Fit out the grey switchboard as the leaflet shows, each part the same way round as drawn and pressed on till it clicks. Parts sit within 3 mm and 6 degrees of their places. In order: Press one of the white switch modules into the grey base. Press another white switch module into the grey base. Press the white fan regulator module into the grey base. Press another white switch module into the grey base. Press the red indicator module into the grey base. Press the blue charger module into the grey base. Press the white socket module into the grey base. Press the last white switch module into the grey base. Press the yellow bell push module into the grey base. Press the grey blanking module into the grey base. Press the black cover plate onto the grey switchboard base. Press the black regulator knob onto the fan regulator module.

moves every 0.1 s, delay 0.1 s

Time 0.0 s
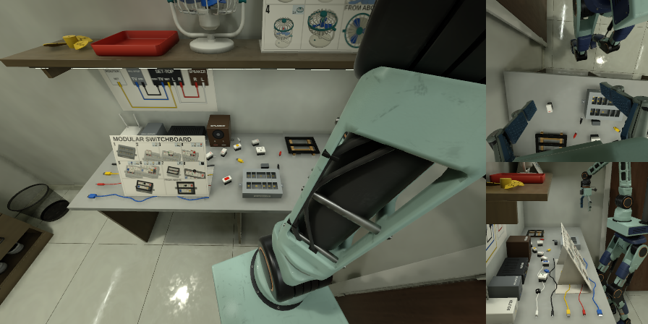C548 R576615334500600501405500469138e529499274

hold
R500502500
R500508500e500508500
R500515500e500516499
R500521500e500521500
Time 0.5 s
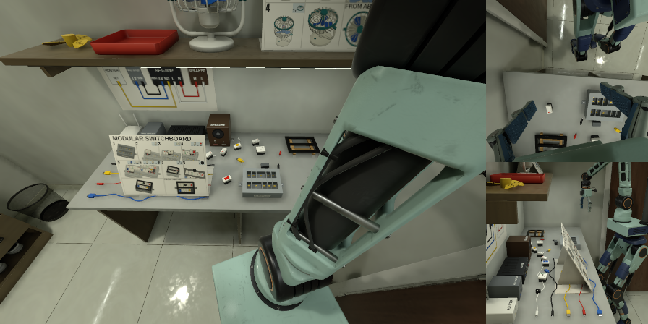C548 R576615334500600501405500469138e529498275

R500526500e499522504
R500525500e499521504
R500521500e500520501
R500519500e501520499
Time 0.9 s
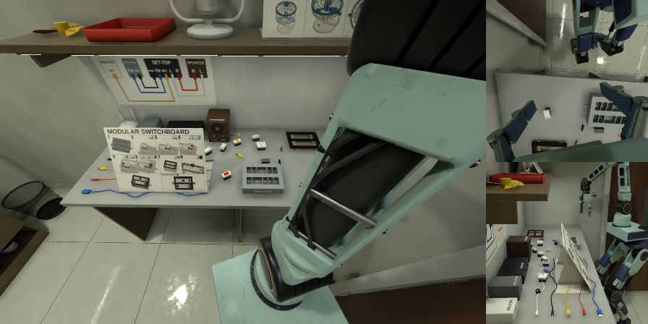C548 R576616334500600501405500468138e529498276

R500520500e500520500
R500520500e500520500
R500520500e500520499
R501519500e500520499
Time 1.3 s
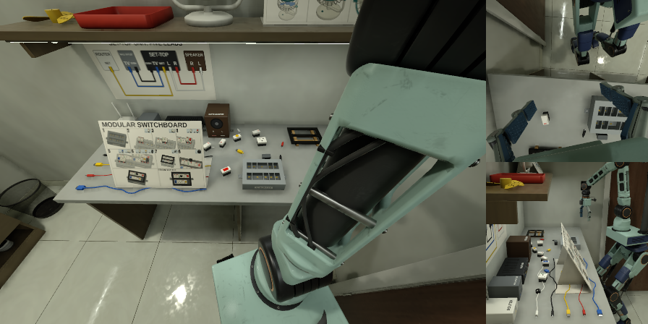C548 R576616334500600501405500469138e529498276

R500519500e500520499
R499516500e501520496
R500511500e502517494
hold
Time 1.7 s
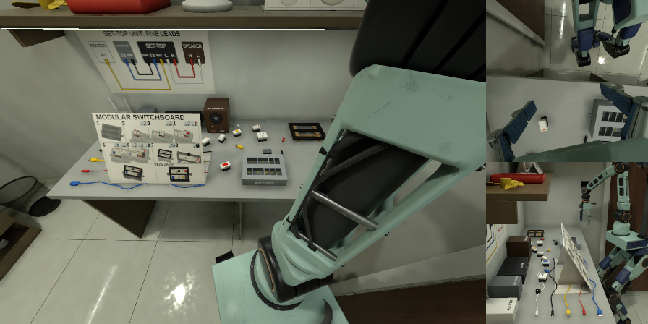C548 R576615334500600501405500469138e529498275

hold
hold
hold
hold
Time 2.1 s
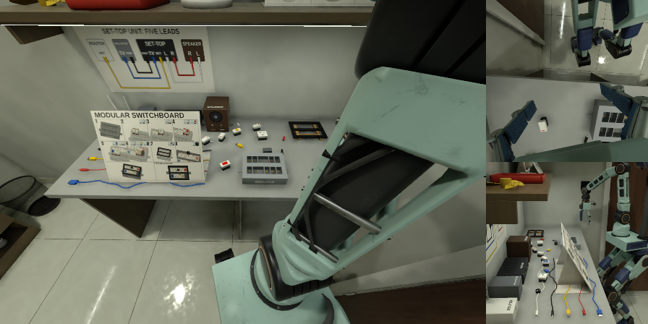C548 R576615334500600501405500469138e529499274

R500500500 B501501498
B505507490
B511516479
B516523471
B519525467
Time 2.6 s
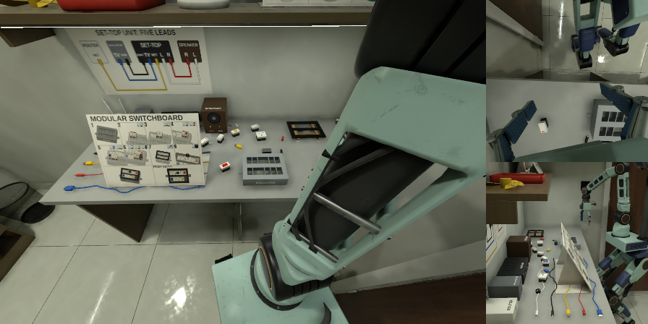C548 R576614334500600501405500468138e531499274

B517523470
B512517477
B506508488
hold
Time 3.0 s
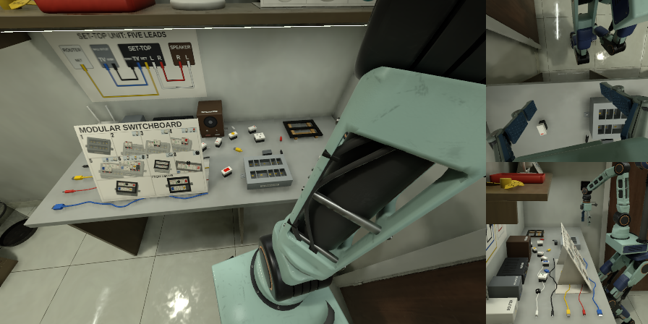C548 R577614334500600501405500469138e530499274

B500500500
B500501499
B501503497
B502503495
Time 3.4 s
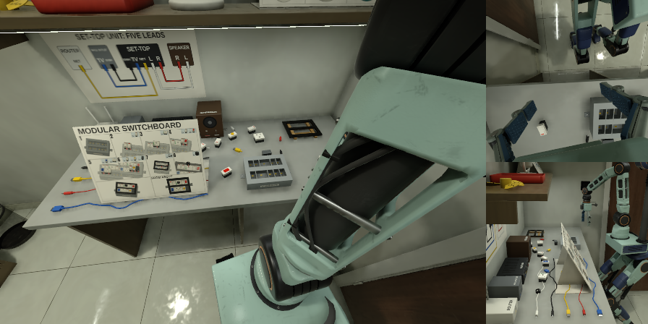C548 R576614334500600501405500468138e530499274

B503504494
B504505494
B504506493
B504506492
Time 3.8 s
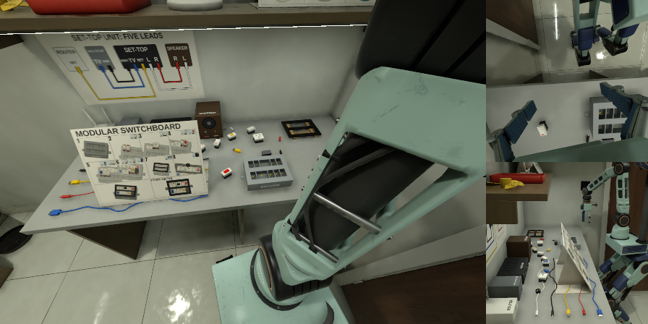C548 R576614334500600501405500468138e530499274

B504506492
B505507491
B505507490
B506508490
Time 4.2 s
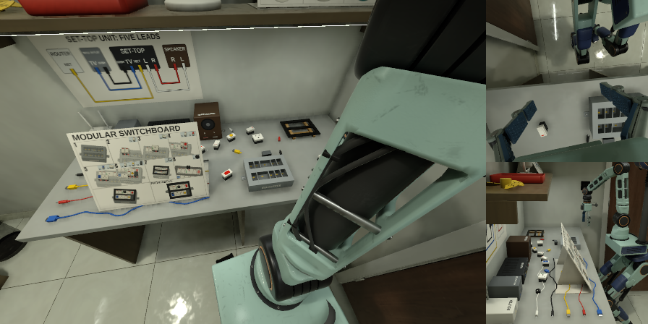C548 R576614334500600501405500468138e530499274

B506508490
B506508489
B506509488
B506509488
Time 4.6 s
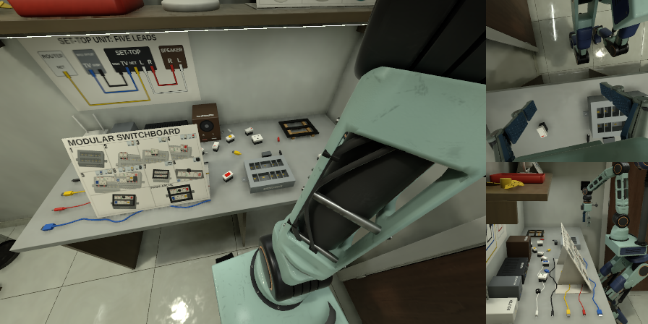C548 R576615334500600501405500468138e530499274

B506509489
B506509489
B506509488
B506508488
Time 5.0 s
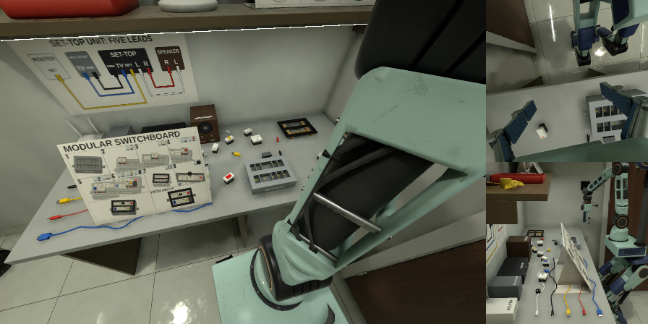C548 R576614334500600501405500468138e530499274

B506508489
B506508490
B506508490
B505507490
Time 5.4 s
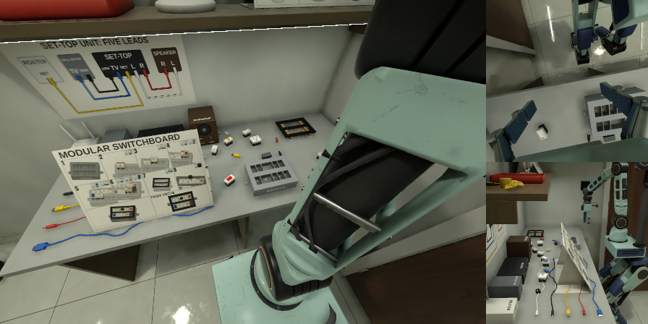C548 R576614334500600501405500468138e530499274

B505507490
B504507491
B504506492
B504505493
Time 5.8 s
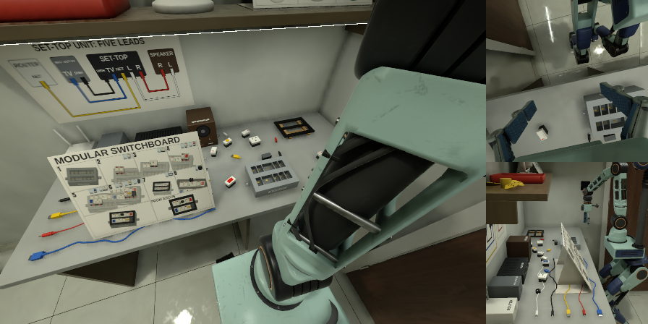C548 R576614334500600501405500468138e530499274

B503505494
B503504495
B502503496
B502502497
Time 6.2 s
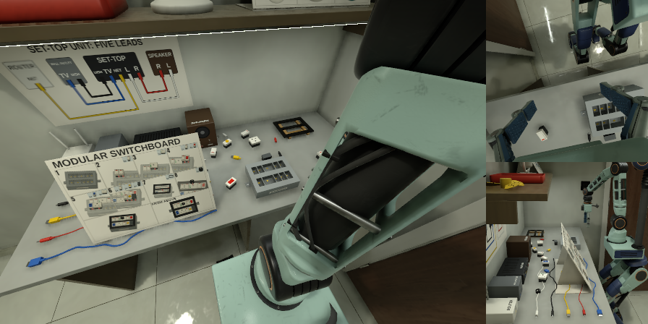C548 R576614334500600501405500469138e530499274

B501502497
hold
hold
hold
hold
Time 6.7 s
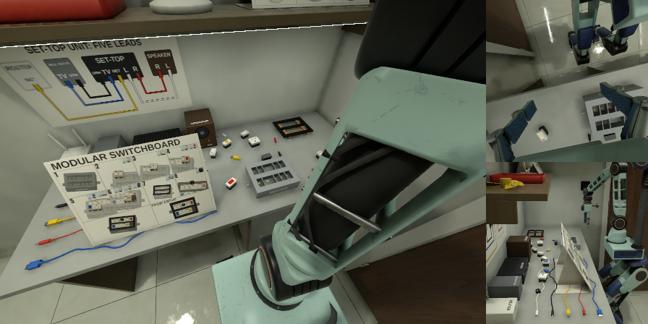C548 R576614334500600501405500468138e529499274

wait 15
R501500502500498500460
R502501506500494500460
R506503516500486500460
R510505527500477500460
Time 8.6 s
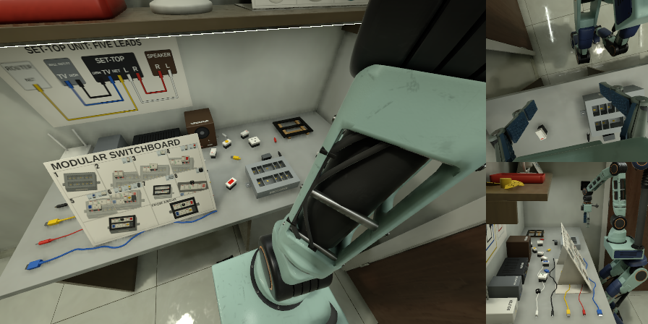C548 R577615335500600501407500464132e529499276

R514506538500467500460
R516507545500460500460
R518508550500456500462
R519509552500455500500
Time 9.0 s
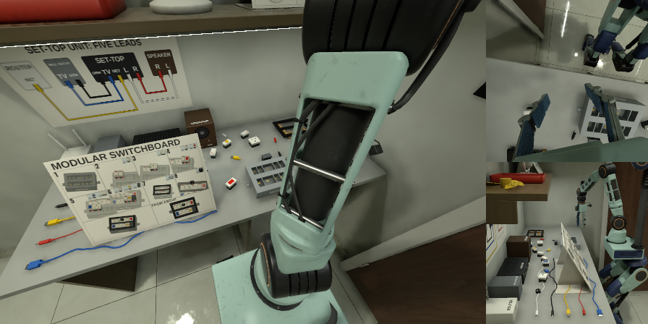C548 R582617350500600500432500426077e528504297

R519509551501455500500
R518509551501455500500
R518509550501456500500
R518510548501457500500
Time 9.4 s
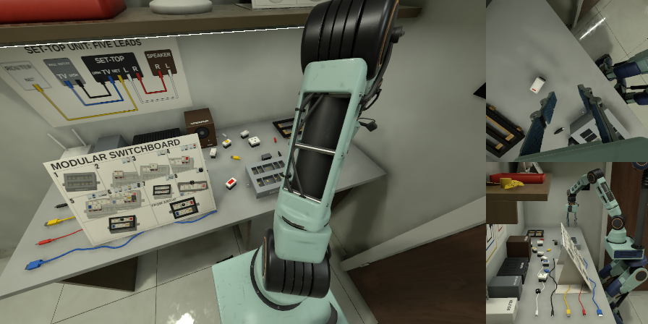C548 R590621372499600499494499400054e535514316

R515511541502464500500e518524525
R511510531502473500500
R507507519502483499500
R504506509501492499500
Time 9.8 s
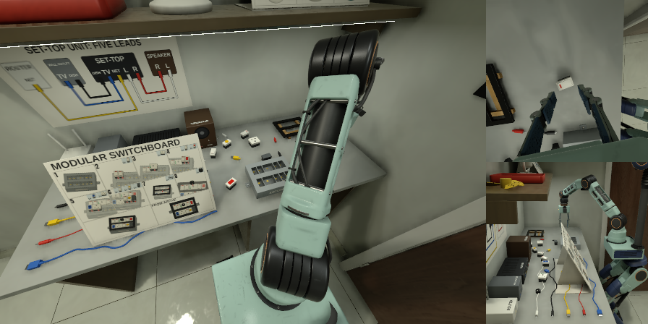C548 R596626390499600499545500411054e544525327

R501503503501497499500
R500501501
R500500500
hold
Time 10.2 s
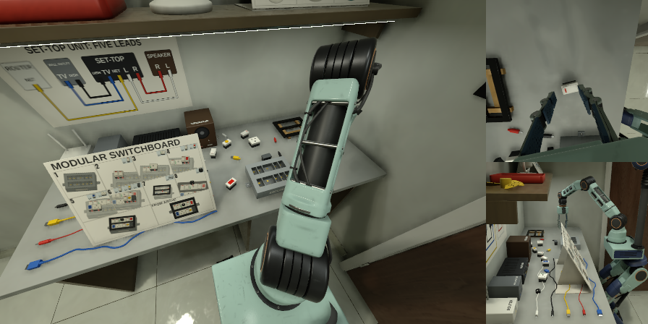C548 R597628392500600500553500415054e545527329

R500501500
hold
hold
hold
R501501498
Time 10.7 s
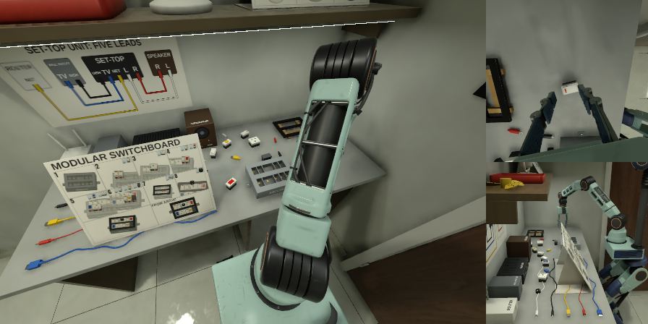C548 R597628392500600500553500415054e545527328

R502504496
R502508495500501500500
R501512495
R501515497
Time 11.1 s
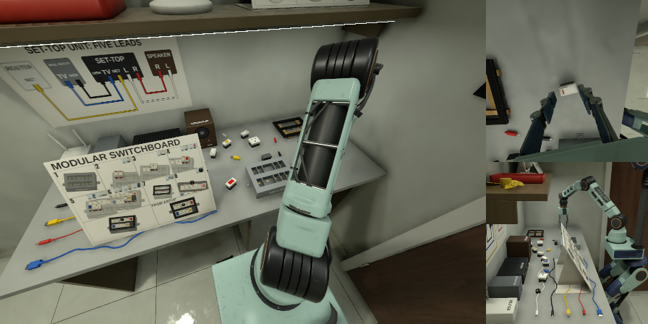C548 R598630391500600500552500414054e545527328

R500516499
R500512500
R500507500
hold
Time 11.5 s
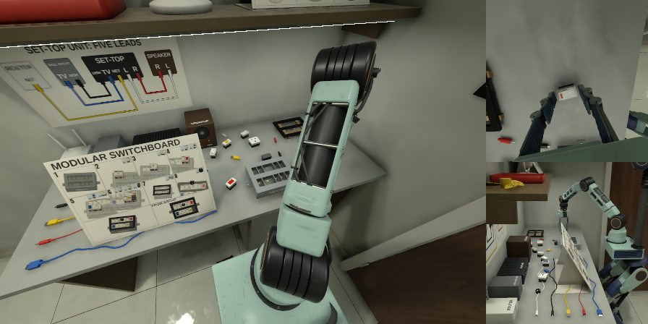C548 R598636390500600500552500414054e546528330

hold
hold
R500500500500500500460
R500500500500500500460
R500500500500500500460
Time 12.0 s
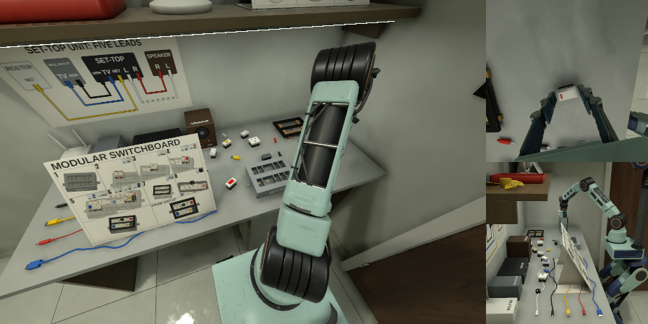C548 R598637390500600500552500414052e546528330

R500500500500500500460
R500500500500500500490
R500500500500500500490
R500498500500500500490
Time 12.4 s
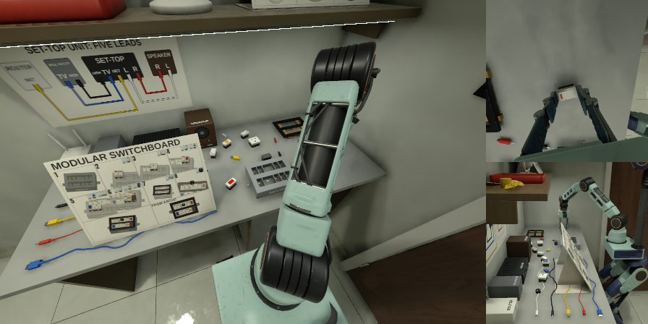C548 R598637390500600500552500414044e546528330

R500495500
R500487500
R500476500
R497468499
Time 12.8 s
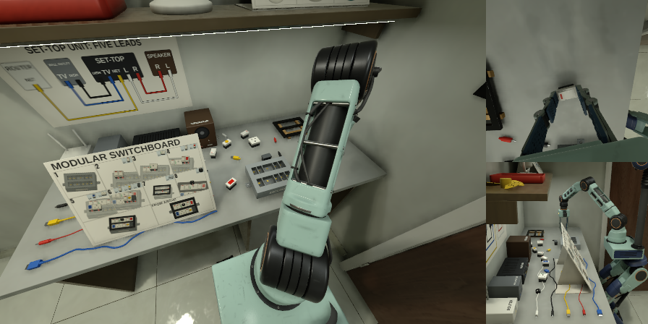C548 R598634390500600500552500414043e546527329

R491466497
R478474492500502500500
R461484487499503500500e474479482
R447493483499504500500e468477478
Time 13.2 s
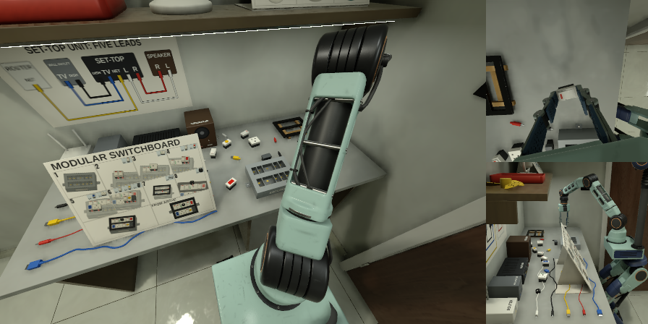C548 R593621388500600501551500414045e542521323

R437498479499505500500e468477472
R431500477500505501500e470477467
R429500476500505501500
R431500477499505501500
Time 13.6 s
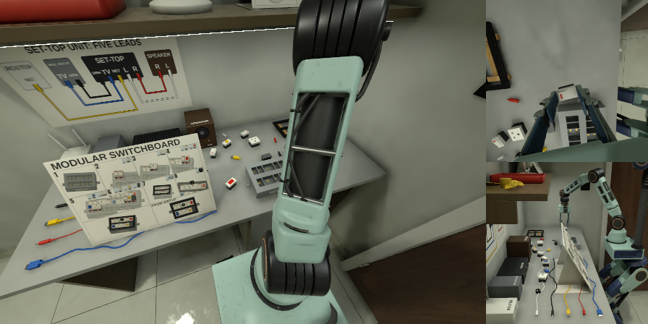C548 R567619380501600501545501410044e528510310

R431500477499505501500
R431500477499505501500
R431501477499505500500
R438503480499505500500
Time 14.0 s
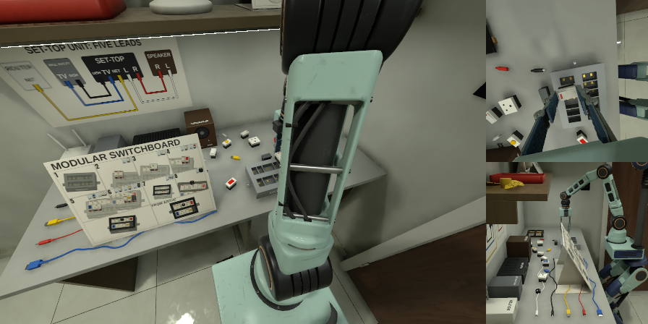C548 R536619369500600501537501407043e520504295

R448505483499504501500
R464505489
R481504495500501501500
R492503497500501501500
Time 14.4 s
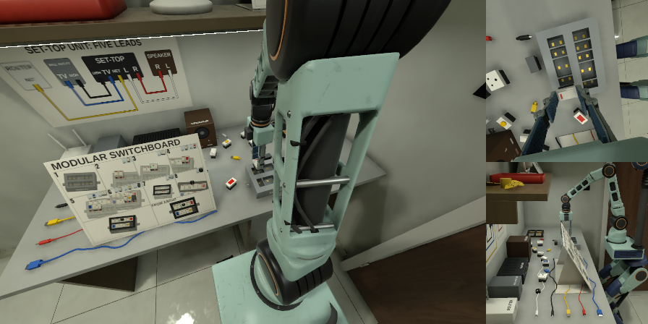C548 R514621362501600500532500405043e517502289

hold
R500501500
hold
hold
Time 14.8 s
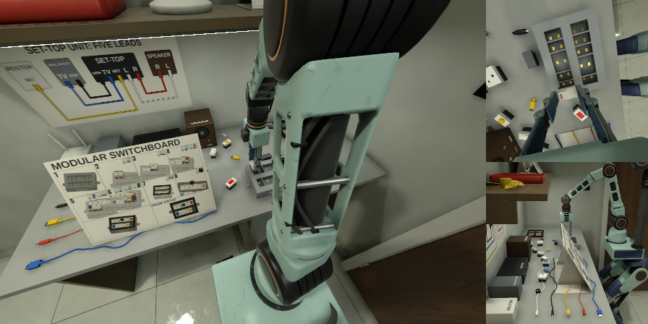C548 R512622361500600500532500405043e517502289

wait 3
R500501500
hold
R500500500
hold
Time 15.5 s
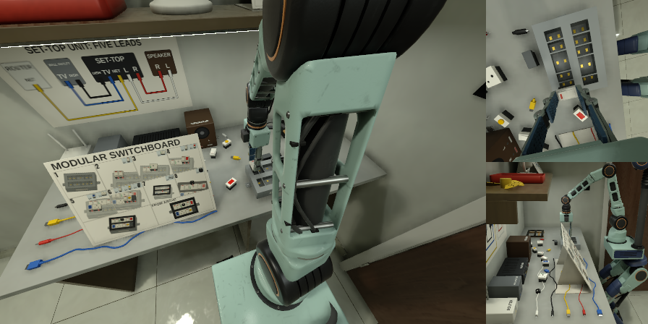C548 R512622361500600500532500405043e517502289

hold
R501501500
R503502500500501500500
R504504500
R504506500
R502507500
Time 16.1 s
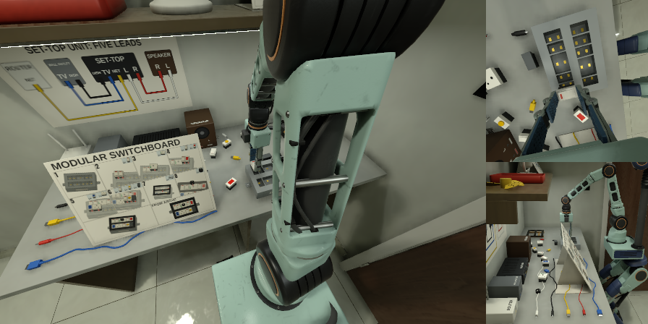C548 R513623361500600500531500405043e517502290

R501507500
R500505500
R500503500
hold
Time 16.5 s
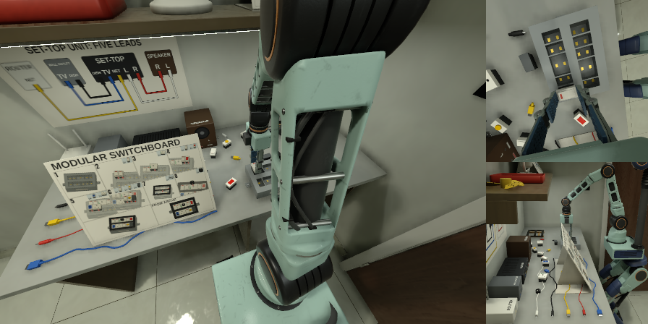C548 R514626361500600500531500405043e516503291

R499501500
hold
hold
R500506500
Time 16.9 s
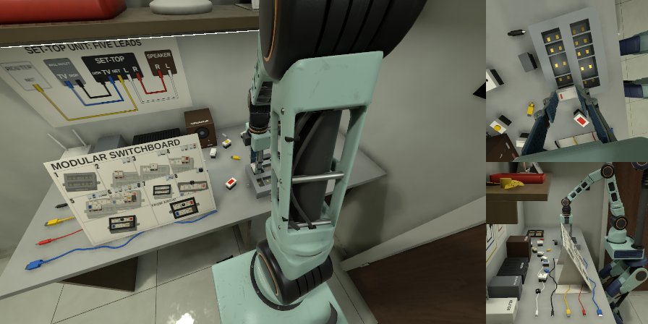C548 R513626361500600500531500405043e516503292

R500511500
R500514500
R500514500
R500513500
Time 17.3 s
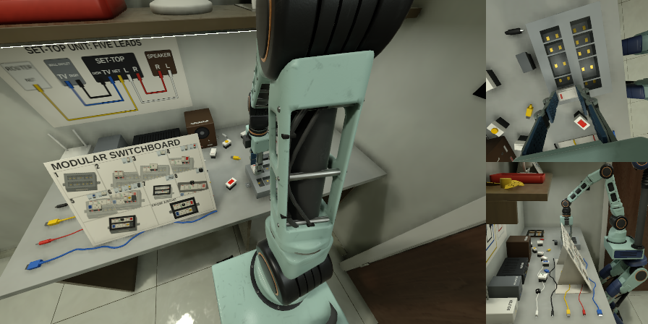C548 R513629361500600500531500405043e516503294

hold
R500505500
R500500500
R500499500
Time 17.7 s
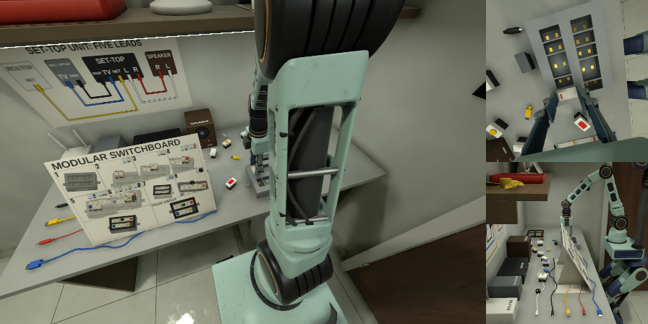C548 R513630361500600500531500405043e515504295

hold
hold
R500499500500500500510
hold
hold
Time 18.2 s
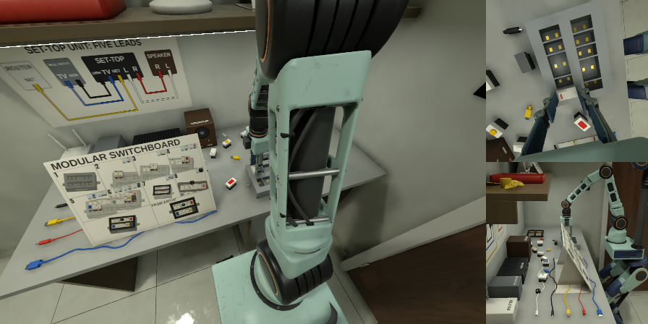C548 R513630361500600500531500405047e515503294

hold
R500497500
R500491500
R495485502500502500500
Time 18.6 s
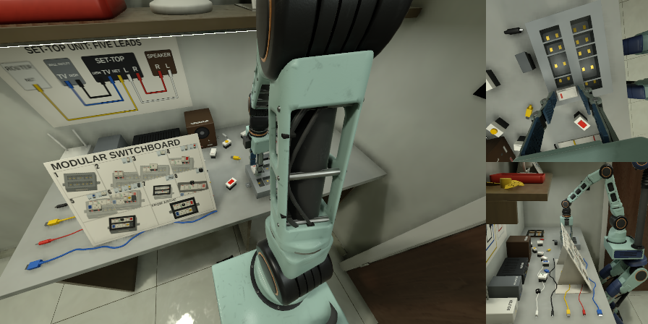C548 R513629361500600500531500405054e516503294

R486483506500504500500
R474487511499507500500
R463496517498510500500
R454505521497513500500e474513524
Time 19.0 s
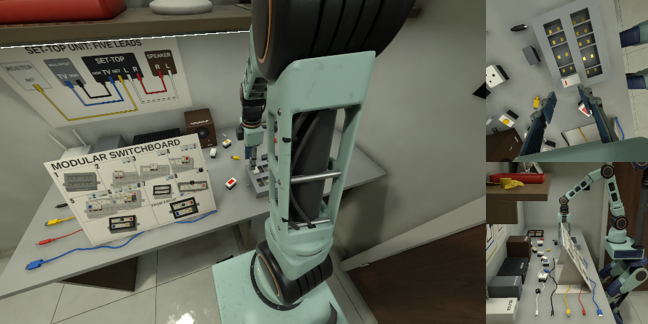C548 R505623365500600499523500403054e515503292

R451509523498514500500
R450510524498515500500
R451511525498515501500
R452511523499514501500
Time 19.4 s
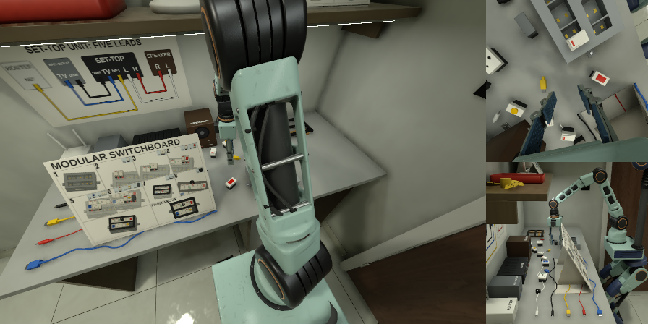C548 R484626374500600495502495400054e503509303

R450509521500514501500
R452506516501514500500
R453503512502513500500
R458501506503512499500
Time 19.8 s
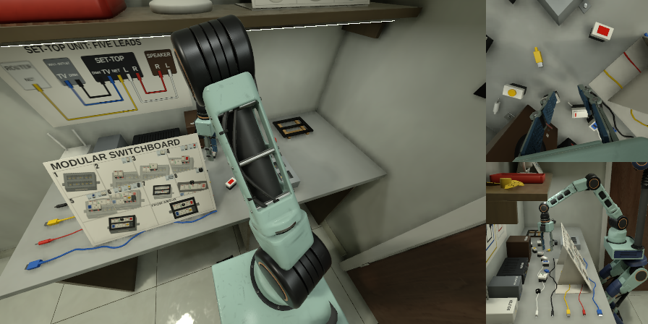C548 R463630382499600494480494402054e491519312

R464501501503511499500
R471503498503510500500
R478504497503509500500e485504492
R484504496503508500500
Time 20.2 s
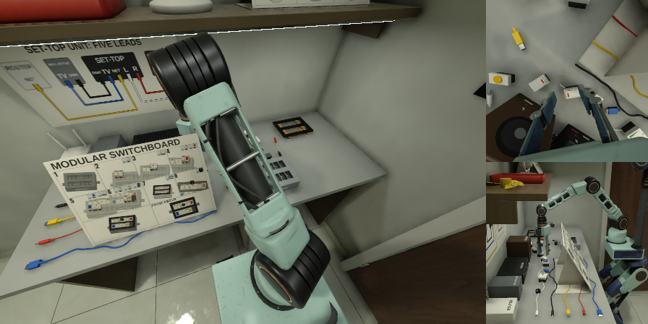C548 R448630383499600498464498407054e483523312

R488505496502506500500
R494504498
R497502499500501500500
hold
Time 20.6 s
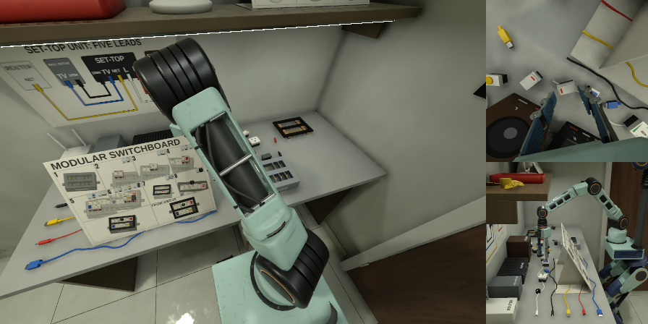C548 R443632381500600500458500409054e478524310

hold
R501500500
hold
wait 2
R503503498
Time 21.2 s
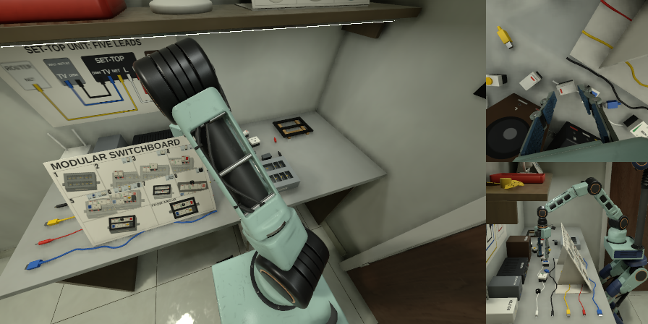C548 R443632381500600500457500409054e478524310

R505506497500499500500
R504508498
R502509499
R501507499
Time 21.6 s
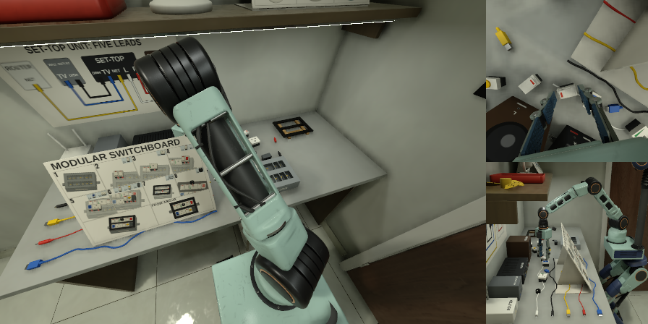C548 R445635380500600500458500409054e479524310

R500504500
hold
R500501500
hold
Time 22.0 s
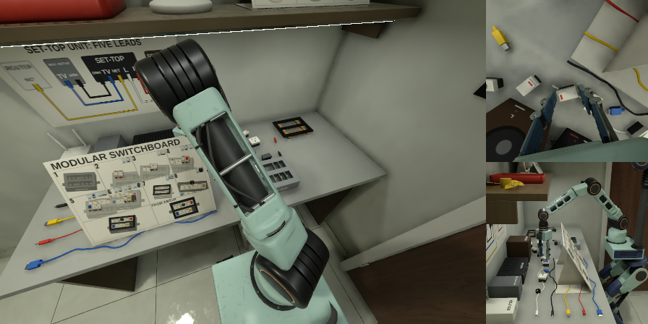C548 R445637380500600500458500409054e478525310

R500500500
R500500500500500500460
R500500500500500500460
R500500500500500500460
R500500500500500500460
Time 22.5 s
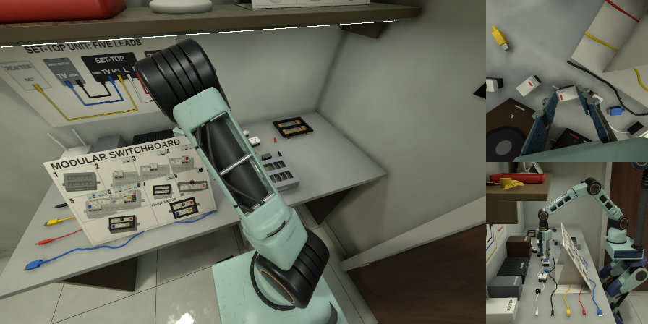C548 R445637380500600500458500409044e478525310

R500500500500500500490
R500500500500500500490
R500499500500500500490
R502494500500499500500
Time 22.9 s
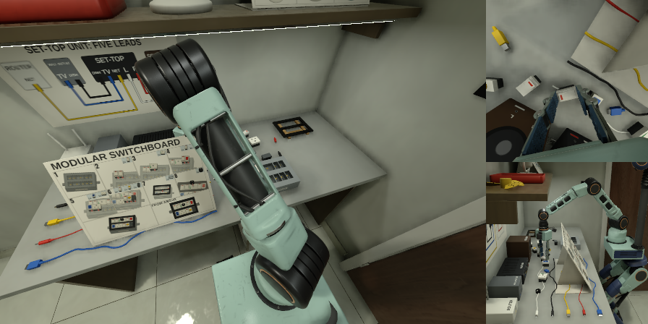C548 R445637380500600500458500409043e478525310

R505489500500498500500
R512485500499495500500
R521483500499492500500
R530483498498489501500
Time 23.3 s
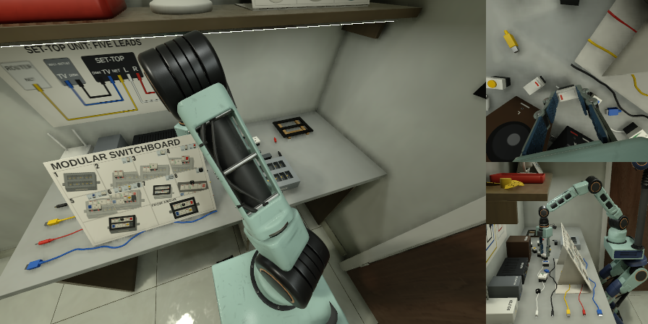C548 R449632380500600500464500407043e481523309

R536484496498488501500
R538487495498489500500
R539488493499489499500
R539489491499490499500
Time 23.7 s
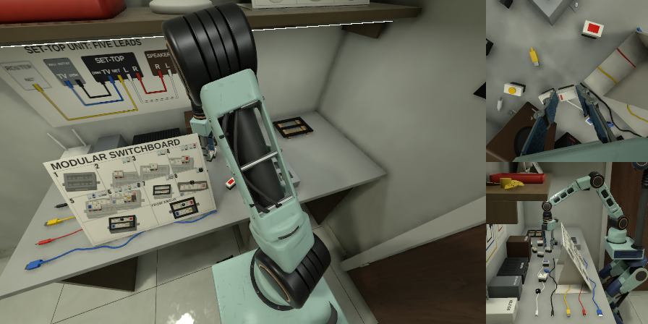C548 R465625379499600498480498402043e491516307

R540489490500490499500
R543489488500488500500
R547489485500487499500
R549490485500487499500
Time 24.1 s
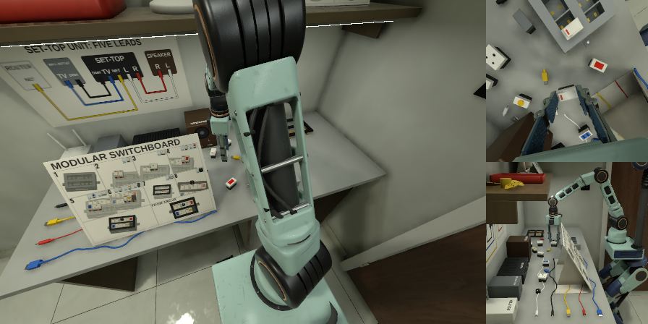C548 R483620374499600498497498400043e502509302

R548492485500487499500
R545494486500488500500
R541497487500489500500
R536500490500491500500
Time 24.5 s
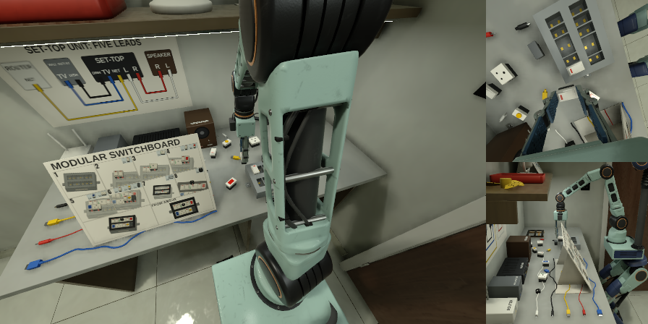C548 R503617368499600500516500401043e512504293

R531502491500492499500
R525504492500493499500
R520505494500495500500
R515504497500496500500
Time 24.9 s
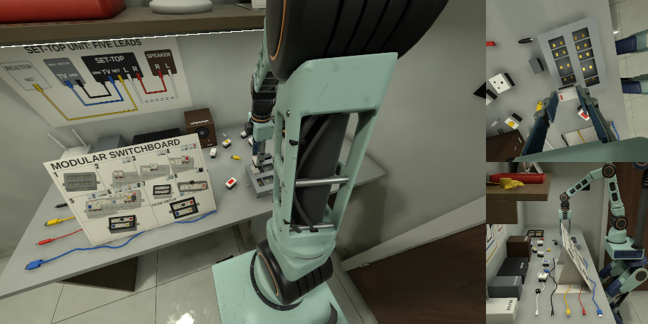C548 R516618364500600500528500404043e517502290

R510503498
R505503498500499499500
hold
hold
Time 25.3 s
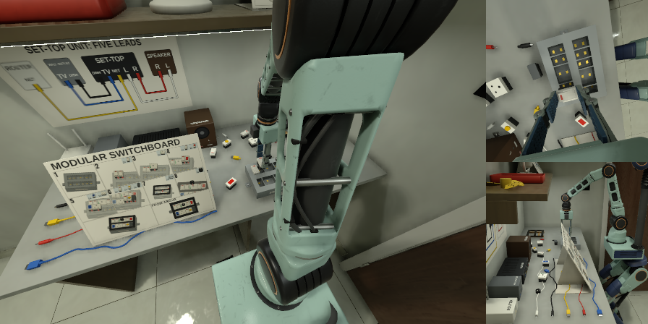C548 R520620363500600500531500405043e518502289

R499500501
hold
hold
hold
R500504500
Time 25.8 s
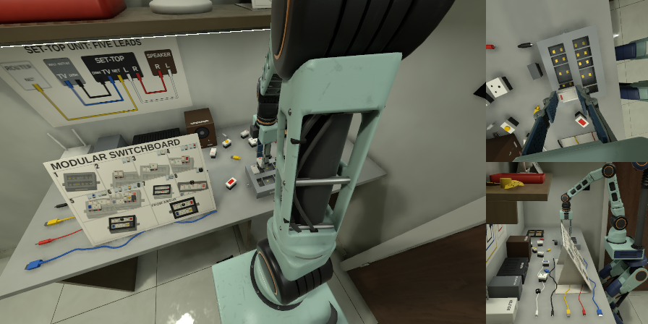C548 R520620363500600500531500405043e518502290

R501509501
R501512501
R500512500
R500510500
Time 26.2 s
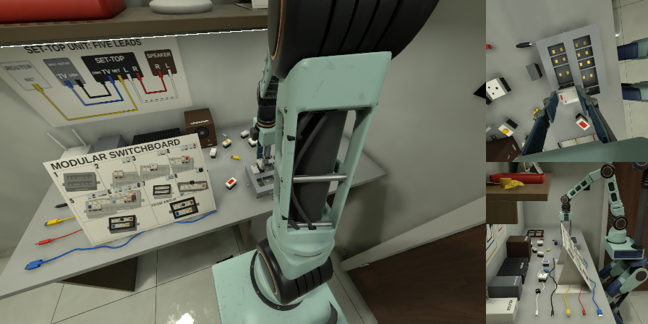C548 R520623364500600500531500405043e518503292

R500506500
hold
hold
R500501501
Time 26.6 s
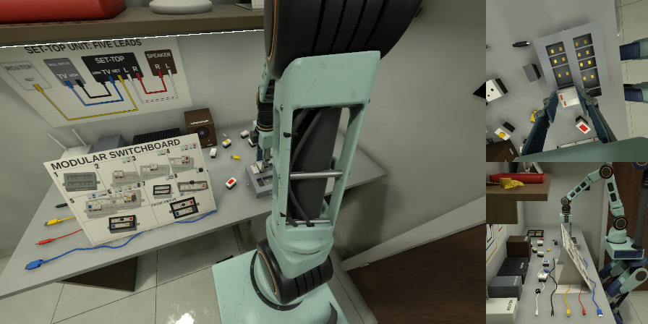C548 R520626364500600500531500405043e517503294

hold
R500501501e496500500
R500505501
R499511500
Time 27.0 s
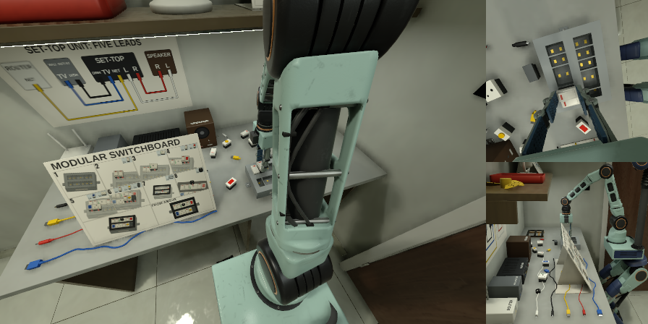C548 R520626364500600500531500405043e516503294

R500513500
R500514500
R500512501
R499510501
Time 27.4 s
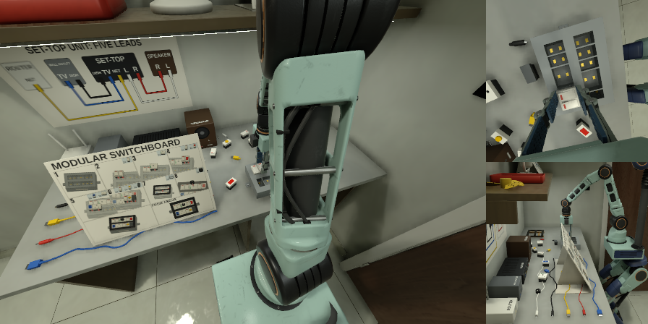C548 R520630364500600500531500405043e515504296

R499503501
R499499501
R500498501
hold
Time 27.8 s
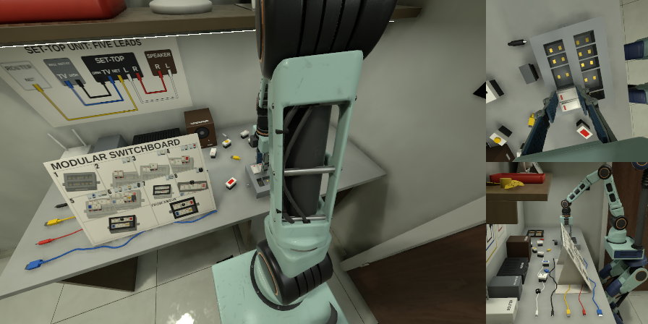C548 R520630363500600500530500405043e515504296

hold
R500500500
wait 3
R500500500500500500510
hold
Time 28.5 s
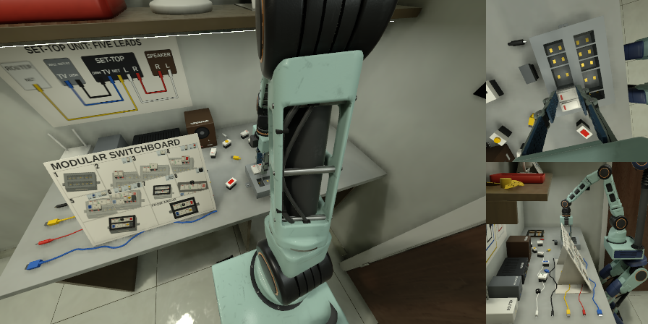C548 R520630363500600500531500405043e515504296

hold
hold
R500497500
R499490500
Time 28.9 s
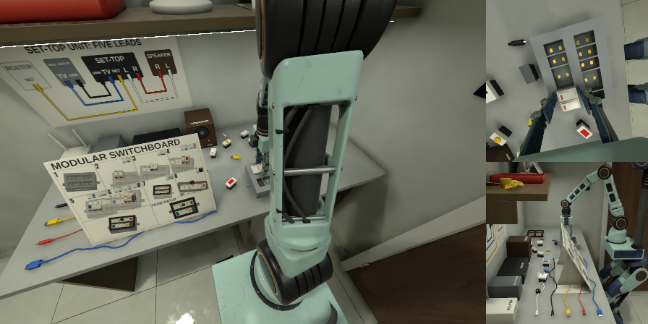C548 R520630363500600500531500405054e515504296

R495484502
R485481505
R472484507498501500500
R457491510497502500500
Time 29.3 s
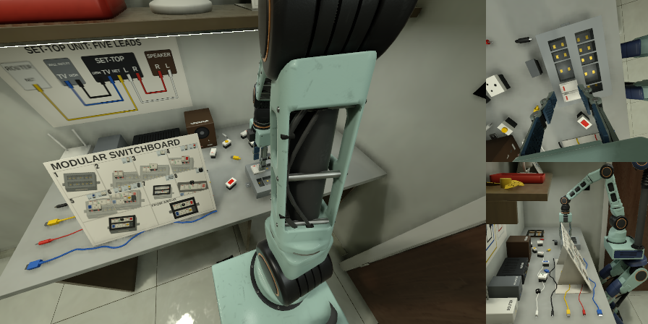C548 R515623365500600500530500405054e516503293

R447498513497502500500
R442501514498502500500
R442500513498503500500
R445501512498503500500
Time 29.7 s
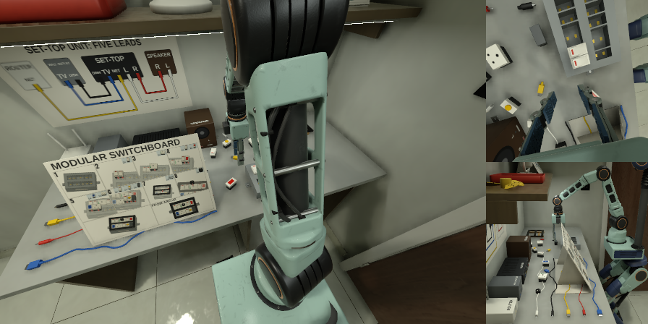C548 R492622370501600496527496404054e508506298

R447502511498502501500
R452502507499502501500
R456501504500502500500e478511507
R455501501500502500500e478511504
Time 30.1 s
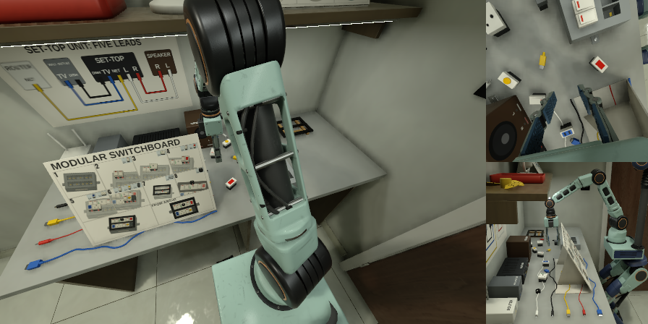C548 R470622374501600493523493403054e498512305

R453502498e480510503
R454502496501501501500e481509501
R454502494502502501500
R454503493
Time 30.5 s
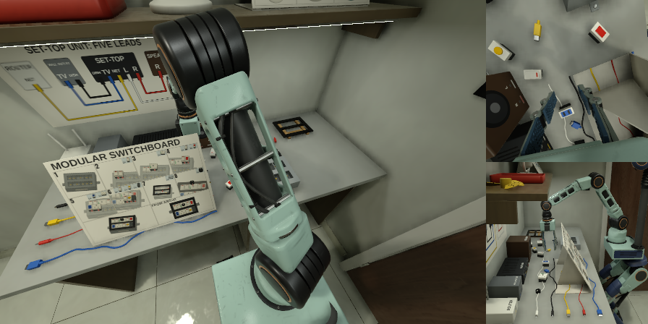C548 R450623372500600493521493403054e489517307

R454503492502501500500
R451504491502502500500
R448504490502502501500
R446505491502502501500
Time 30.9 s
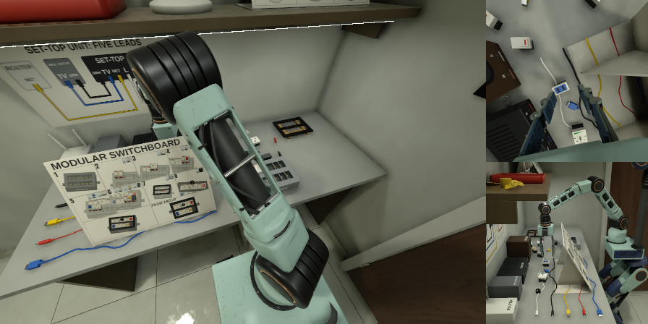C548 R429624368501600495518495402054e479522307

R446505491503502501500
R447505490
R451505490502501501500e473525497
R457506492502502501500
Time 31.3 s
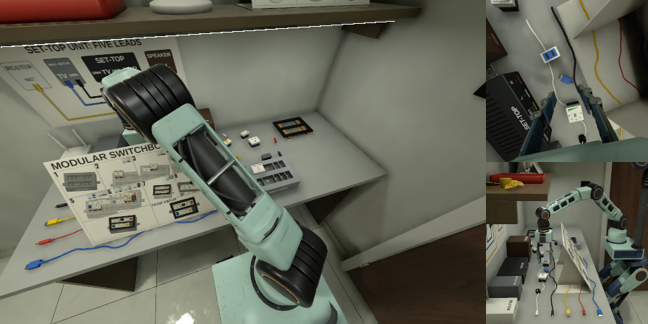C548 R406626364500600498516498401054e468531307

R463507493
R472507495501501501500
R477507496
R484505497
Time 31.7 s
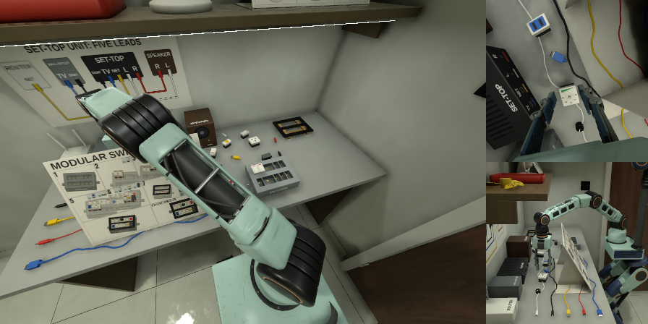C548 R391629361500600500514500401054e458542306

R490504498
R495502499
hold
hold
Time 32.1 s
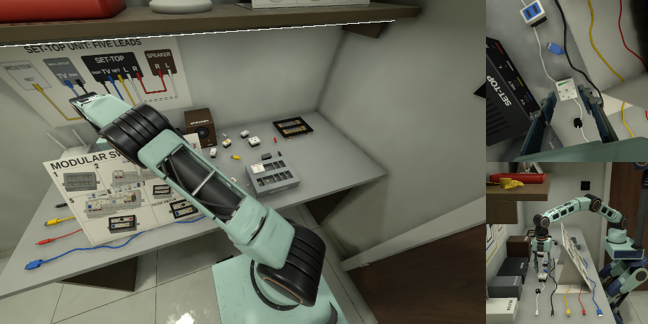C548 R387630360500600500514500401054e456546307

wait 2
R501504501
R501508501
R501512500
R501512499
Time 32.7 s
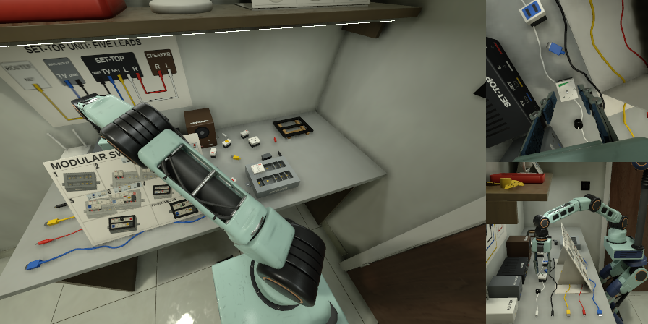C548 R387632360499600500514500401054e456546307

R500509500
R499505500
R500503500
hold
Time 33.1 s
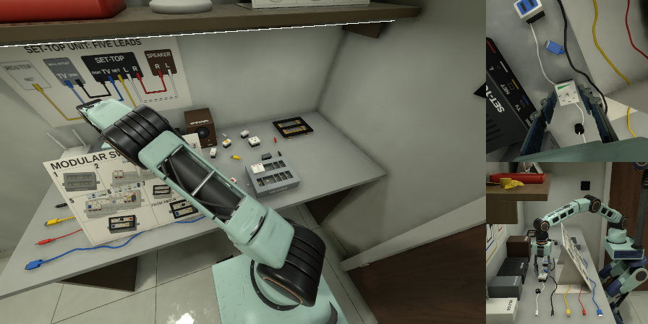C548 R387636360499600500514500401054e455548307

hold
hold
R500499500500500500460
R500500500500500499460
R500500500500500500460
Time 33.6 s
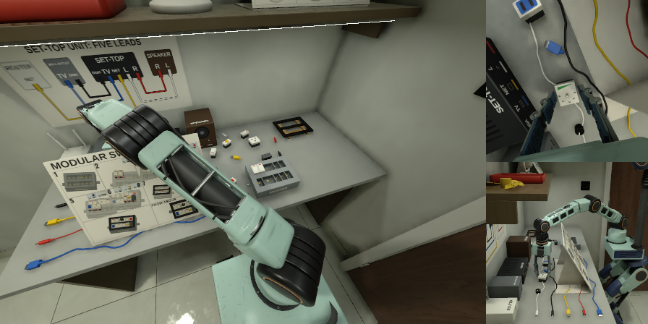C548 R387636360499600500514500401054e455547307

R500500500500500500460
R500500500500500500490
R500500500500500500490
R501498501500502500490
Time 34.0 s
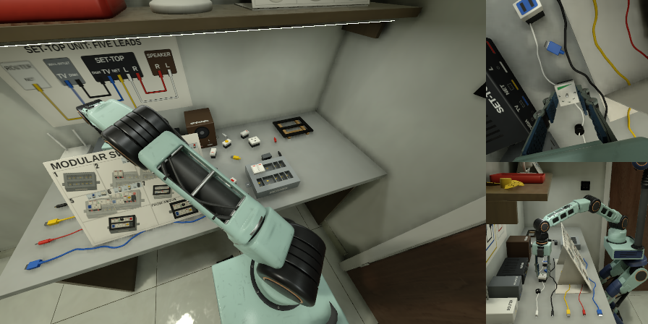C548 R388636360500600500514500401044e455548307

R504494502500504500500
R511489505500507499500
R519487508500512498500
R526487512499518497500
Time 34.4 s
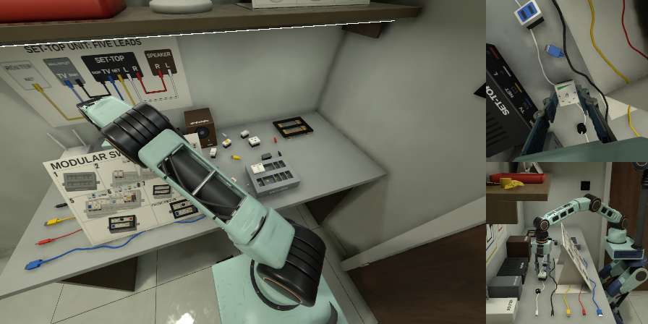C548 R390634361500600500508500400044e456546307

R532486514498523496500
R538485516498526496500
R540485516498527496500
R538486515498526497500
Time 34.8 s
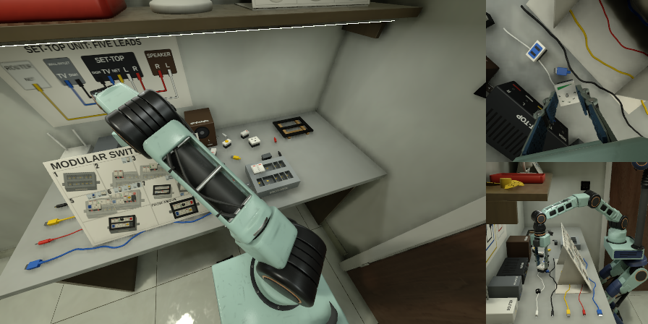C548 R403628367505600497475498403044e461540308

R536488513497525497500e510491504
R534488511497523497500
R532490509498522498500
R532491507499521498500
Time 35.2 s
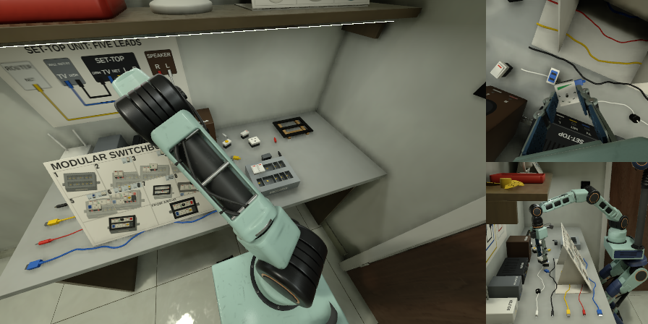C548 R419623373506599491441496419044e466536310

R533491506499521499500
R533493504499521499500
R535494503499522499500
R535495502499522499500
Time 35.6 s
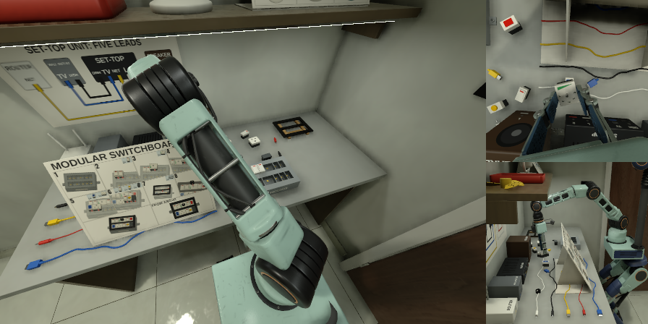C548 R433619376504599487418496442044e472529310

R534495501500522500500
R535495500500521500500
R535495499500521499500
R534496499500520499500
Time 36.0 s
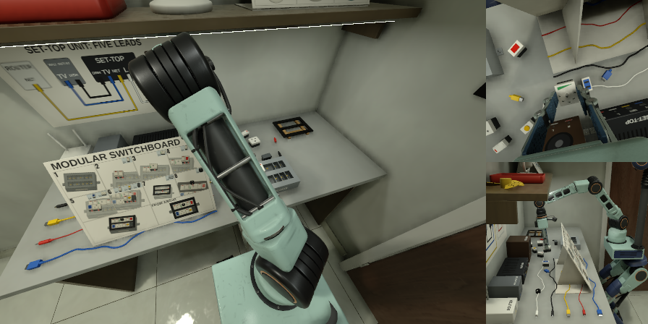C548 R449617377499599486404495473044e479522308

R533495499500519499500e511489491
R533495498500520499500e510490491
R534495498501520499500
R535495498501520499500
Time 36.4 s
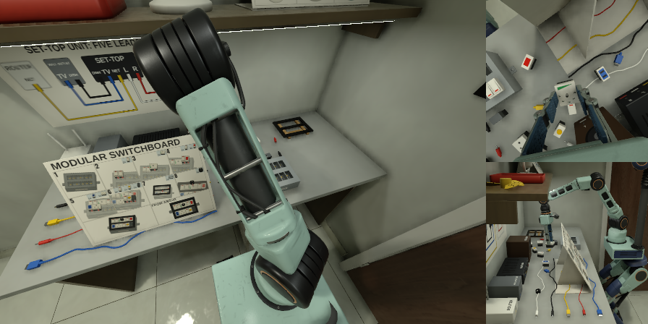C548 R464615376496599487400496504044e485517304

R536496497501520499500
R536497497501519499500
R537498495501519498500
R540500494502521498500
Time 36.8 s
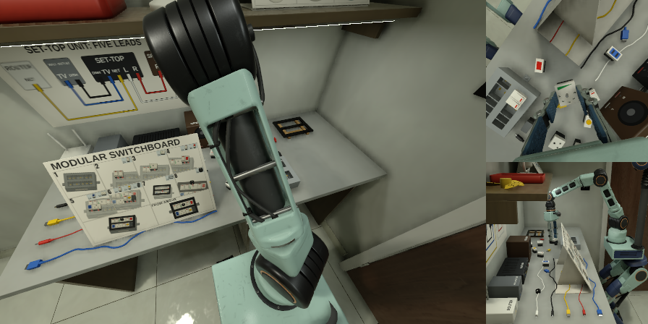C548 R479613375493599490406496533044e492512300

R544502492502524497500
R547502491502525497500
R547503491502525497500e510493490
R546504491502525496500
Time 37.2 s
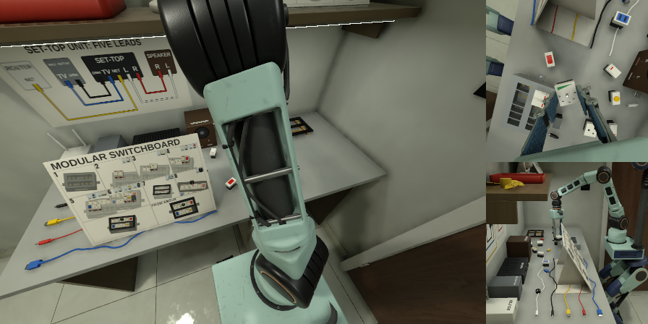C548 R498614372494600496423498563044e499507295

R541504492501522496500
R538505493501520497500
R533506494500518497500
R528507495500515497500
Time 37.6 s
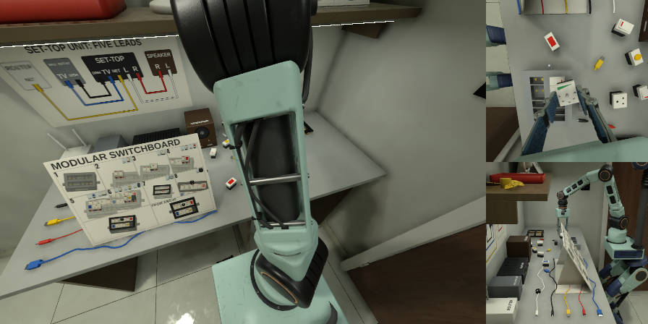C548 R517616369497600500449499586044e502506293

R521507496500511498500
R517506496500509499500
R512504498500506499500
R507502499500504499500
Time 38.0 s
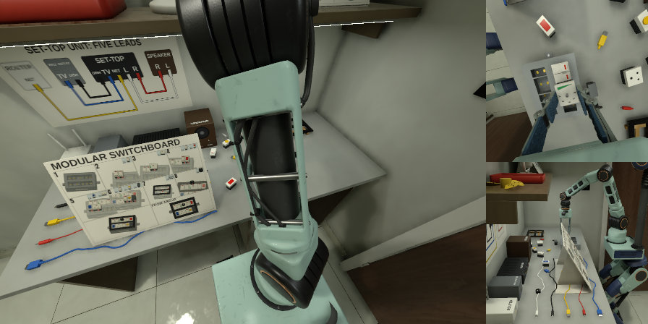C548 R527619367499600500466500594044e502506294

R503502499
hold
hold
hold
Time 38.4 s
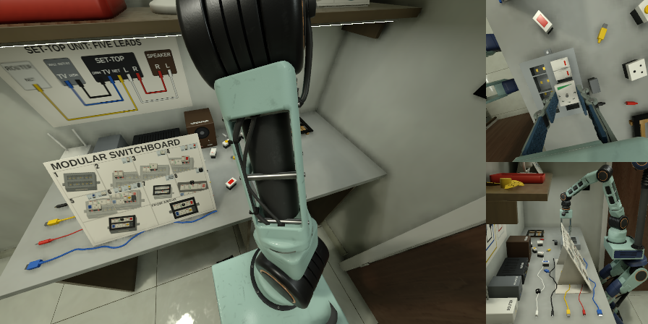C548 R529620366500600500469500595044e502506295

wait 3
R500504500
R499509499
R499512499
R500512499
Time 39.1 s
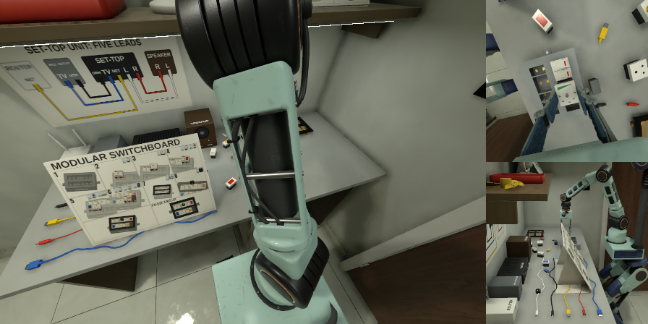C548 R529622366500600500469500595044e502507296

R500510500
R500506500
R500503500
R500501500
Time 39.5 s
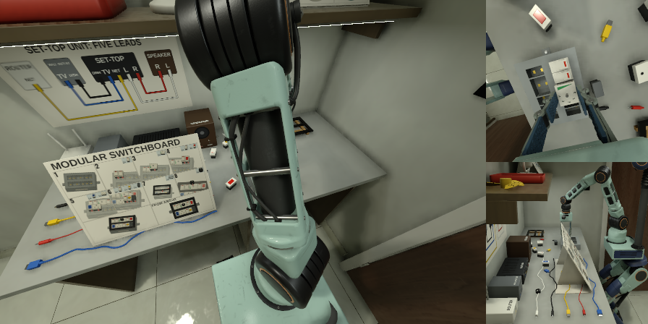C548 R529626366500600500469500595044e501508298

hold
hold
R500505500
R500511500
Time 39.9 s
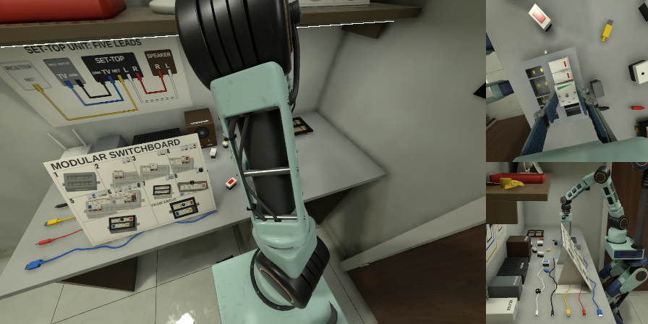C548 R529626366500600500469500595044e500508298

R500513500
R500512500
R500509500
R500508500500500499500
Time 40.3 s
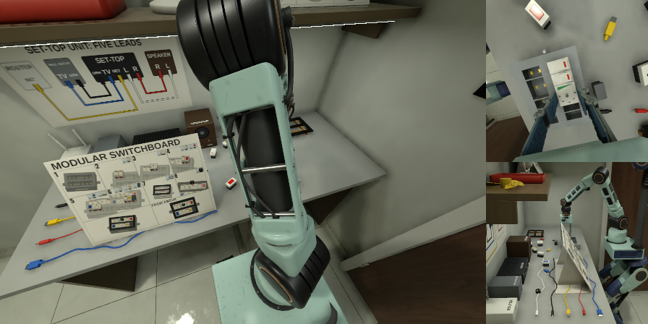C548 R529630367499600500469500595044e500509302

R500504500
R500499500
R500498500
hold
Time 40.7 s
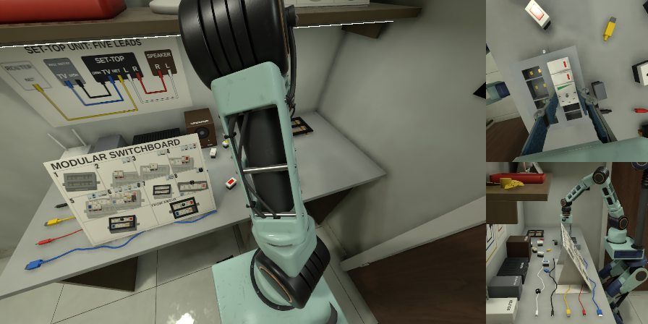C548 R529630366499600500469499595044e500509300

hold
R500500500500500500500
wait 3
R500500500500500500510
hold
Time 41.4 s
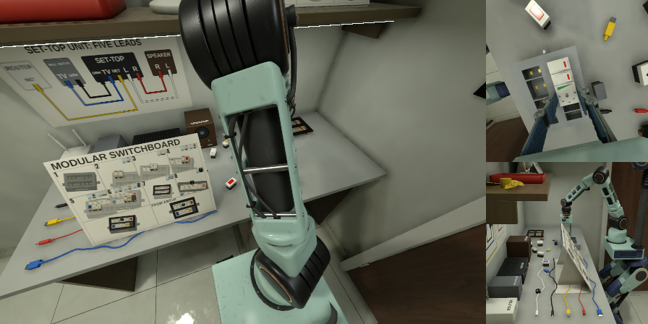C548 R529630366499600501469499595044e500509301

hold
hold
R500498500
R500493500500500499500
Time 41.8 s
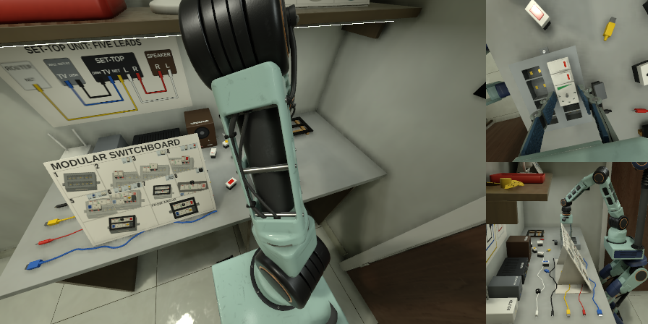C548 R529630366499600501469499595054e500509301

R499486500
R499479501
R495478503500501500500
R484486507499503500500
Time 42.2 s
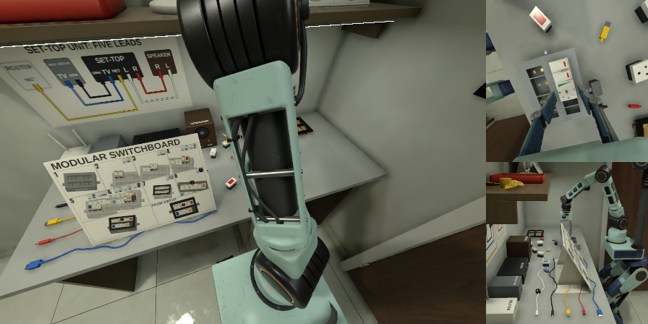C548 R528623367500600501469499595054e501507297

R469495514499505499500
R451499522500508499500
R437500527500510500500
R431500530500511500500
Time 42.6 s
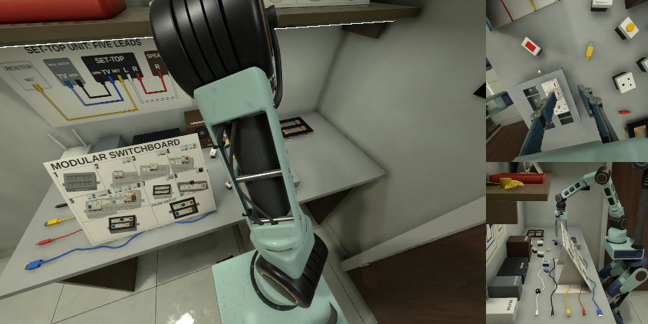C548 R512620374500600500479500598054e495509297

R428501532501512500500
R426504532501512501500e462530515
R431507530501511501500
R441511526501509501500
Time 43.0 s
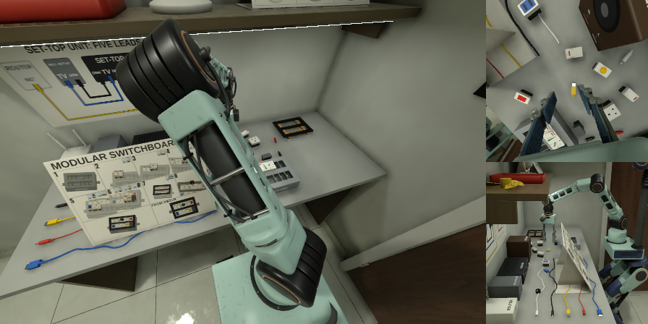C548 R480621387501600500496500600054e479520303

R455513521501508501500
R473513513501505501500
R487511507501502501500
R497506503
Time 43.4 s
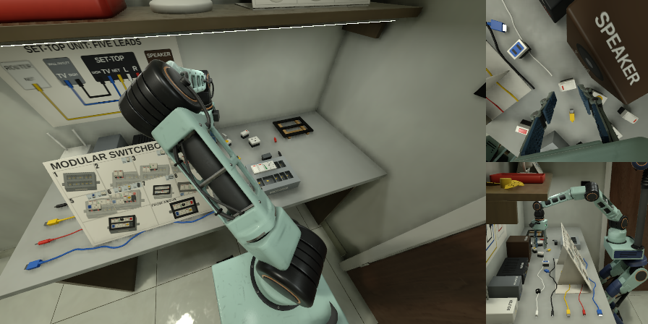C548 R463627394501600500506500600054e470532309

R500503501
R501501500
hold
hold
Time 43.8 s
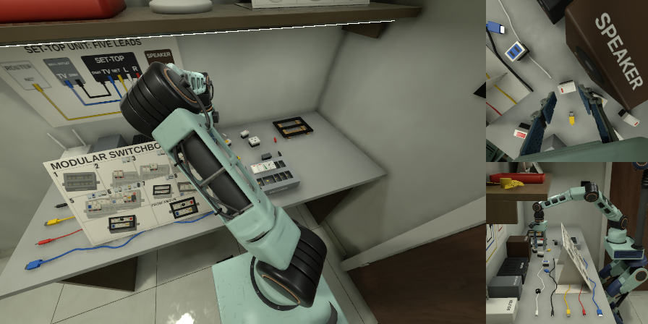C548 R462628394500600500506500600054e469533310

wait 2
R500501500
Re510493504
Re519487507
Re522487507
Re521489507
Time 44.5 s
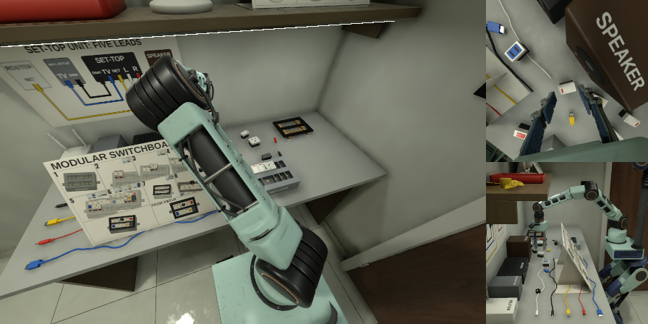C548 R463628394500600500506500600054e473530312

R500500500e521490508
Re521491508
Re520493508
Re520494508
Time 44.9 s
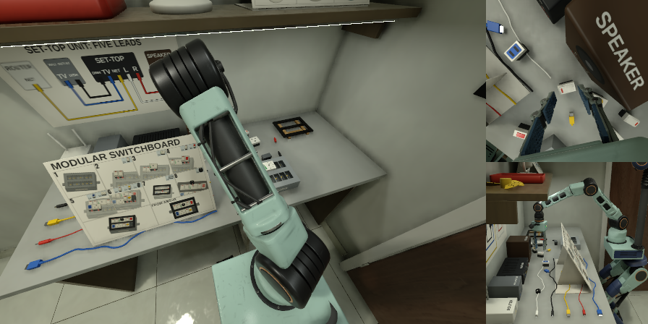C548 R463628394500600500506500600054e482526315

R499500500e515496506
hold
hold
R500501500
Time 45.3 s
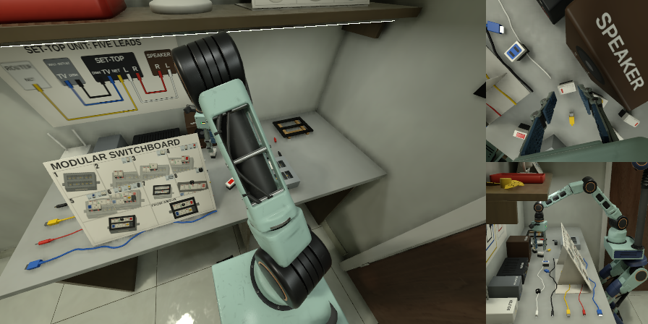C548 R462628394500600501506499600054e488524317

R500506500
R499512500
R498516500
R499516501
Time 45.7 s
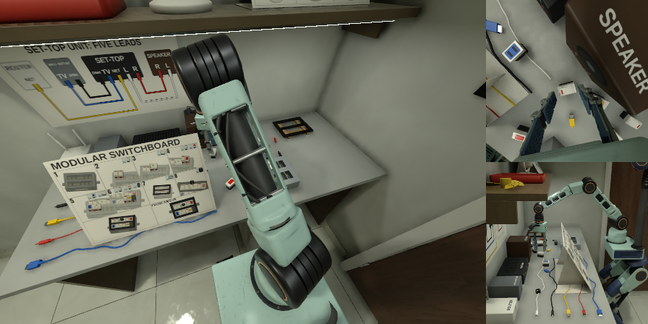C548 R462631394500600500506500600054e487525318

R500513500
R500509500
hold
hold
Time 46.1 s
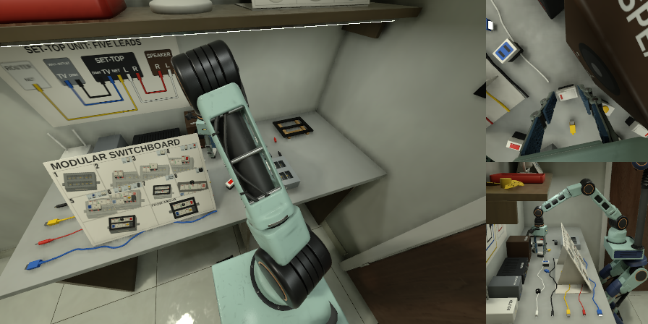C548 R462636395500600500506500600054e486527320

hold
hold
R500500500500500500460
R500500500500500500460
R500500500500500500460
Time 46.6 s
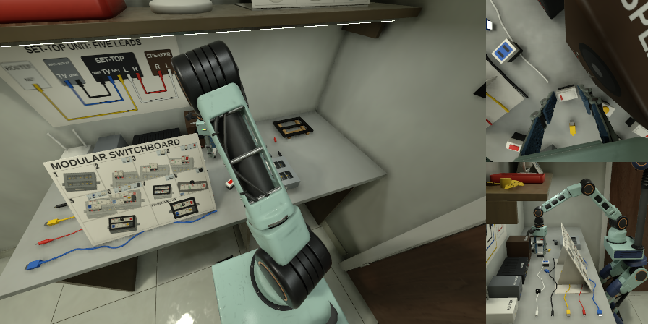C548 R462637395500600500506500600053e486527320

R500500500500500500460
R500500500500500500490
R500500500500500500490
R500500500500500500490
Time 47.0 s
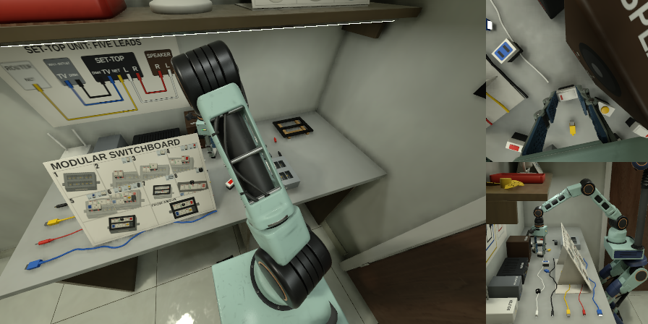C548 R462637395500600500506500600044e486527320

R500497500
R500491500
R500479500
R501469500500499500500
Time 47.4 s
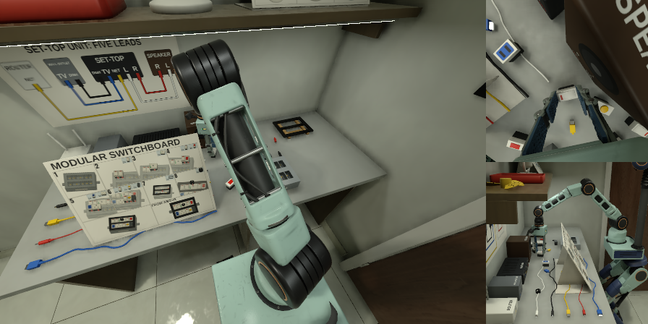C548 R462635395500600500506500600043e487526319

R504464498500495500500
R508465497499489500500
R517475495499477500500
R525487492499467500500
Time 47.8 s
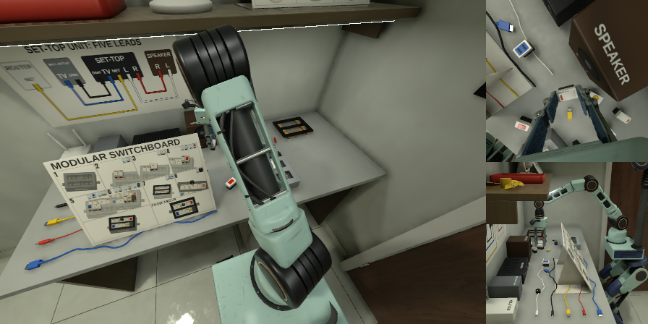C548 R464620394500600501498499600043e491521315

R531495489499459500500
R534498488499455500500
R536500488499453500500
R536500488499452500500
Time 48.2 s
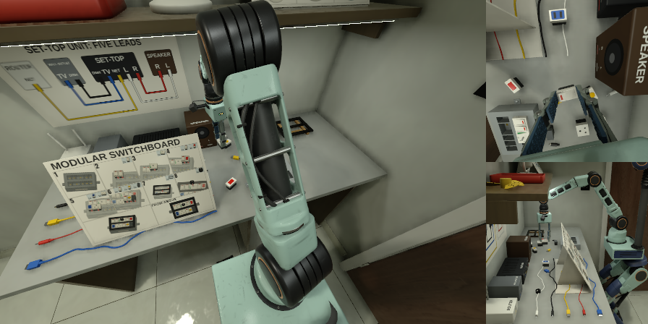C548 R476617390500600500443499582043e501514311

R535500488500452500500
R536500488500452500500
R536500488499452500500
R535500488499453499500
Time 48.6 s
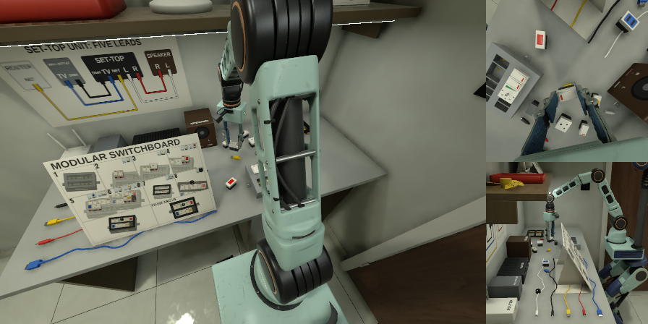C548 R492617385499600501403499524043e511509307

R535500488499452499500
R535499488499453500500
R536500488499452500500
R535500488500453500500
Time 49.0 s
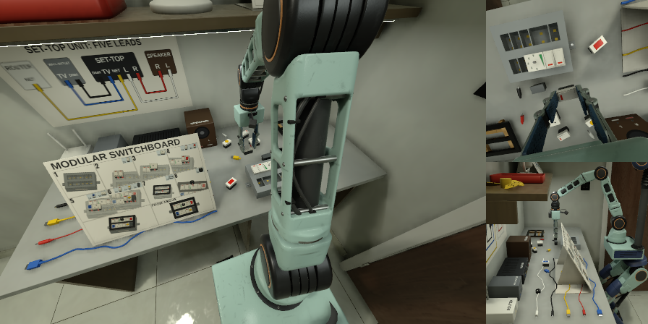C548 R508617379500600500411500454043e519506302

R534500489500453500500
R535500488499452500500
R535501488499453500500
R534502489500455500500
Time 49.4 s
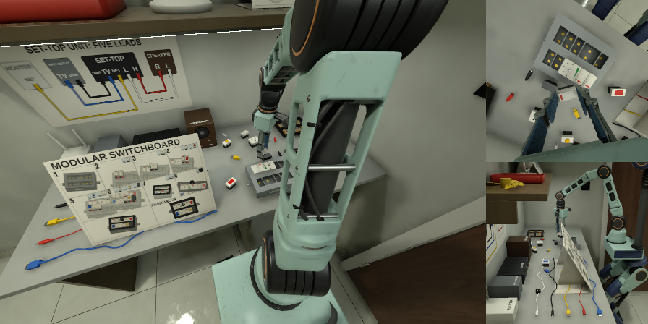C548 R523617374499600500463500407043e526504297

R530503490500460500500
R524505492500467499500
R515505495500479499500
R507504497500490499500
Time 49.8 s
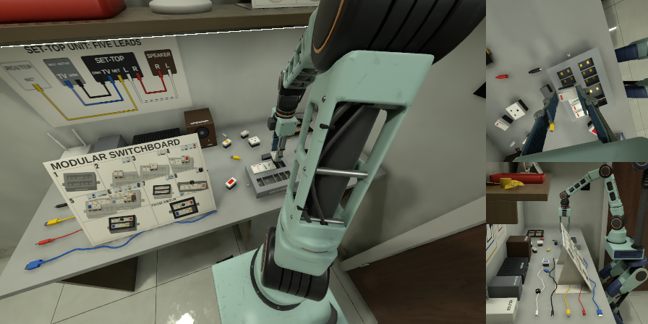C548 R536618370500600500522501402043e530503295

hold
R500501500500499500500
hold
R500501500
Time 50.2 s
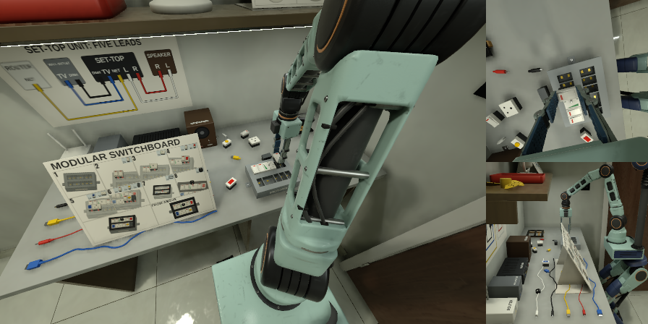C548 R538619369500600500530500405043e530503295

hold
hold
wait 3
R501504500
R502509500
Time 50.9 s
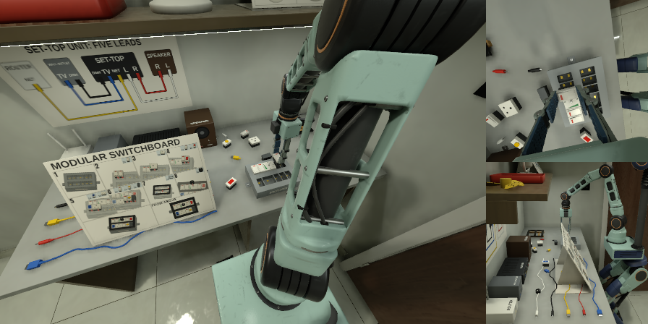C548 R538620370500600501531500405043e530503295

R502512499
R501512499500499500500
R501509500
R500506500500500500500
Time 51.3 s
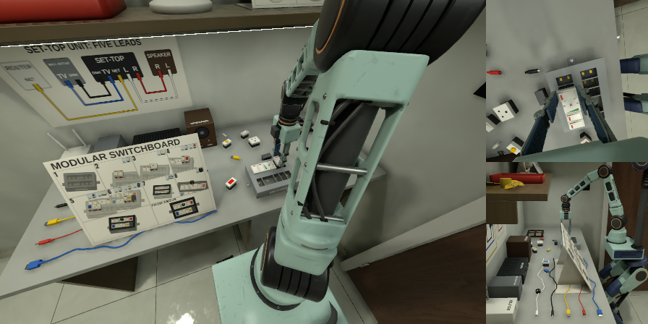C548 R539625369500600500531500405043e531504297

R500503500
hold
hold
R500505500
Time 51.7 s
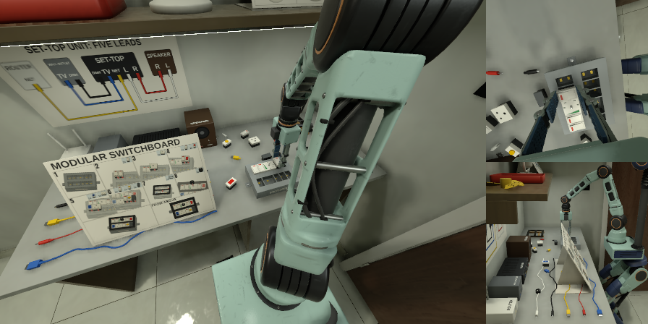C548 R539626369500600500531500405043e531505298

R500511500
R500513500
R500513500
R500512500
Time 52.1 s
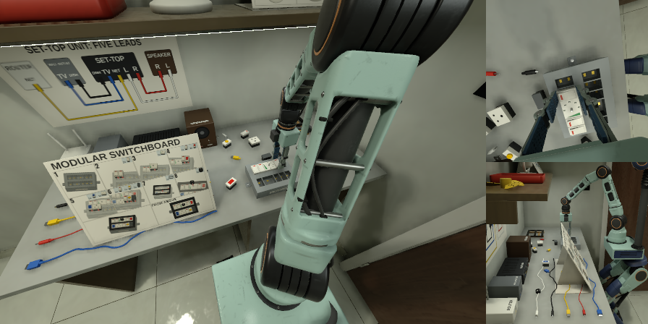C548 R539629370500600500531500405043e532505300

hold
R500503500
R500498500
R500497500
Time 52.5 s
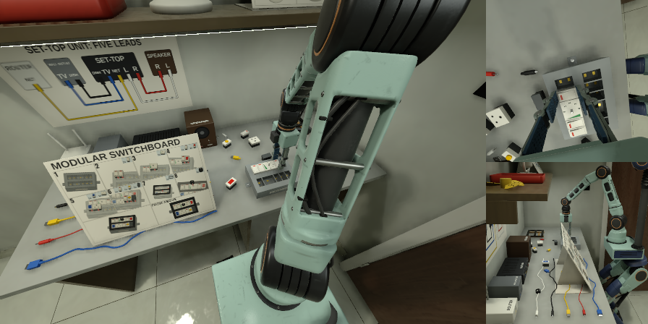C548 R539630369500600500531501405043e532506301

hold
hold
R500500500
hold
hold
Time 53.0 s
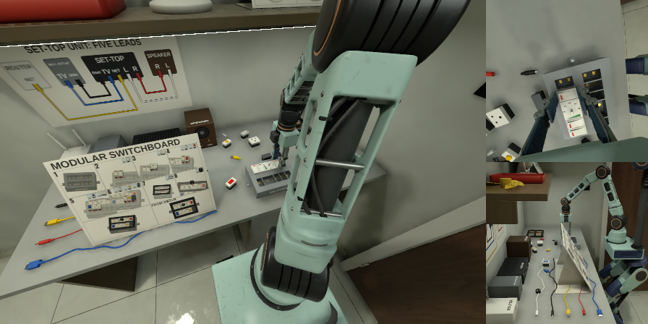C548 R539630369500600500531500405043e532506301

hold
R500500500500500500510
hold
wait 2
R500498500
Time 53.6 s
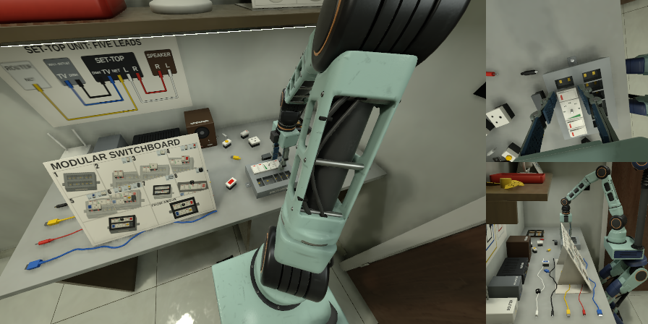C548 R539630369500600500531500405054e532506301

R500494500
R500488500
R500481499
R497479499500502500500
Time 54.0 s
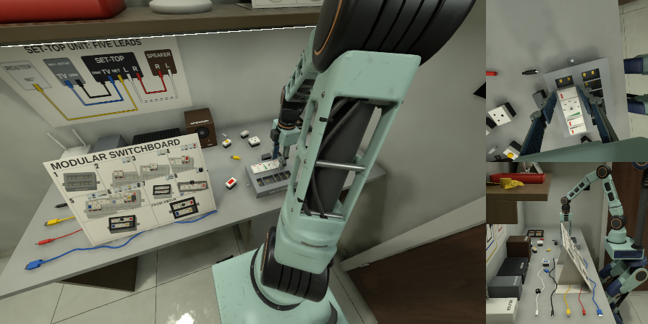C548 R539627369500600500531500405054e532505299

R491485497500505500500
R480492492500511500500
R465497485500520500500
R452499481500527500500
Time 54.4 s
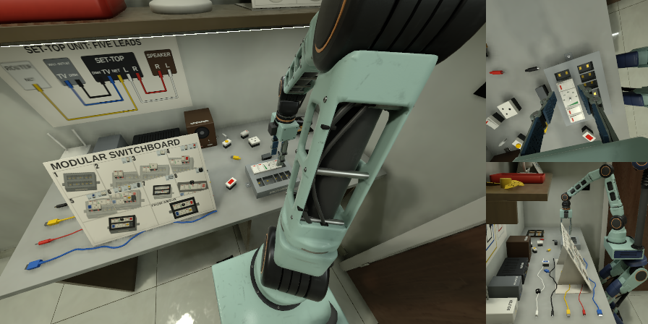C548 R534621367500600501522501403054e529503293

R441501477500533500500
R437503474499536500500
R437505474499536500500
R441508476500534501500
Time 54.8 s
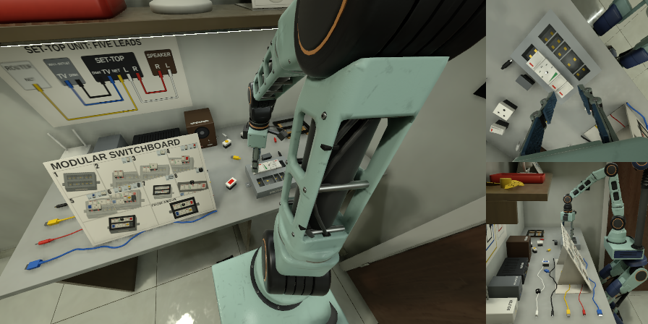C548 R510621358501600501476501403054e523501286

R453511480500528501500
R466513486500520501500
R481512493500512501500
R492509497
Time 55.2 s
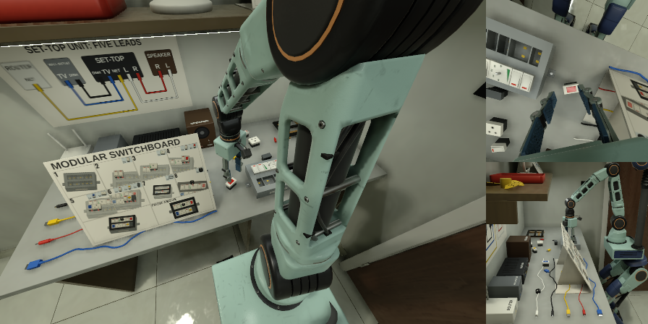C548 R489625349501600501439501421054e519501286

R498505499
hold
R500501501
hold
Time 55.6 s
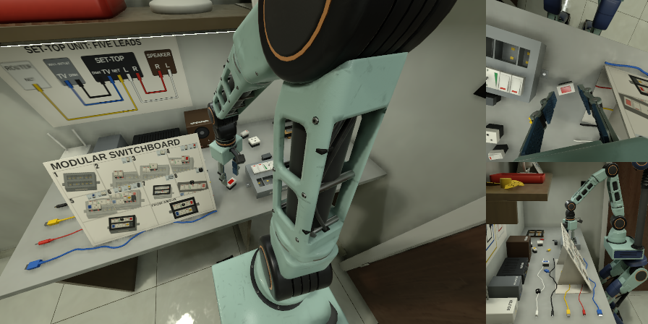C548 R487628348500600500435500424054e518501288

R500501500500501500500
R500500500
hold
hold
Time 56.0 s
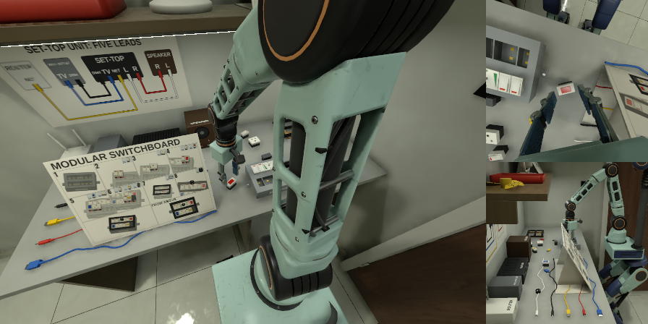C548 R487628348500600500435500424054e518502288

R501506500
R502512500500501500500
R502515500500502500500
R501516500
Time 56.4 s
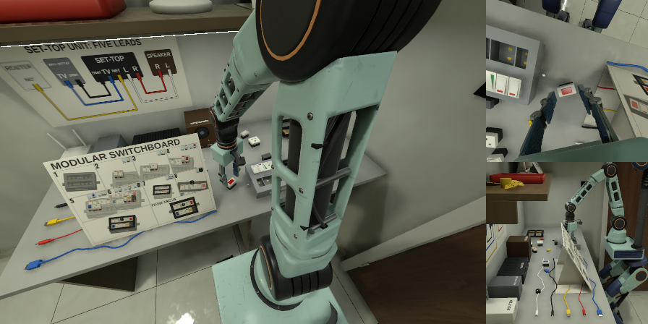C548 R488632348500600500434500425054e517502290

R500513500
R500508500
R500503500500500500500
hold
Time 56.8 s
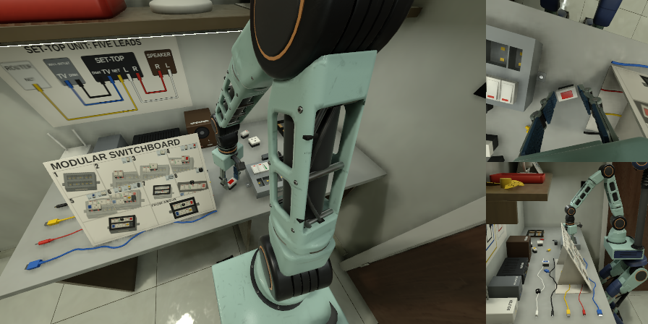C548 R488636348500600500433500425054e516503294

hold
R500500500500500500460
R500500500500500500460
R500500500500500500460
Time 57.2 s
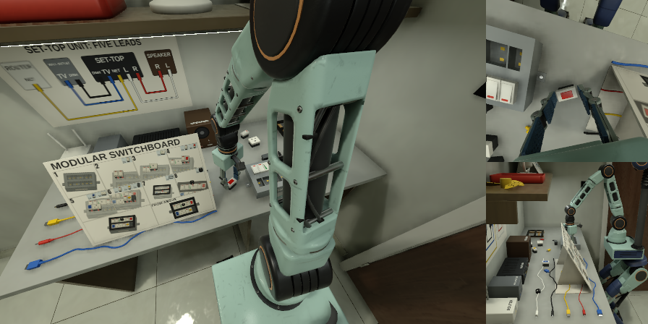C548 R488636348500600500433500425048e516503294

R500500500500500500460
R500500500500500500490
R500500500500500500490
R500499500500500500490
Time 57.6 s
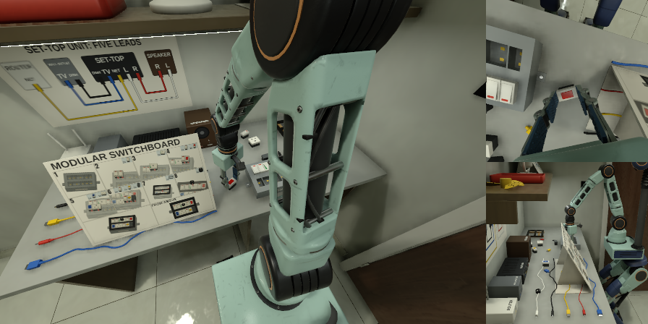C548 R488636348500600500433500425044e516503294

R500496500
R500487501
R500474501
R504466501500498500500
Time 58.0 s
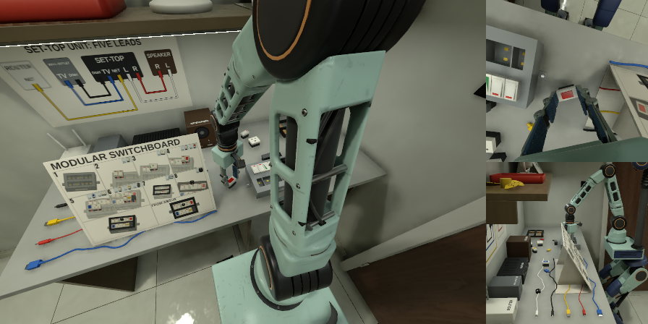C548 R488632348500600500433500425043e517503292

R510464503500495500500
R523469510499488500500
R540480516499479500500
R554491522499472500500
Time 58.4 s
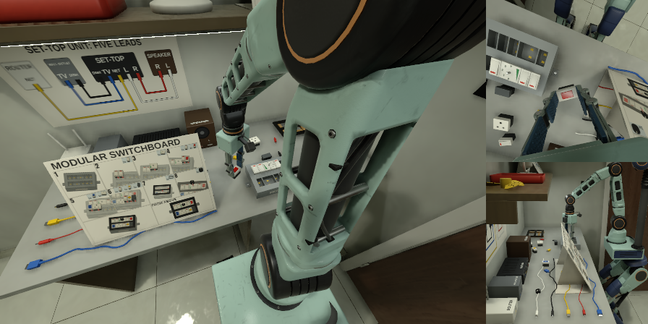C548 R495618351499600501444500417043e520500282

R565497526500466499500
R569501528500464499500
R570502528500463499500
R564504525500466499500
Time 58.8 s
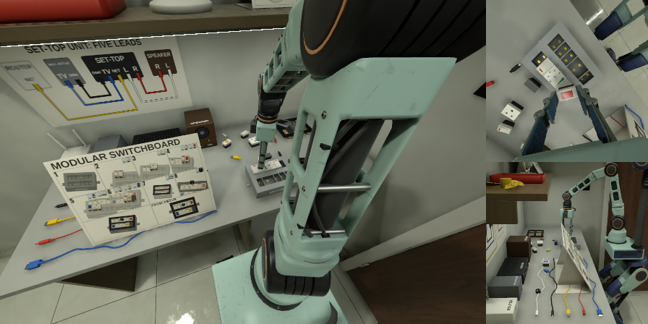C548 R523617363499600500492500400043e524501286

R553505521501472499500
R537505515501480499500
R520504508501488499500
R508503504
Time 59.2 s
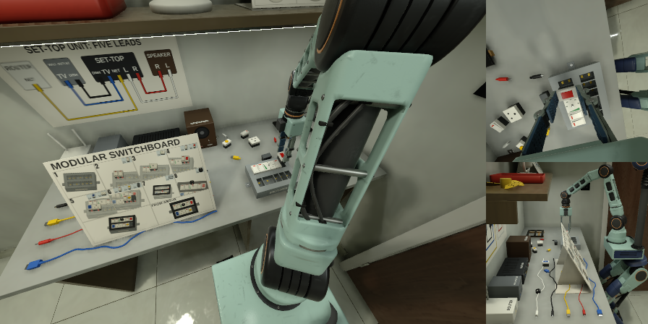C548 R544618371499600500528500404043e530504296

R502502501
R500501500500500500500
R499501500
hold
hold
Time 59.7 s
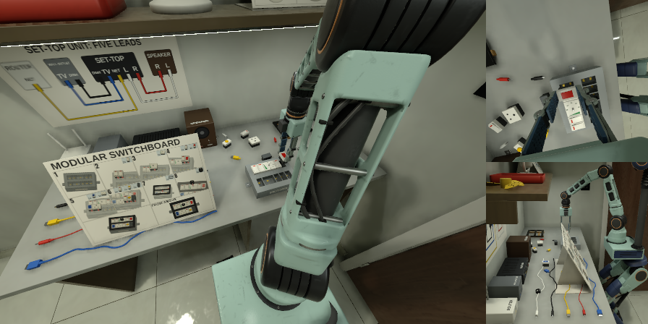C548 R545619371500600500531500405043e531504297

hold
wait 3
R501505500
R501510500500499500500
R501512500
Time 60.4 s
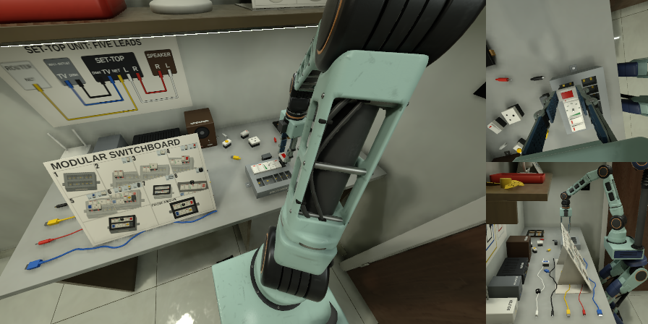C548 R545621371500600500531500405043e531504297

R500512499
R500510500
R500506500
R500503500
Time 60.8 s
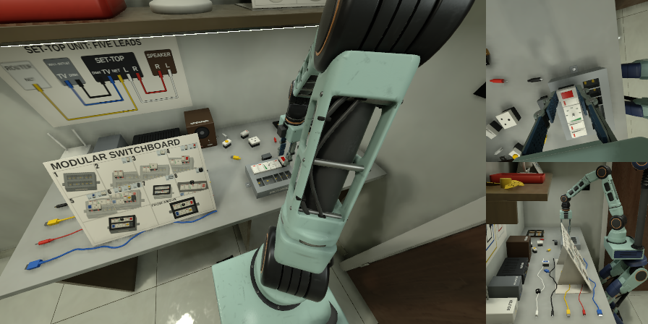C548 R545625371500600500531500405043e532505300

hold
hold
R500500500
R500501500
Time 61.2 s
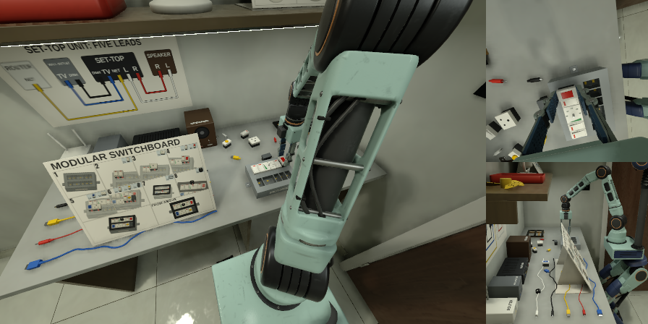C548 R545626371500600500531500405043e532506300

R500505500
R500510500
R500514500
R500514500
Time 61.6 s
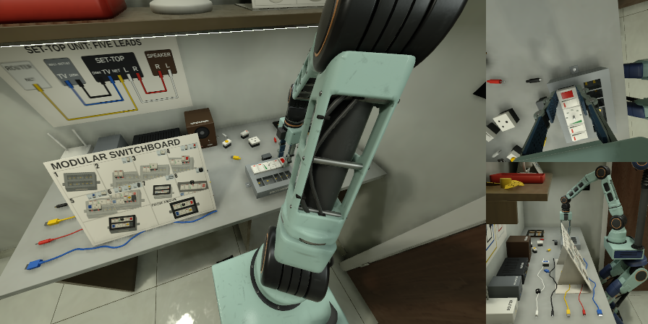C548 R545628372500600500531500405043e532506301

R500512500
R500509500
R500504500
R500500500
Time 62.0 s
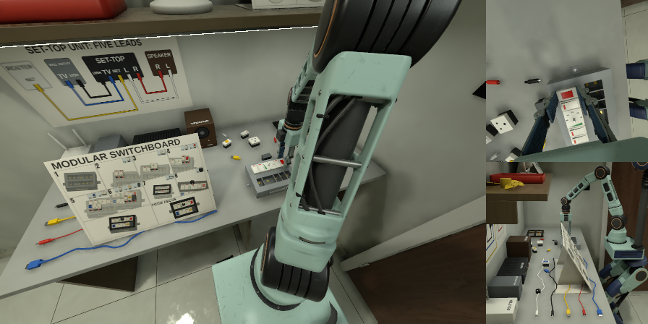C548 R545630372500600501531501405043e533507303

R500499500
hold
hold
R500498500499500500510
hold
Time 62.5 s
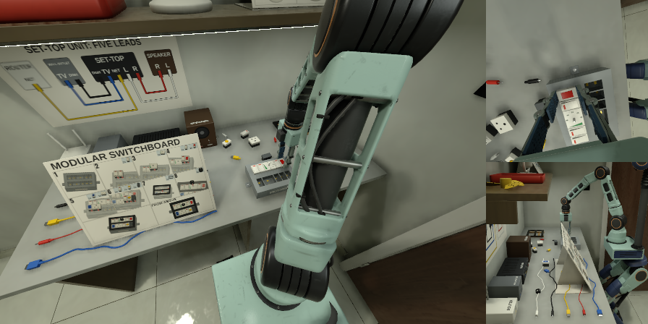C548 R545630371500600501531501405044e533506302

hold
hold
R500497500
R500491500
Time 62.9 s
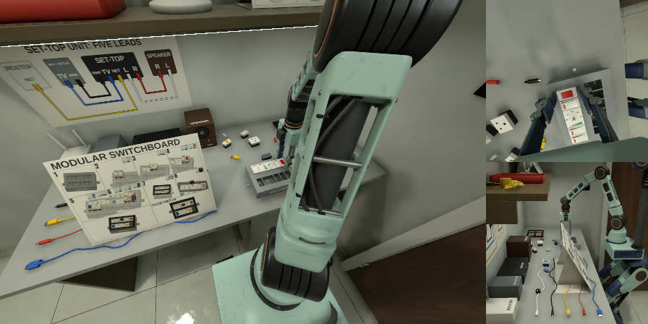C548 R545629371500600500531500405054e533507302

R494485501
R484482502
R469486503
R455494504
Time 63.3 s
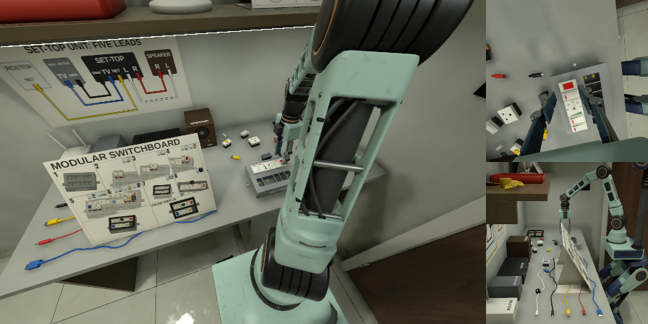C548 R540623372500600500531500405054e531505299

R446500506499500499500
R443502506
R441503507499500500500
R440503506
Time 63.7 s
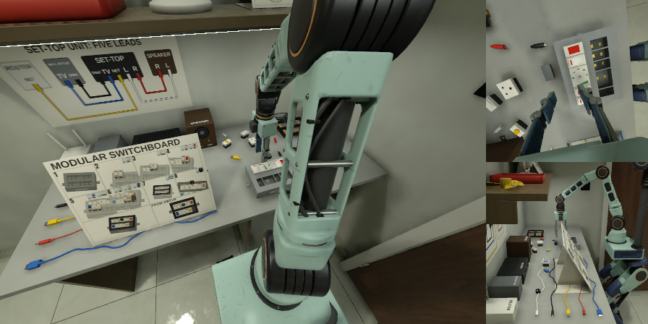C548 R516622374501600499531499405054e525505300

R441503507499500501500
R441503506
R443504506499500500500
R444504506
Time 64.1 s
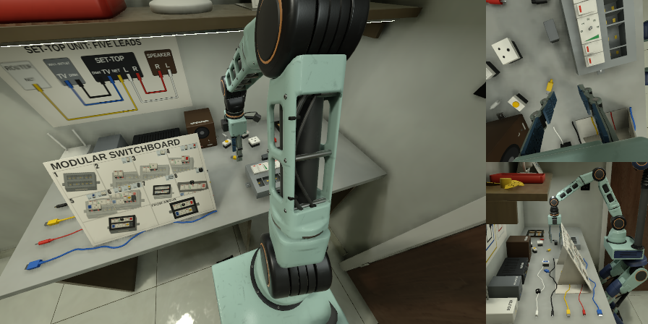C548 R491624377501600497531497405054e518509307

R445504505
R451504502500499501500
R455504500
R455505498501499501500
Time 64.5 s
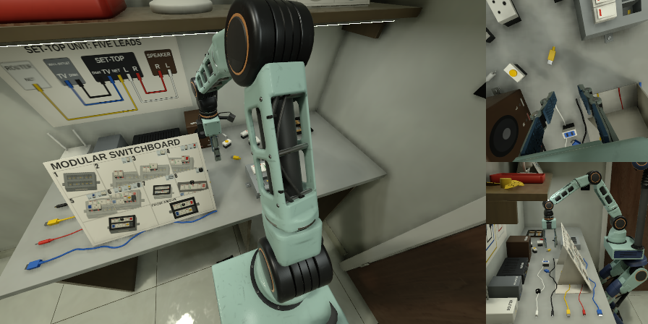C548 R468625378501600496532496405054e508514314

R454505495
R453506493502499501500
R456507494
R461507494502499501500
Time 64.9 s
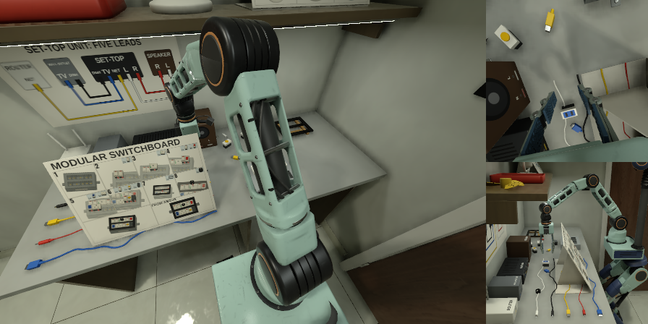C548 R447628376501600498533498406054e499519317

R468507495
R473507496502500501500
R480506497
R486505498
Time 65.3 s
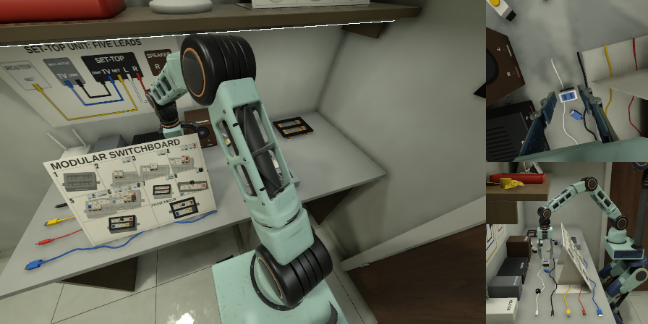C548 R434631374500600500533500406054e491523318

R492503499500499500500
hold
R499501499
hold
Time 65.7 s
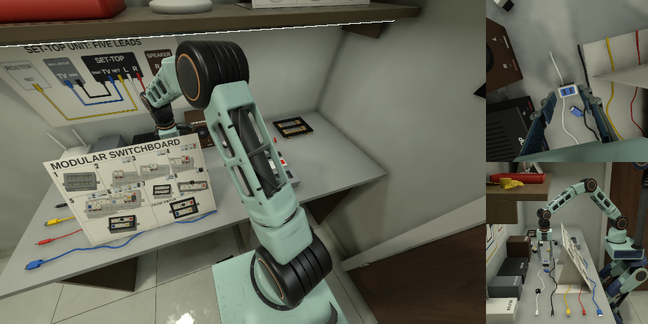C548 R431632373500600500534500406054e489525319

hold
hold
R500503500
R501506499
R501508499
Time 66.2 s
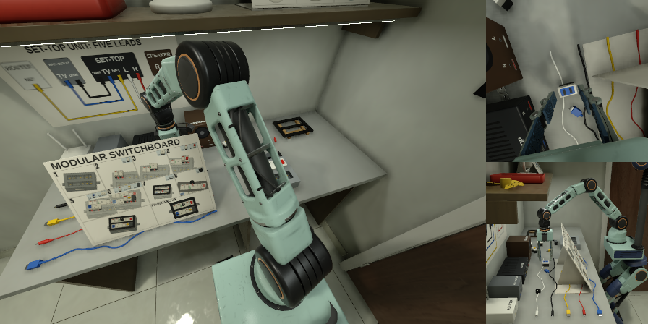C548 R431633373500600500534500406054e489525319

R500508499
R500507500
R500505500
hold
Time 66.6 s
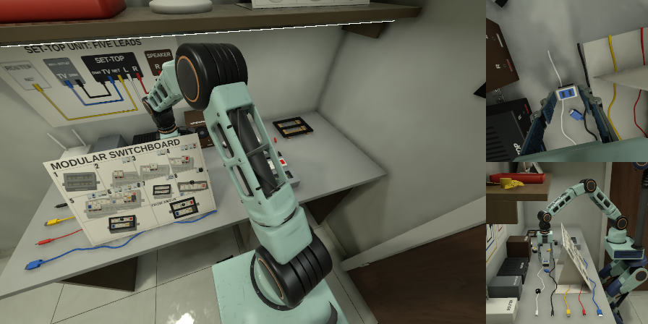C548 R431636373500600500534500406054e488526320

hold
hold
R500500500500500500460
R500500500500500500460
R500500500500500500460
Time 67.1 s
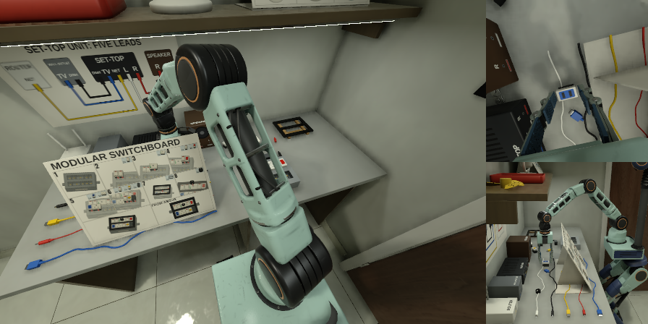C548 R431636373500600500534500406051e488526320

R500500500500500500460
R500500500500500500490
R500500500500500500490
R501497500500500500490
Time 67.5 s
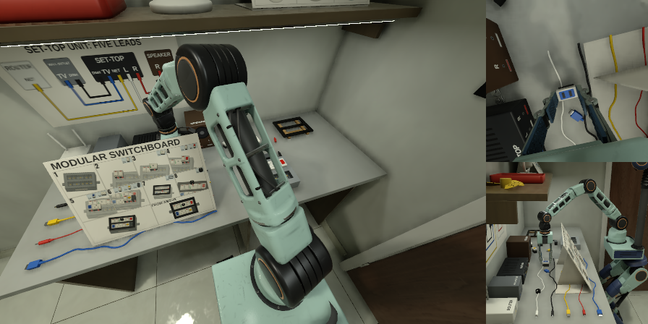C548 R431636373500600500534500406044e488526320

R505492500
R512488502499501500500
R522485504498501500500
R532484505497501500500
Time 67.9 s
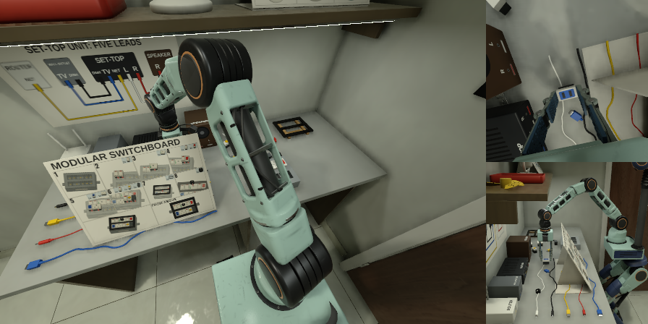C548 R435633373500600499533499406043e490524319

R539483505497501500500
R543485503497501500500
R545486502496501500500
R545487500
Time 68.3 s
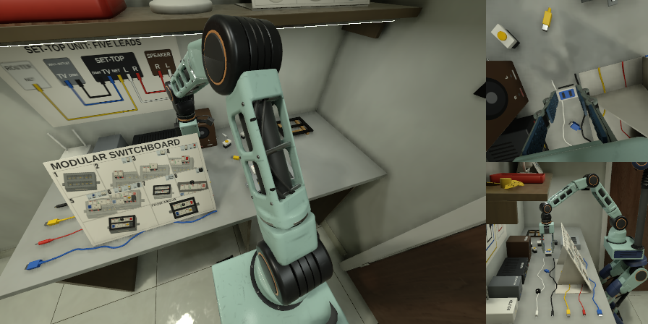C548 R452626375499600495532496405043e500518317

R544489498497500500500
R541491493
R541492488
R542492482501501499500
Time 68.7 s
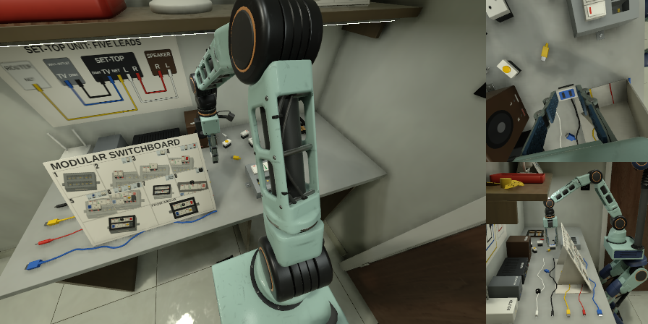C548 R471621373499600492532493405043e510513312

R544493477502501499500
R546493473502500499500
R547493472502500499500
R546494473
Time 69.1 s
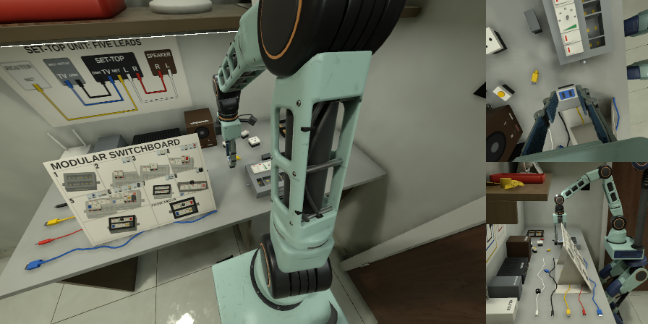C548 R491618363499600496531496405043e518505298

R542495474501500499500
R538497477501500499500
R533500480501500499500
R528503483501500500500
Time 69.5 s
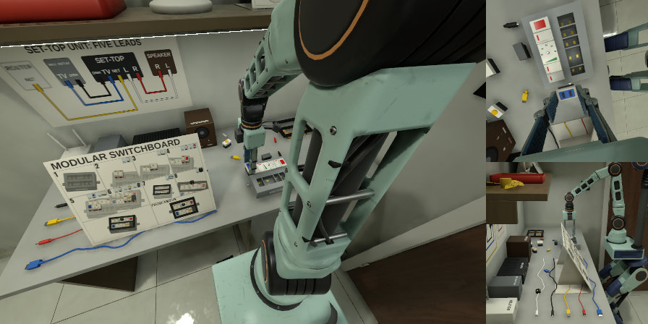C548 R508617352500600499531499405043e523500282

R522504486501500500500
R516505490
R511505494
R507503496
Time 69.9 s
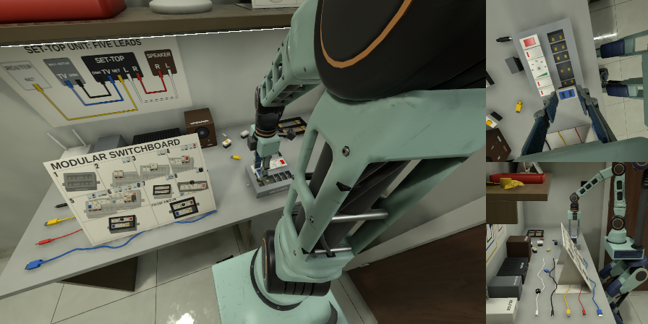C548 R518619347499600500531500405043e524499275

R503501498
R501501500
hold
hold
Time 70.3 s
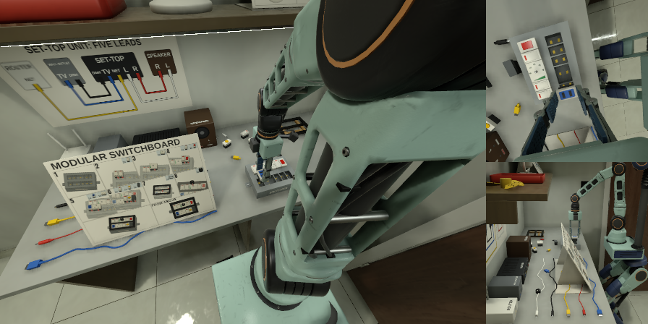C548 R519619346500600500531500405043e524499274

hold
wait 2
R499505499
R499509498
R499512499
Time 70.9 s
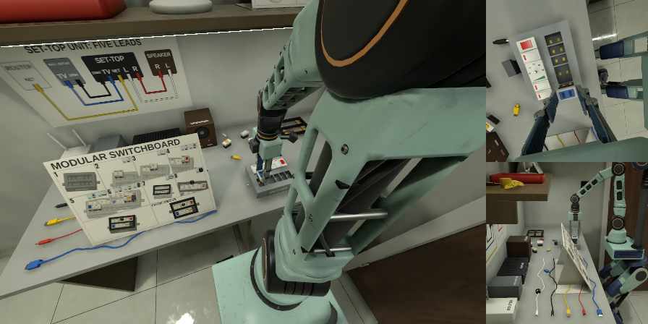C548 R519621346500600500531500405043e524499275

R499513499
R500511500
R500506500
R500502500
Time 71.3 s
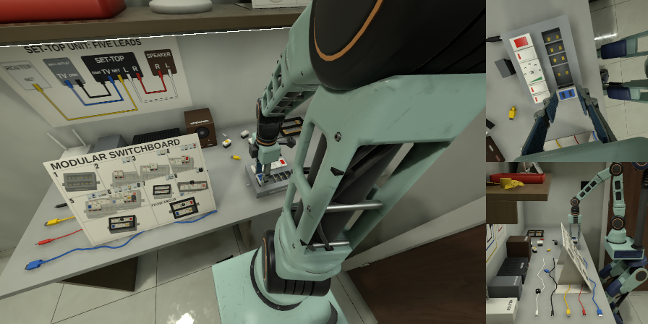C548 R518626346500600500531500405043e524500278

hold
R500500500500500500500
hold
R500501500
R500506500
R500511500
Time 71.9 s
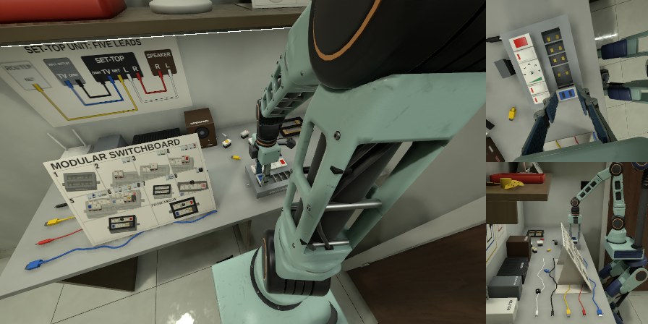C548 R519626346500600500531500405043e524500279

R500513499
R500513499
R500512499
hold
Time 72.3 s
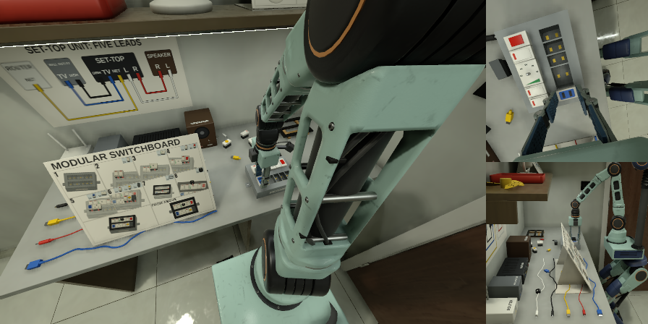C548 R519630346500600501531500405044e524500282

R500503500
R500499500
R500498499
hold
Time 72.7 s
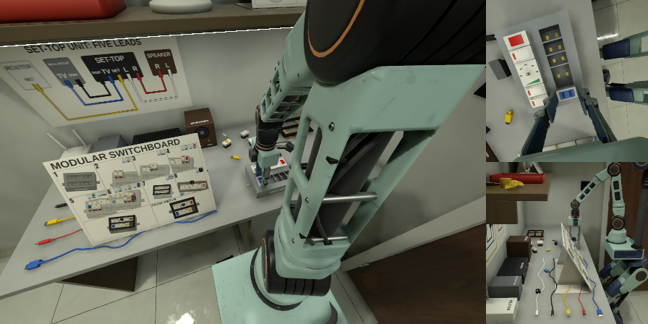C548 R519630346500600500531500405043e524500282

hold
R500500500500500500500
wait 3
R500500500500500500510
hold
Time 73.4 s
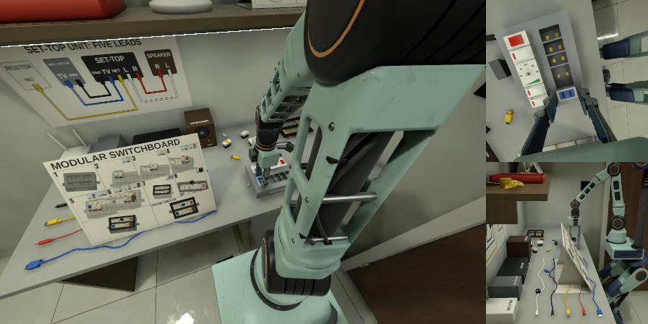C548 R519630346500600500531500405044e524500282

hold
hold
R500498500
R500493500
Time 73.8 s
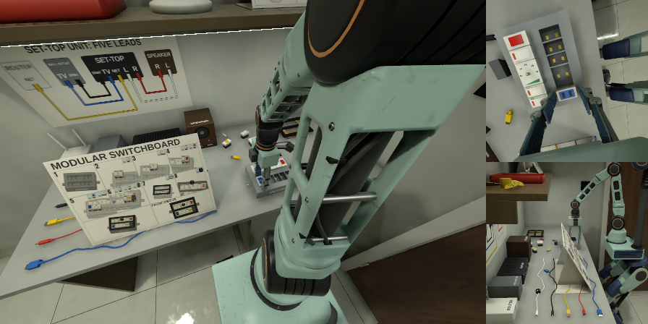C548 R519630346500600500531500405054e524500282

R500486500
R500479501
R500478506
R499486517
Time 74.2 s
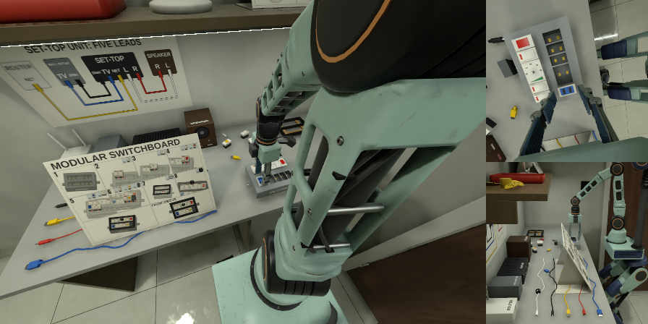C548 R518623346500600501531501405054e524499277

R498495534499498500500
R498499553499496500500
R497500567500496500500
R496501575500496500500
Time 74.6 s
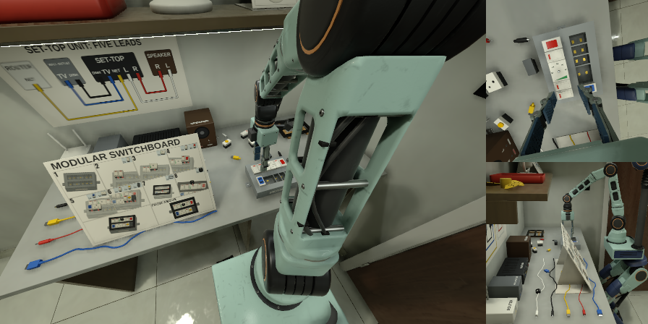C548 R518620364500600499535499406054e524501288

R496502578501495500500
R496504579501495500500
R496507575501495500500
R496511566502496500500
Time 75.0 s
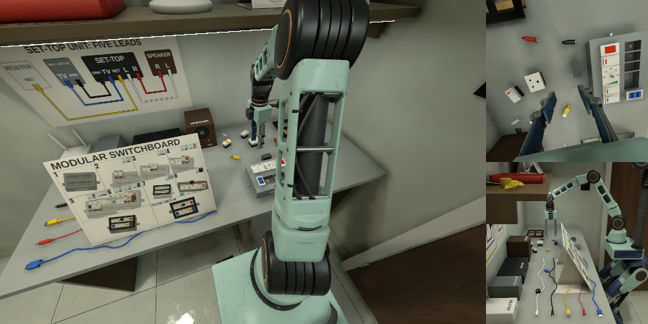C548 R516621397500600498541499409054e524513315

R497514550502497500500
R498513530
R499511515502499500500
R500505505
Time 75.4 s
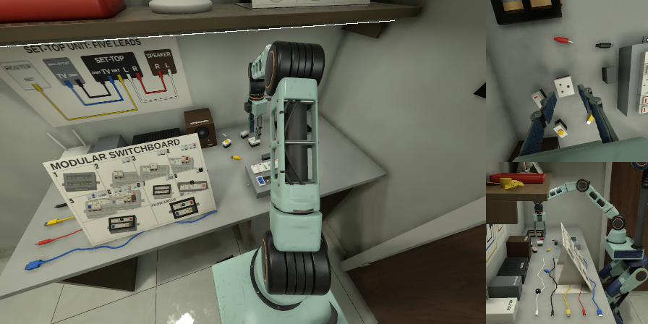C548 R515627415500600499544499410054e524528333

R500502501
R500501500
hold
hold
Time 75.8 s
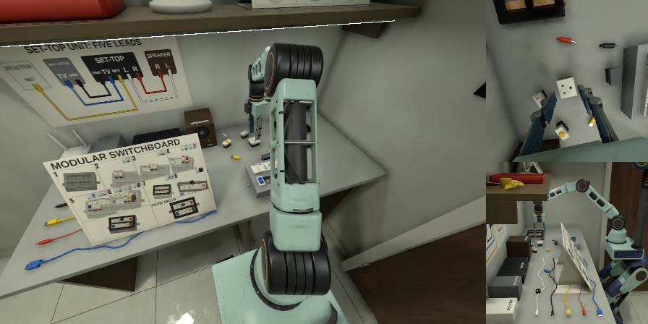C548 R515628416500600500545500410054e524529334

R500500500
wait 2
R501506500500501500500
R501512500
R501516500500501500500
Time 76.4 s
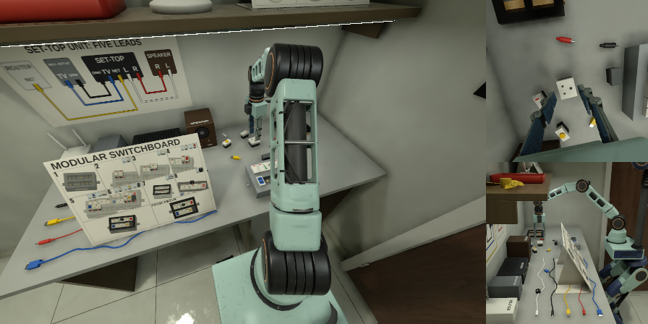C548 R515630416500600500544500410054e524529334

R501517500
R500514500
R500509500
hold
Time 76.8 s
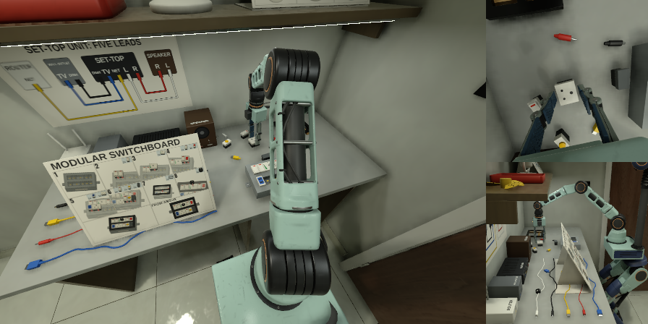C548 R515636416500600500543500410054e524531336

hold
hold
R500500500500500500460
R500500500500500500460
R500500500500500500460
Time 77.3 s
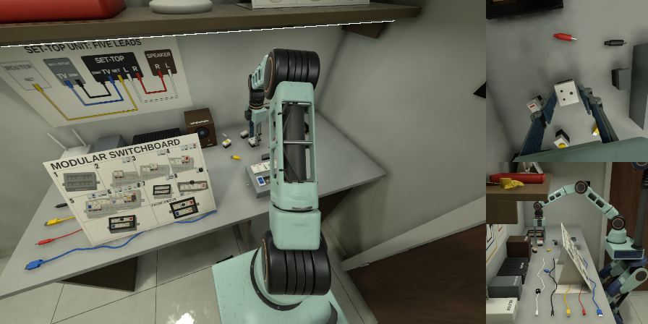C548 R515636416500600500543500410053e524531336

R500500500500500500460
R500500500500500500490
R500500500500500500490
R500498500500500500490
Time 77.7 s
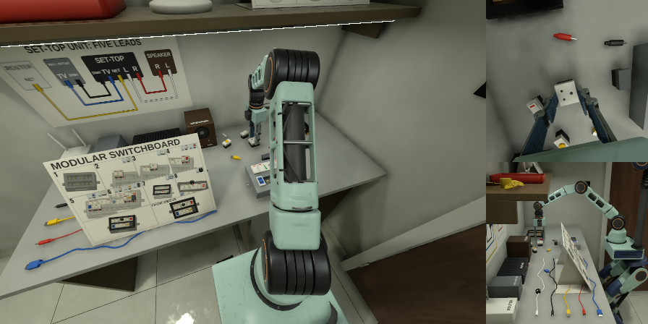C548 R515636416500600500543500410044e524532336

R500495500
R500487500
R500476500
R500467499500502500500
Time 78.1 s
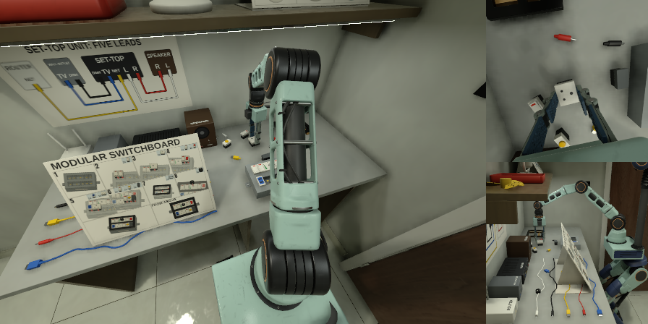C548 R515634416500600500543500410043e524531335

R501464496500506500500
R502469490500514500500
R503479483499524500500
R504489476499533500500
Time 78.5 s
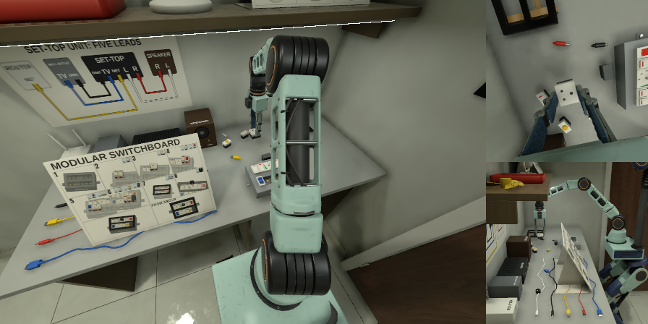C548 R516620414500600501533501406043e524525330

R505496471500540500500
R505499468500544500500
R506500467500545500500
R506500468500545500500
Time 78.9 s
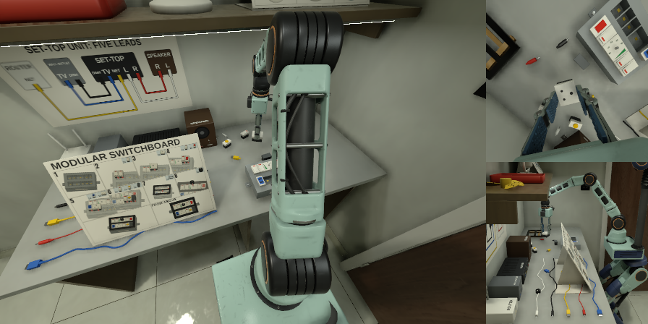C548 R518617402500600501477501403043e522516320

R506499468499545500500
R506499467499546500500
R506500468499544499500
R505500467499545500500
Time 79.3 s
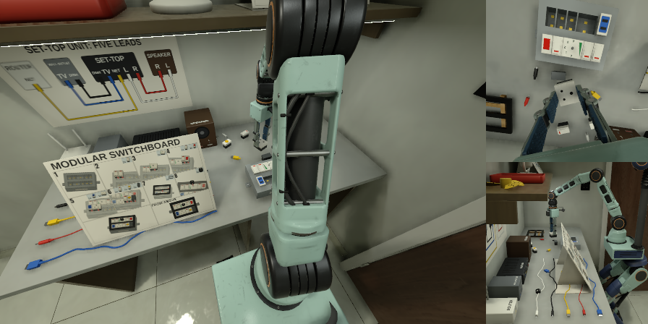C548 R521617388500600501421500439043e519509308

R505500468500545500500
R506499468500545500500
R506499467499546500500
R506500467499546500500
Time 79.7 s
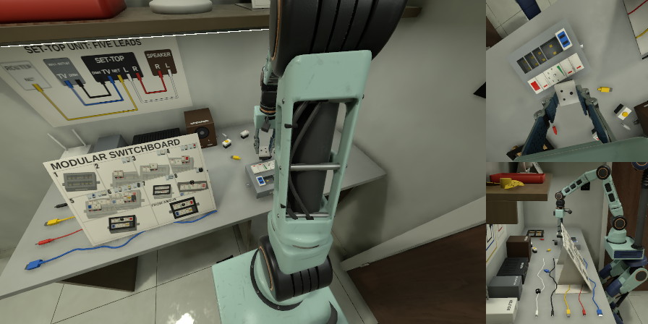C548 R523617374500600501400500503043e519504297

R505500468499544499500
R505501468499544499500
R505502469500544500500
R505503472500539500500
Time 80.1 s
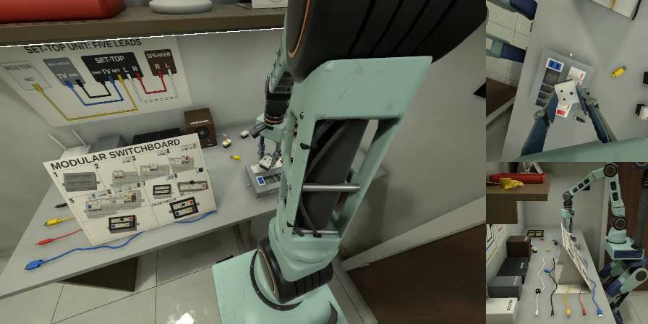C548 R525617360500600500425500566043e521501285

R504503477499533500500
R503504485499523500500
R502504492500512500500
R501503496500505500500
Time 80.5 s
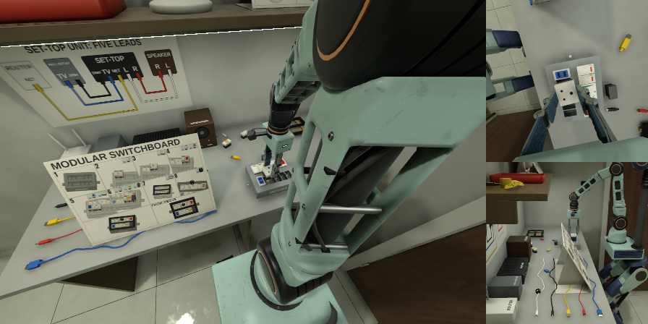C548 R527619350500600500465500594043e524499277

hold
R500501500
hold
R500501500
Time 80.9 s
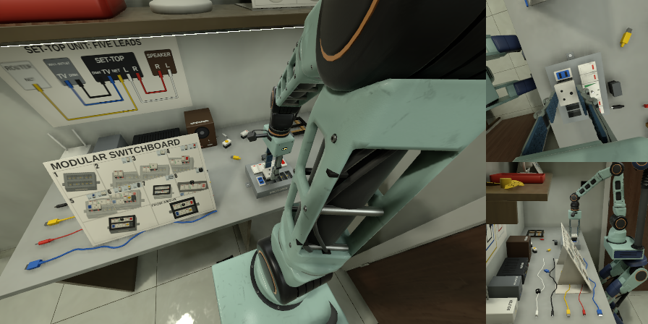C548 R528620349500600500469500595043e524499277

hold
hold
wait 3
R500504500
R501509500500501500500
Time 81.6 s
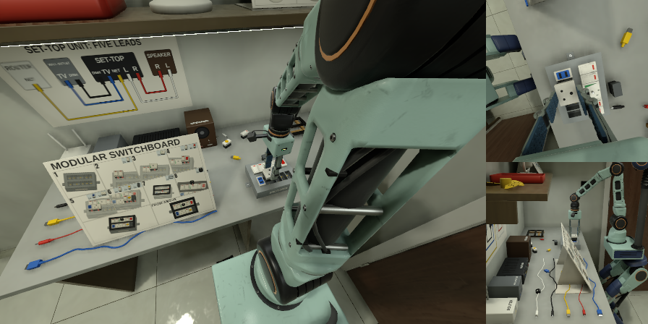C548 R528620349500600500469500595043e524499277

R501512500
R501512500
R500509499
R500505500
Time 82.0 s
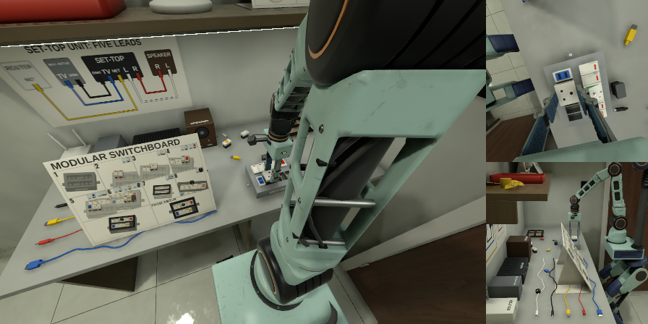C548 R528625349500600500469500595043e523500281

R499502500
hold
hold
hold
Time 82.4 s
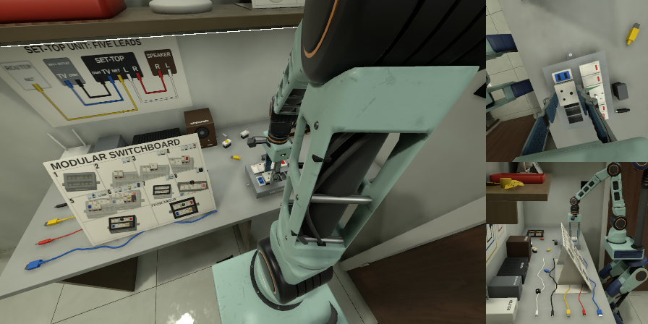C548 R528626349500600500470500595043e523500281

R500506500
R500511500
R500513499
R500512499
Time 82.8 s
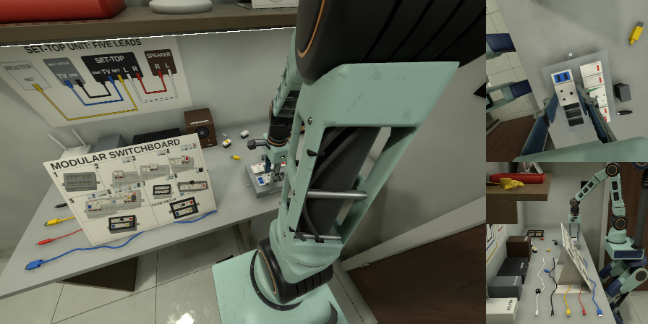C548 R528629349500600500469500595043e522500283

R500509500
hold
R500504500
R500499500
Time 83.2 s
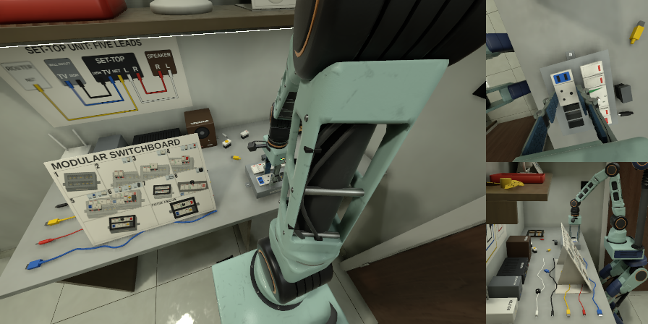C548 R528630349499600501469499595043e522501285

R500498500
hold
hold
R500500500500500500500
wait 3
R500500500500500500510
hold
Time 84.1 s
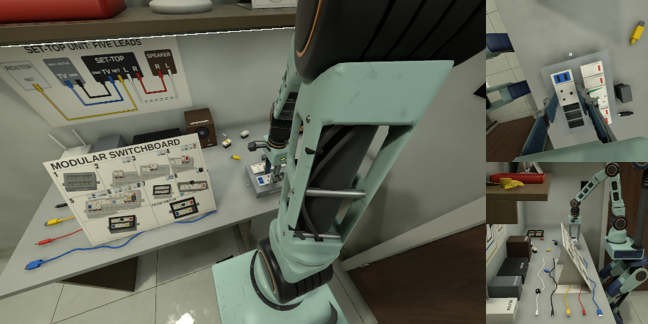C548 R528630349499600501469499595043e522500284

hold
hold
R500498500
R500494500499500499500
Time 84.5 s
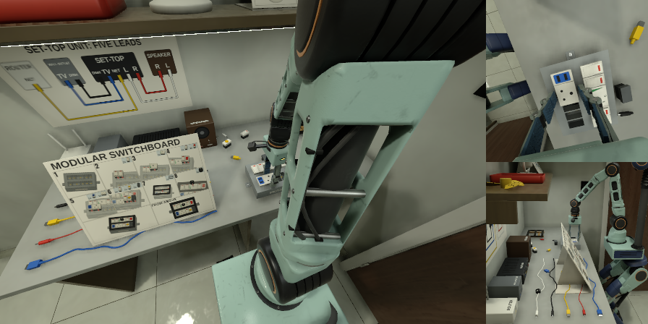C548 R528630349499600501469498595054e522500284

R500488500
R499481501
R499478503500497500500
R496484510499493500500
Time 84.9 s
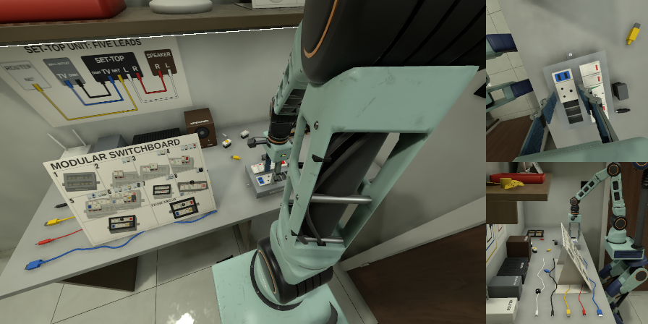C548 R528625349500600501469499595054e523500280

R493492522499485500500
R489498538500474500500
R485500552500465500500
R482501560500460500500
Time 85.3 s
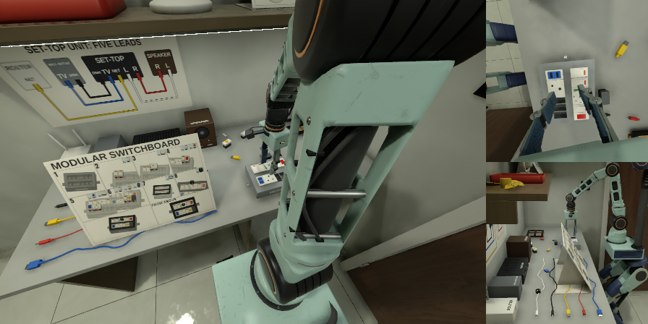C548 R525620359500600500448500585054e521501286

R480501565500457500500
R480500566500455500500
R480501567501455501500
R480501568501454501500
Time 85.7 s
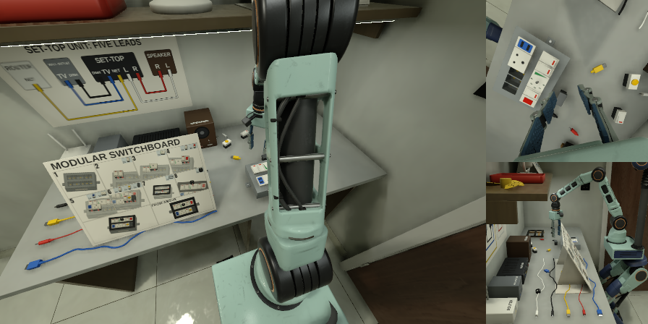C548 R516620386501600499407501537054e515510309

R480503567501455501500
R480505566501456501500
R483508560501459501500
R485512551501466500500
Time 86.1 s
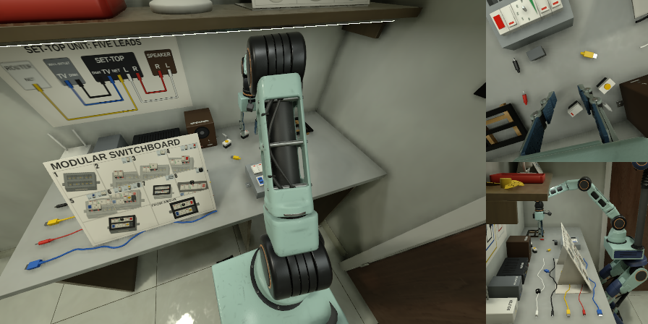C548 R507621415500600499405500470054e514527332

R489514537502475500500
R494512521502486500500
R498508509502494501500
R499505503
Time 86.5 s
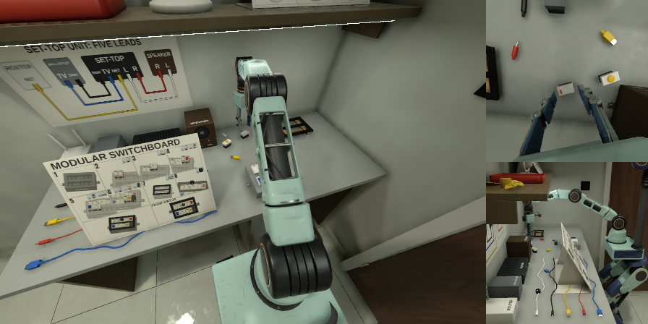C548 R502627431500600499423500436054e514546345

R500502501501500500500
hold
R500501500
hold
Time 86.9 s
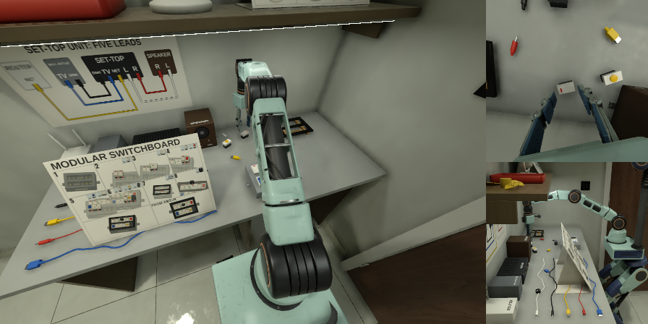C548 R502628432500600500425500434054e514546345

hold
hold
R501505500500501500500
R502512499500502500500
R503517499
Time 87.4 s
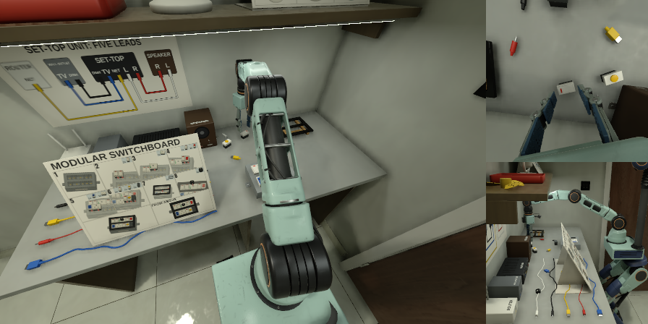C548 R502629432500600500424500435054e514546345

R502517499
R500513500
R500508500
R500503500
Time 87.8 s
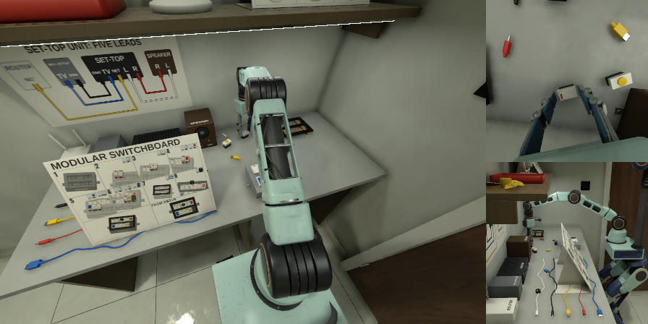C548 R503636432500600500423500436054e514548346

R500501500
hold
hold
R500500500500500500460
R500500500500500500460
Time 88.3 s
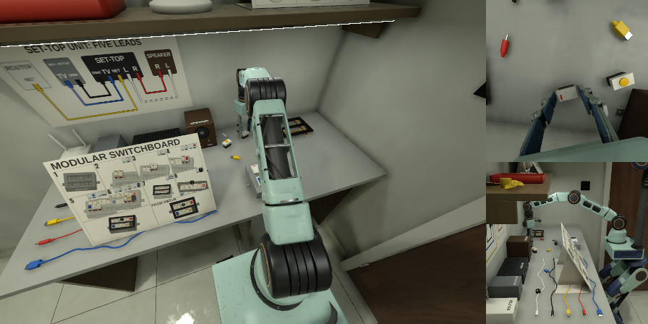C548 R503637432500600500423500436054e514548346

R500500500500500500460
R500500500500500500460
R500500500500500500490
R500500500500500500490
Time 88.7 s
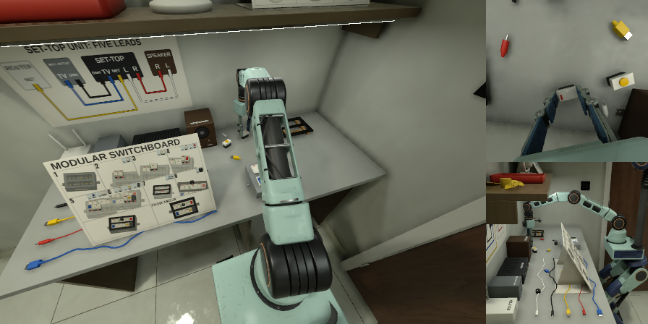C548 R503637432500600500423500436044e514548346

R500498500500500500490
R500496500
R500487500
R500476500
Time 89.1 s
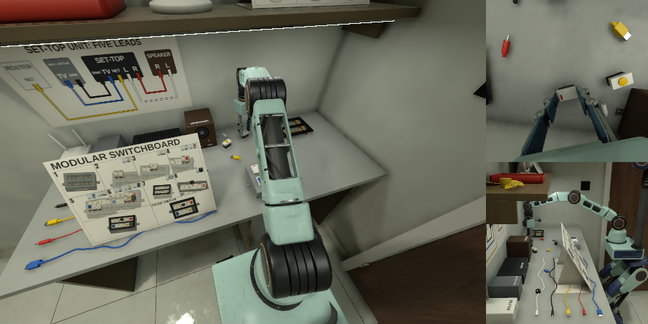C548 R503635432500600500423500436043e514548346

R501468497500499500500
R503465493499497500500
R508468481499492500500
R515477466500486500500
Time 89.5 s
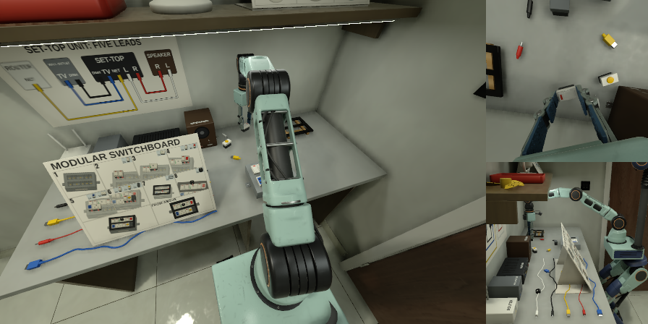C548 R504621429500600500426500433043e515543343

R521487451500480500500
R526494440499475500500
R528499434498472500500
R528500433498472500500
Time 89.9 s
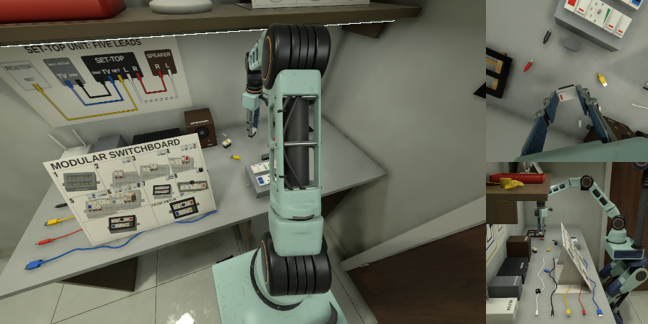C548 R513616407500600502451501413043e521521326

R528500432498471500500
R528500433498472500500
R528502432498472500500
R527502434498472500500
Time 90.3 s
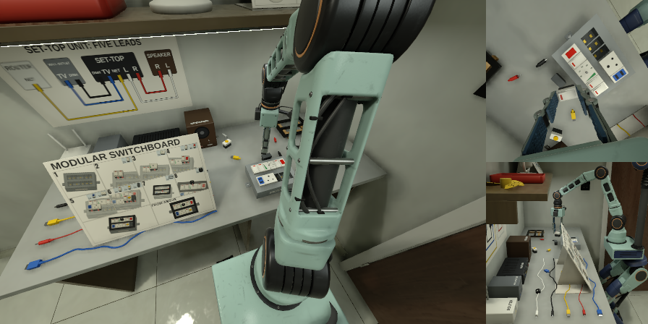C548 R526617378500600502492502400043e527506303

R525503440498475500500
R520504453498480500500
R514505467498486500500
R507504483499493500500
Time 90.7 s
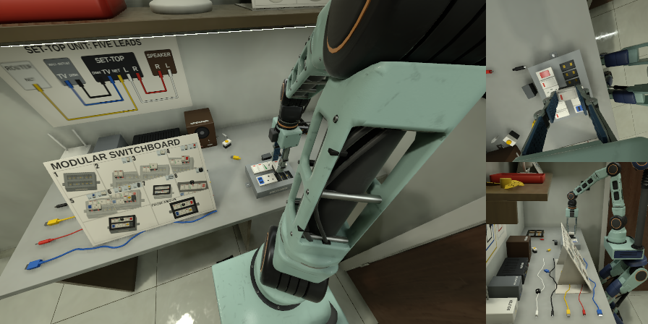C548 R536618355500600501526501404043e527500283

R503503493499497500500
R501502499
hold
R500501500
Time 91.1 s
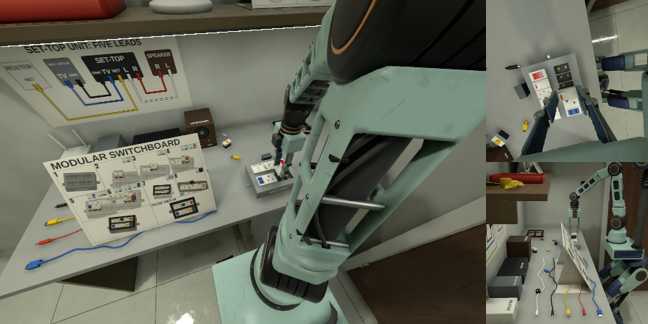C548 R537619352500600500531500405043e527500280

hold
hold
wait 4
R501505501
R502509501
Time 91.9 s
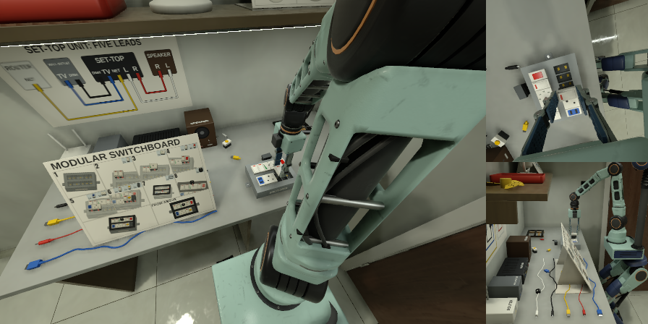C548 R537620352500600500530500405043e527500280

R502512501
R501512500
R500510499
R500506499
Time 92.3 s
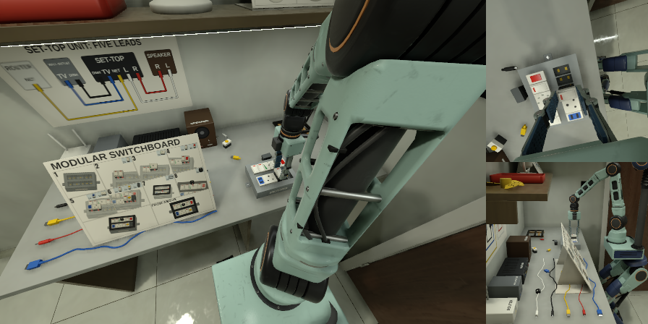C548 R538624352500600500530500405043e528500284

R500503500
hold
hold
hold
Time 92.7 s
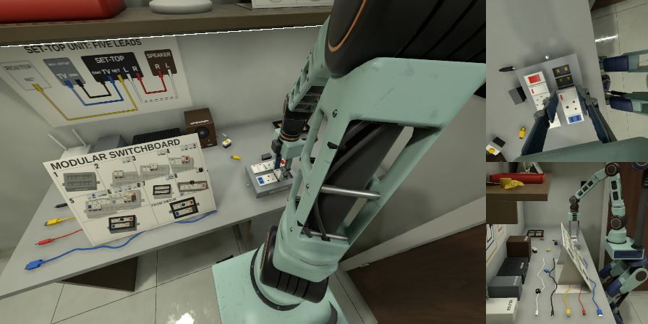C548 R538626352500600500530500405043e529501284

R500505500
R500511500
R500513500
R500513500
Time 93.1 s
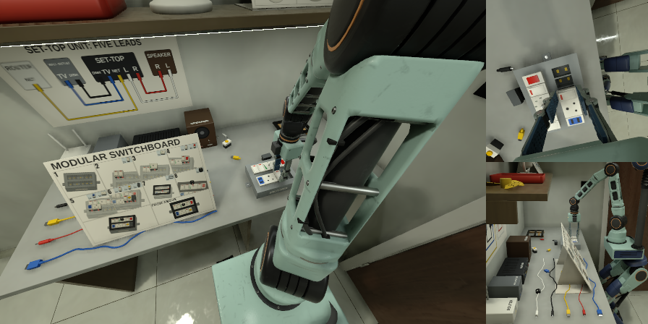C548 R538629352500600500530500405043e529501286

R500511499
R500510500
R500503500
R500498500499499500500
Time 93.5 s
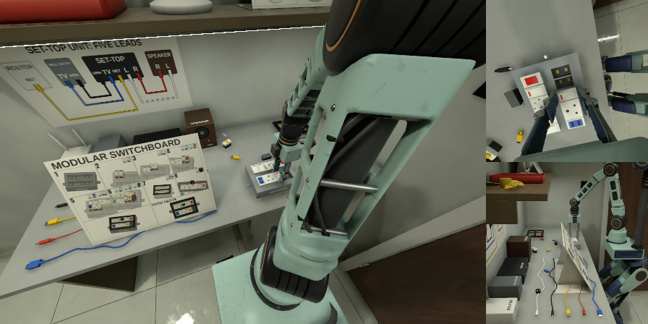C548 R538630353500600501530501405043e529501288

R500497500
hold
hold
R500500500
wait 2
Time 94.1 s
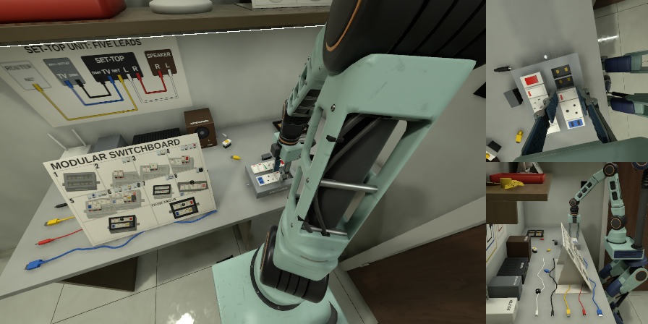C548 R538630352500600500531500405043e529501287

hold
R500500500500500500510
hold
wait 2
R500498500
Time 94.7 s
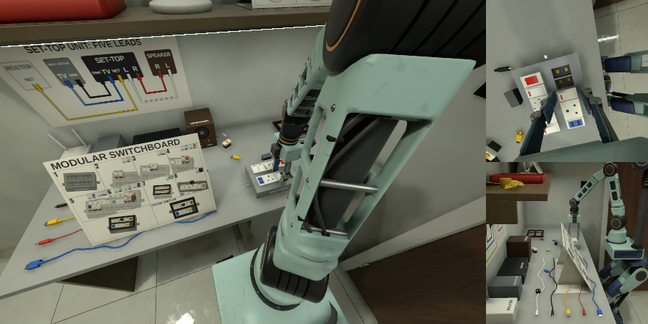C548 R538630352500600500531500405054e529501287

R500493499
R500486500
R500479500
R497478504500502500500
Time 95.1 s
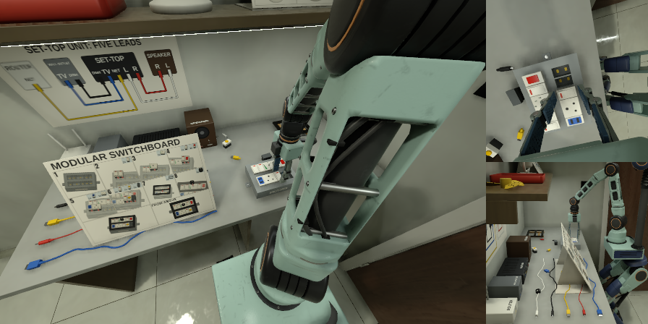C548 R538627352500600500531500405054e529501285

R489486512500506500500
R478494523499512500500
R466499536499519499500
R456500546500524499500
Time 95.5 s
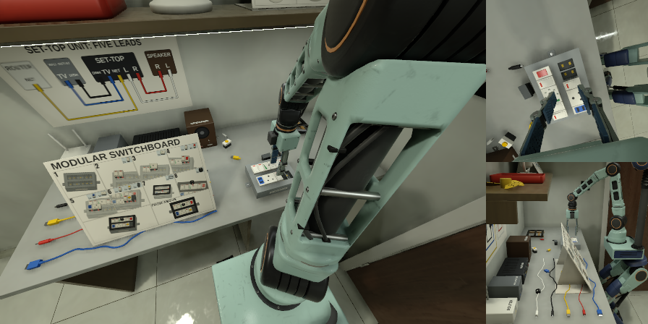C548 R533620357500600500522500402054e528501285

R450501552501526500500
R447501555501529500500
R446501557501530500500
R446502557501529500500
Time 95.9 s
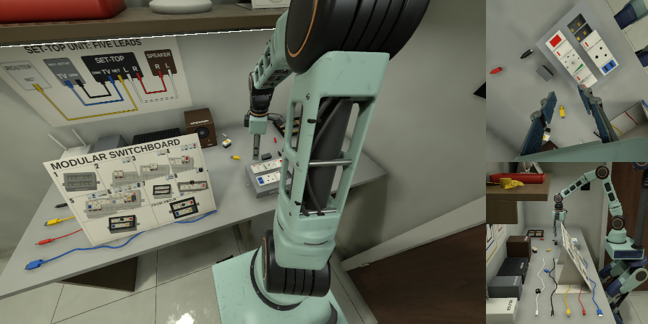C548 R512620379501600499483499401054e524507304

R446504556502529500500
R451508551502527500500
R457511544502523501500
R468513534502518501500
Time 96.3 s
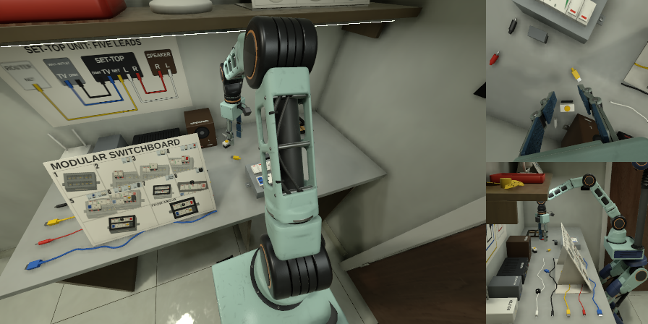C548 R488622402501600499443500418054e512521325

R481513522502511501500
R492510511501505501500
R499506504
hold
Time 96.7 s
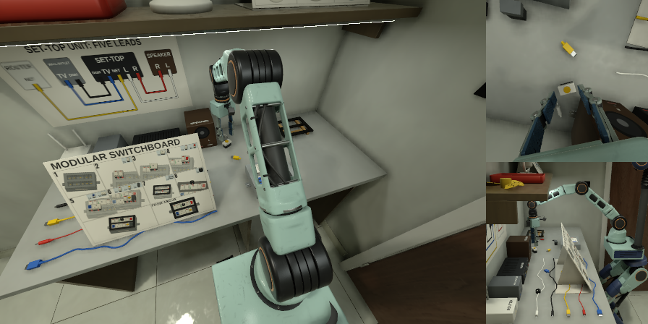C548 R479627412500600499429500429054e506531333

R500501500501500500500
hold
hold
R501500500
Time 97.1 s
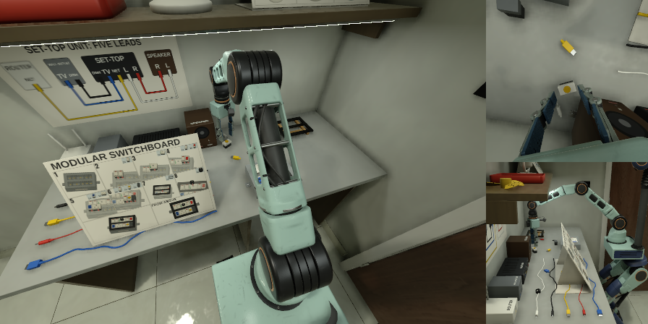C548 R479628413500600500429500430054e506531333

hold
hold
R500506500500499500500
R499512500
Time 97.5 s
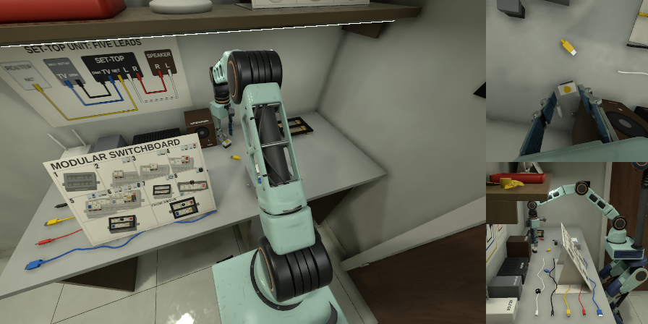C548 R479628413500600500429500429054e506531333

R499516500500499500500
R500516500
R500513499
R500508500
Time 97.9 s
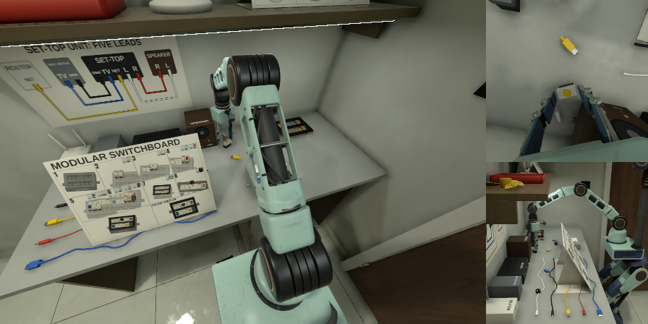C548 R479635412500600500430500429054e505533335

R500503500
hold
hold
hold
R500500500500500500460
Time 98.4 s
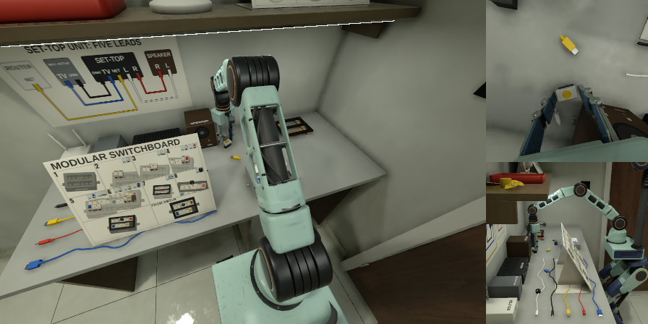C548 R479636412500600500430500429054e505534335

R500500500500500500460
R500500500500500500460
R500500500500500500490
R500500500500500500490
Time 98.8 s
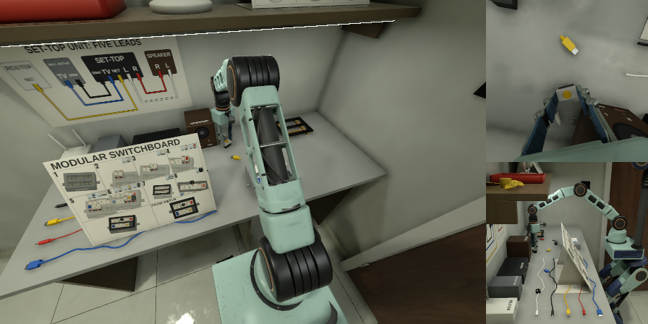C548 R479636412500600500430500429044e505534335

R500500500500500500490
R500498500
R500494500
R500486500
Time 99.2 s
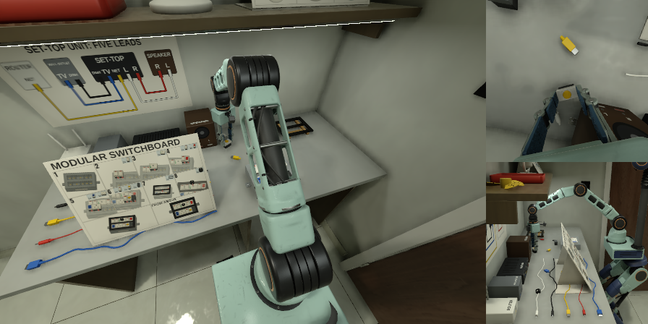C548 R479636412500600500430500429043e505534335

R500477500
R503475498500502500500
R508481493500507500500
R517489484500516500500
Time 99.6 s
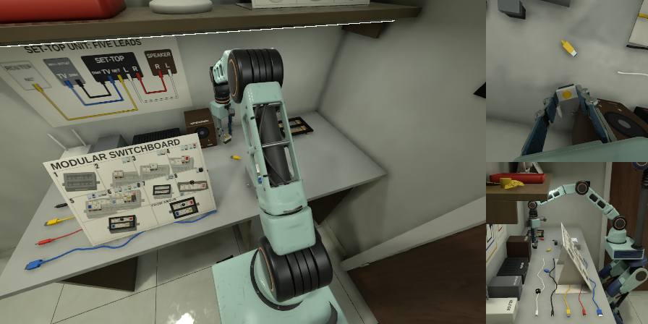C548 R480627412500600501428500430043e506530333

R530496473500527500500
R541497463499537500500
R548495456499543500500
R551490453499546500500
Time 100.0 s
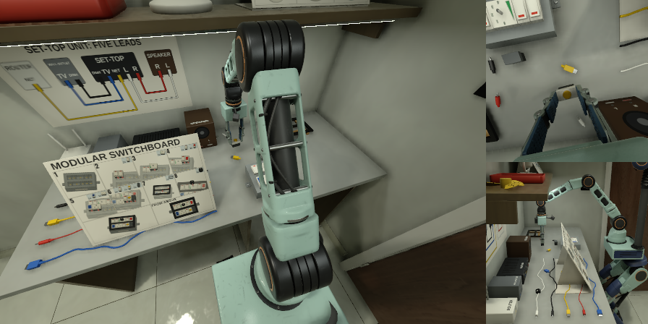C548 R494625399500600500405500468043e510520323

R552483452499547499500
R552481452499548499500
R551486453499547499500
R552493453499547499500
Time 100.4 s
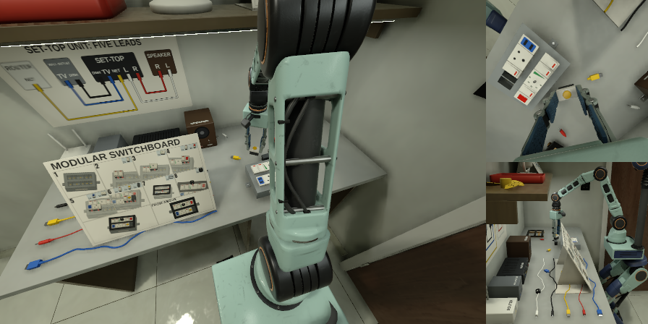C548 R516618379499600501408499538043e517507303

R551498453499547499500
R545502458499542500500
R539504465499535500500
R528504475498525499500
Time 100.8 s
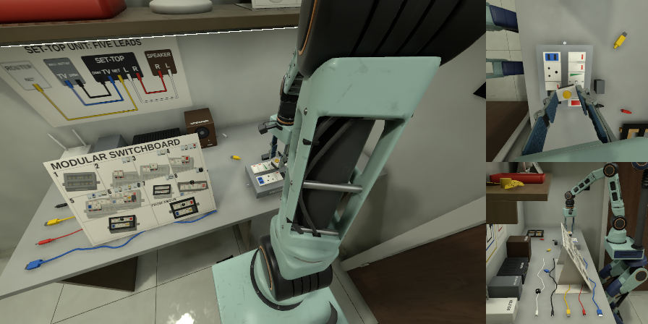C548 R537618359499600501451498587043e523501287

R515504487499514499500
R506503495499506499500
R502502499
hold
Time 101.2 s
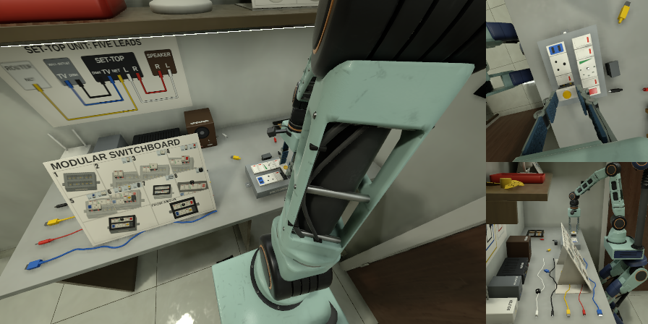C548 R543619354500600500469500595043e525500283

R500501501
hold
hold
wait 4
R500505500
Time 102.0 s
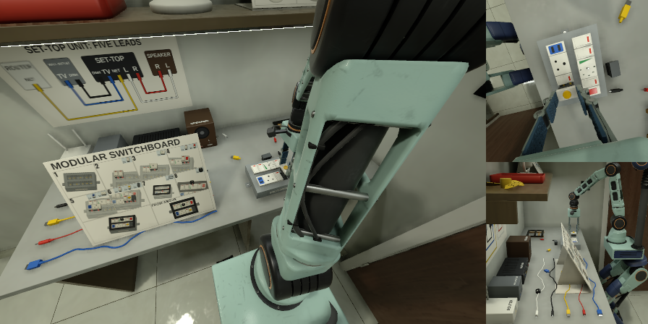C548 R543620354500600500469500595043e525500284

R500510499
R500513499500501500500
R500512500501501500500
R500509500
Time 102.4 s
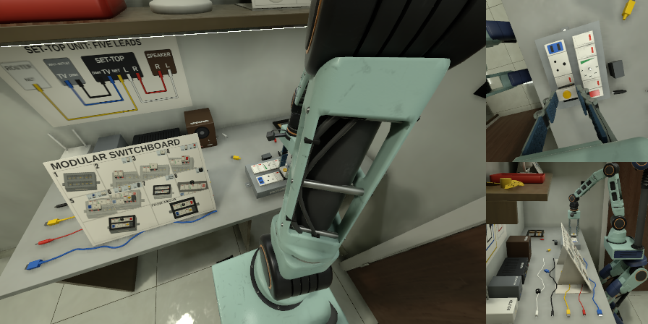C548 R543624354500600500469500595043e524501286

R500506500
R500503500
hold
hold
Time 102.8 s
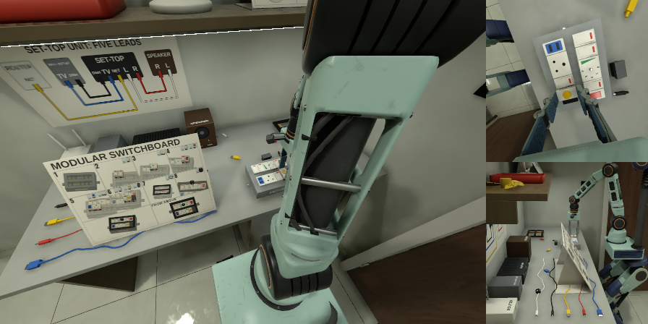C548 R543626354500600500469500595043e524501288

R500506500
R500511500
R500514500
R500513500
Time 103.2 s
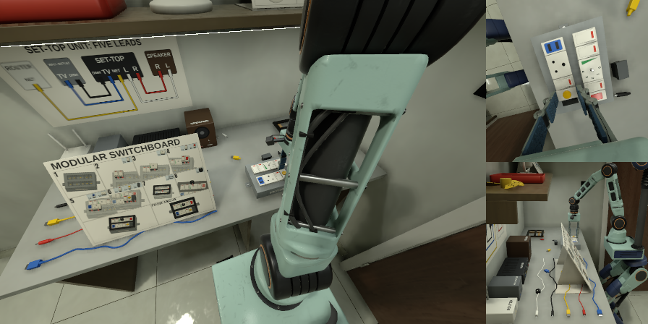C548 R543629354500600500469500595043e524502290

R500513499
hold
R500505499
R500500499
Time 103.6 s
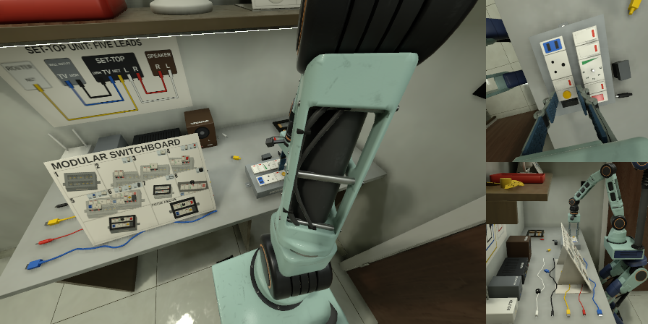C548 R543630354500600500469500595043e524502292

hold
R500499499
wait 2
R500499499500500500510
hold
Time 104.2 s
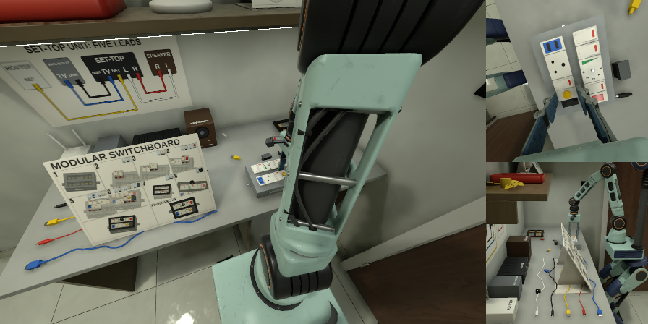C548 R543630354500600500469499595043e524502291

hold
hold
R500499501
R500495501
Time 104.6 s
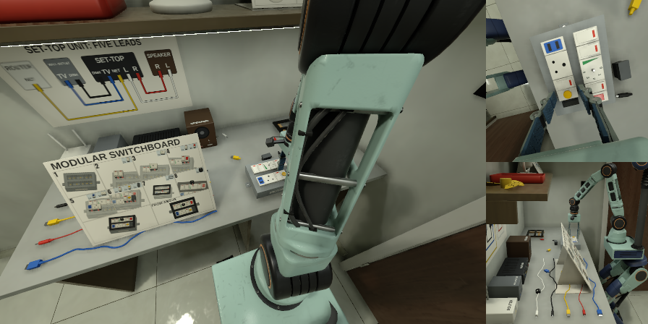C548 R543630354500600500469499595054e524502290

R500488500
R500479500
R499479503500497500500
R498485507499492500500
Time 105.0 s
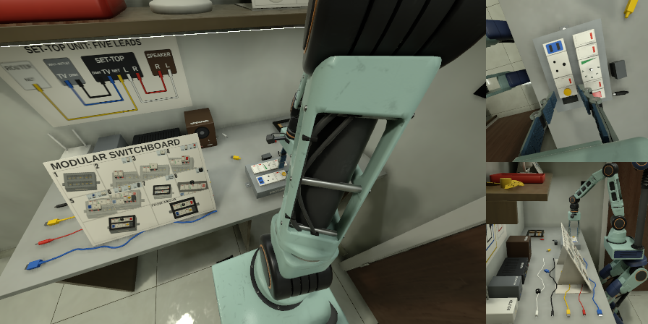C548 R543625354500600501469499595054e524501286

R495493513499483500500
R492498520500472500500
R489500526500464500500
R487500530500458500500
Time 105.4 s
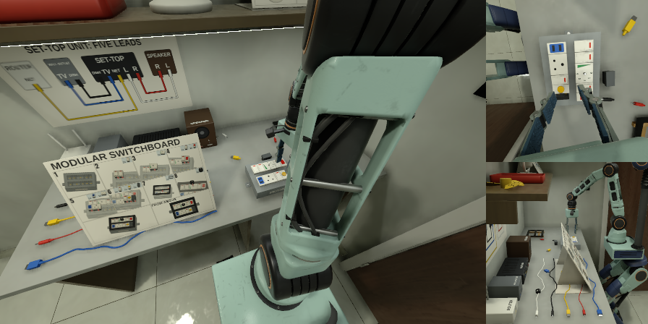C548 R541620359500600500446500584054e524501288

R487500533500455500500
R487501532500455500500
R487503532500454501500
R487506531500456501500
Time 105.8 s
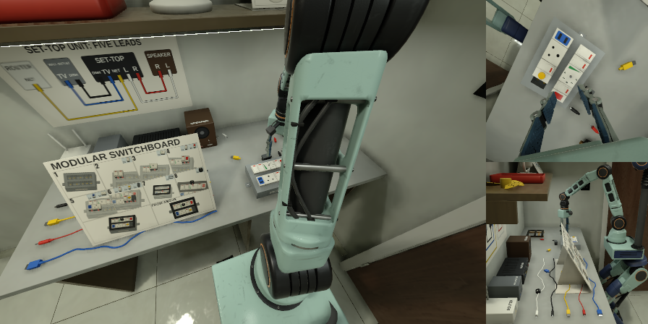C548 R535620373500600500406501533054e522505299

R488509528500460500500
R490512524501467500500
R494513516501478501500
R497512508501488501500
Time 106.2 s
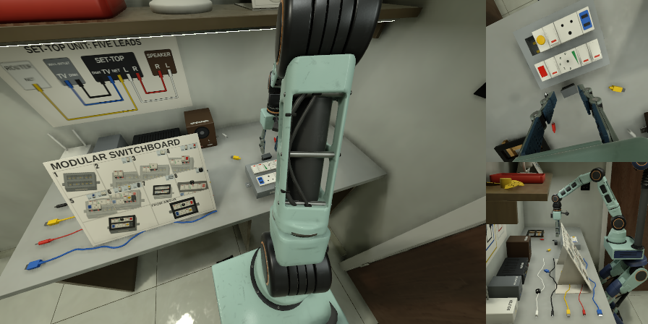C548 R530624385500600499403500475054e523510310

R499508503501495500500
R499504501
hold
R500501500
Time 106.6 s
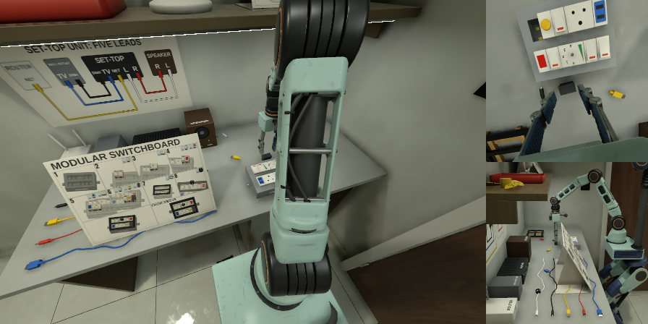C548 R529628387500600500407500464054e523512313

hold
hold
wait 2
R500506500
R500512501
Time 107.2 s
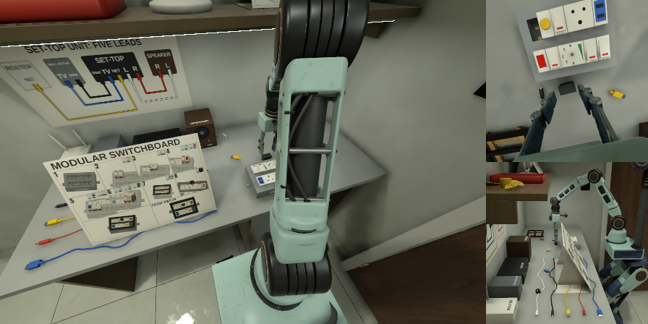C548 R529628387500600500407500464054e523512313

R500516501
R499517500
R499513500
R500508500
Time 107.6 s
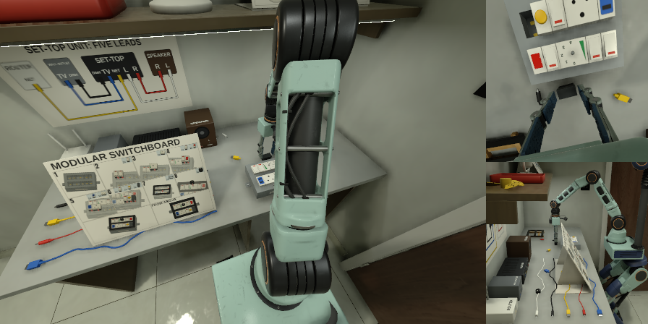C548 R529635387500600500407500464054e523514316

R500503500
R500501500
hold
hold
R500500500500500500460
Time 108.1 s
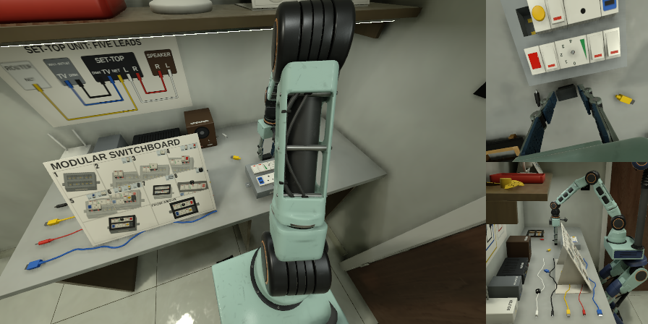C548 R529637388500600500407500464054e523514317

R500500500500500500460
R500500500500500500460
R500500500500500500460
R500500500500500500490
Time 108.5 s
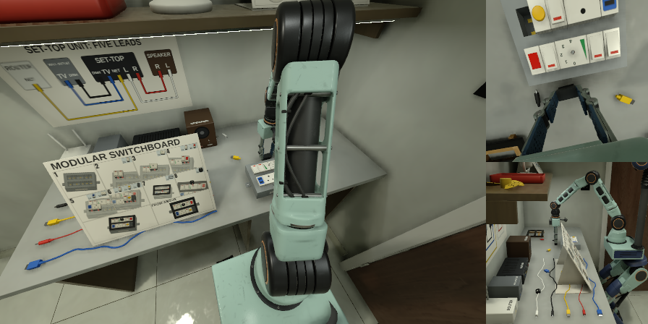C548 R529637388500600500407500464044e523514317

R500500500500500500490
R500499500500500500490
R500496500
R500492500
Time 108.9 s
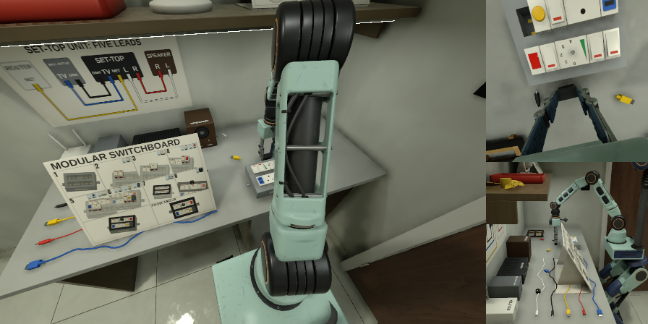C548 R529636388500600500407500464043e523514317

R500482500
R501471500
R502465498500504500500
R504467494499510500500
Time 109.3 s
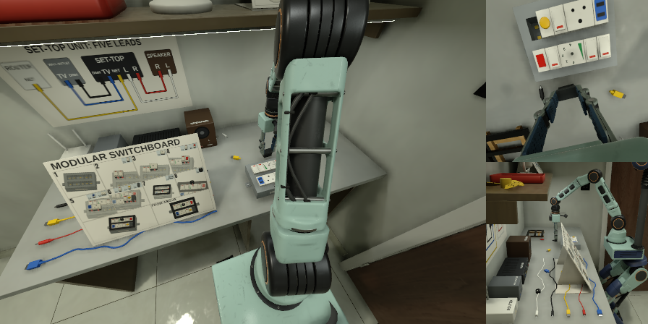C548 R529627388500600501407500464043e523512313

R508475487499520500500
R513485480500530500500
R517493473500538500500
R519498470500543500500
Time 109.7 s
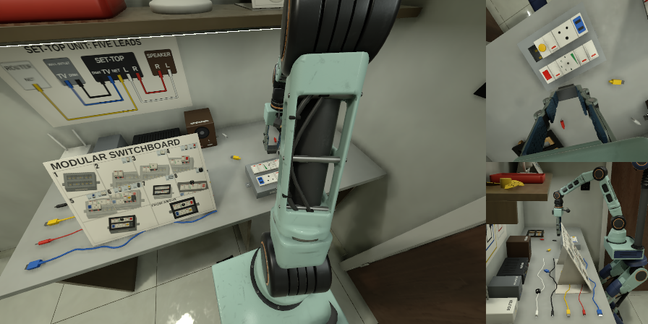C548 R534617381500600501400500500043e523507304

R520501469500546500500
R520501468499546500500
R520501468499547499500
R519502470499545499500
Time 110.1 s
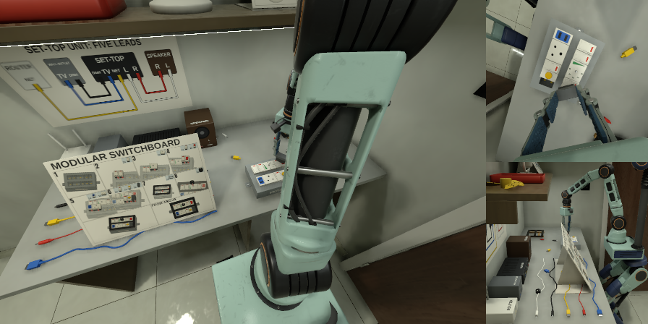C548 R543617367500600500423499564043e524503294

R516503475500537500500
R513504481500529500500
R508504488499518499500
R503504494499509499500
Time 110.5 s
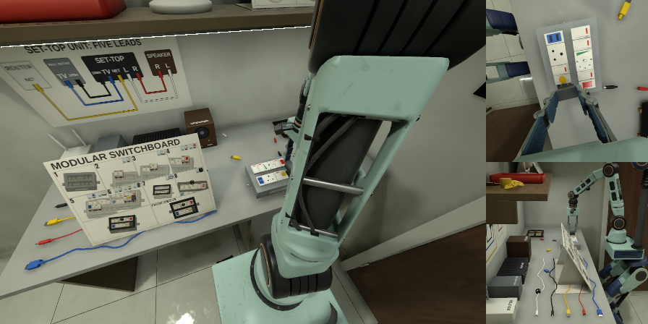C548 R549619357500600500465499594043e525501287

R501503498500503500500
hold
R500501500
hold
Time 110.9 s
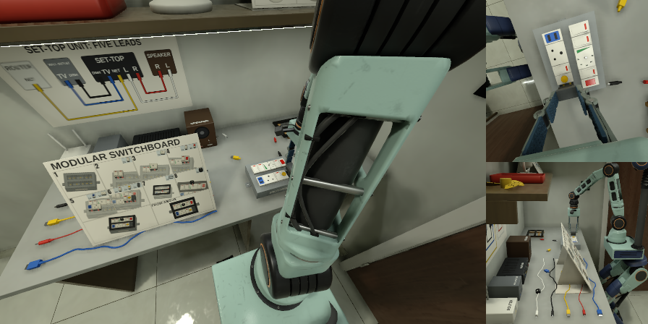C548 R550620356500600500469500595043e525501287

hold
hold
hold
R500501500
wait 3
R500504500
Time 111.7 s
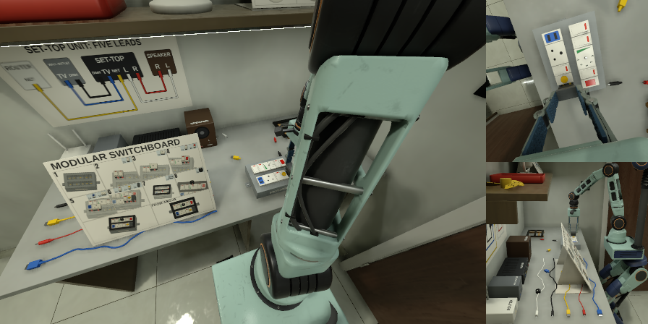C548 R549620356500600500469500595043e525501287

R500509499
R500512499
R500513500
R500510500
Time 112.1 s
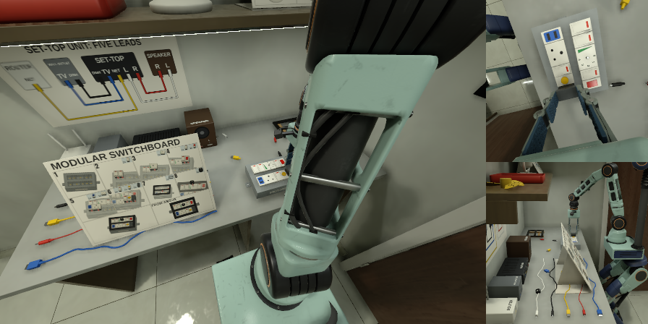C548 R550623356500600500469500595043e525502289

R500506500
R500503500
hold
hold
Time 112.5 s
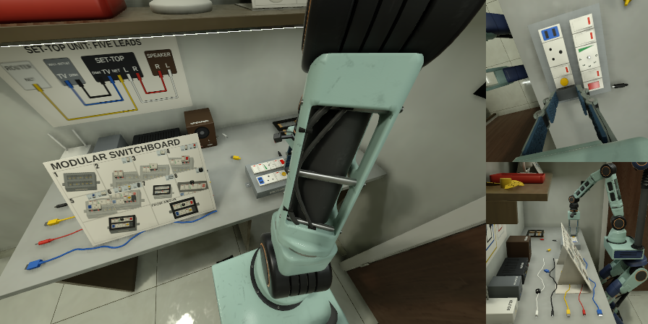C548 R550627356500600500469500595043e525502291

R500506500
R500511500
R500514500
R500514499
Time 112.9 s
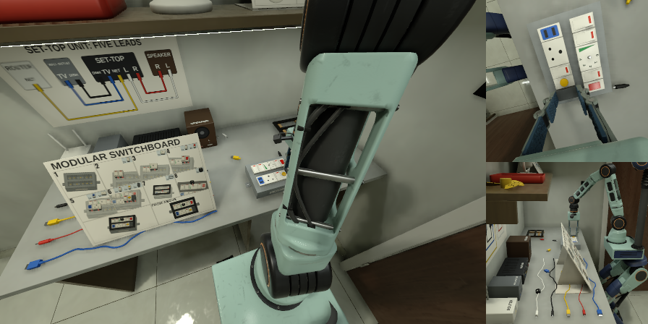C548 R550629356500600500469500595043e525503293

R500514499
hold
R500506500
R500501499
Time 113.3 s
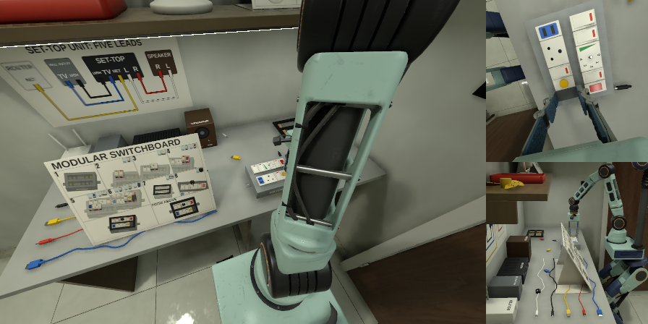C548 R550630357500600501469499595044e525503295

R500500499
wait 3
R500499500
hold
hold
R500499500500500500510
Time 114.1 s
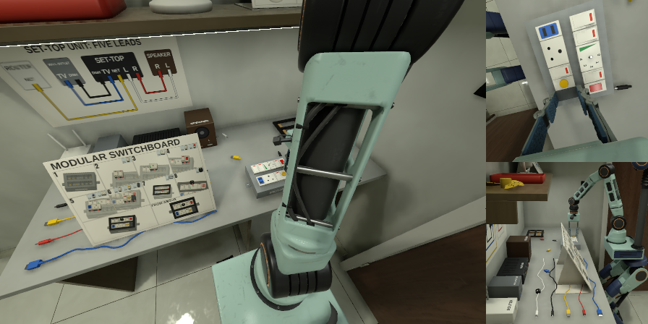C548 R550630356500600500469500595043e525503294

hold
hold
R500500500
R500499500
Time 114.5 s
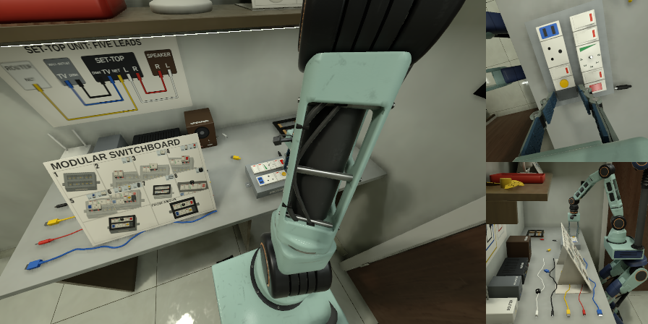C548 R550630356500600500469500595054e525503294

R500496500
R500489500
R500480500
R500474500
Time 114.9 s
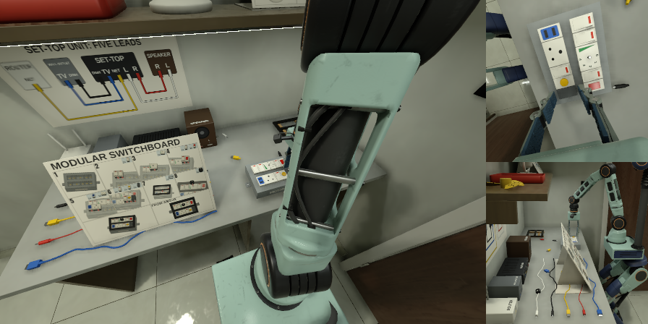C548 R550626356500600500469499595054e525502292

R500472500
R500478500
R500487500
R500494500
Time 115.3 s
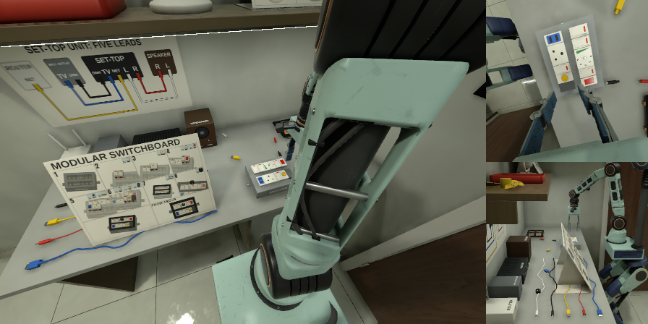C548 R549616356500600501469499595054e525501285

hold
R500500500
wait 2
B500499500
B500496500
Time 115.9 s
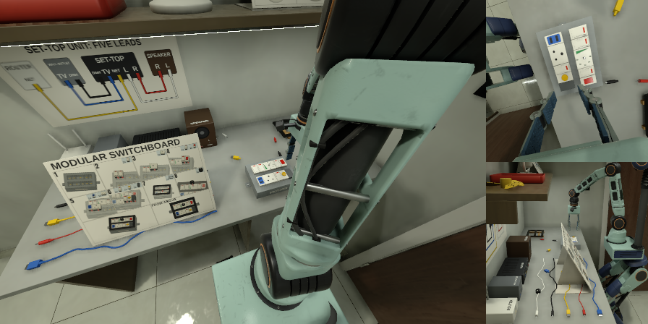C548 R549615356500600500469500595054e526500284

B500491500
B500486500
B499482500
B499478500
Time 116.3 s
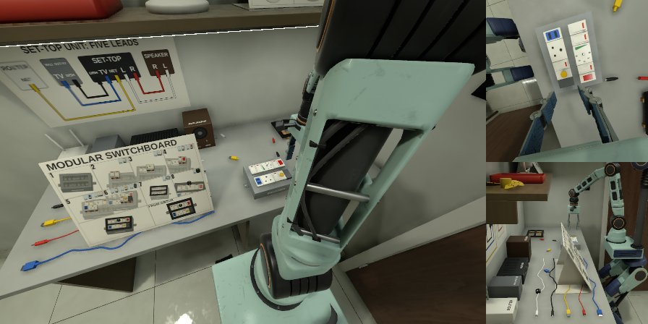C548 R550615356500600500469500595054e526500284

B499474500
B500471500
B500469499
B499466499
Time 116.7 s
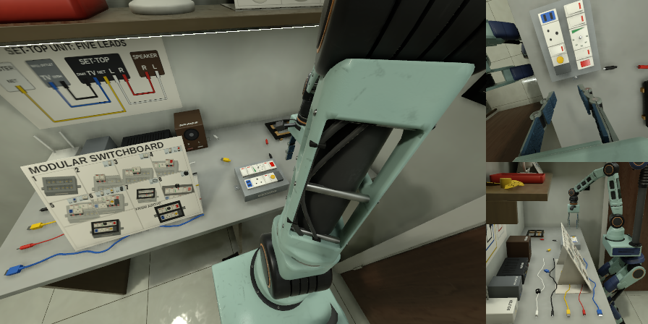C548 R550615356500600500469500595054e526500284

B499464500
B499464500
B499463500
B499462500
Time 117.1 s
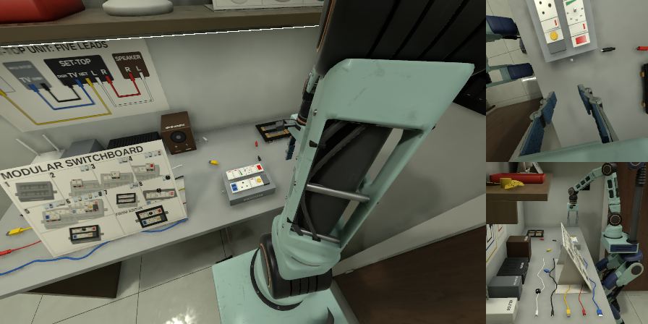C548 R550615356500600500469500595054e526500284

B499464500
B499465500
B499466499
B499469499
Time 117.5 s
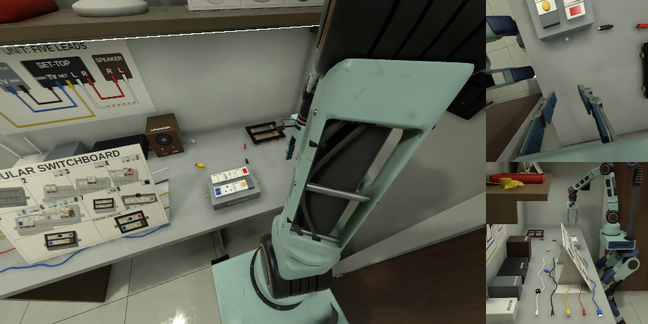C548 R550615356500600500469500595054e526500284

B500472500
B500475500
B500478500
B499482500
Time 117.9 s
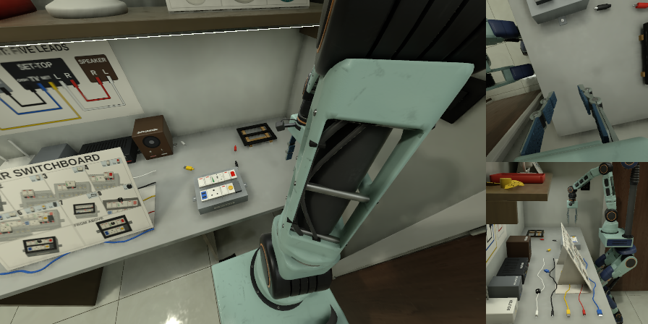C548 R550615356500600500469500595054e526500284

B499487500
B500491500
hold
hold
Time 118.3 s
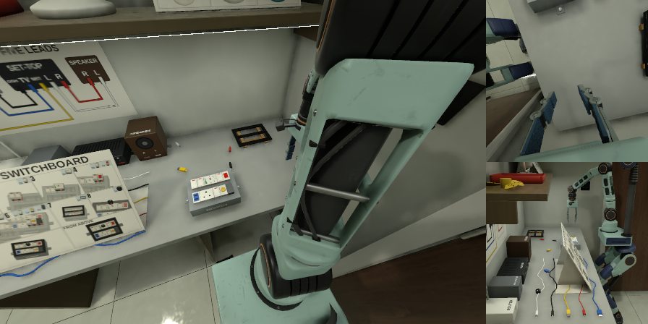C548 R549615356500600500469500595054e525500284

hold
hold
hold
R498500503
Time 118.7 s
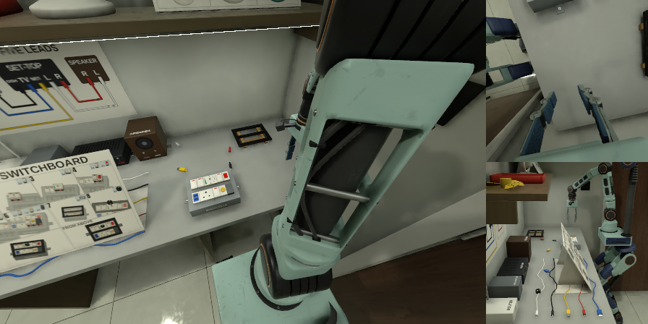C548 R549615356500600500469500595054e526500284

R496501509
R490502522
R483503535
R475504550
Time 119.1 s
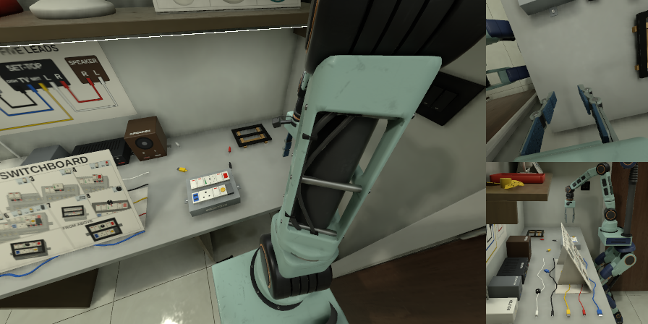C548 R546615363500600500469500595054e525501288

R470505561
R468506564
R467506566501499500500
R467506567
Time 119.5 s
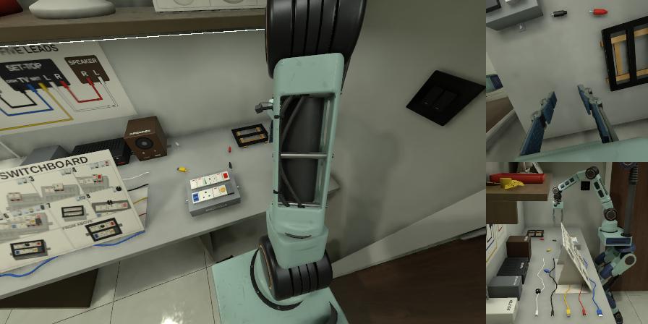C548 R533617389500600499469501595054e519509308

R468507566
R468510565
R468513564
R474516553
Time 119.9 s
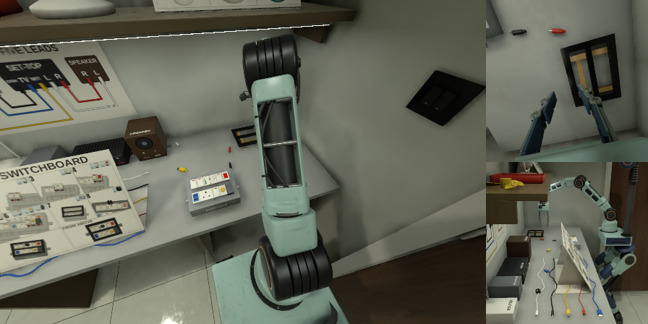C548 R519621417500600499468501595054e513526330

R480517543502500500500
R488516527
R495513513
R499507505501500500500
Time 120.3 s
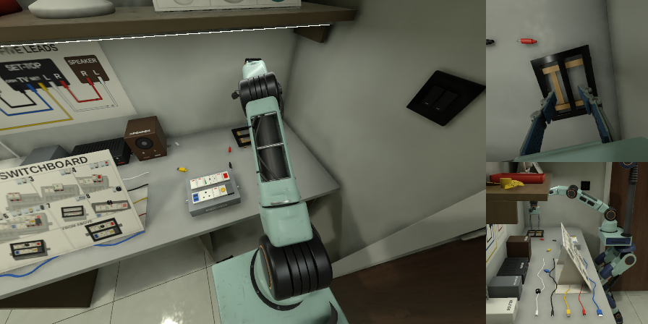C548 R511628432500600499468501595054e511546345

R500504502
R501502500
hold
R500500500
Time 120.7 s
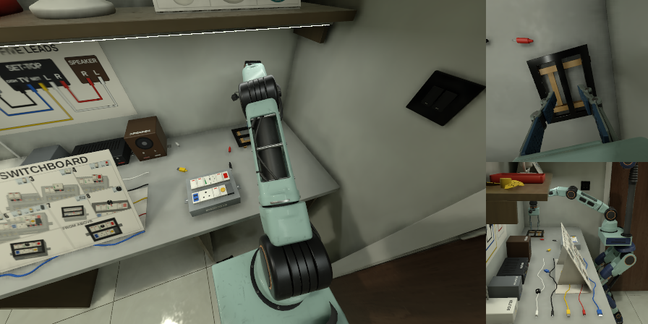C548 R511630433500600500468500595054e511548346

hold
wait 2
R498502499500500500474
R495504498
R494508497
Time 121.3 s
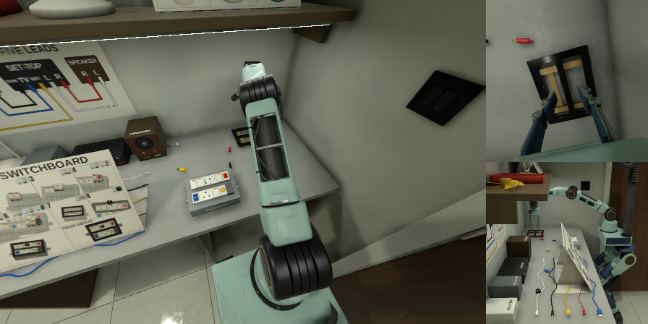C548 R510631432500600500468500595046e511548346

R495512497500501500500
R497514498
R498515499
R499511499
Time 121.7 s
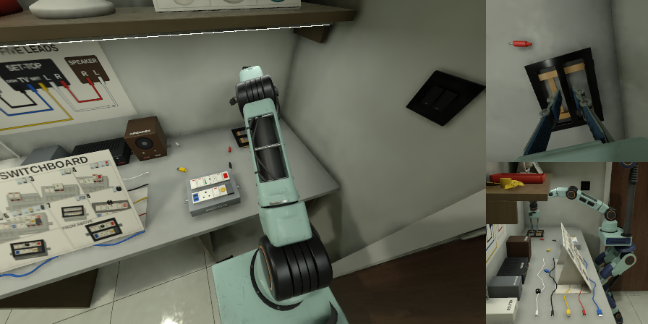C548 R508636431500600500469500595028e509548345

R500507500
R500503500
hold
hold
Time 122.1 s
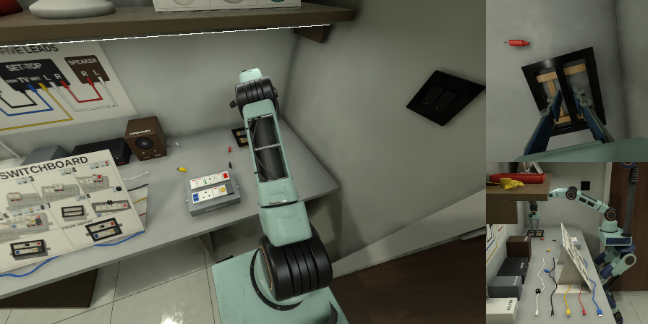C548 R508638431500600500469500595028e509549346

R500500500500500500472
hold
hold
hold
hold
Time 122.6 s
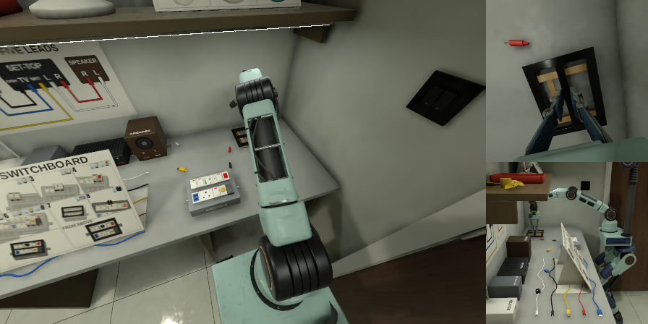C548 R508638431500600500469500595017e509549346

hold
R500499500
R500496500
R500491500
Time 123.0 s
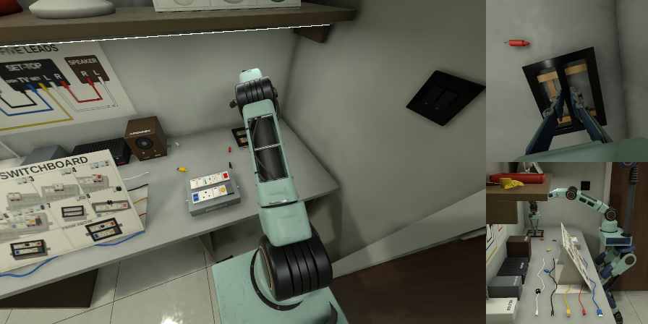C548 R508638431500600500469500595016e509549346

R500480500
R500469500
R499464499
R498467495
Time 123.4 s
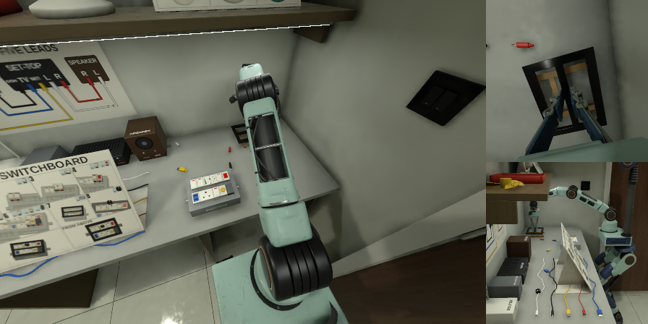C548 R508630431500600500468500595016e509546345

R493476484
R487487469
R480495453
R474498441
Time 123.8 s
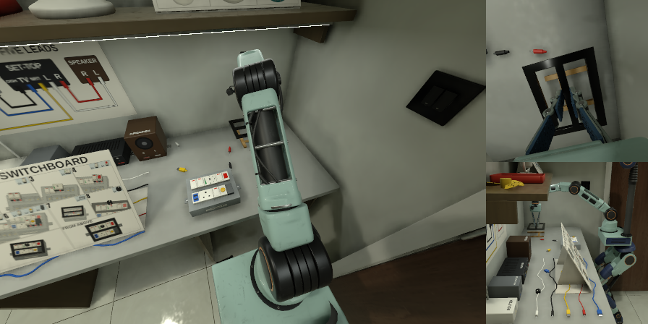C548 R505620424500600500469500595016e507536337

R471499433
R470499430
R470500430
R470500430
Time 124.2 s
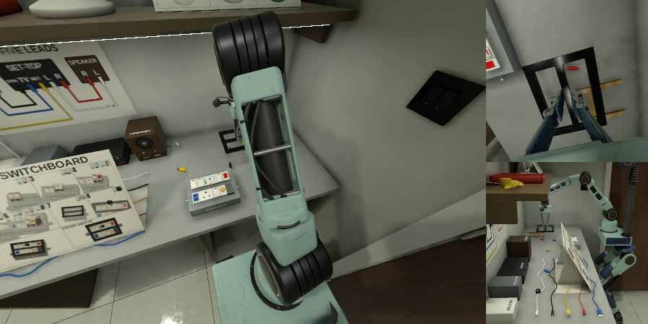C548 R493620397500600501469499595016e503516315

R471500431
R471500432
R471502433499500500500
R471504433
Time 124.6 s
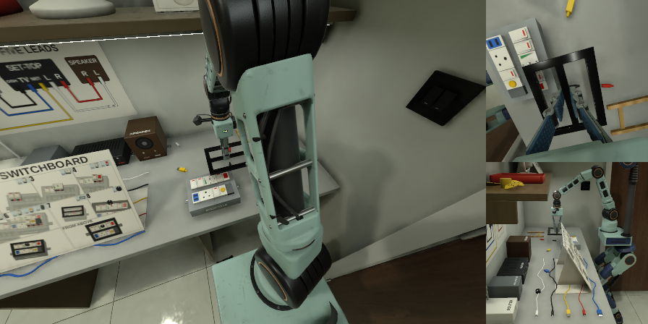C548 R480620367500600501469499595016e505505295

R476506444
R480508455
R488508472
R494506486
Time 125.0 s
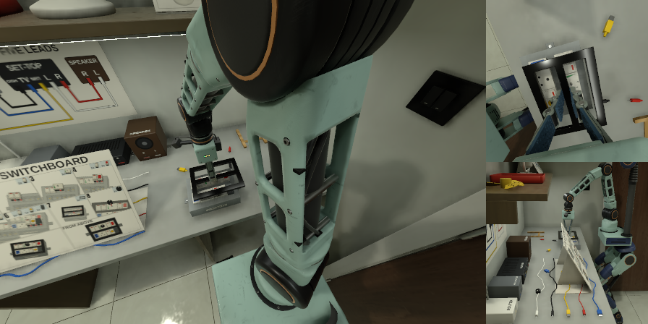C548 R469622342500600501469499595016e509501282

R498504496
R499503499
hold
hold
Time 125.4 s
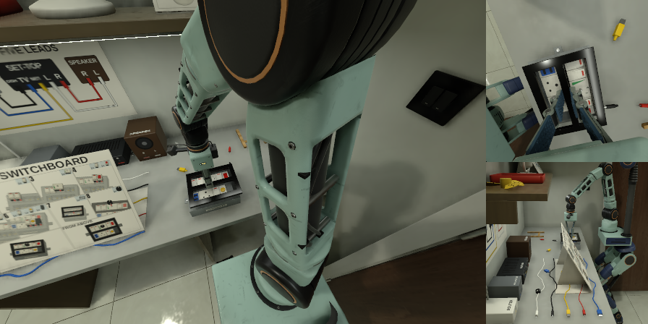C548 R468625338500600500469500595016e509501282

R500500501
hold
R500500500
hold
hold
R500500500
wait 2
R498500500
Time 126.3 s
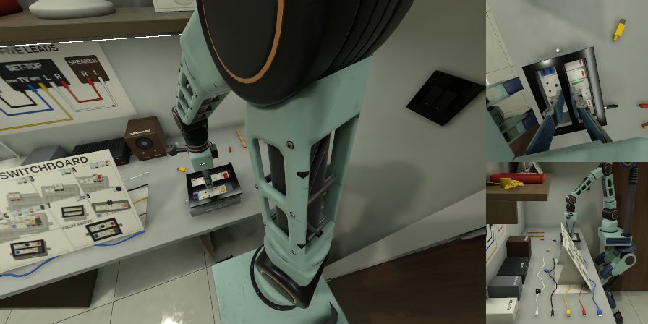C548 R468625338500600500469500595016e509501282

R497500499
R496501499
R497502499
R498503500
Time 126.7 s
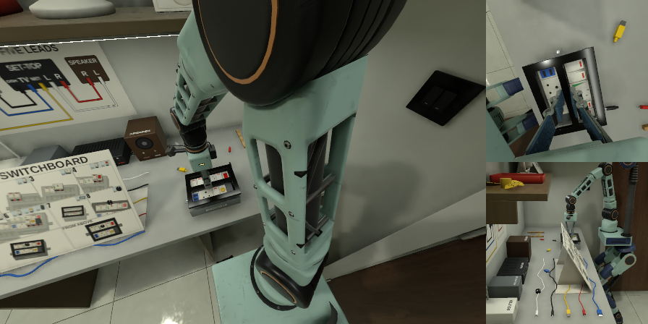C548 R466625338500600500469500595016e508502282

R499503500
R499503500
R500503500
R500503500
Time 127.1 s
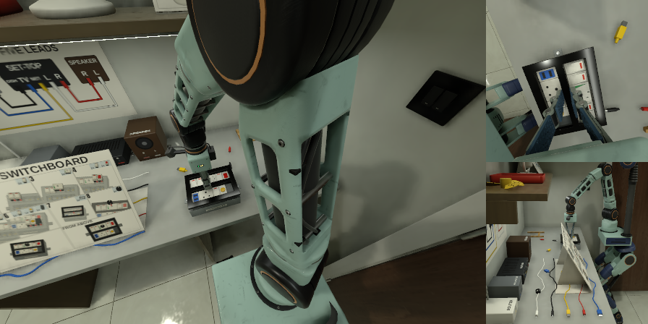C548 R466627338500600500469500595016e507502283

R500502500
R500502500
R500502500
hold
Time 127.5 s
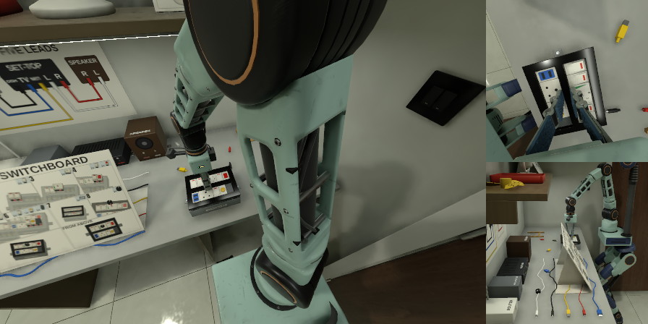C548 R466628338500600500469500595016e506502283

hold
hold
R500500500500500500510
R500500500500500500507
hold
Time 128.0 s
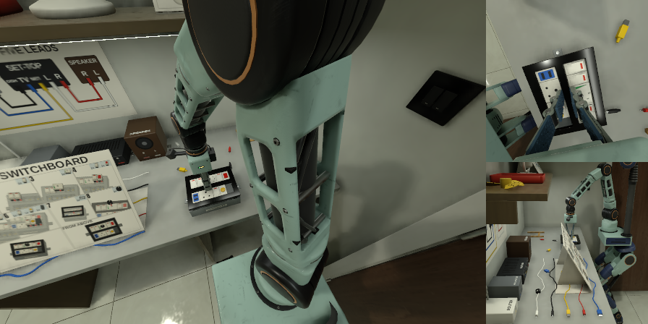C548 R466628338500600500469500595019e506502284

hold
R500498500
R500494500
R500493500
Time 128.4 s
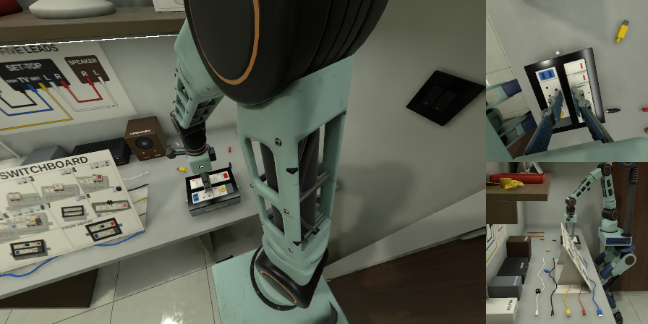C548 R466627338500600500469500595024e506502283

R500496500
hold
hold
R504499495500500500530
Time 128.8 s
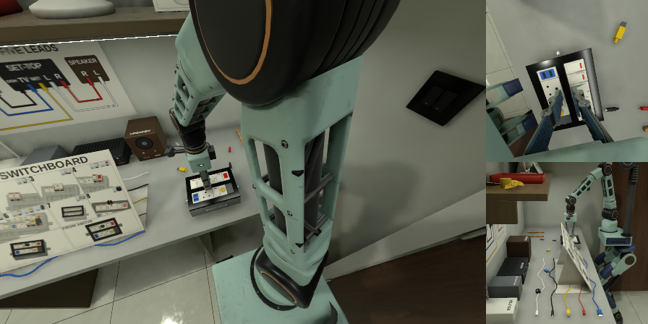C548 R466626338500600500469500595024e507502282

R509499489
R512500486
R511502485
R507503490
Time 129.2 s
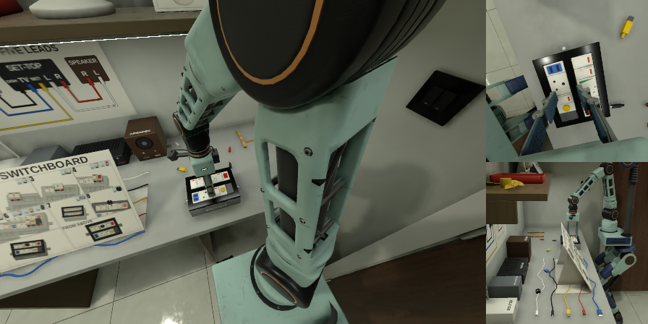C548 R470626333500600500469500595053e511501280

R504505495
R502507498
R501509499
R500509500
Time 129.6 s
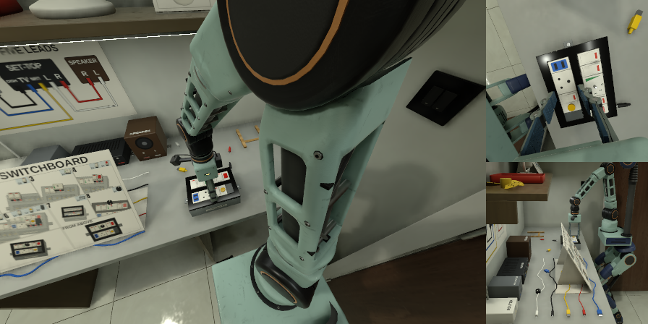C548 R471628331500600500469500595054e512500278

R500509500
R500510500
hold
hold
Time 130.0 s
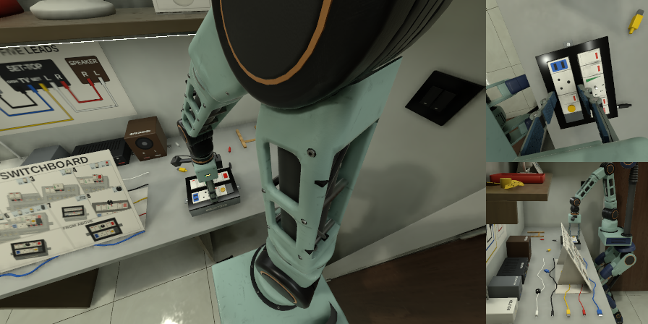C548 R471629331499600500469500595054e511501280

hold
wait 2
Re492501501
R500508498
R498504495
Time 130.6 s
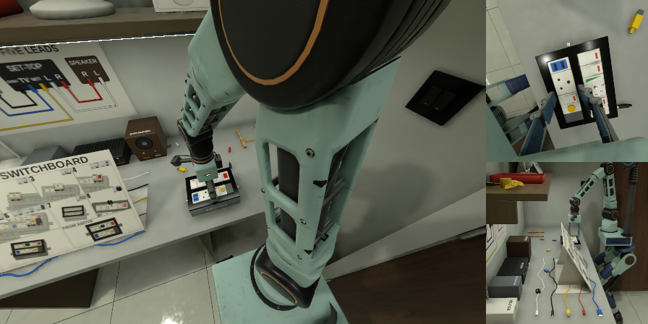C548 R471629331499600500469500595054e510501279

R493496485
R483482467
R474469450
R468469440
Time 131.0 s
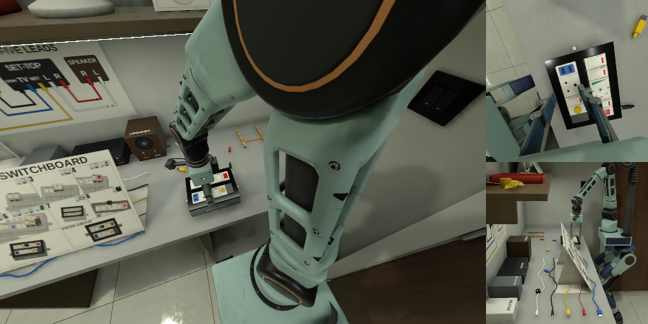C548 R468625324500600500469500595054e515500274

R466476436
R470487442
R477496456
R486499473
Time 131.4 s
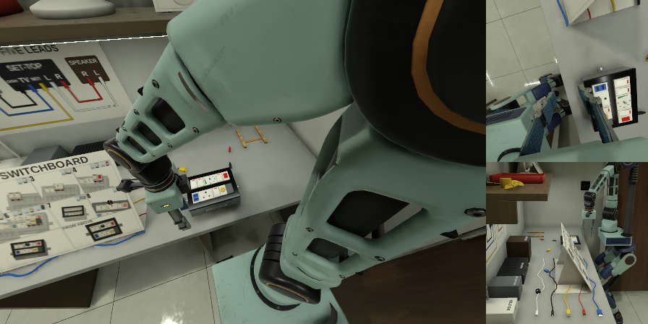C548 R454615298500600501469499595054e522499268

R493500486
hold
hold
hold
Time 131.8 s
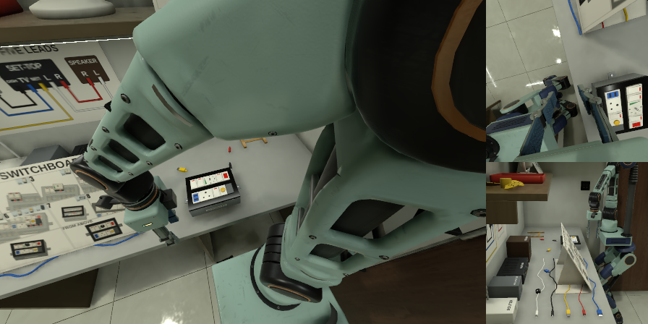C548 R450615290500600500469500595054e521499268

R500500500500500500500
hold
Re502500504
hold
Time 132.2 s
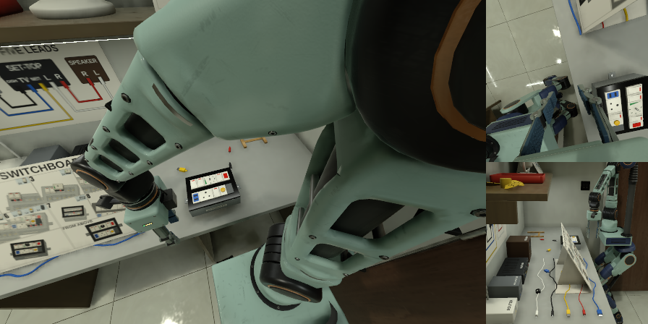C548 R451615290500600500469500595054e521499268

hold
hold
Re502500504
hold
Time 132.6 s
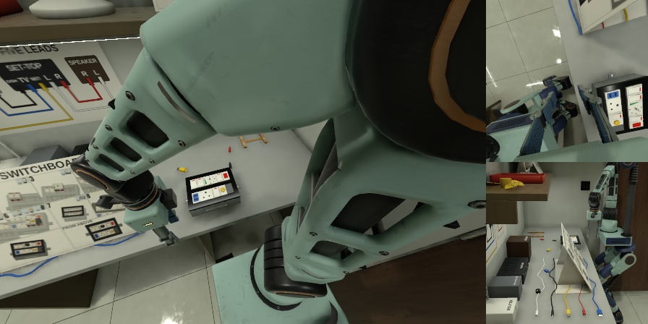C548 R451615290500600500469500595054e522499269

hold
hold
hold
B500504500
B501512500
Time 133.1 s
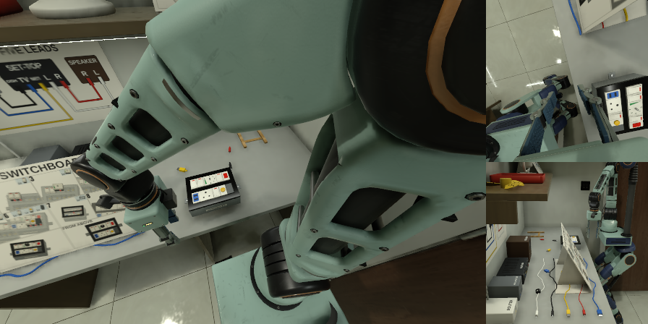C548 R450615290500600500469500595054e522499270

B503520500
B503523500
B502521500
B502514500
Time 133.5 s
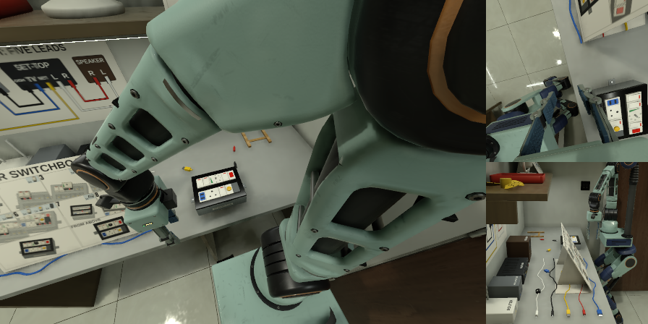C548 R451615290500600500469500595054e522499270

B501506500
hold
B500500500
B500502500
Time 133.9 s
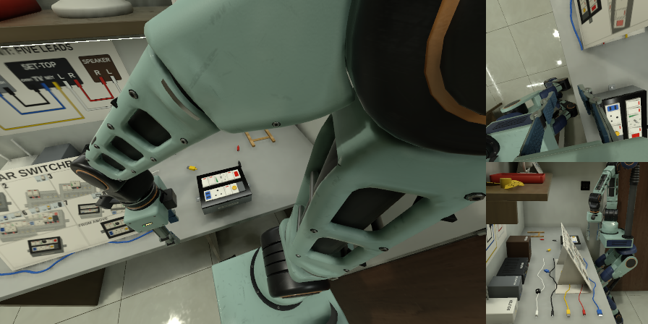C548 R450615290500600500469500595054e522499270

B500503500
B500504500
B501505500
B501506500
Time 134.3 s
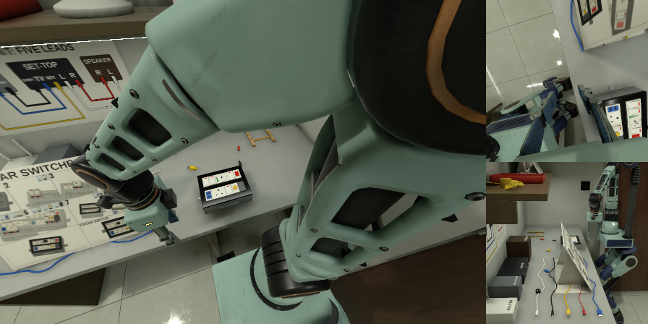C548 R450615290500600500469500595054e522499270

B501507500
B501508500
B501508500
B501509500
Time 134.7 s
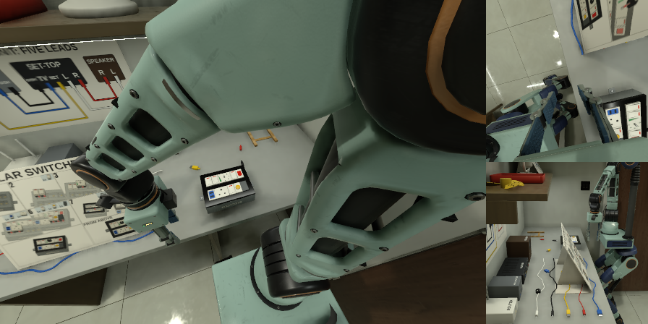C548 R450615290500600500469500595054e522499270

B501509500
B501510500
B501510500
B501510501
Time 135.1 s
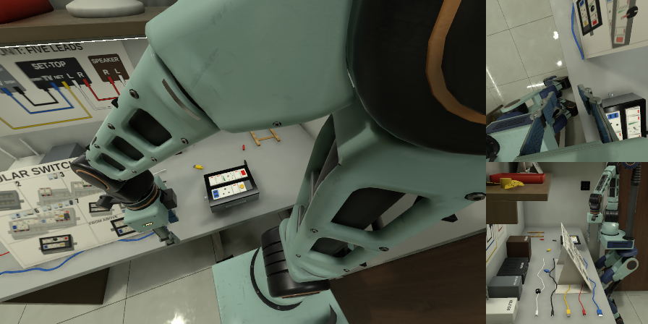C548 R450615290500600500469500595054e522499270

B501510501
B501510500
B502511500
B502511500
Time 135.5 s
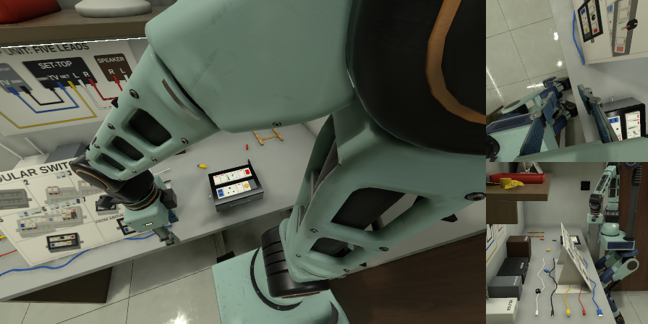C548 R450615290500600500469500595054e522499270

B501511500
B501510500
B501510500
B501510500
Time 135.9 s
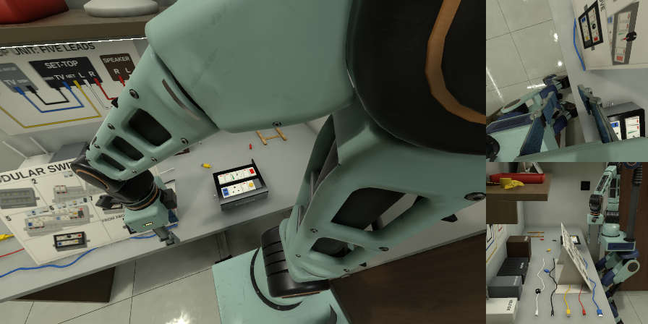C548 R451615290500600500469500595054e522499270

B501510500
B501509500
B501508500
B501507500
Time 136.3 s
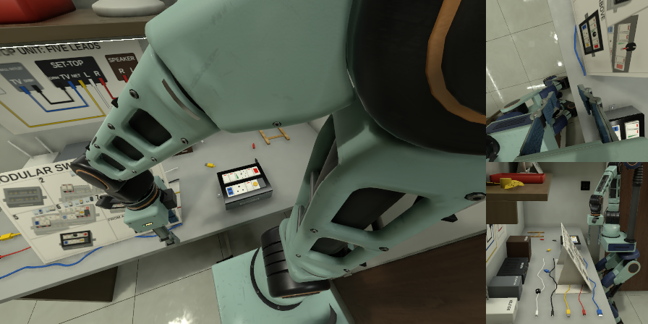C548 R451615290500600500469500595054e522499270

B501507500
B501506500
B501505500
B500505500
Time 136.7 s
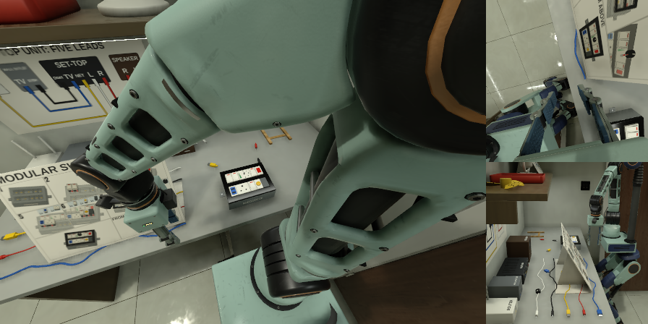C548 R451615290500600500469500595054e522499270

B500504500
B500503500
hold
hold
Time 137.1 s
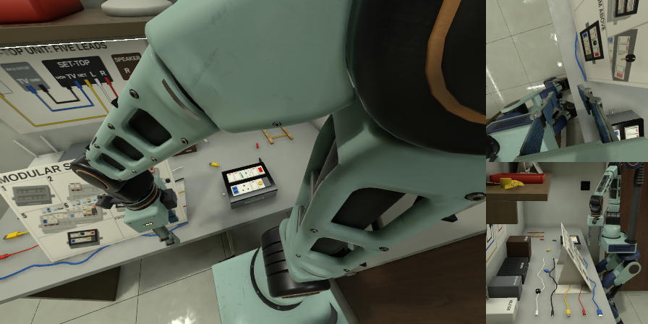C548 R450615290500600500469500595054e522499270

hold
hold
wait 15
B498505500
B494513500
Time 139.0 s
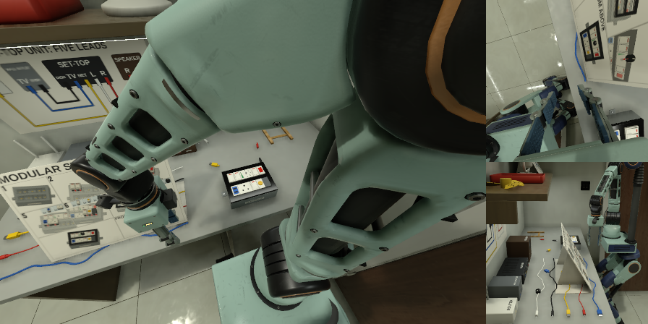C548 R450615290500600500469500595054e522499270

B491521500
B489527499
B488530499
B487529500
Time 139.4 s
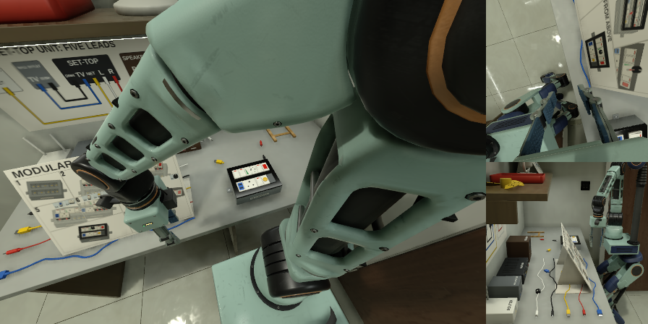C548 R450615290500600500469500595054e522499270

B489525500
B491520499
B495513499
hold
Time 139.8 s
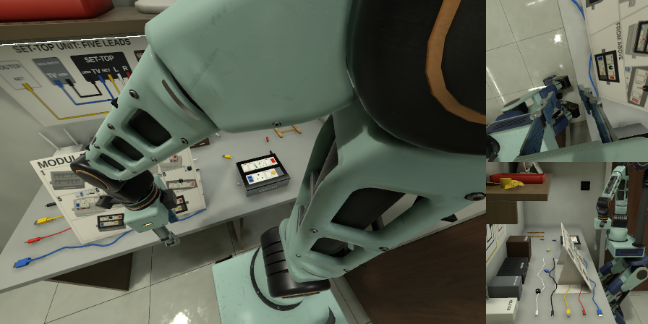C548 R451615290500600500469500595054e522499270

B501503501
B501507500
B501514500
B501520500
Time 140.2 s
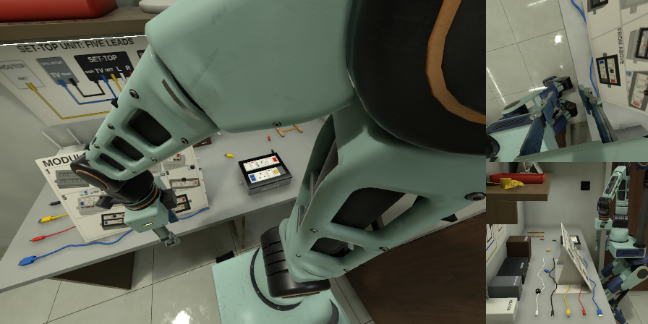C548 R450615290500600500469500595054e522499270

B502525500
B502528500
B502531500
B503534500
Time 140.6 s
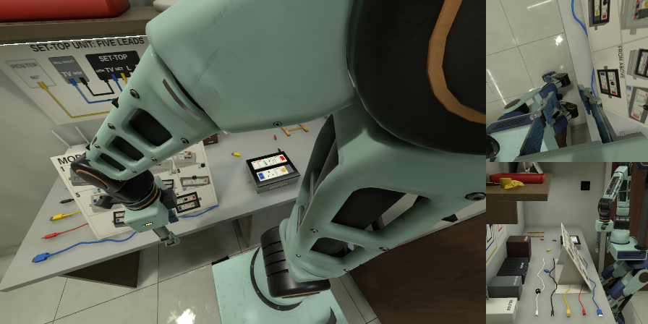C548 R450615290500600500469500595054e522499270

B503536500
B503536500
B503536500
B503535500
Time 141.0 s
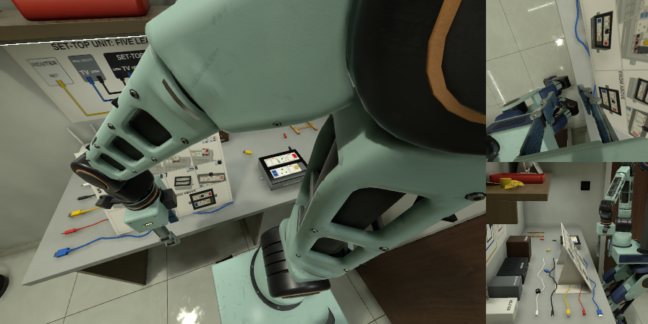C548 R450615290500600500469500595054e522499270

B502533500
B502531500
B502527500
B502523500
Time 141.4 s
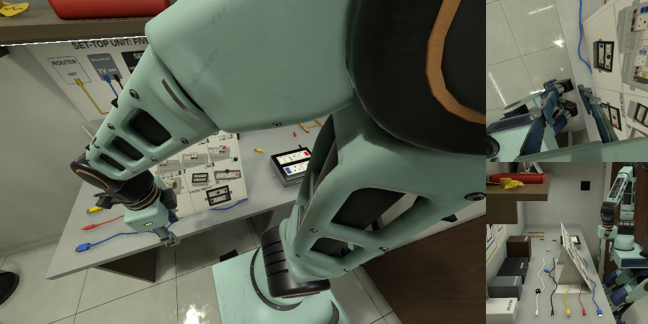C548 R451615290500600500469500595054e522499270

B502518500
B501513500
B500507500
hold
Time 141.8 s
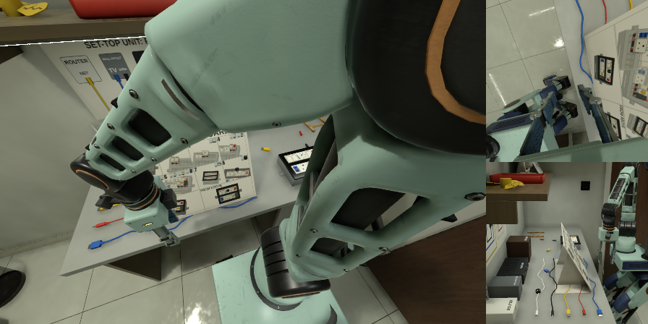C548 R451615290500600500469500595054e522499270

hold
hold
hold
R494500501500498500490
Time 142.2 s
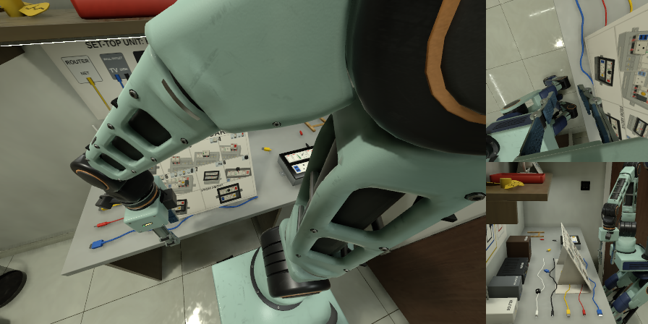C548 R450615290500600500469500595054e522499270

R487500502500495500500
R478500503499491500500
R470500504498487500500
R460499507498483500500
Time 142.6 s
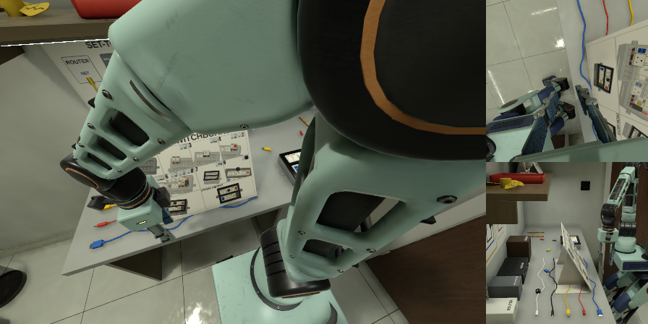C548 R445615291500600499462501592044e516499269

R452499508499481499500
R449500509499479499500
R450501509498479500500
R453502512498481500500
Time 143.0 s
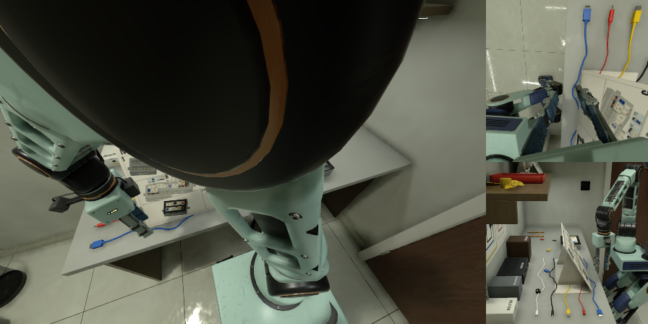C548 R426615294503600497437504578044e496503268

R456503514499482500500
R457505518499482500500
R459507521499482500500
R463509526499482500500
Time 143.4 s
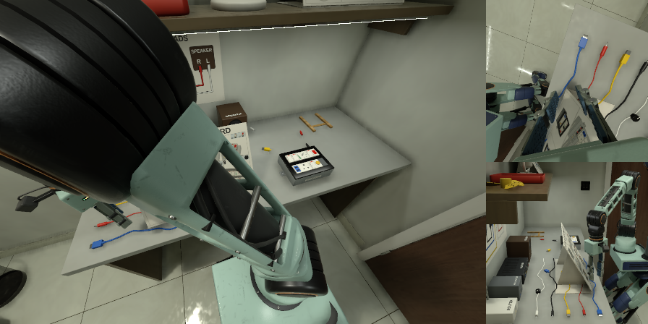C548 R406616300505600496418506557044e477512272

R468509529499482500500
R473510533499482500500
R477512537499481499500
R482512539499480500500
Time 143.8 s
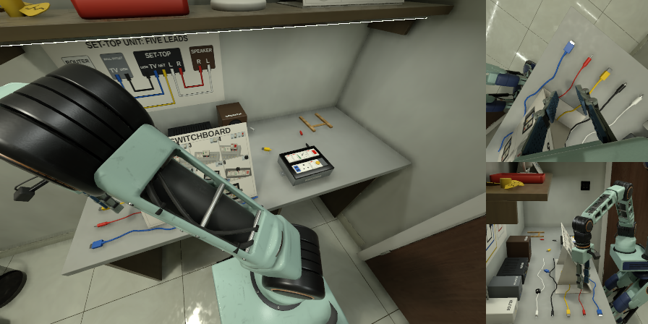C548 R391620313508600496405508532044e462525281

R486512542500479500500
R490512543500480501500
R492514543499480501500
R496513544499480501500
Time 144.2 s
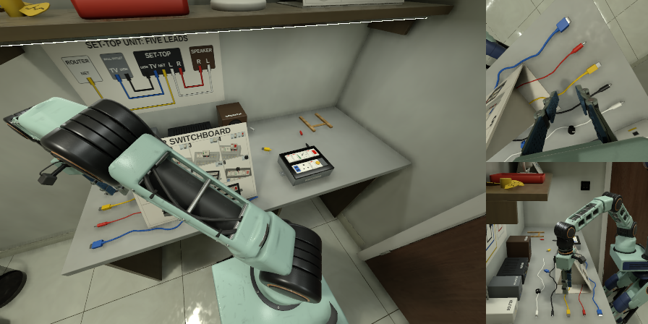C548 R385625331510600497400510501044e455538293

R499512544499480501500
R502511541499480502500
R506512541499479502500
R510511537499479503500
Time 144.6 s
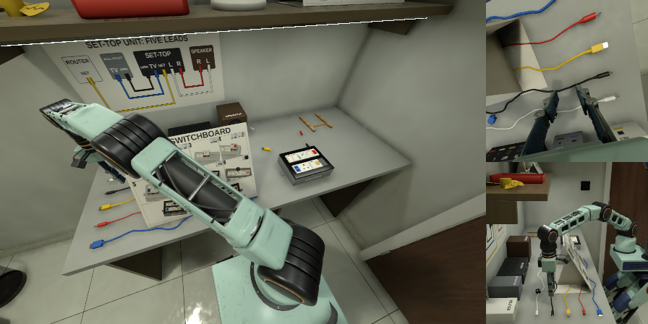C548 R384630349509600498405508471044e452550305

R512509532499480503500
R515505528500480504500
R515505523500481504500
R514502517501484503500
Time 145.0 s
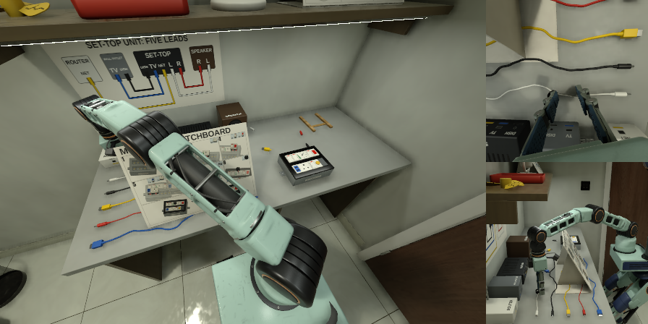C548 R389635364505600499418503443044e456552313

R513502512500487502500
R510501508500490502500
R507501507500494502500
R502500503500497501500
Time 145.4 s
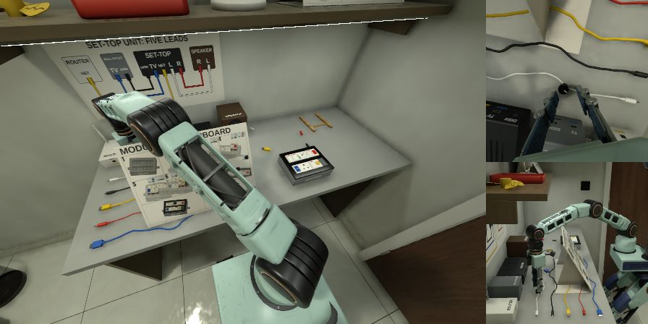C548 R395635370501600500431500427044e461547316

hold
R500501500
hold
hold
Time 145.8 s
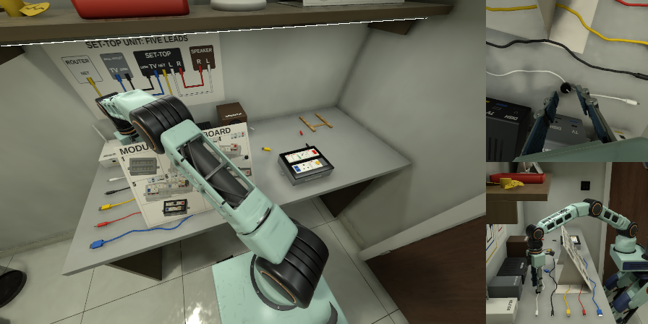C548 R395636371500600500433500425044e462547317

hold
R503504498500500500494
R505507497
R504509498e498498496
R502509499e497501497
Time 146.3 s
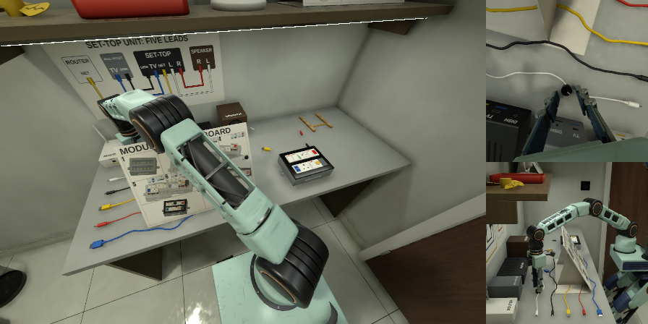C548 R397637370500600500433500425037e463546316

R500508499
R500505500
R500503500
hold
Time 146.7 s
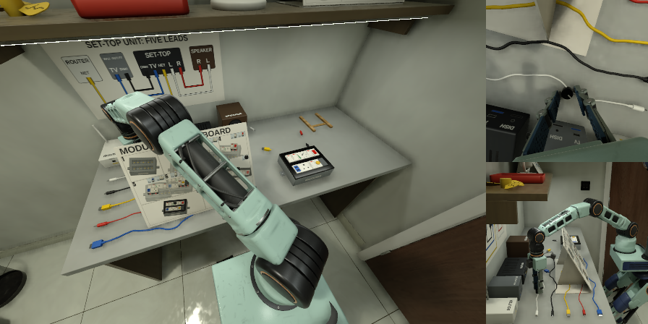C548 R397640370500600500433500425038e462546316

hold
hold
R500500500500500500462
hold
hold
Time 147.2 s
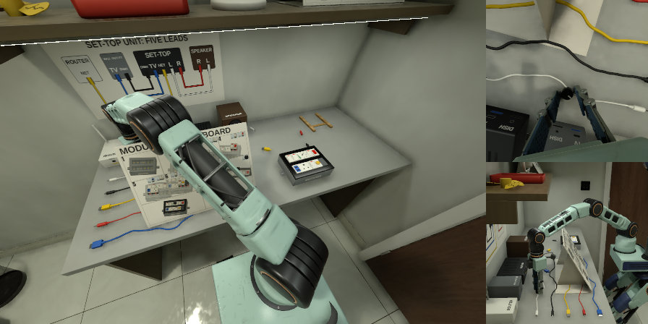C548 R397641370500600500433500425037e462546316

hold
hold
hold
R502497500
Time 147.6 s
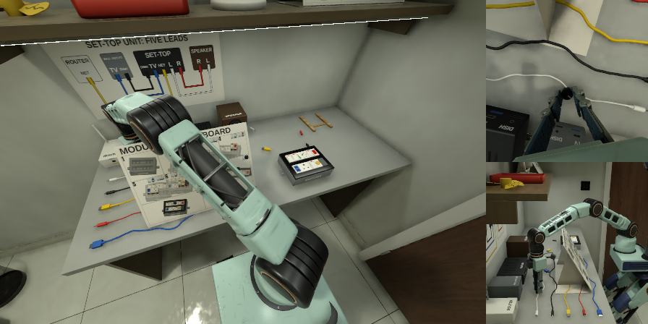C548 R397641370500600500433500425025e462546316

R506493501500501499500
R515489505499503499500
R525488508498505499500
R537487511498507499500
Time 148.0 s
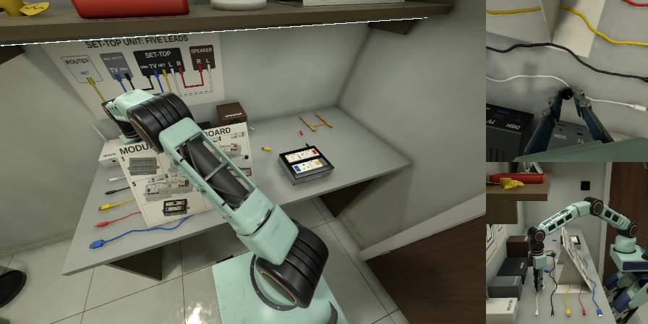C548 R400638371501600500432500427025e463544316

R546486514498509498500
R552485516497510498500
R554486517496511498500
R553486516496511498500
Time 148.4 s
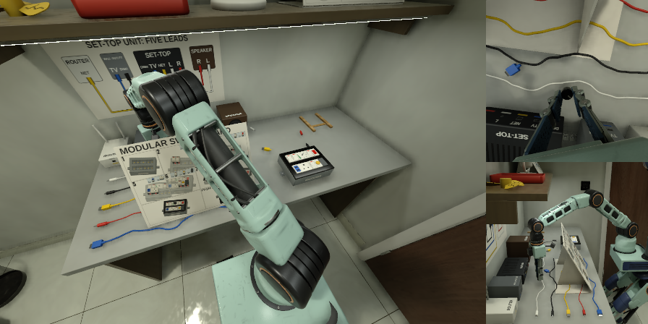C548 R419632377502600496423499436025e473535317

R553487515496510498500
R553487515497510498500
R550488514497510498500
R546489513497509499500
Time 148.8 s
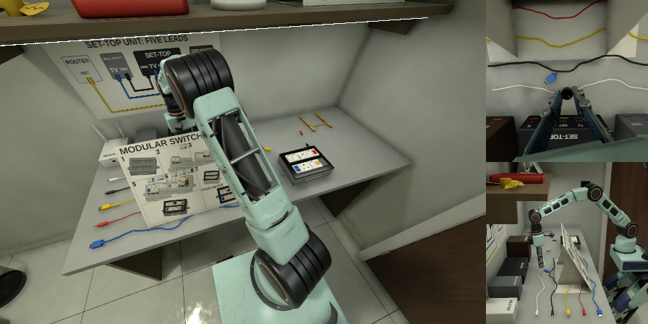C548 R442626384503600491414498449025e484528320

R546489512497509499500
R545490510497508499500
R542490508498508499500
R541491506499507500500
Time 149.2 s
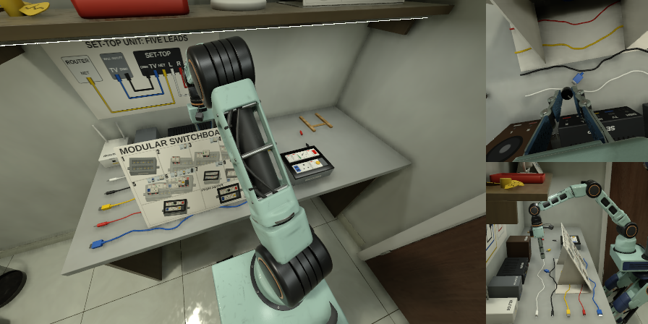C548 R463622389502599486408497461025e493525322

R542492504499507500500
R545492504499508500500
R546493502499508500500
R545493501500507500500
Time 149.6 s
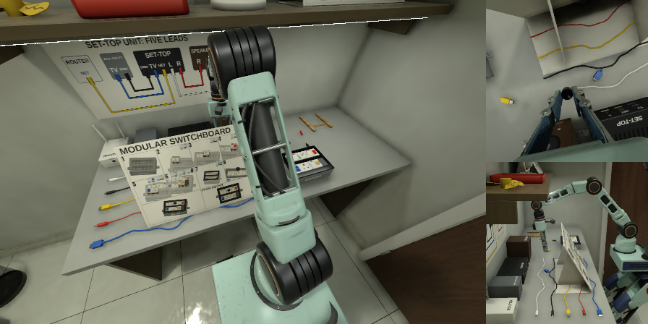C548 R481618391500599484404496472025e501521321

R544493501500507500500
R543494500500507500500
R542495499501506500500
R542496498501506499500
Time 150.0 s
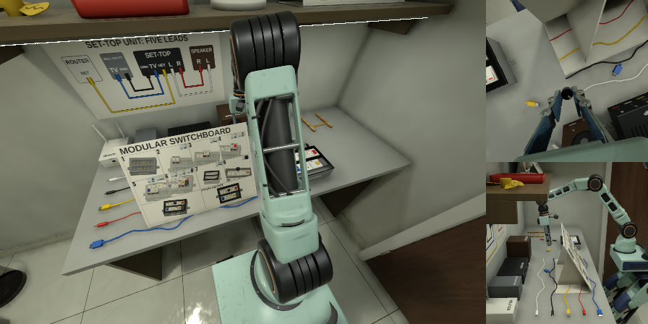C548 R501615392498599485402495483025e509518320

R542498497501506499500
R545501495502507499500
R550502492503508499500
R555503490504509499500
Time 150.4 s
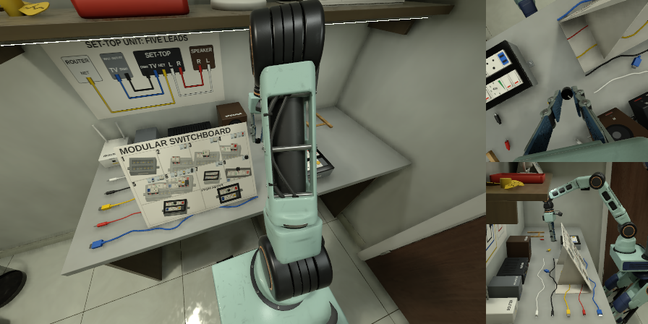C548 R520614391497599487400496492025e516515317

R556505490504509499500
R555506490504509498500
R552506490504508498500
R546506491503507498500
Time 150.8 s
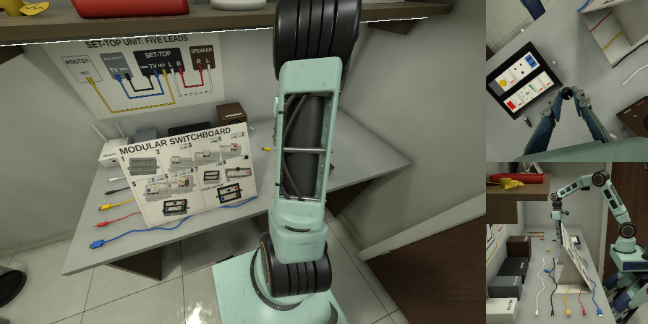C548 R544616386497600493400497506025e523512313

R541507492503507498500e507500500
R533507494502505498500
R526506495502504498500
R521505496502503498500
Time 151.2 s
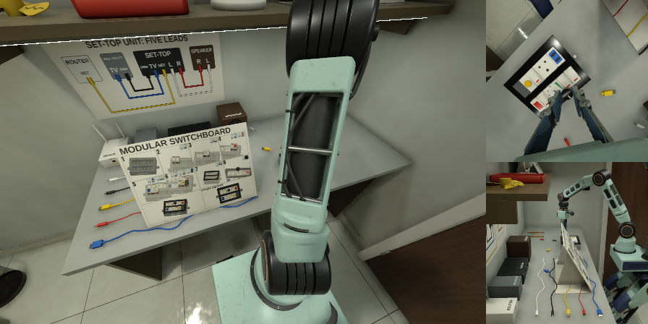C548 R562619383499600498401499516025e528512313

R515504497501503499500
R509503498
hold
hold
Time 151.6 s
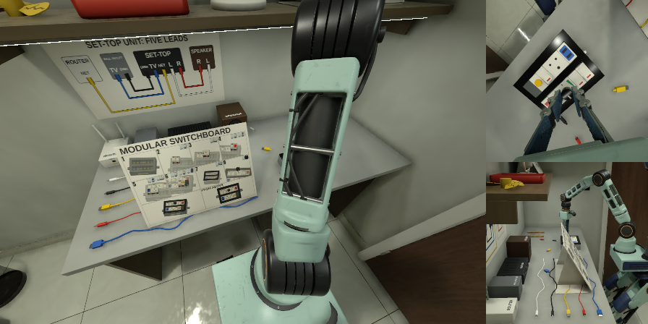C548 R569621382500600500402500520025e530512314

hold
hold
R500501500
hold
hold
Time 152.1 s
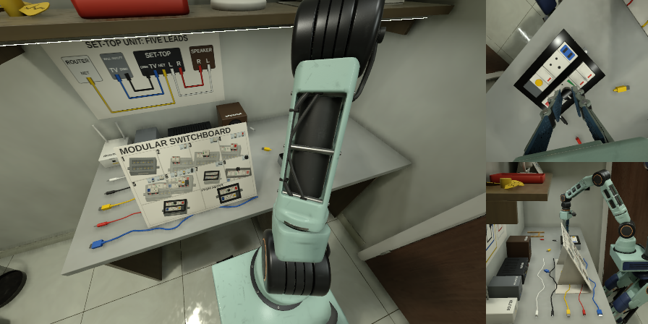C548 R569622382500600500402500520025e530512314

hold
R500502500501500500500
R500504500
R499506499
R499507499
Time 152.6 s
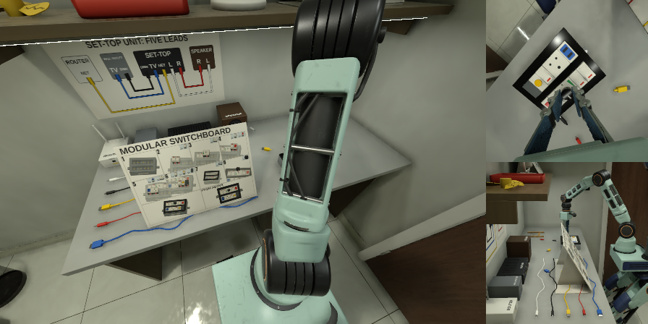C548 R569623382500600501402500520025e530512314

R500506500
hold
R500502500
hold
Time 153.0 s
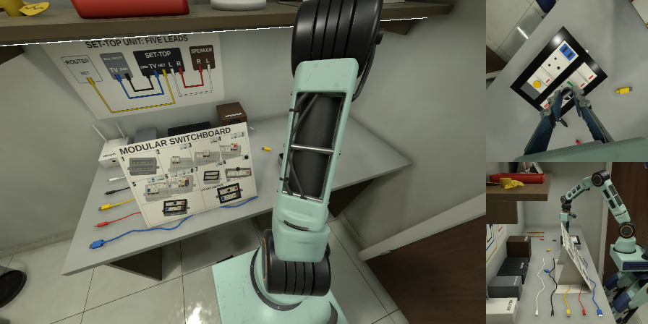C548 R569625382500600500402500520025e530513314

hold
R500506500
R499511500
R499510500
R499508500
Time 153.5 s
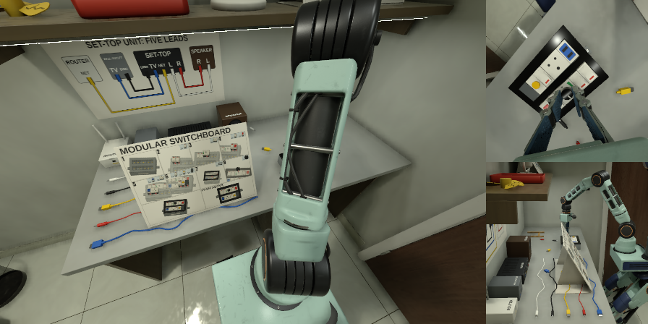C548 R569626382500600501402500520025e530513316

R499504500
R499500500
R499499500
hold
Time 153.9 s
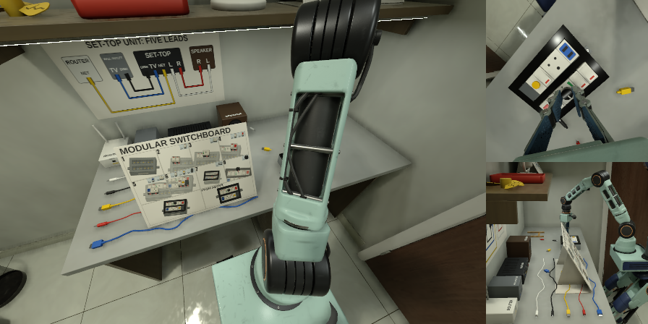C548 R569626382500600500402500520025e530513315

hold
R499498500500500501529
hold
R499499500500500500500
hold
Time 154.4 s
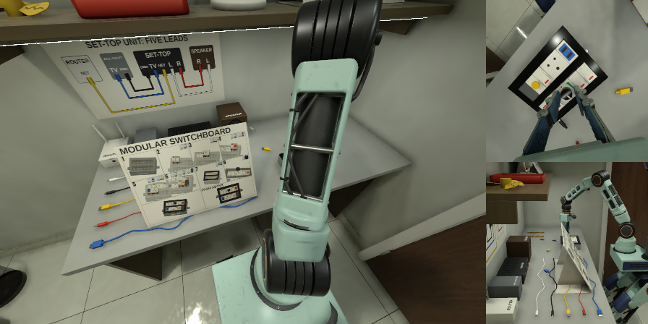C548 R569626382500600501402500520040e530513315

R501500500
hold
R500498500
R500495500
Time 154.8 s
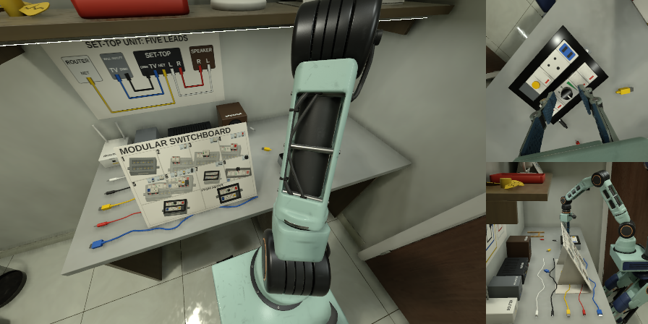C548 R569626382500600500402500520054e530513315

R500485500
R500472500
R498462494
R495459484
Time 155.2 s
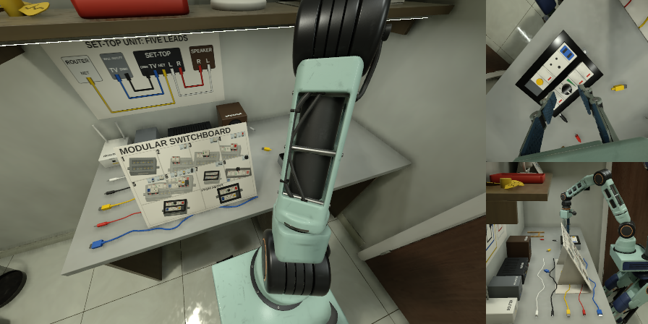C548 R569617381500600501402500520054e530511312

R490464473
R486477461
R487488461
R491496472
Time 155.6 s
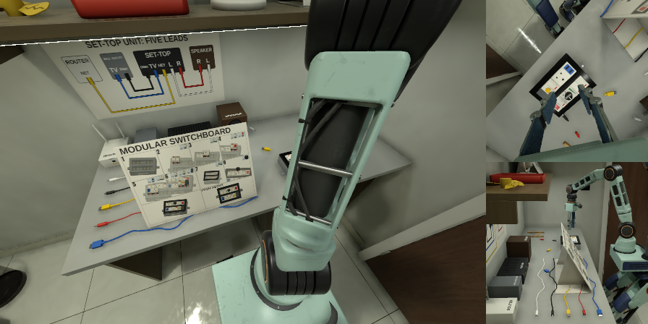C548 R564604368500600501402500520054e528504296

R495501487
hold
R499500499
hold
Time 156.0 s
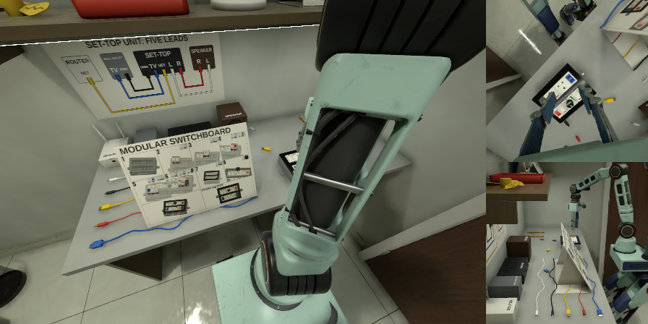C548 R563603363500600501402500520054e527501288

R500500500
hold
hold
hold
hold
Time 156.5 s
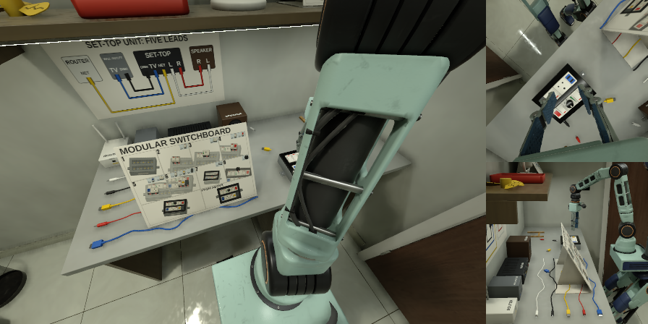C548 R563603363500600500402500520054e527501288

hold
hold
hold
hold
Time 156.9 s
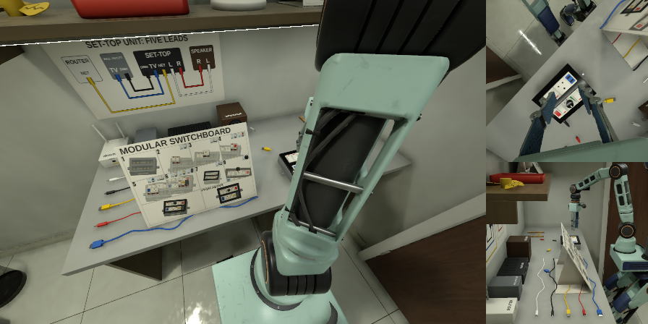C548 R563603363500600500402500520054e527501288

hold
hold
hold
hold
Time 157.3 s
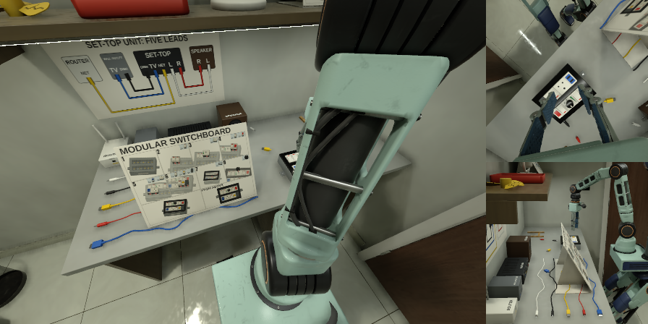C548 R563603363500600500402500520054e527501288

done
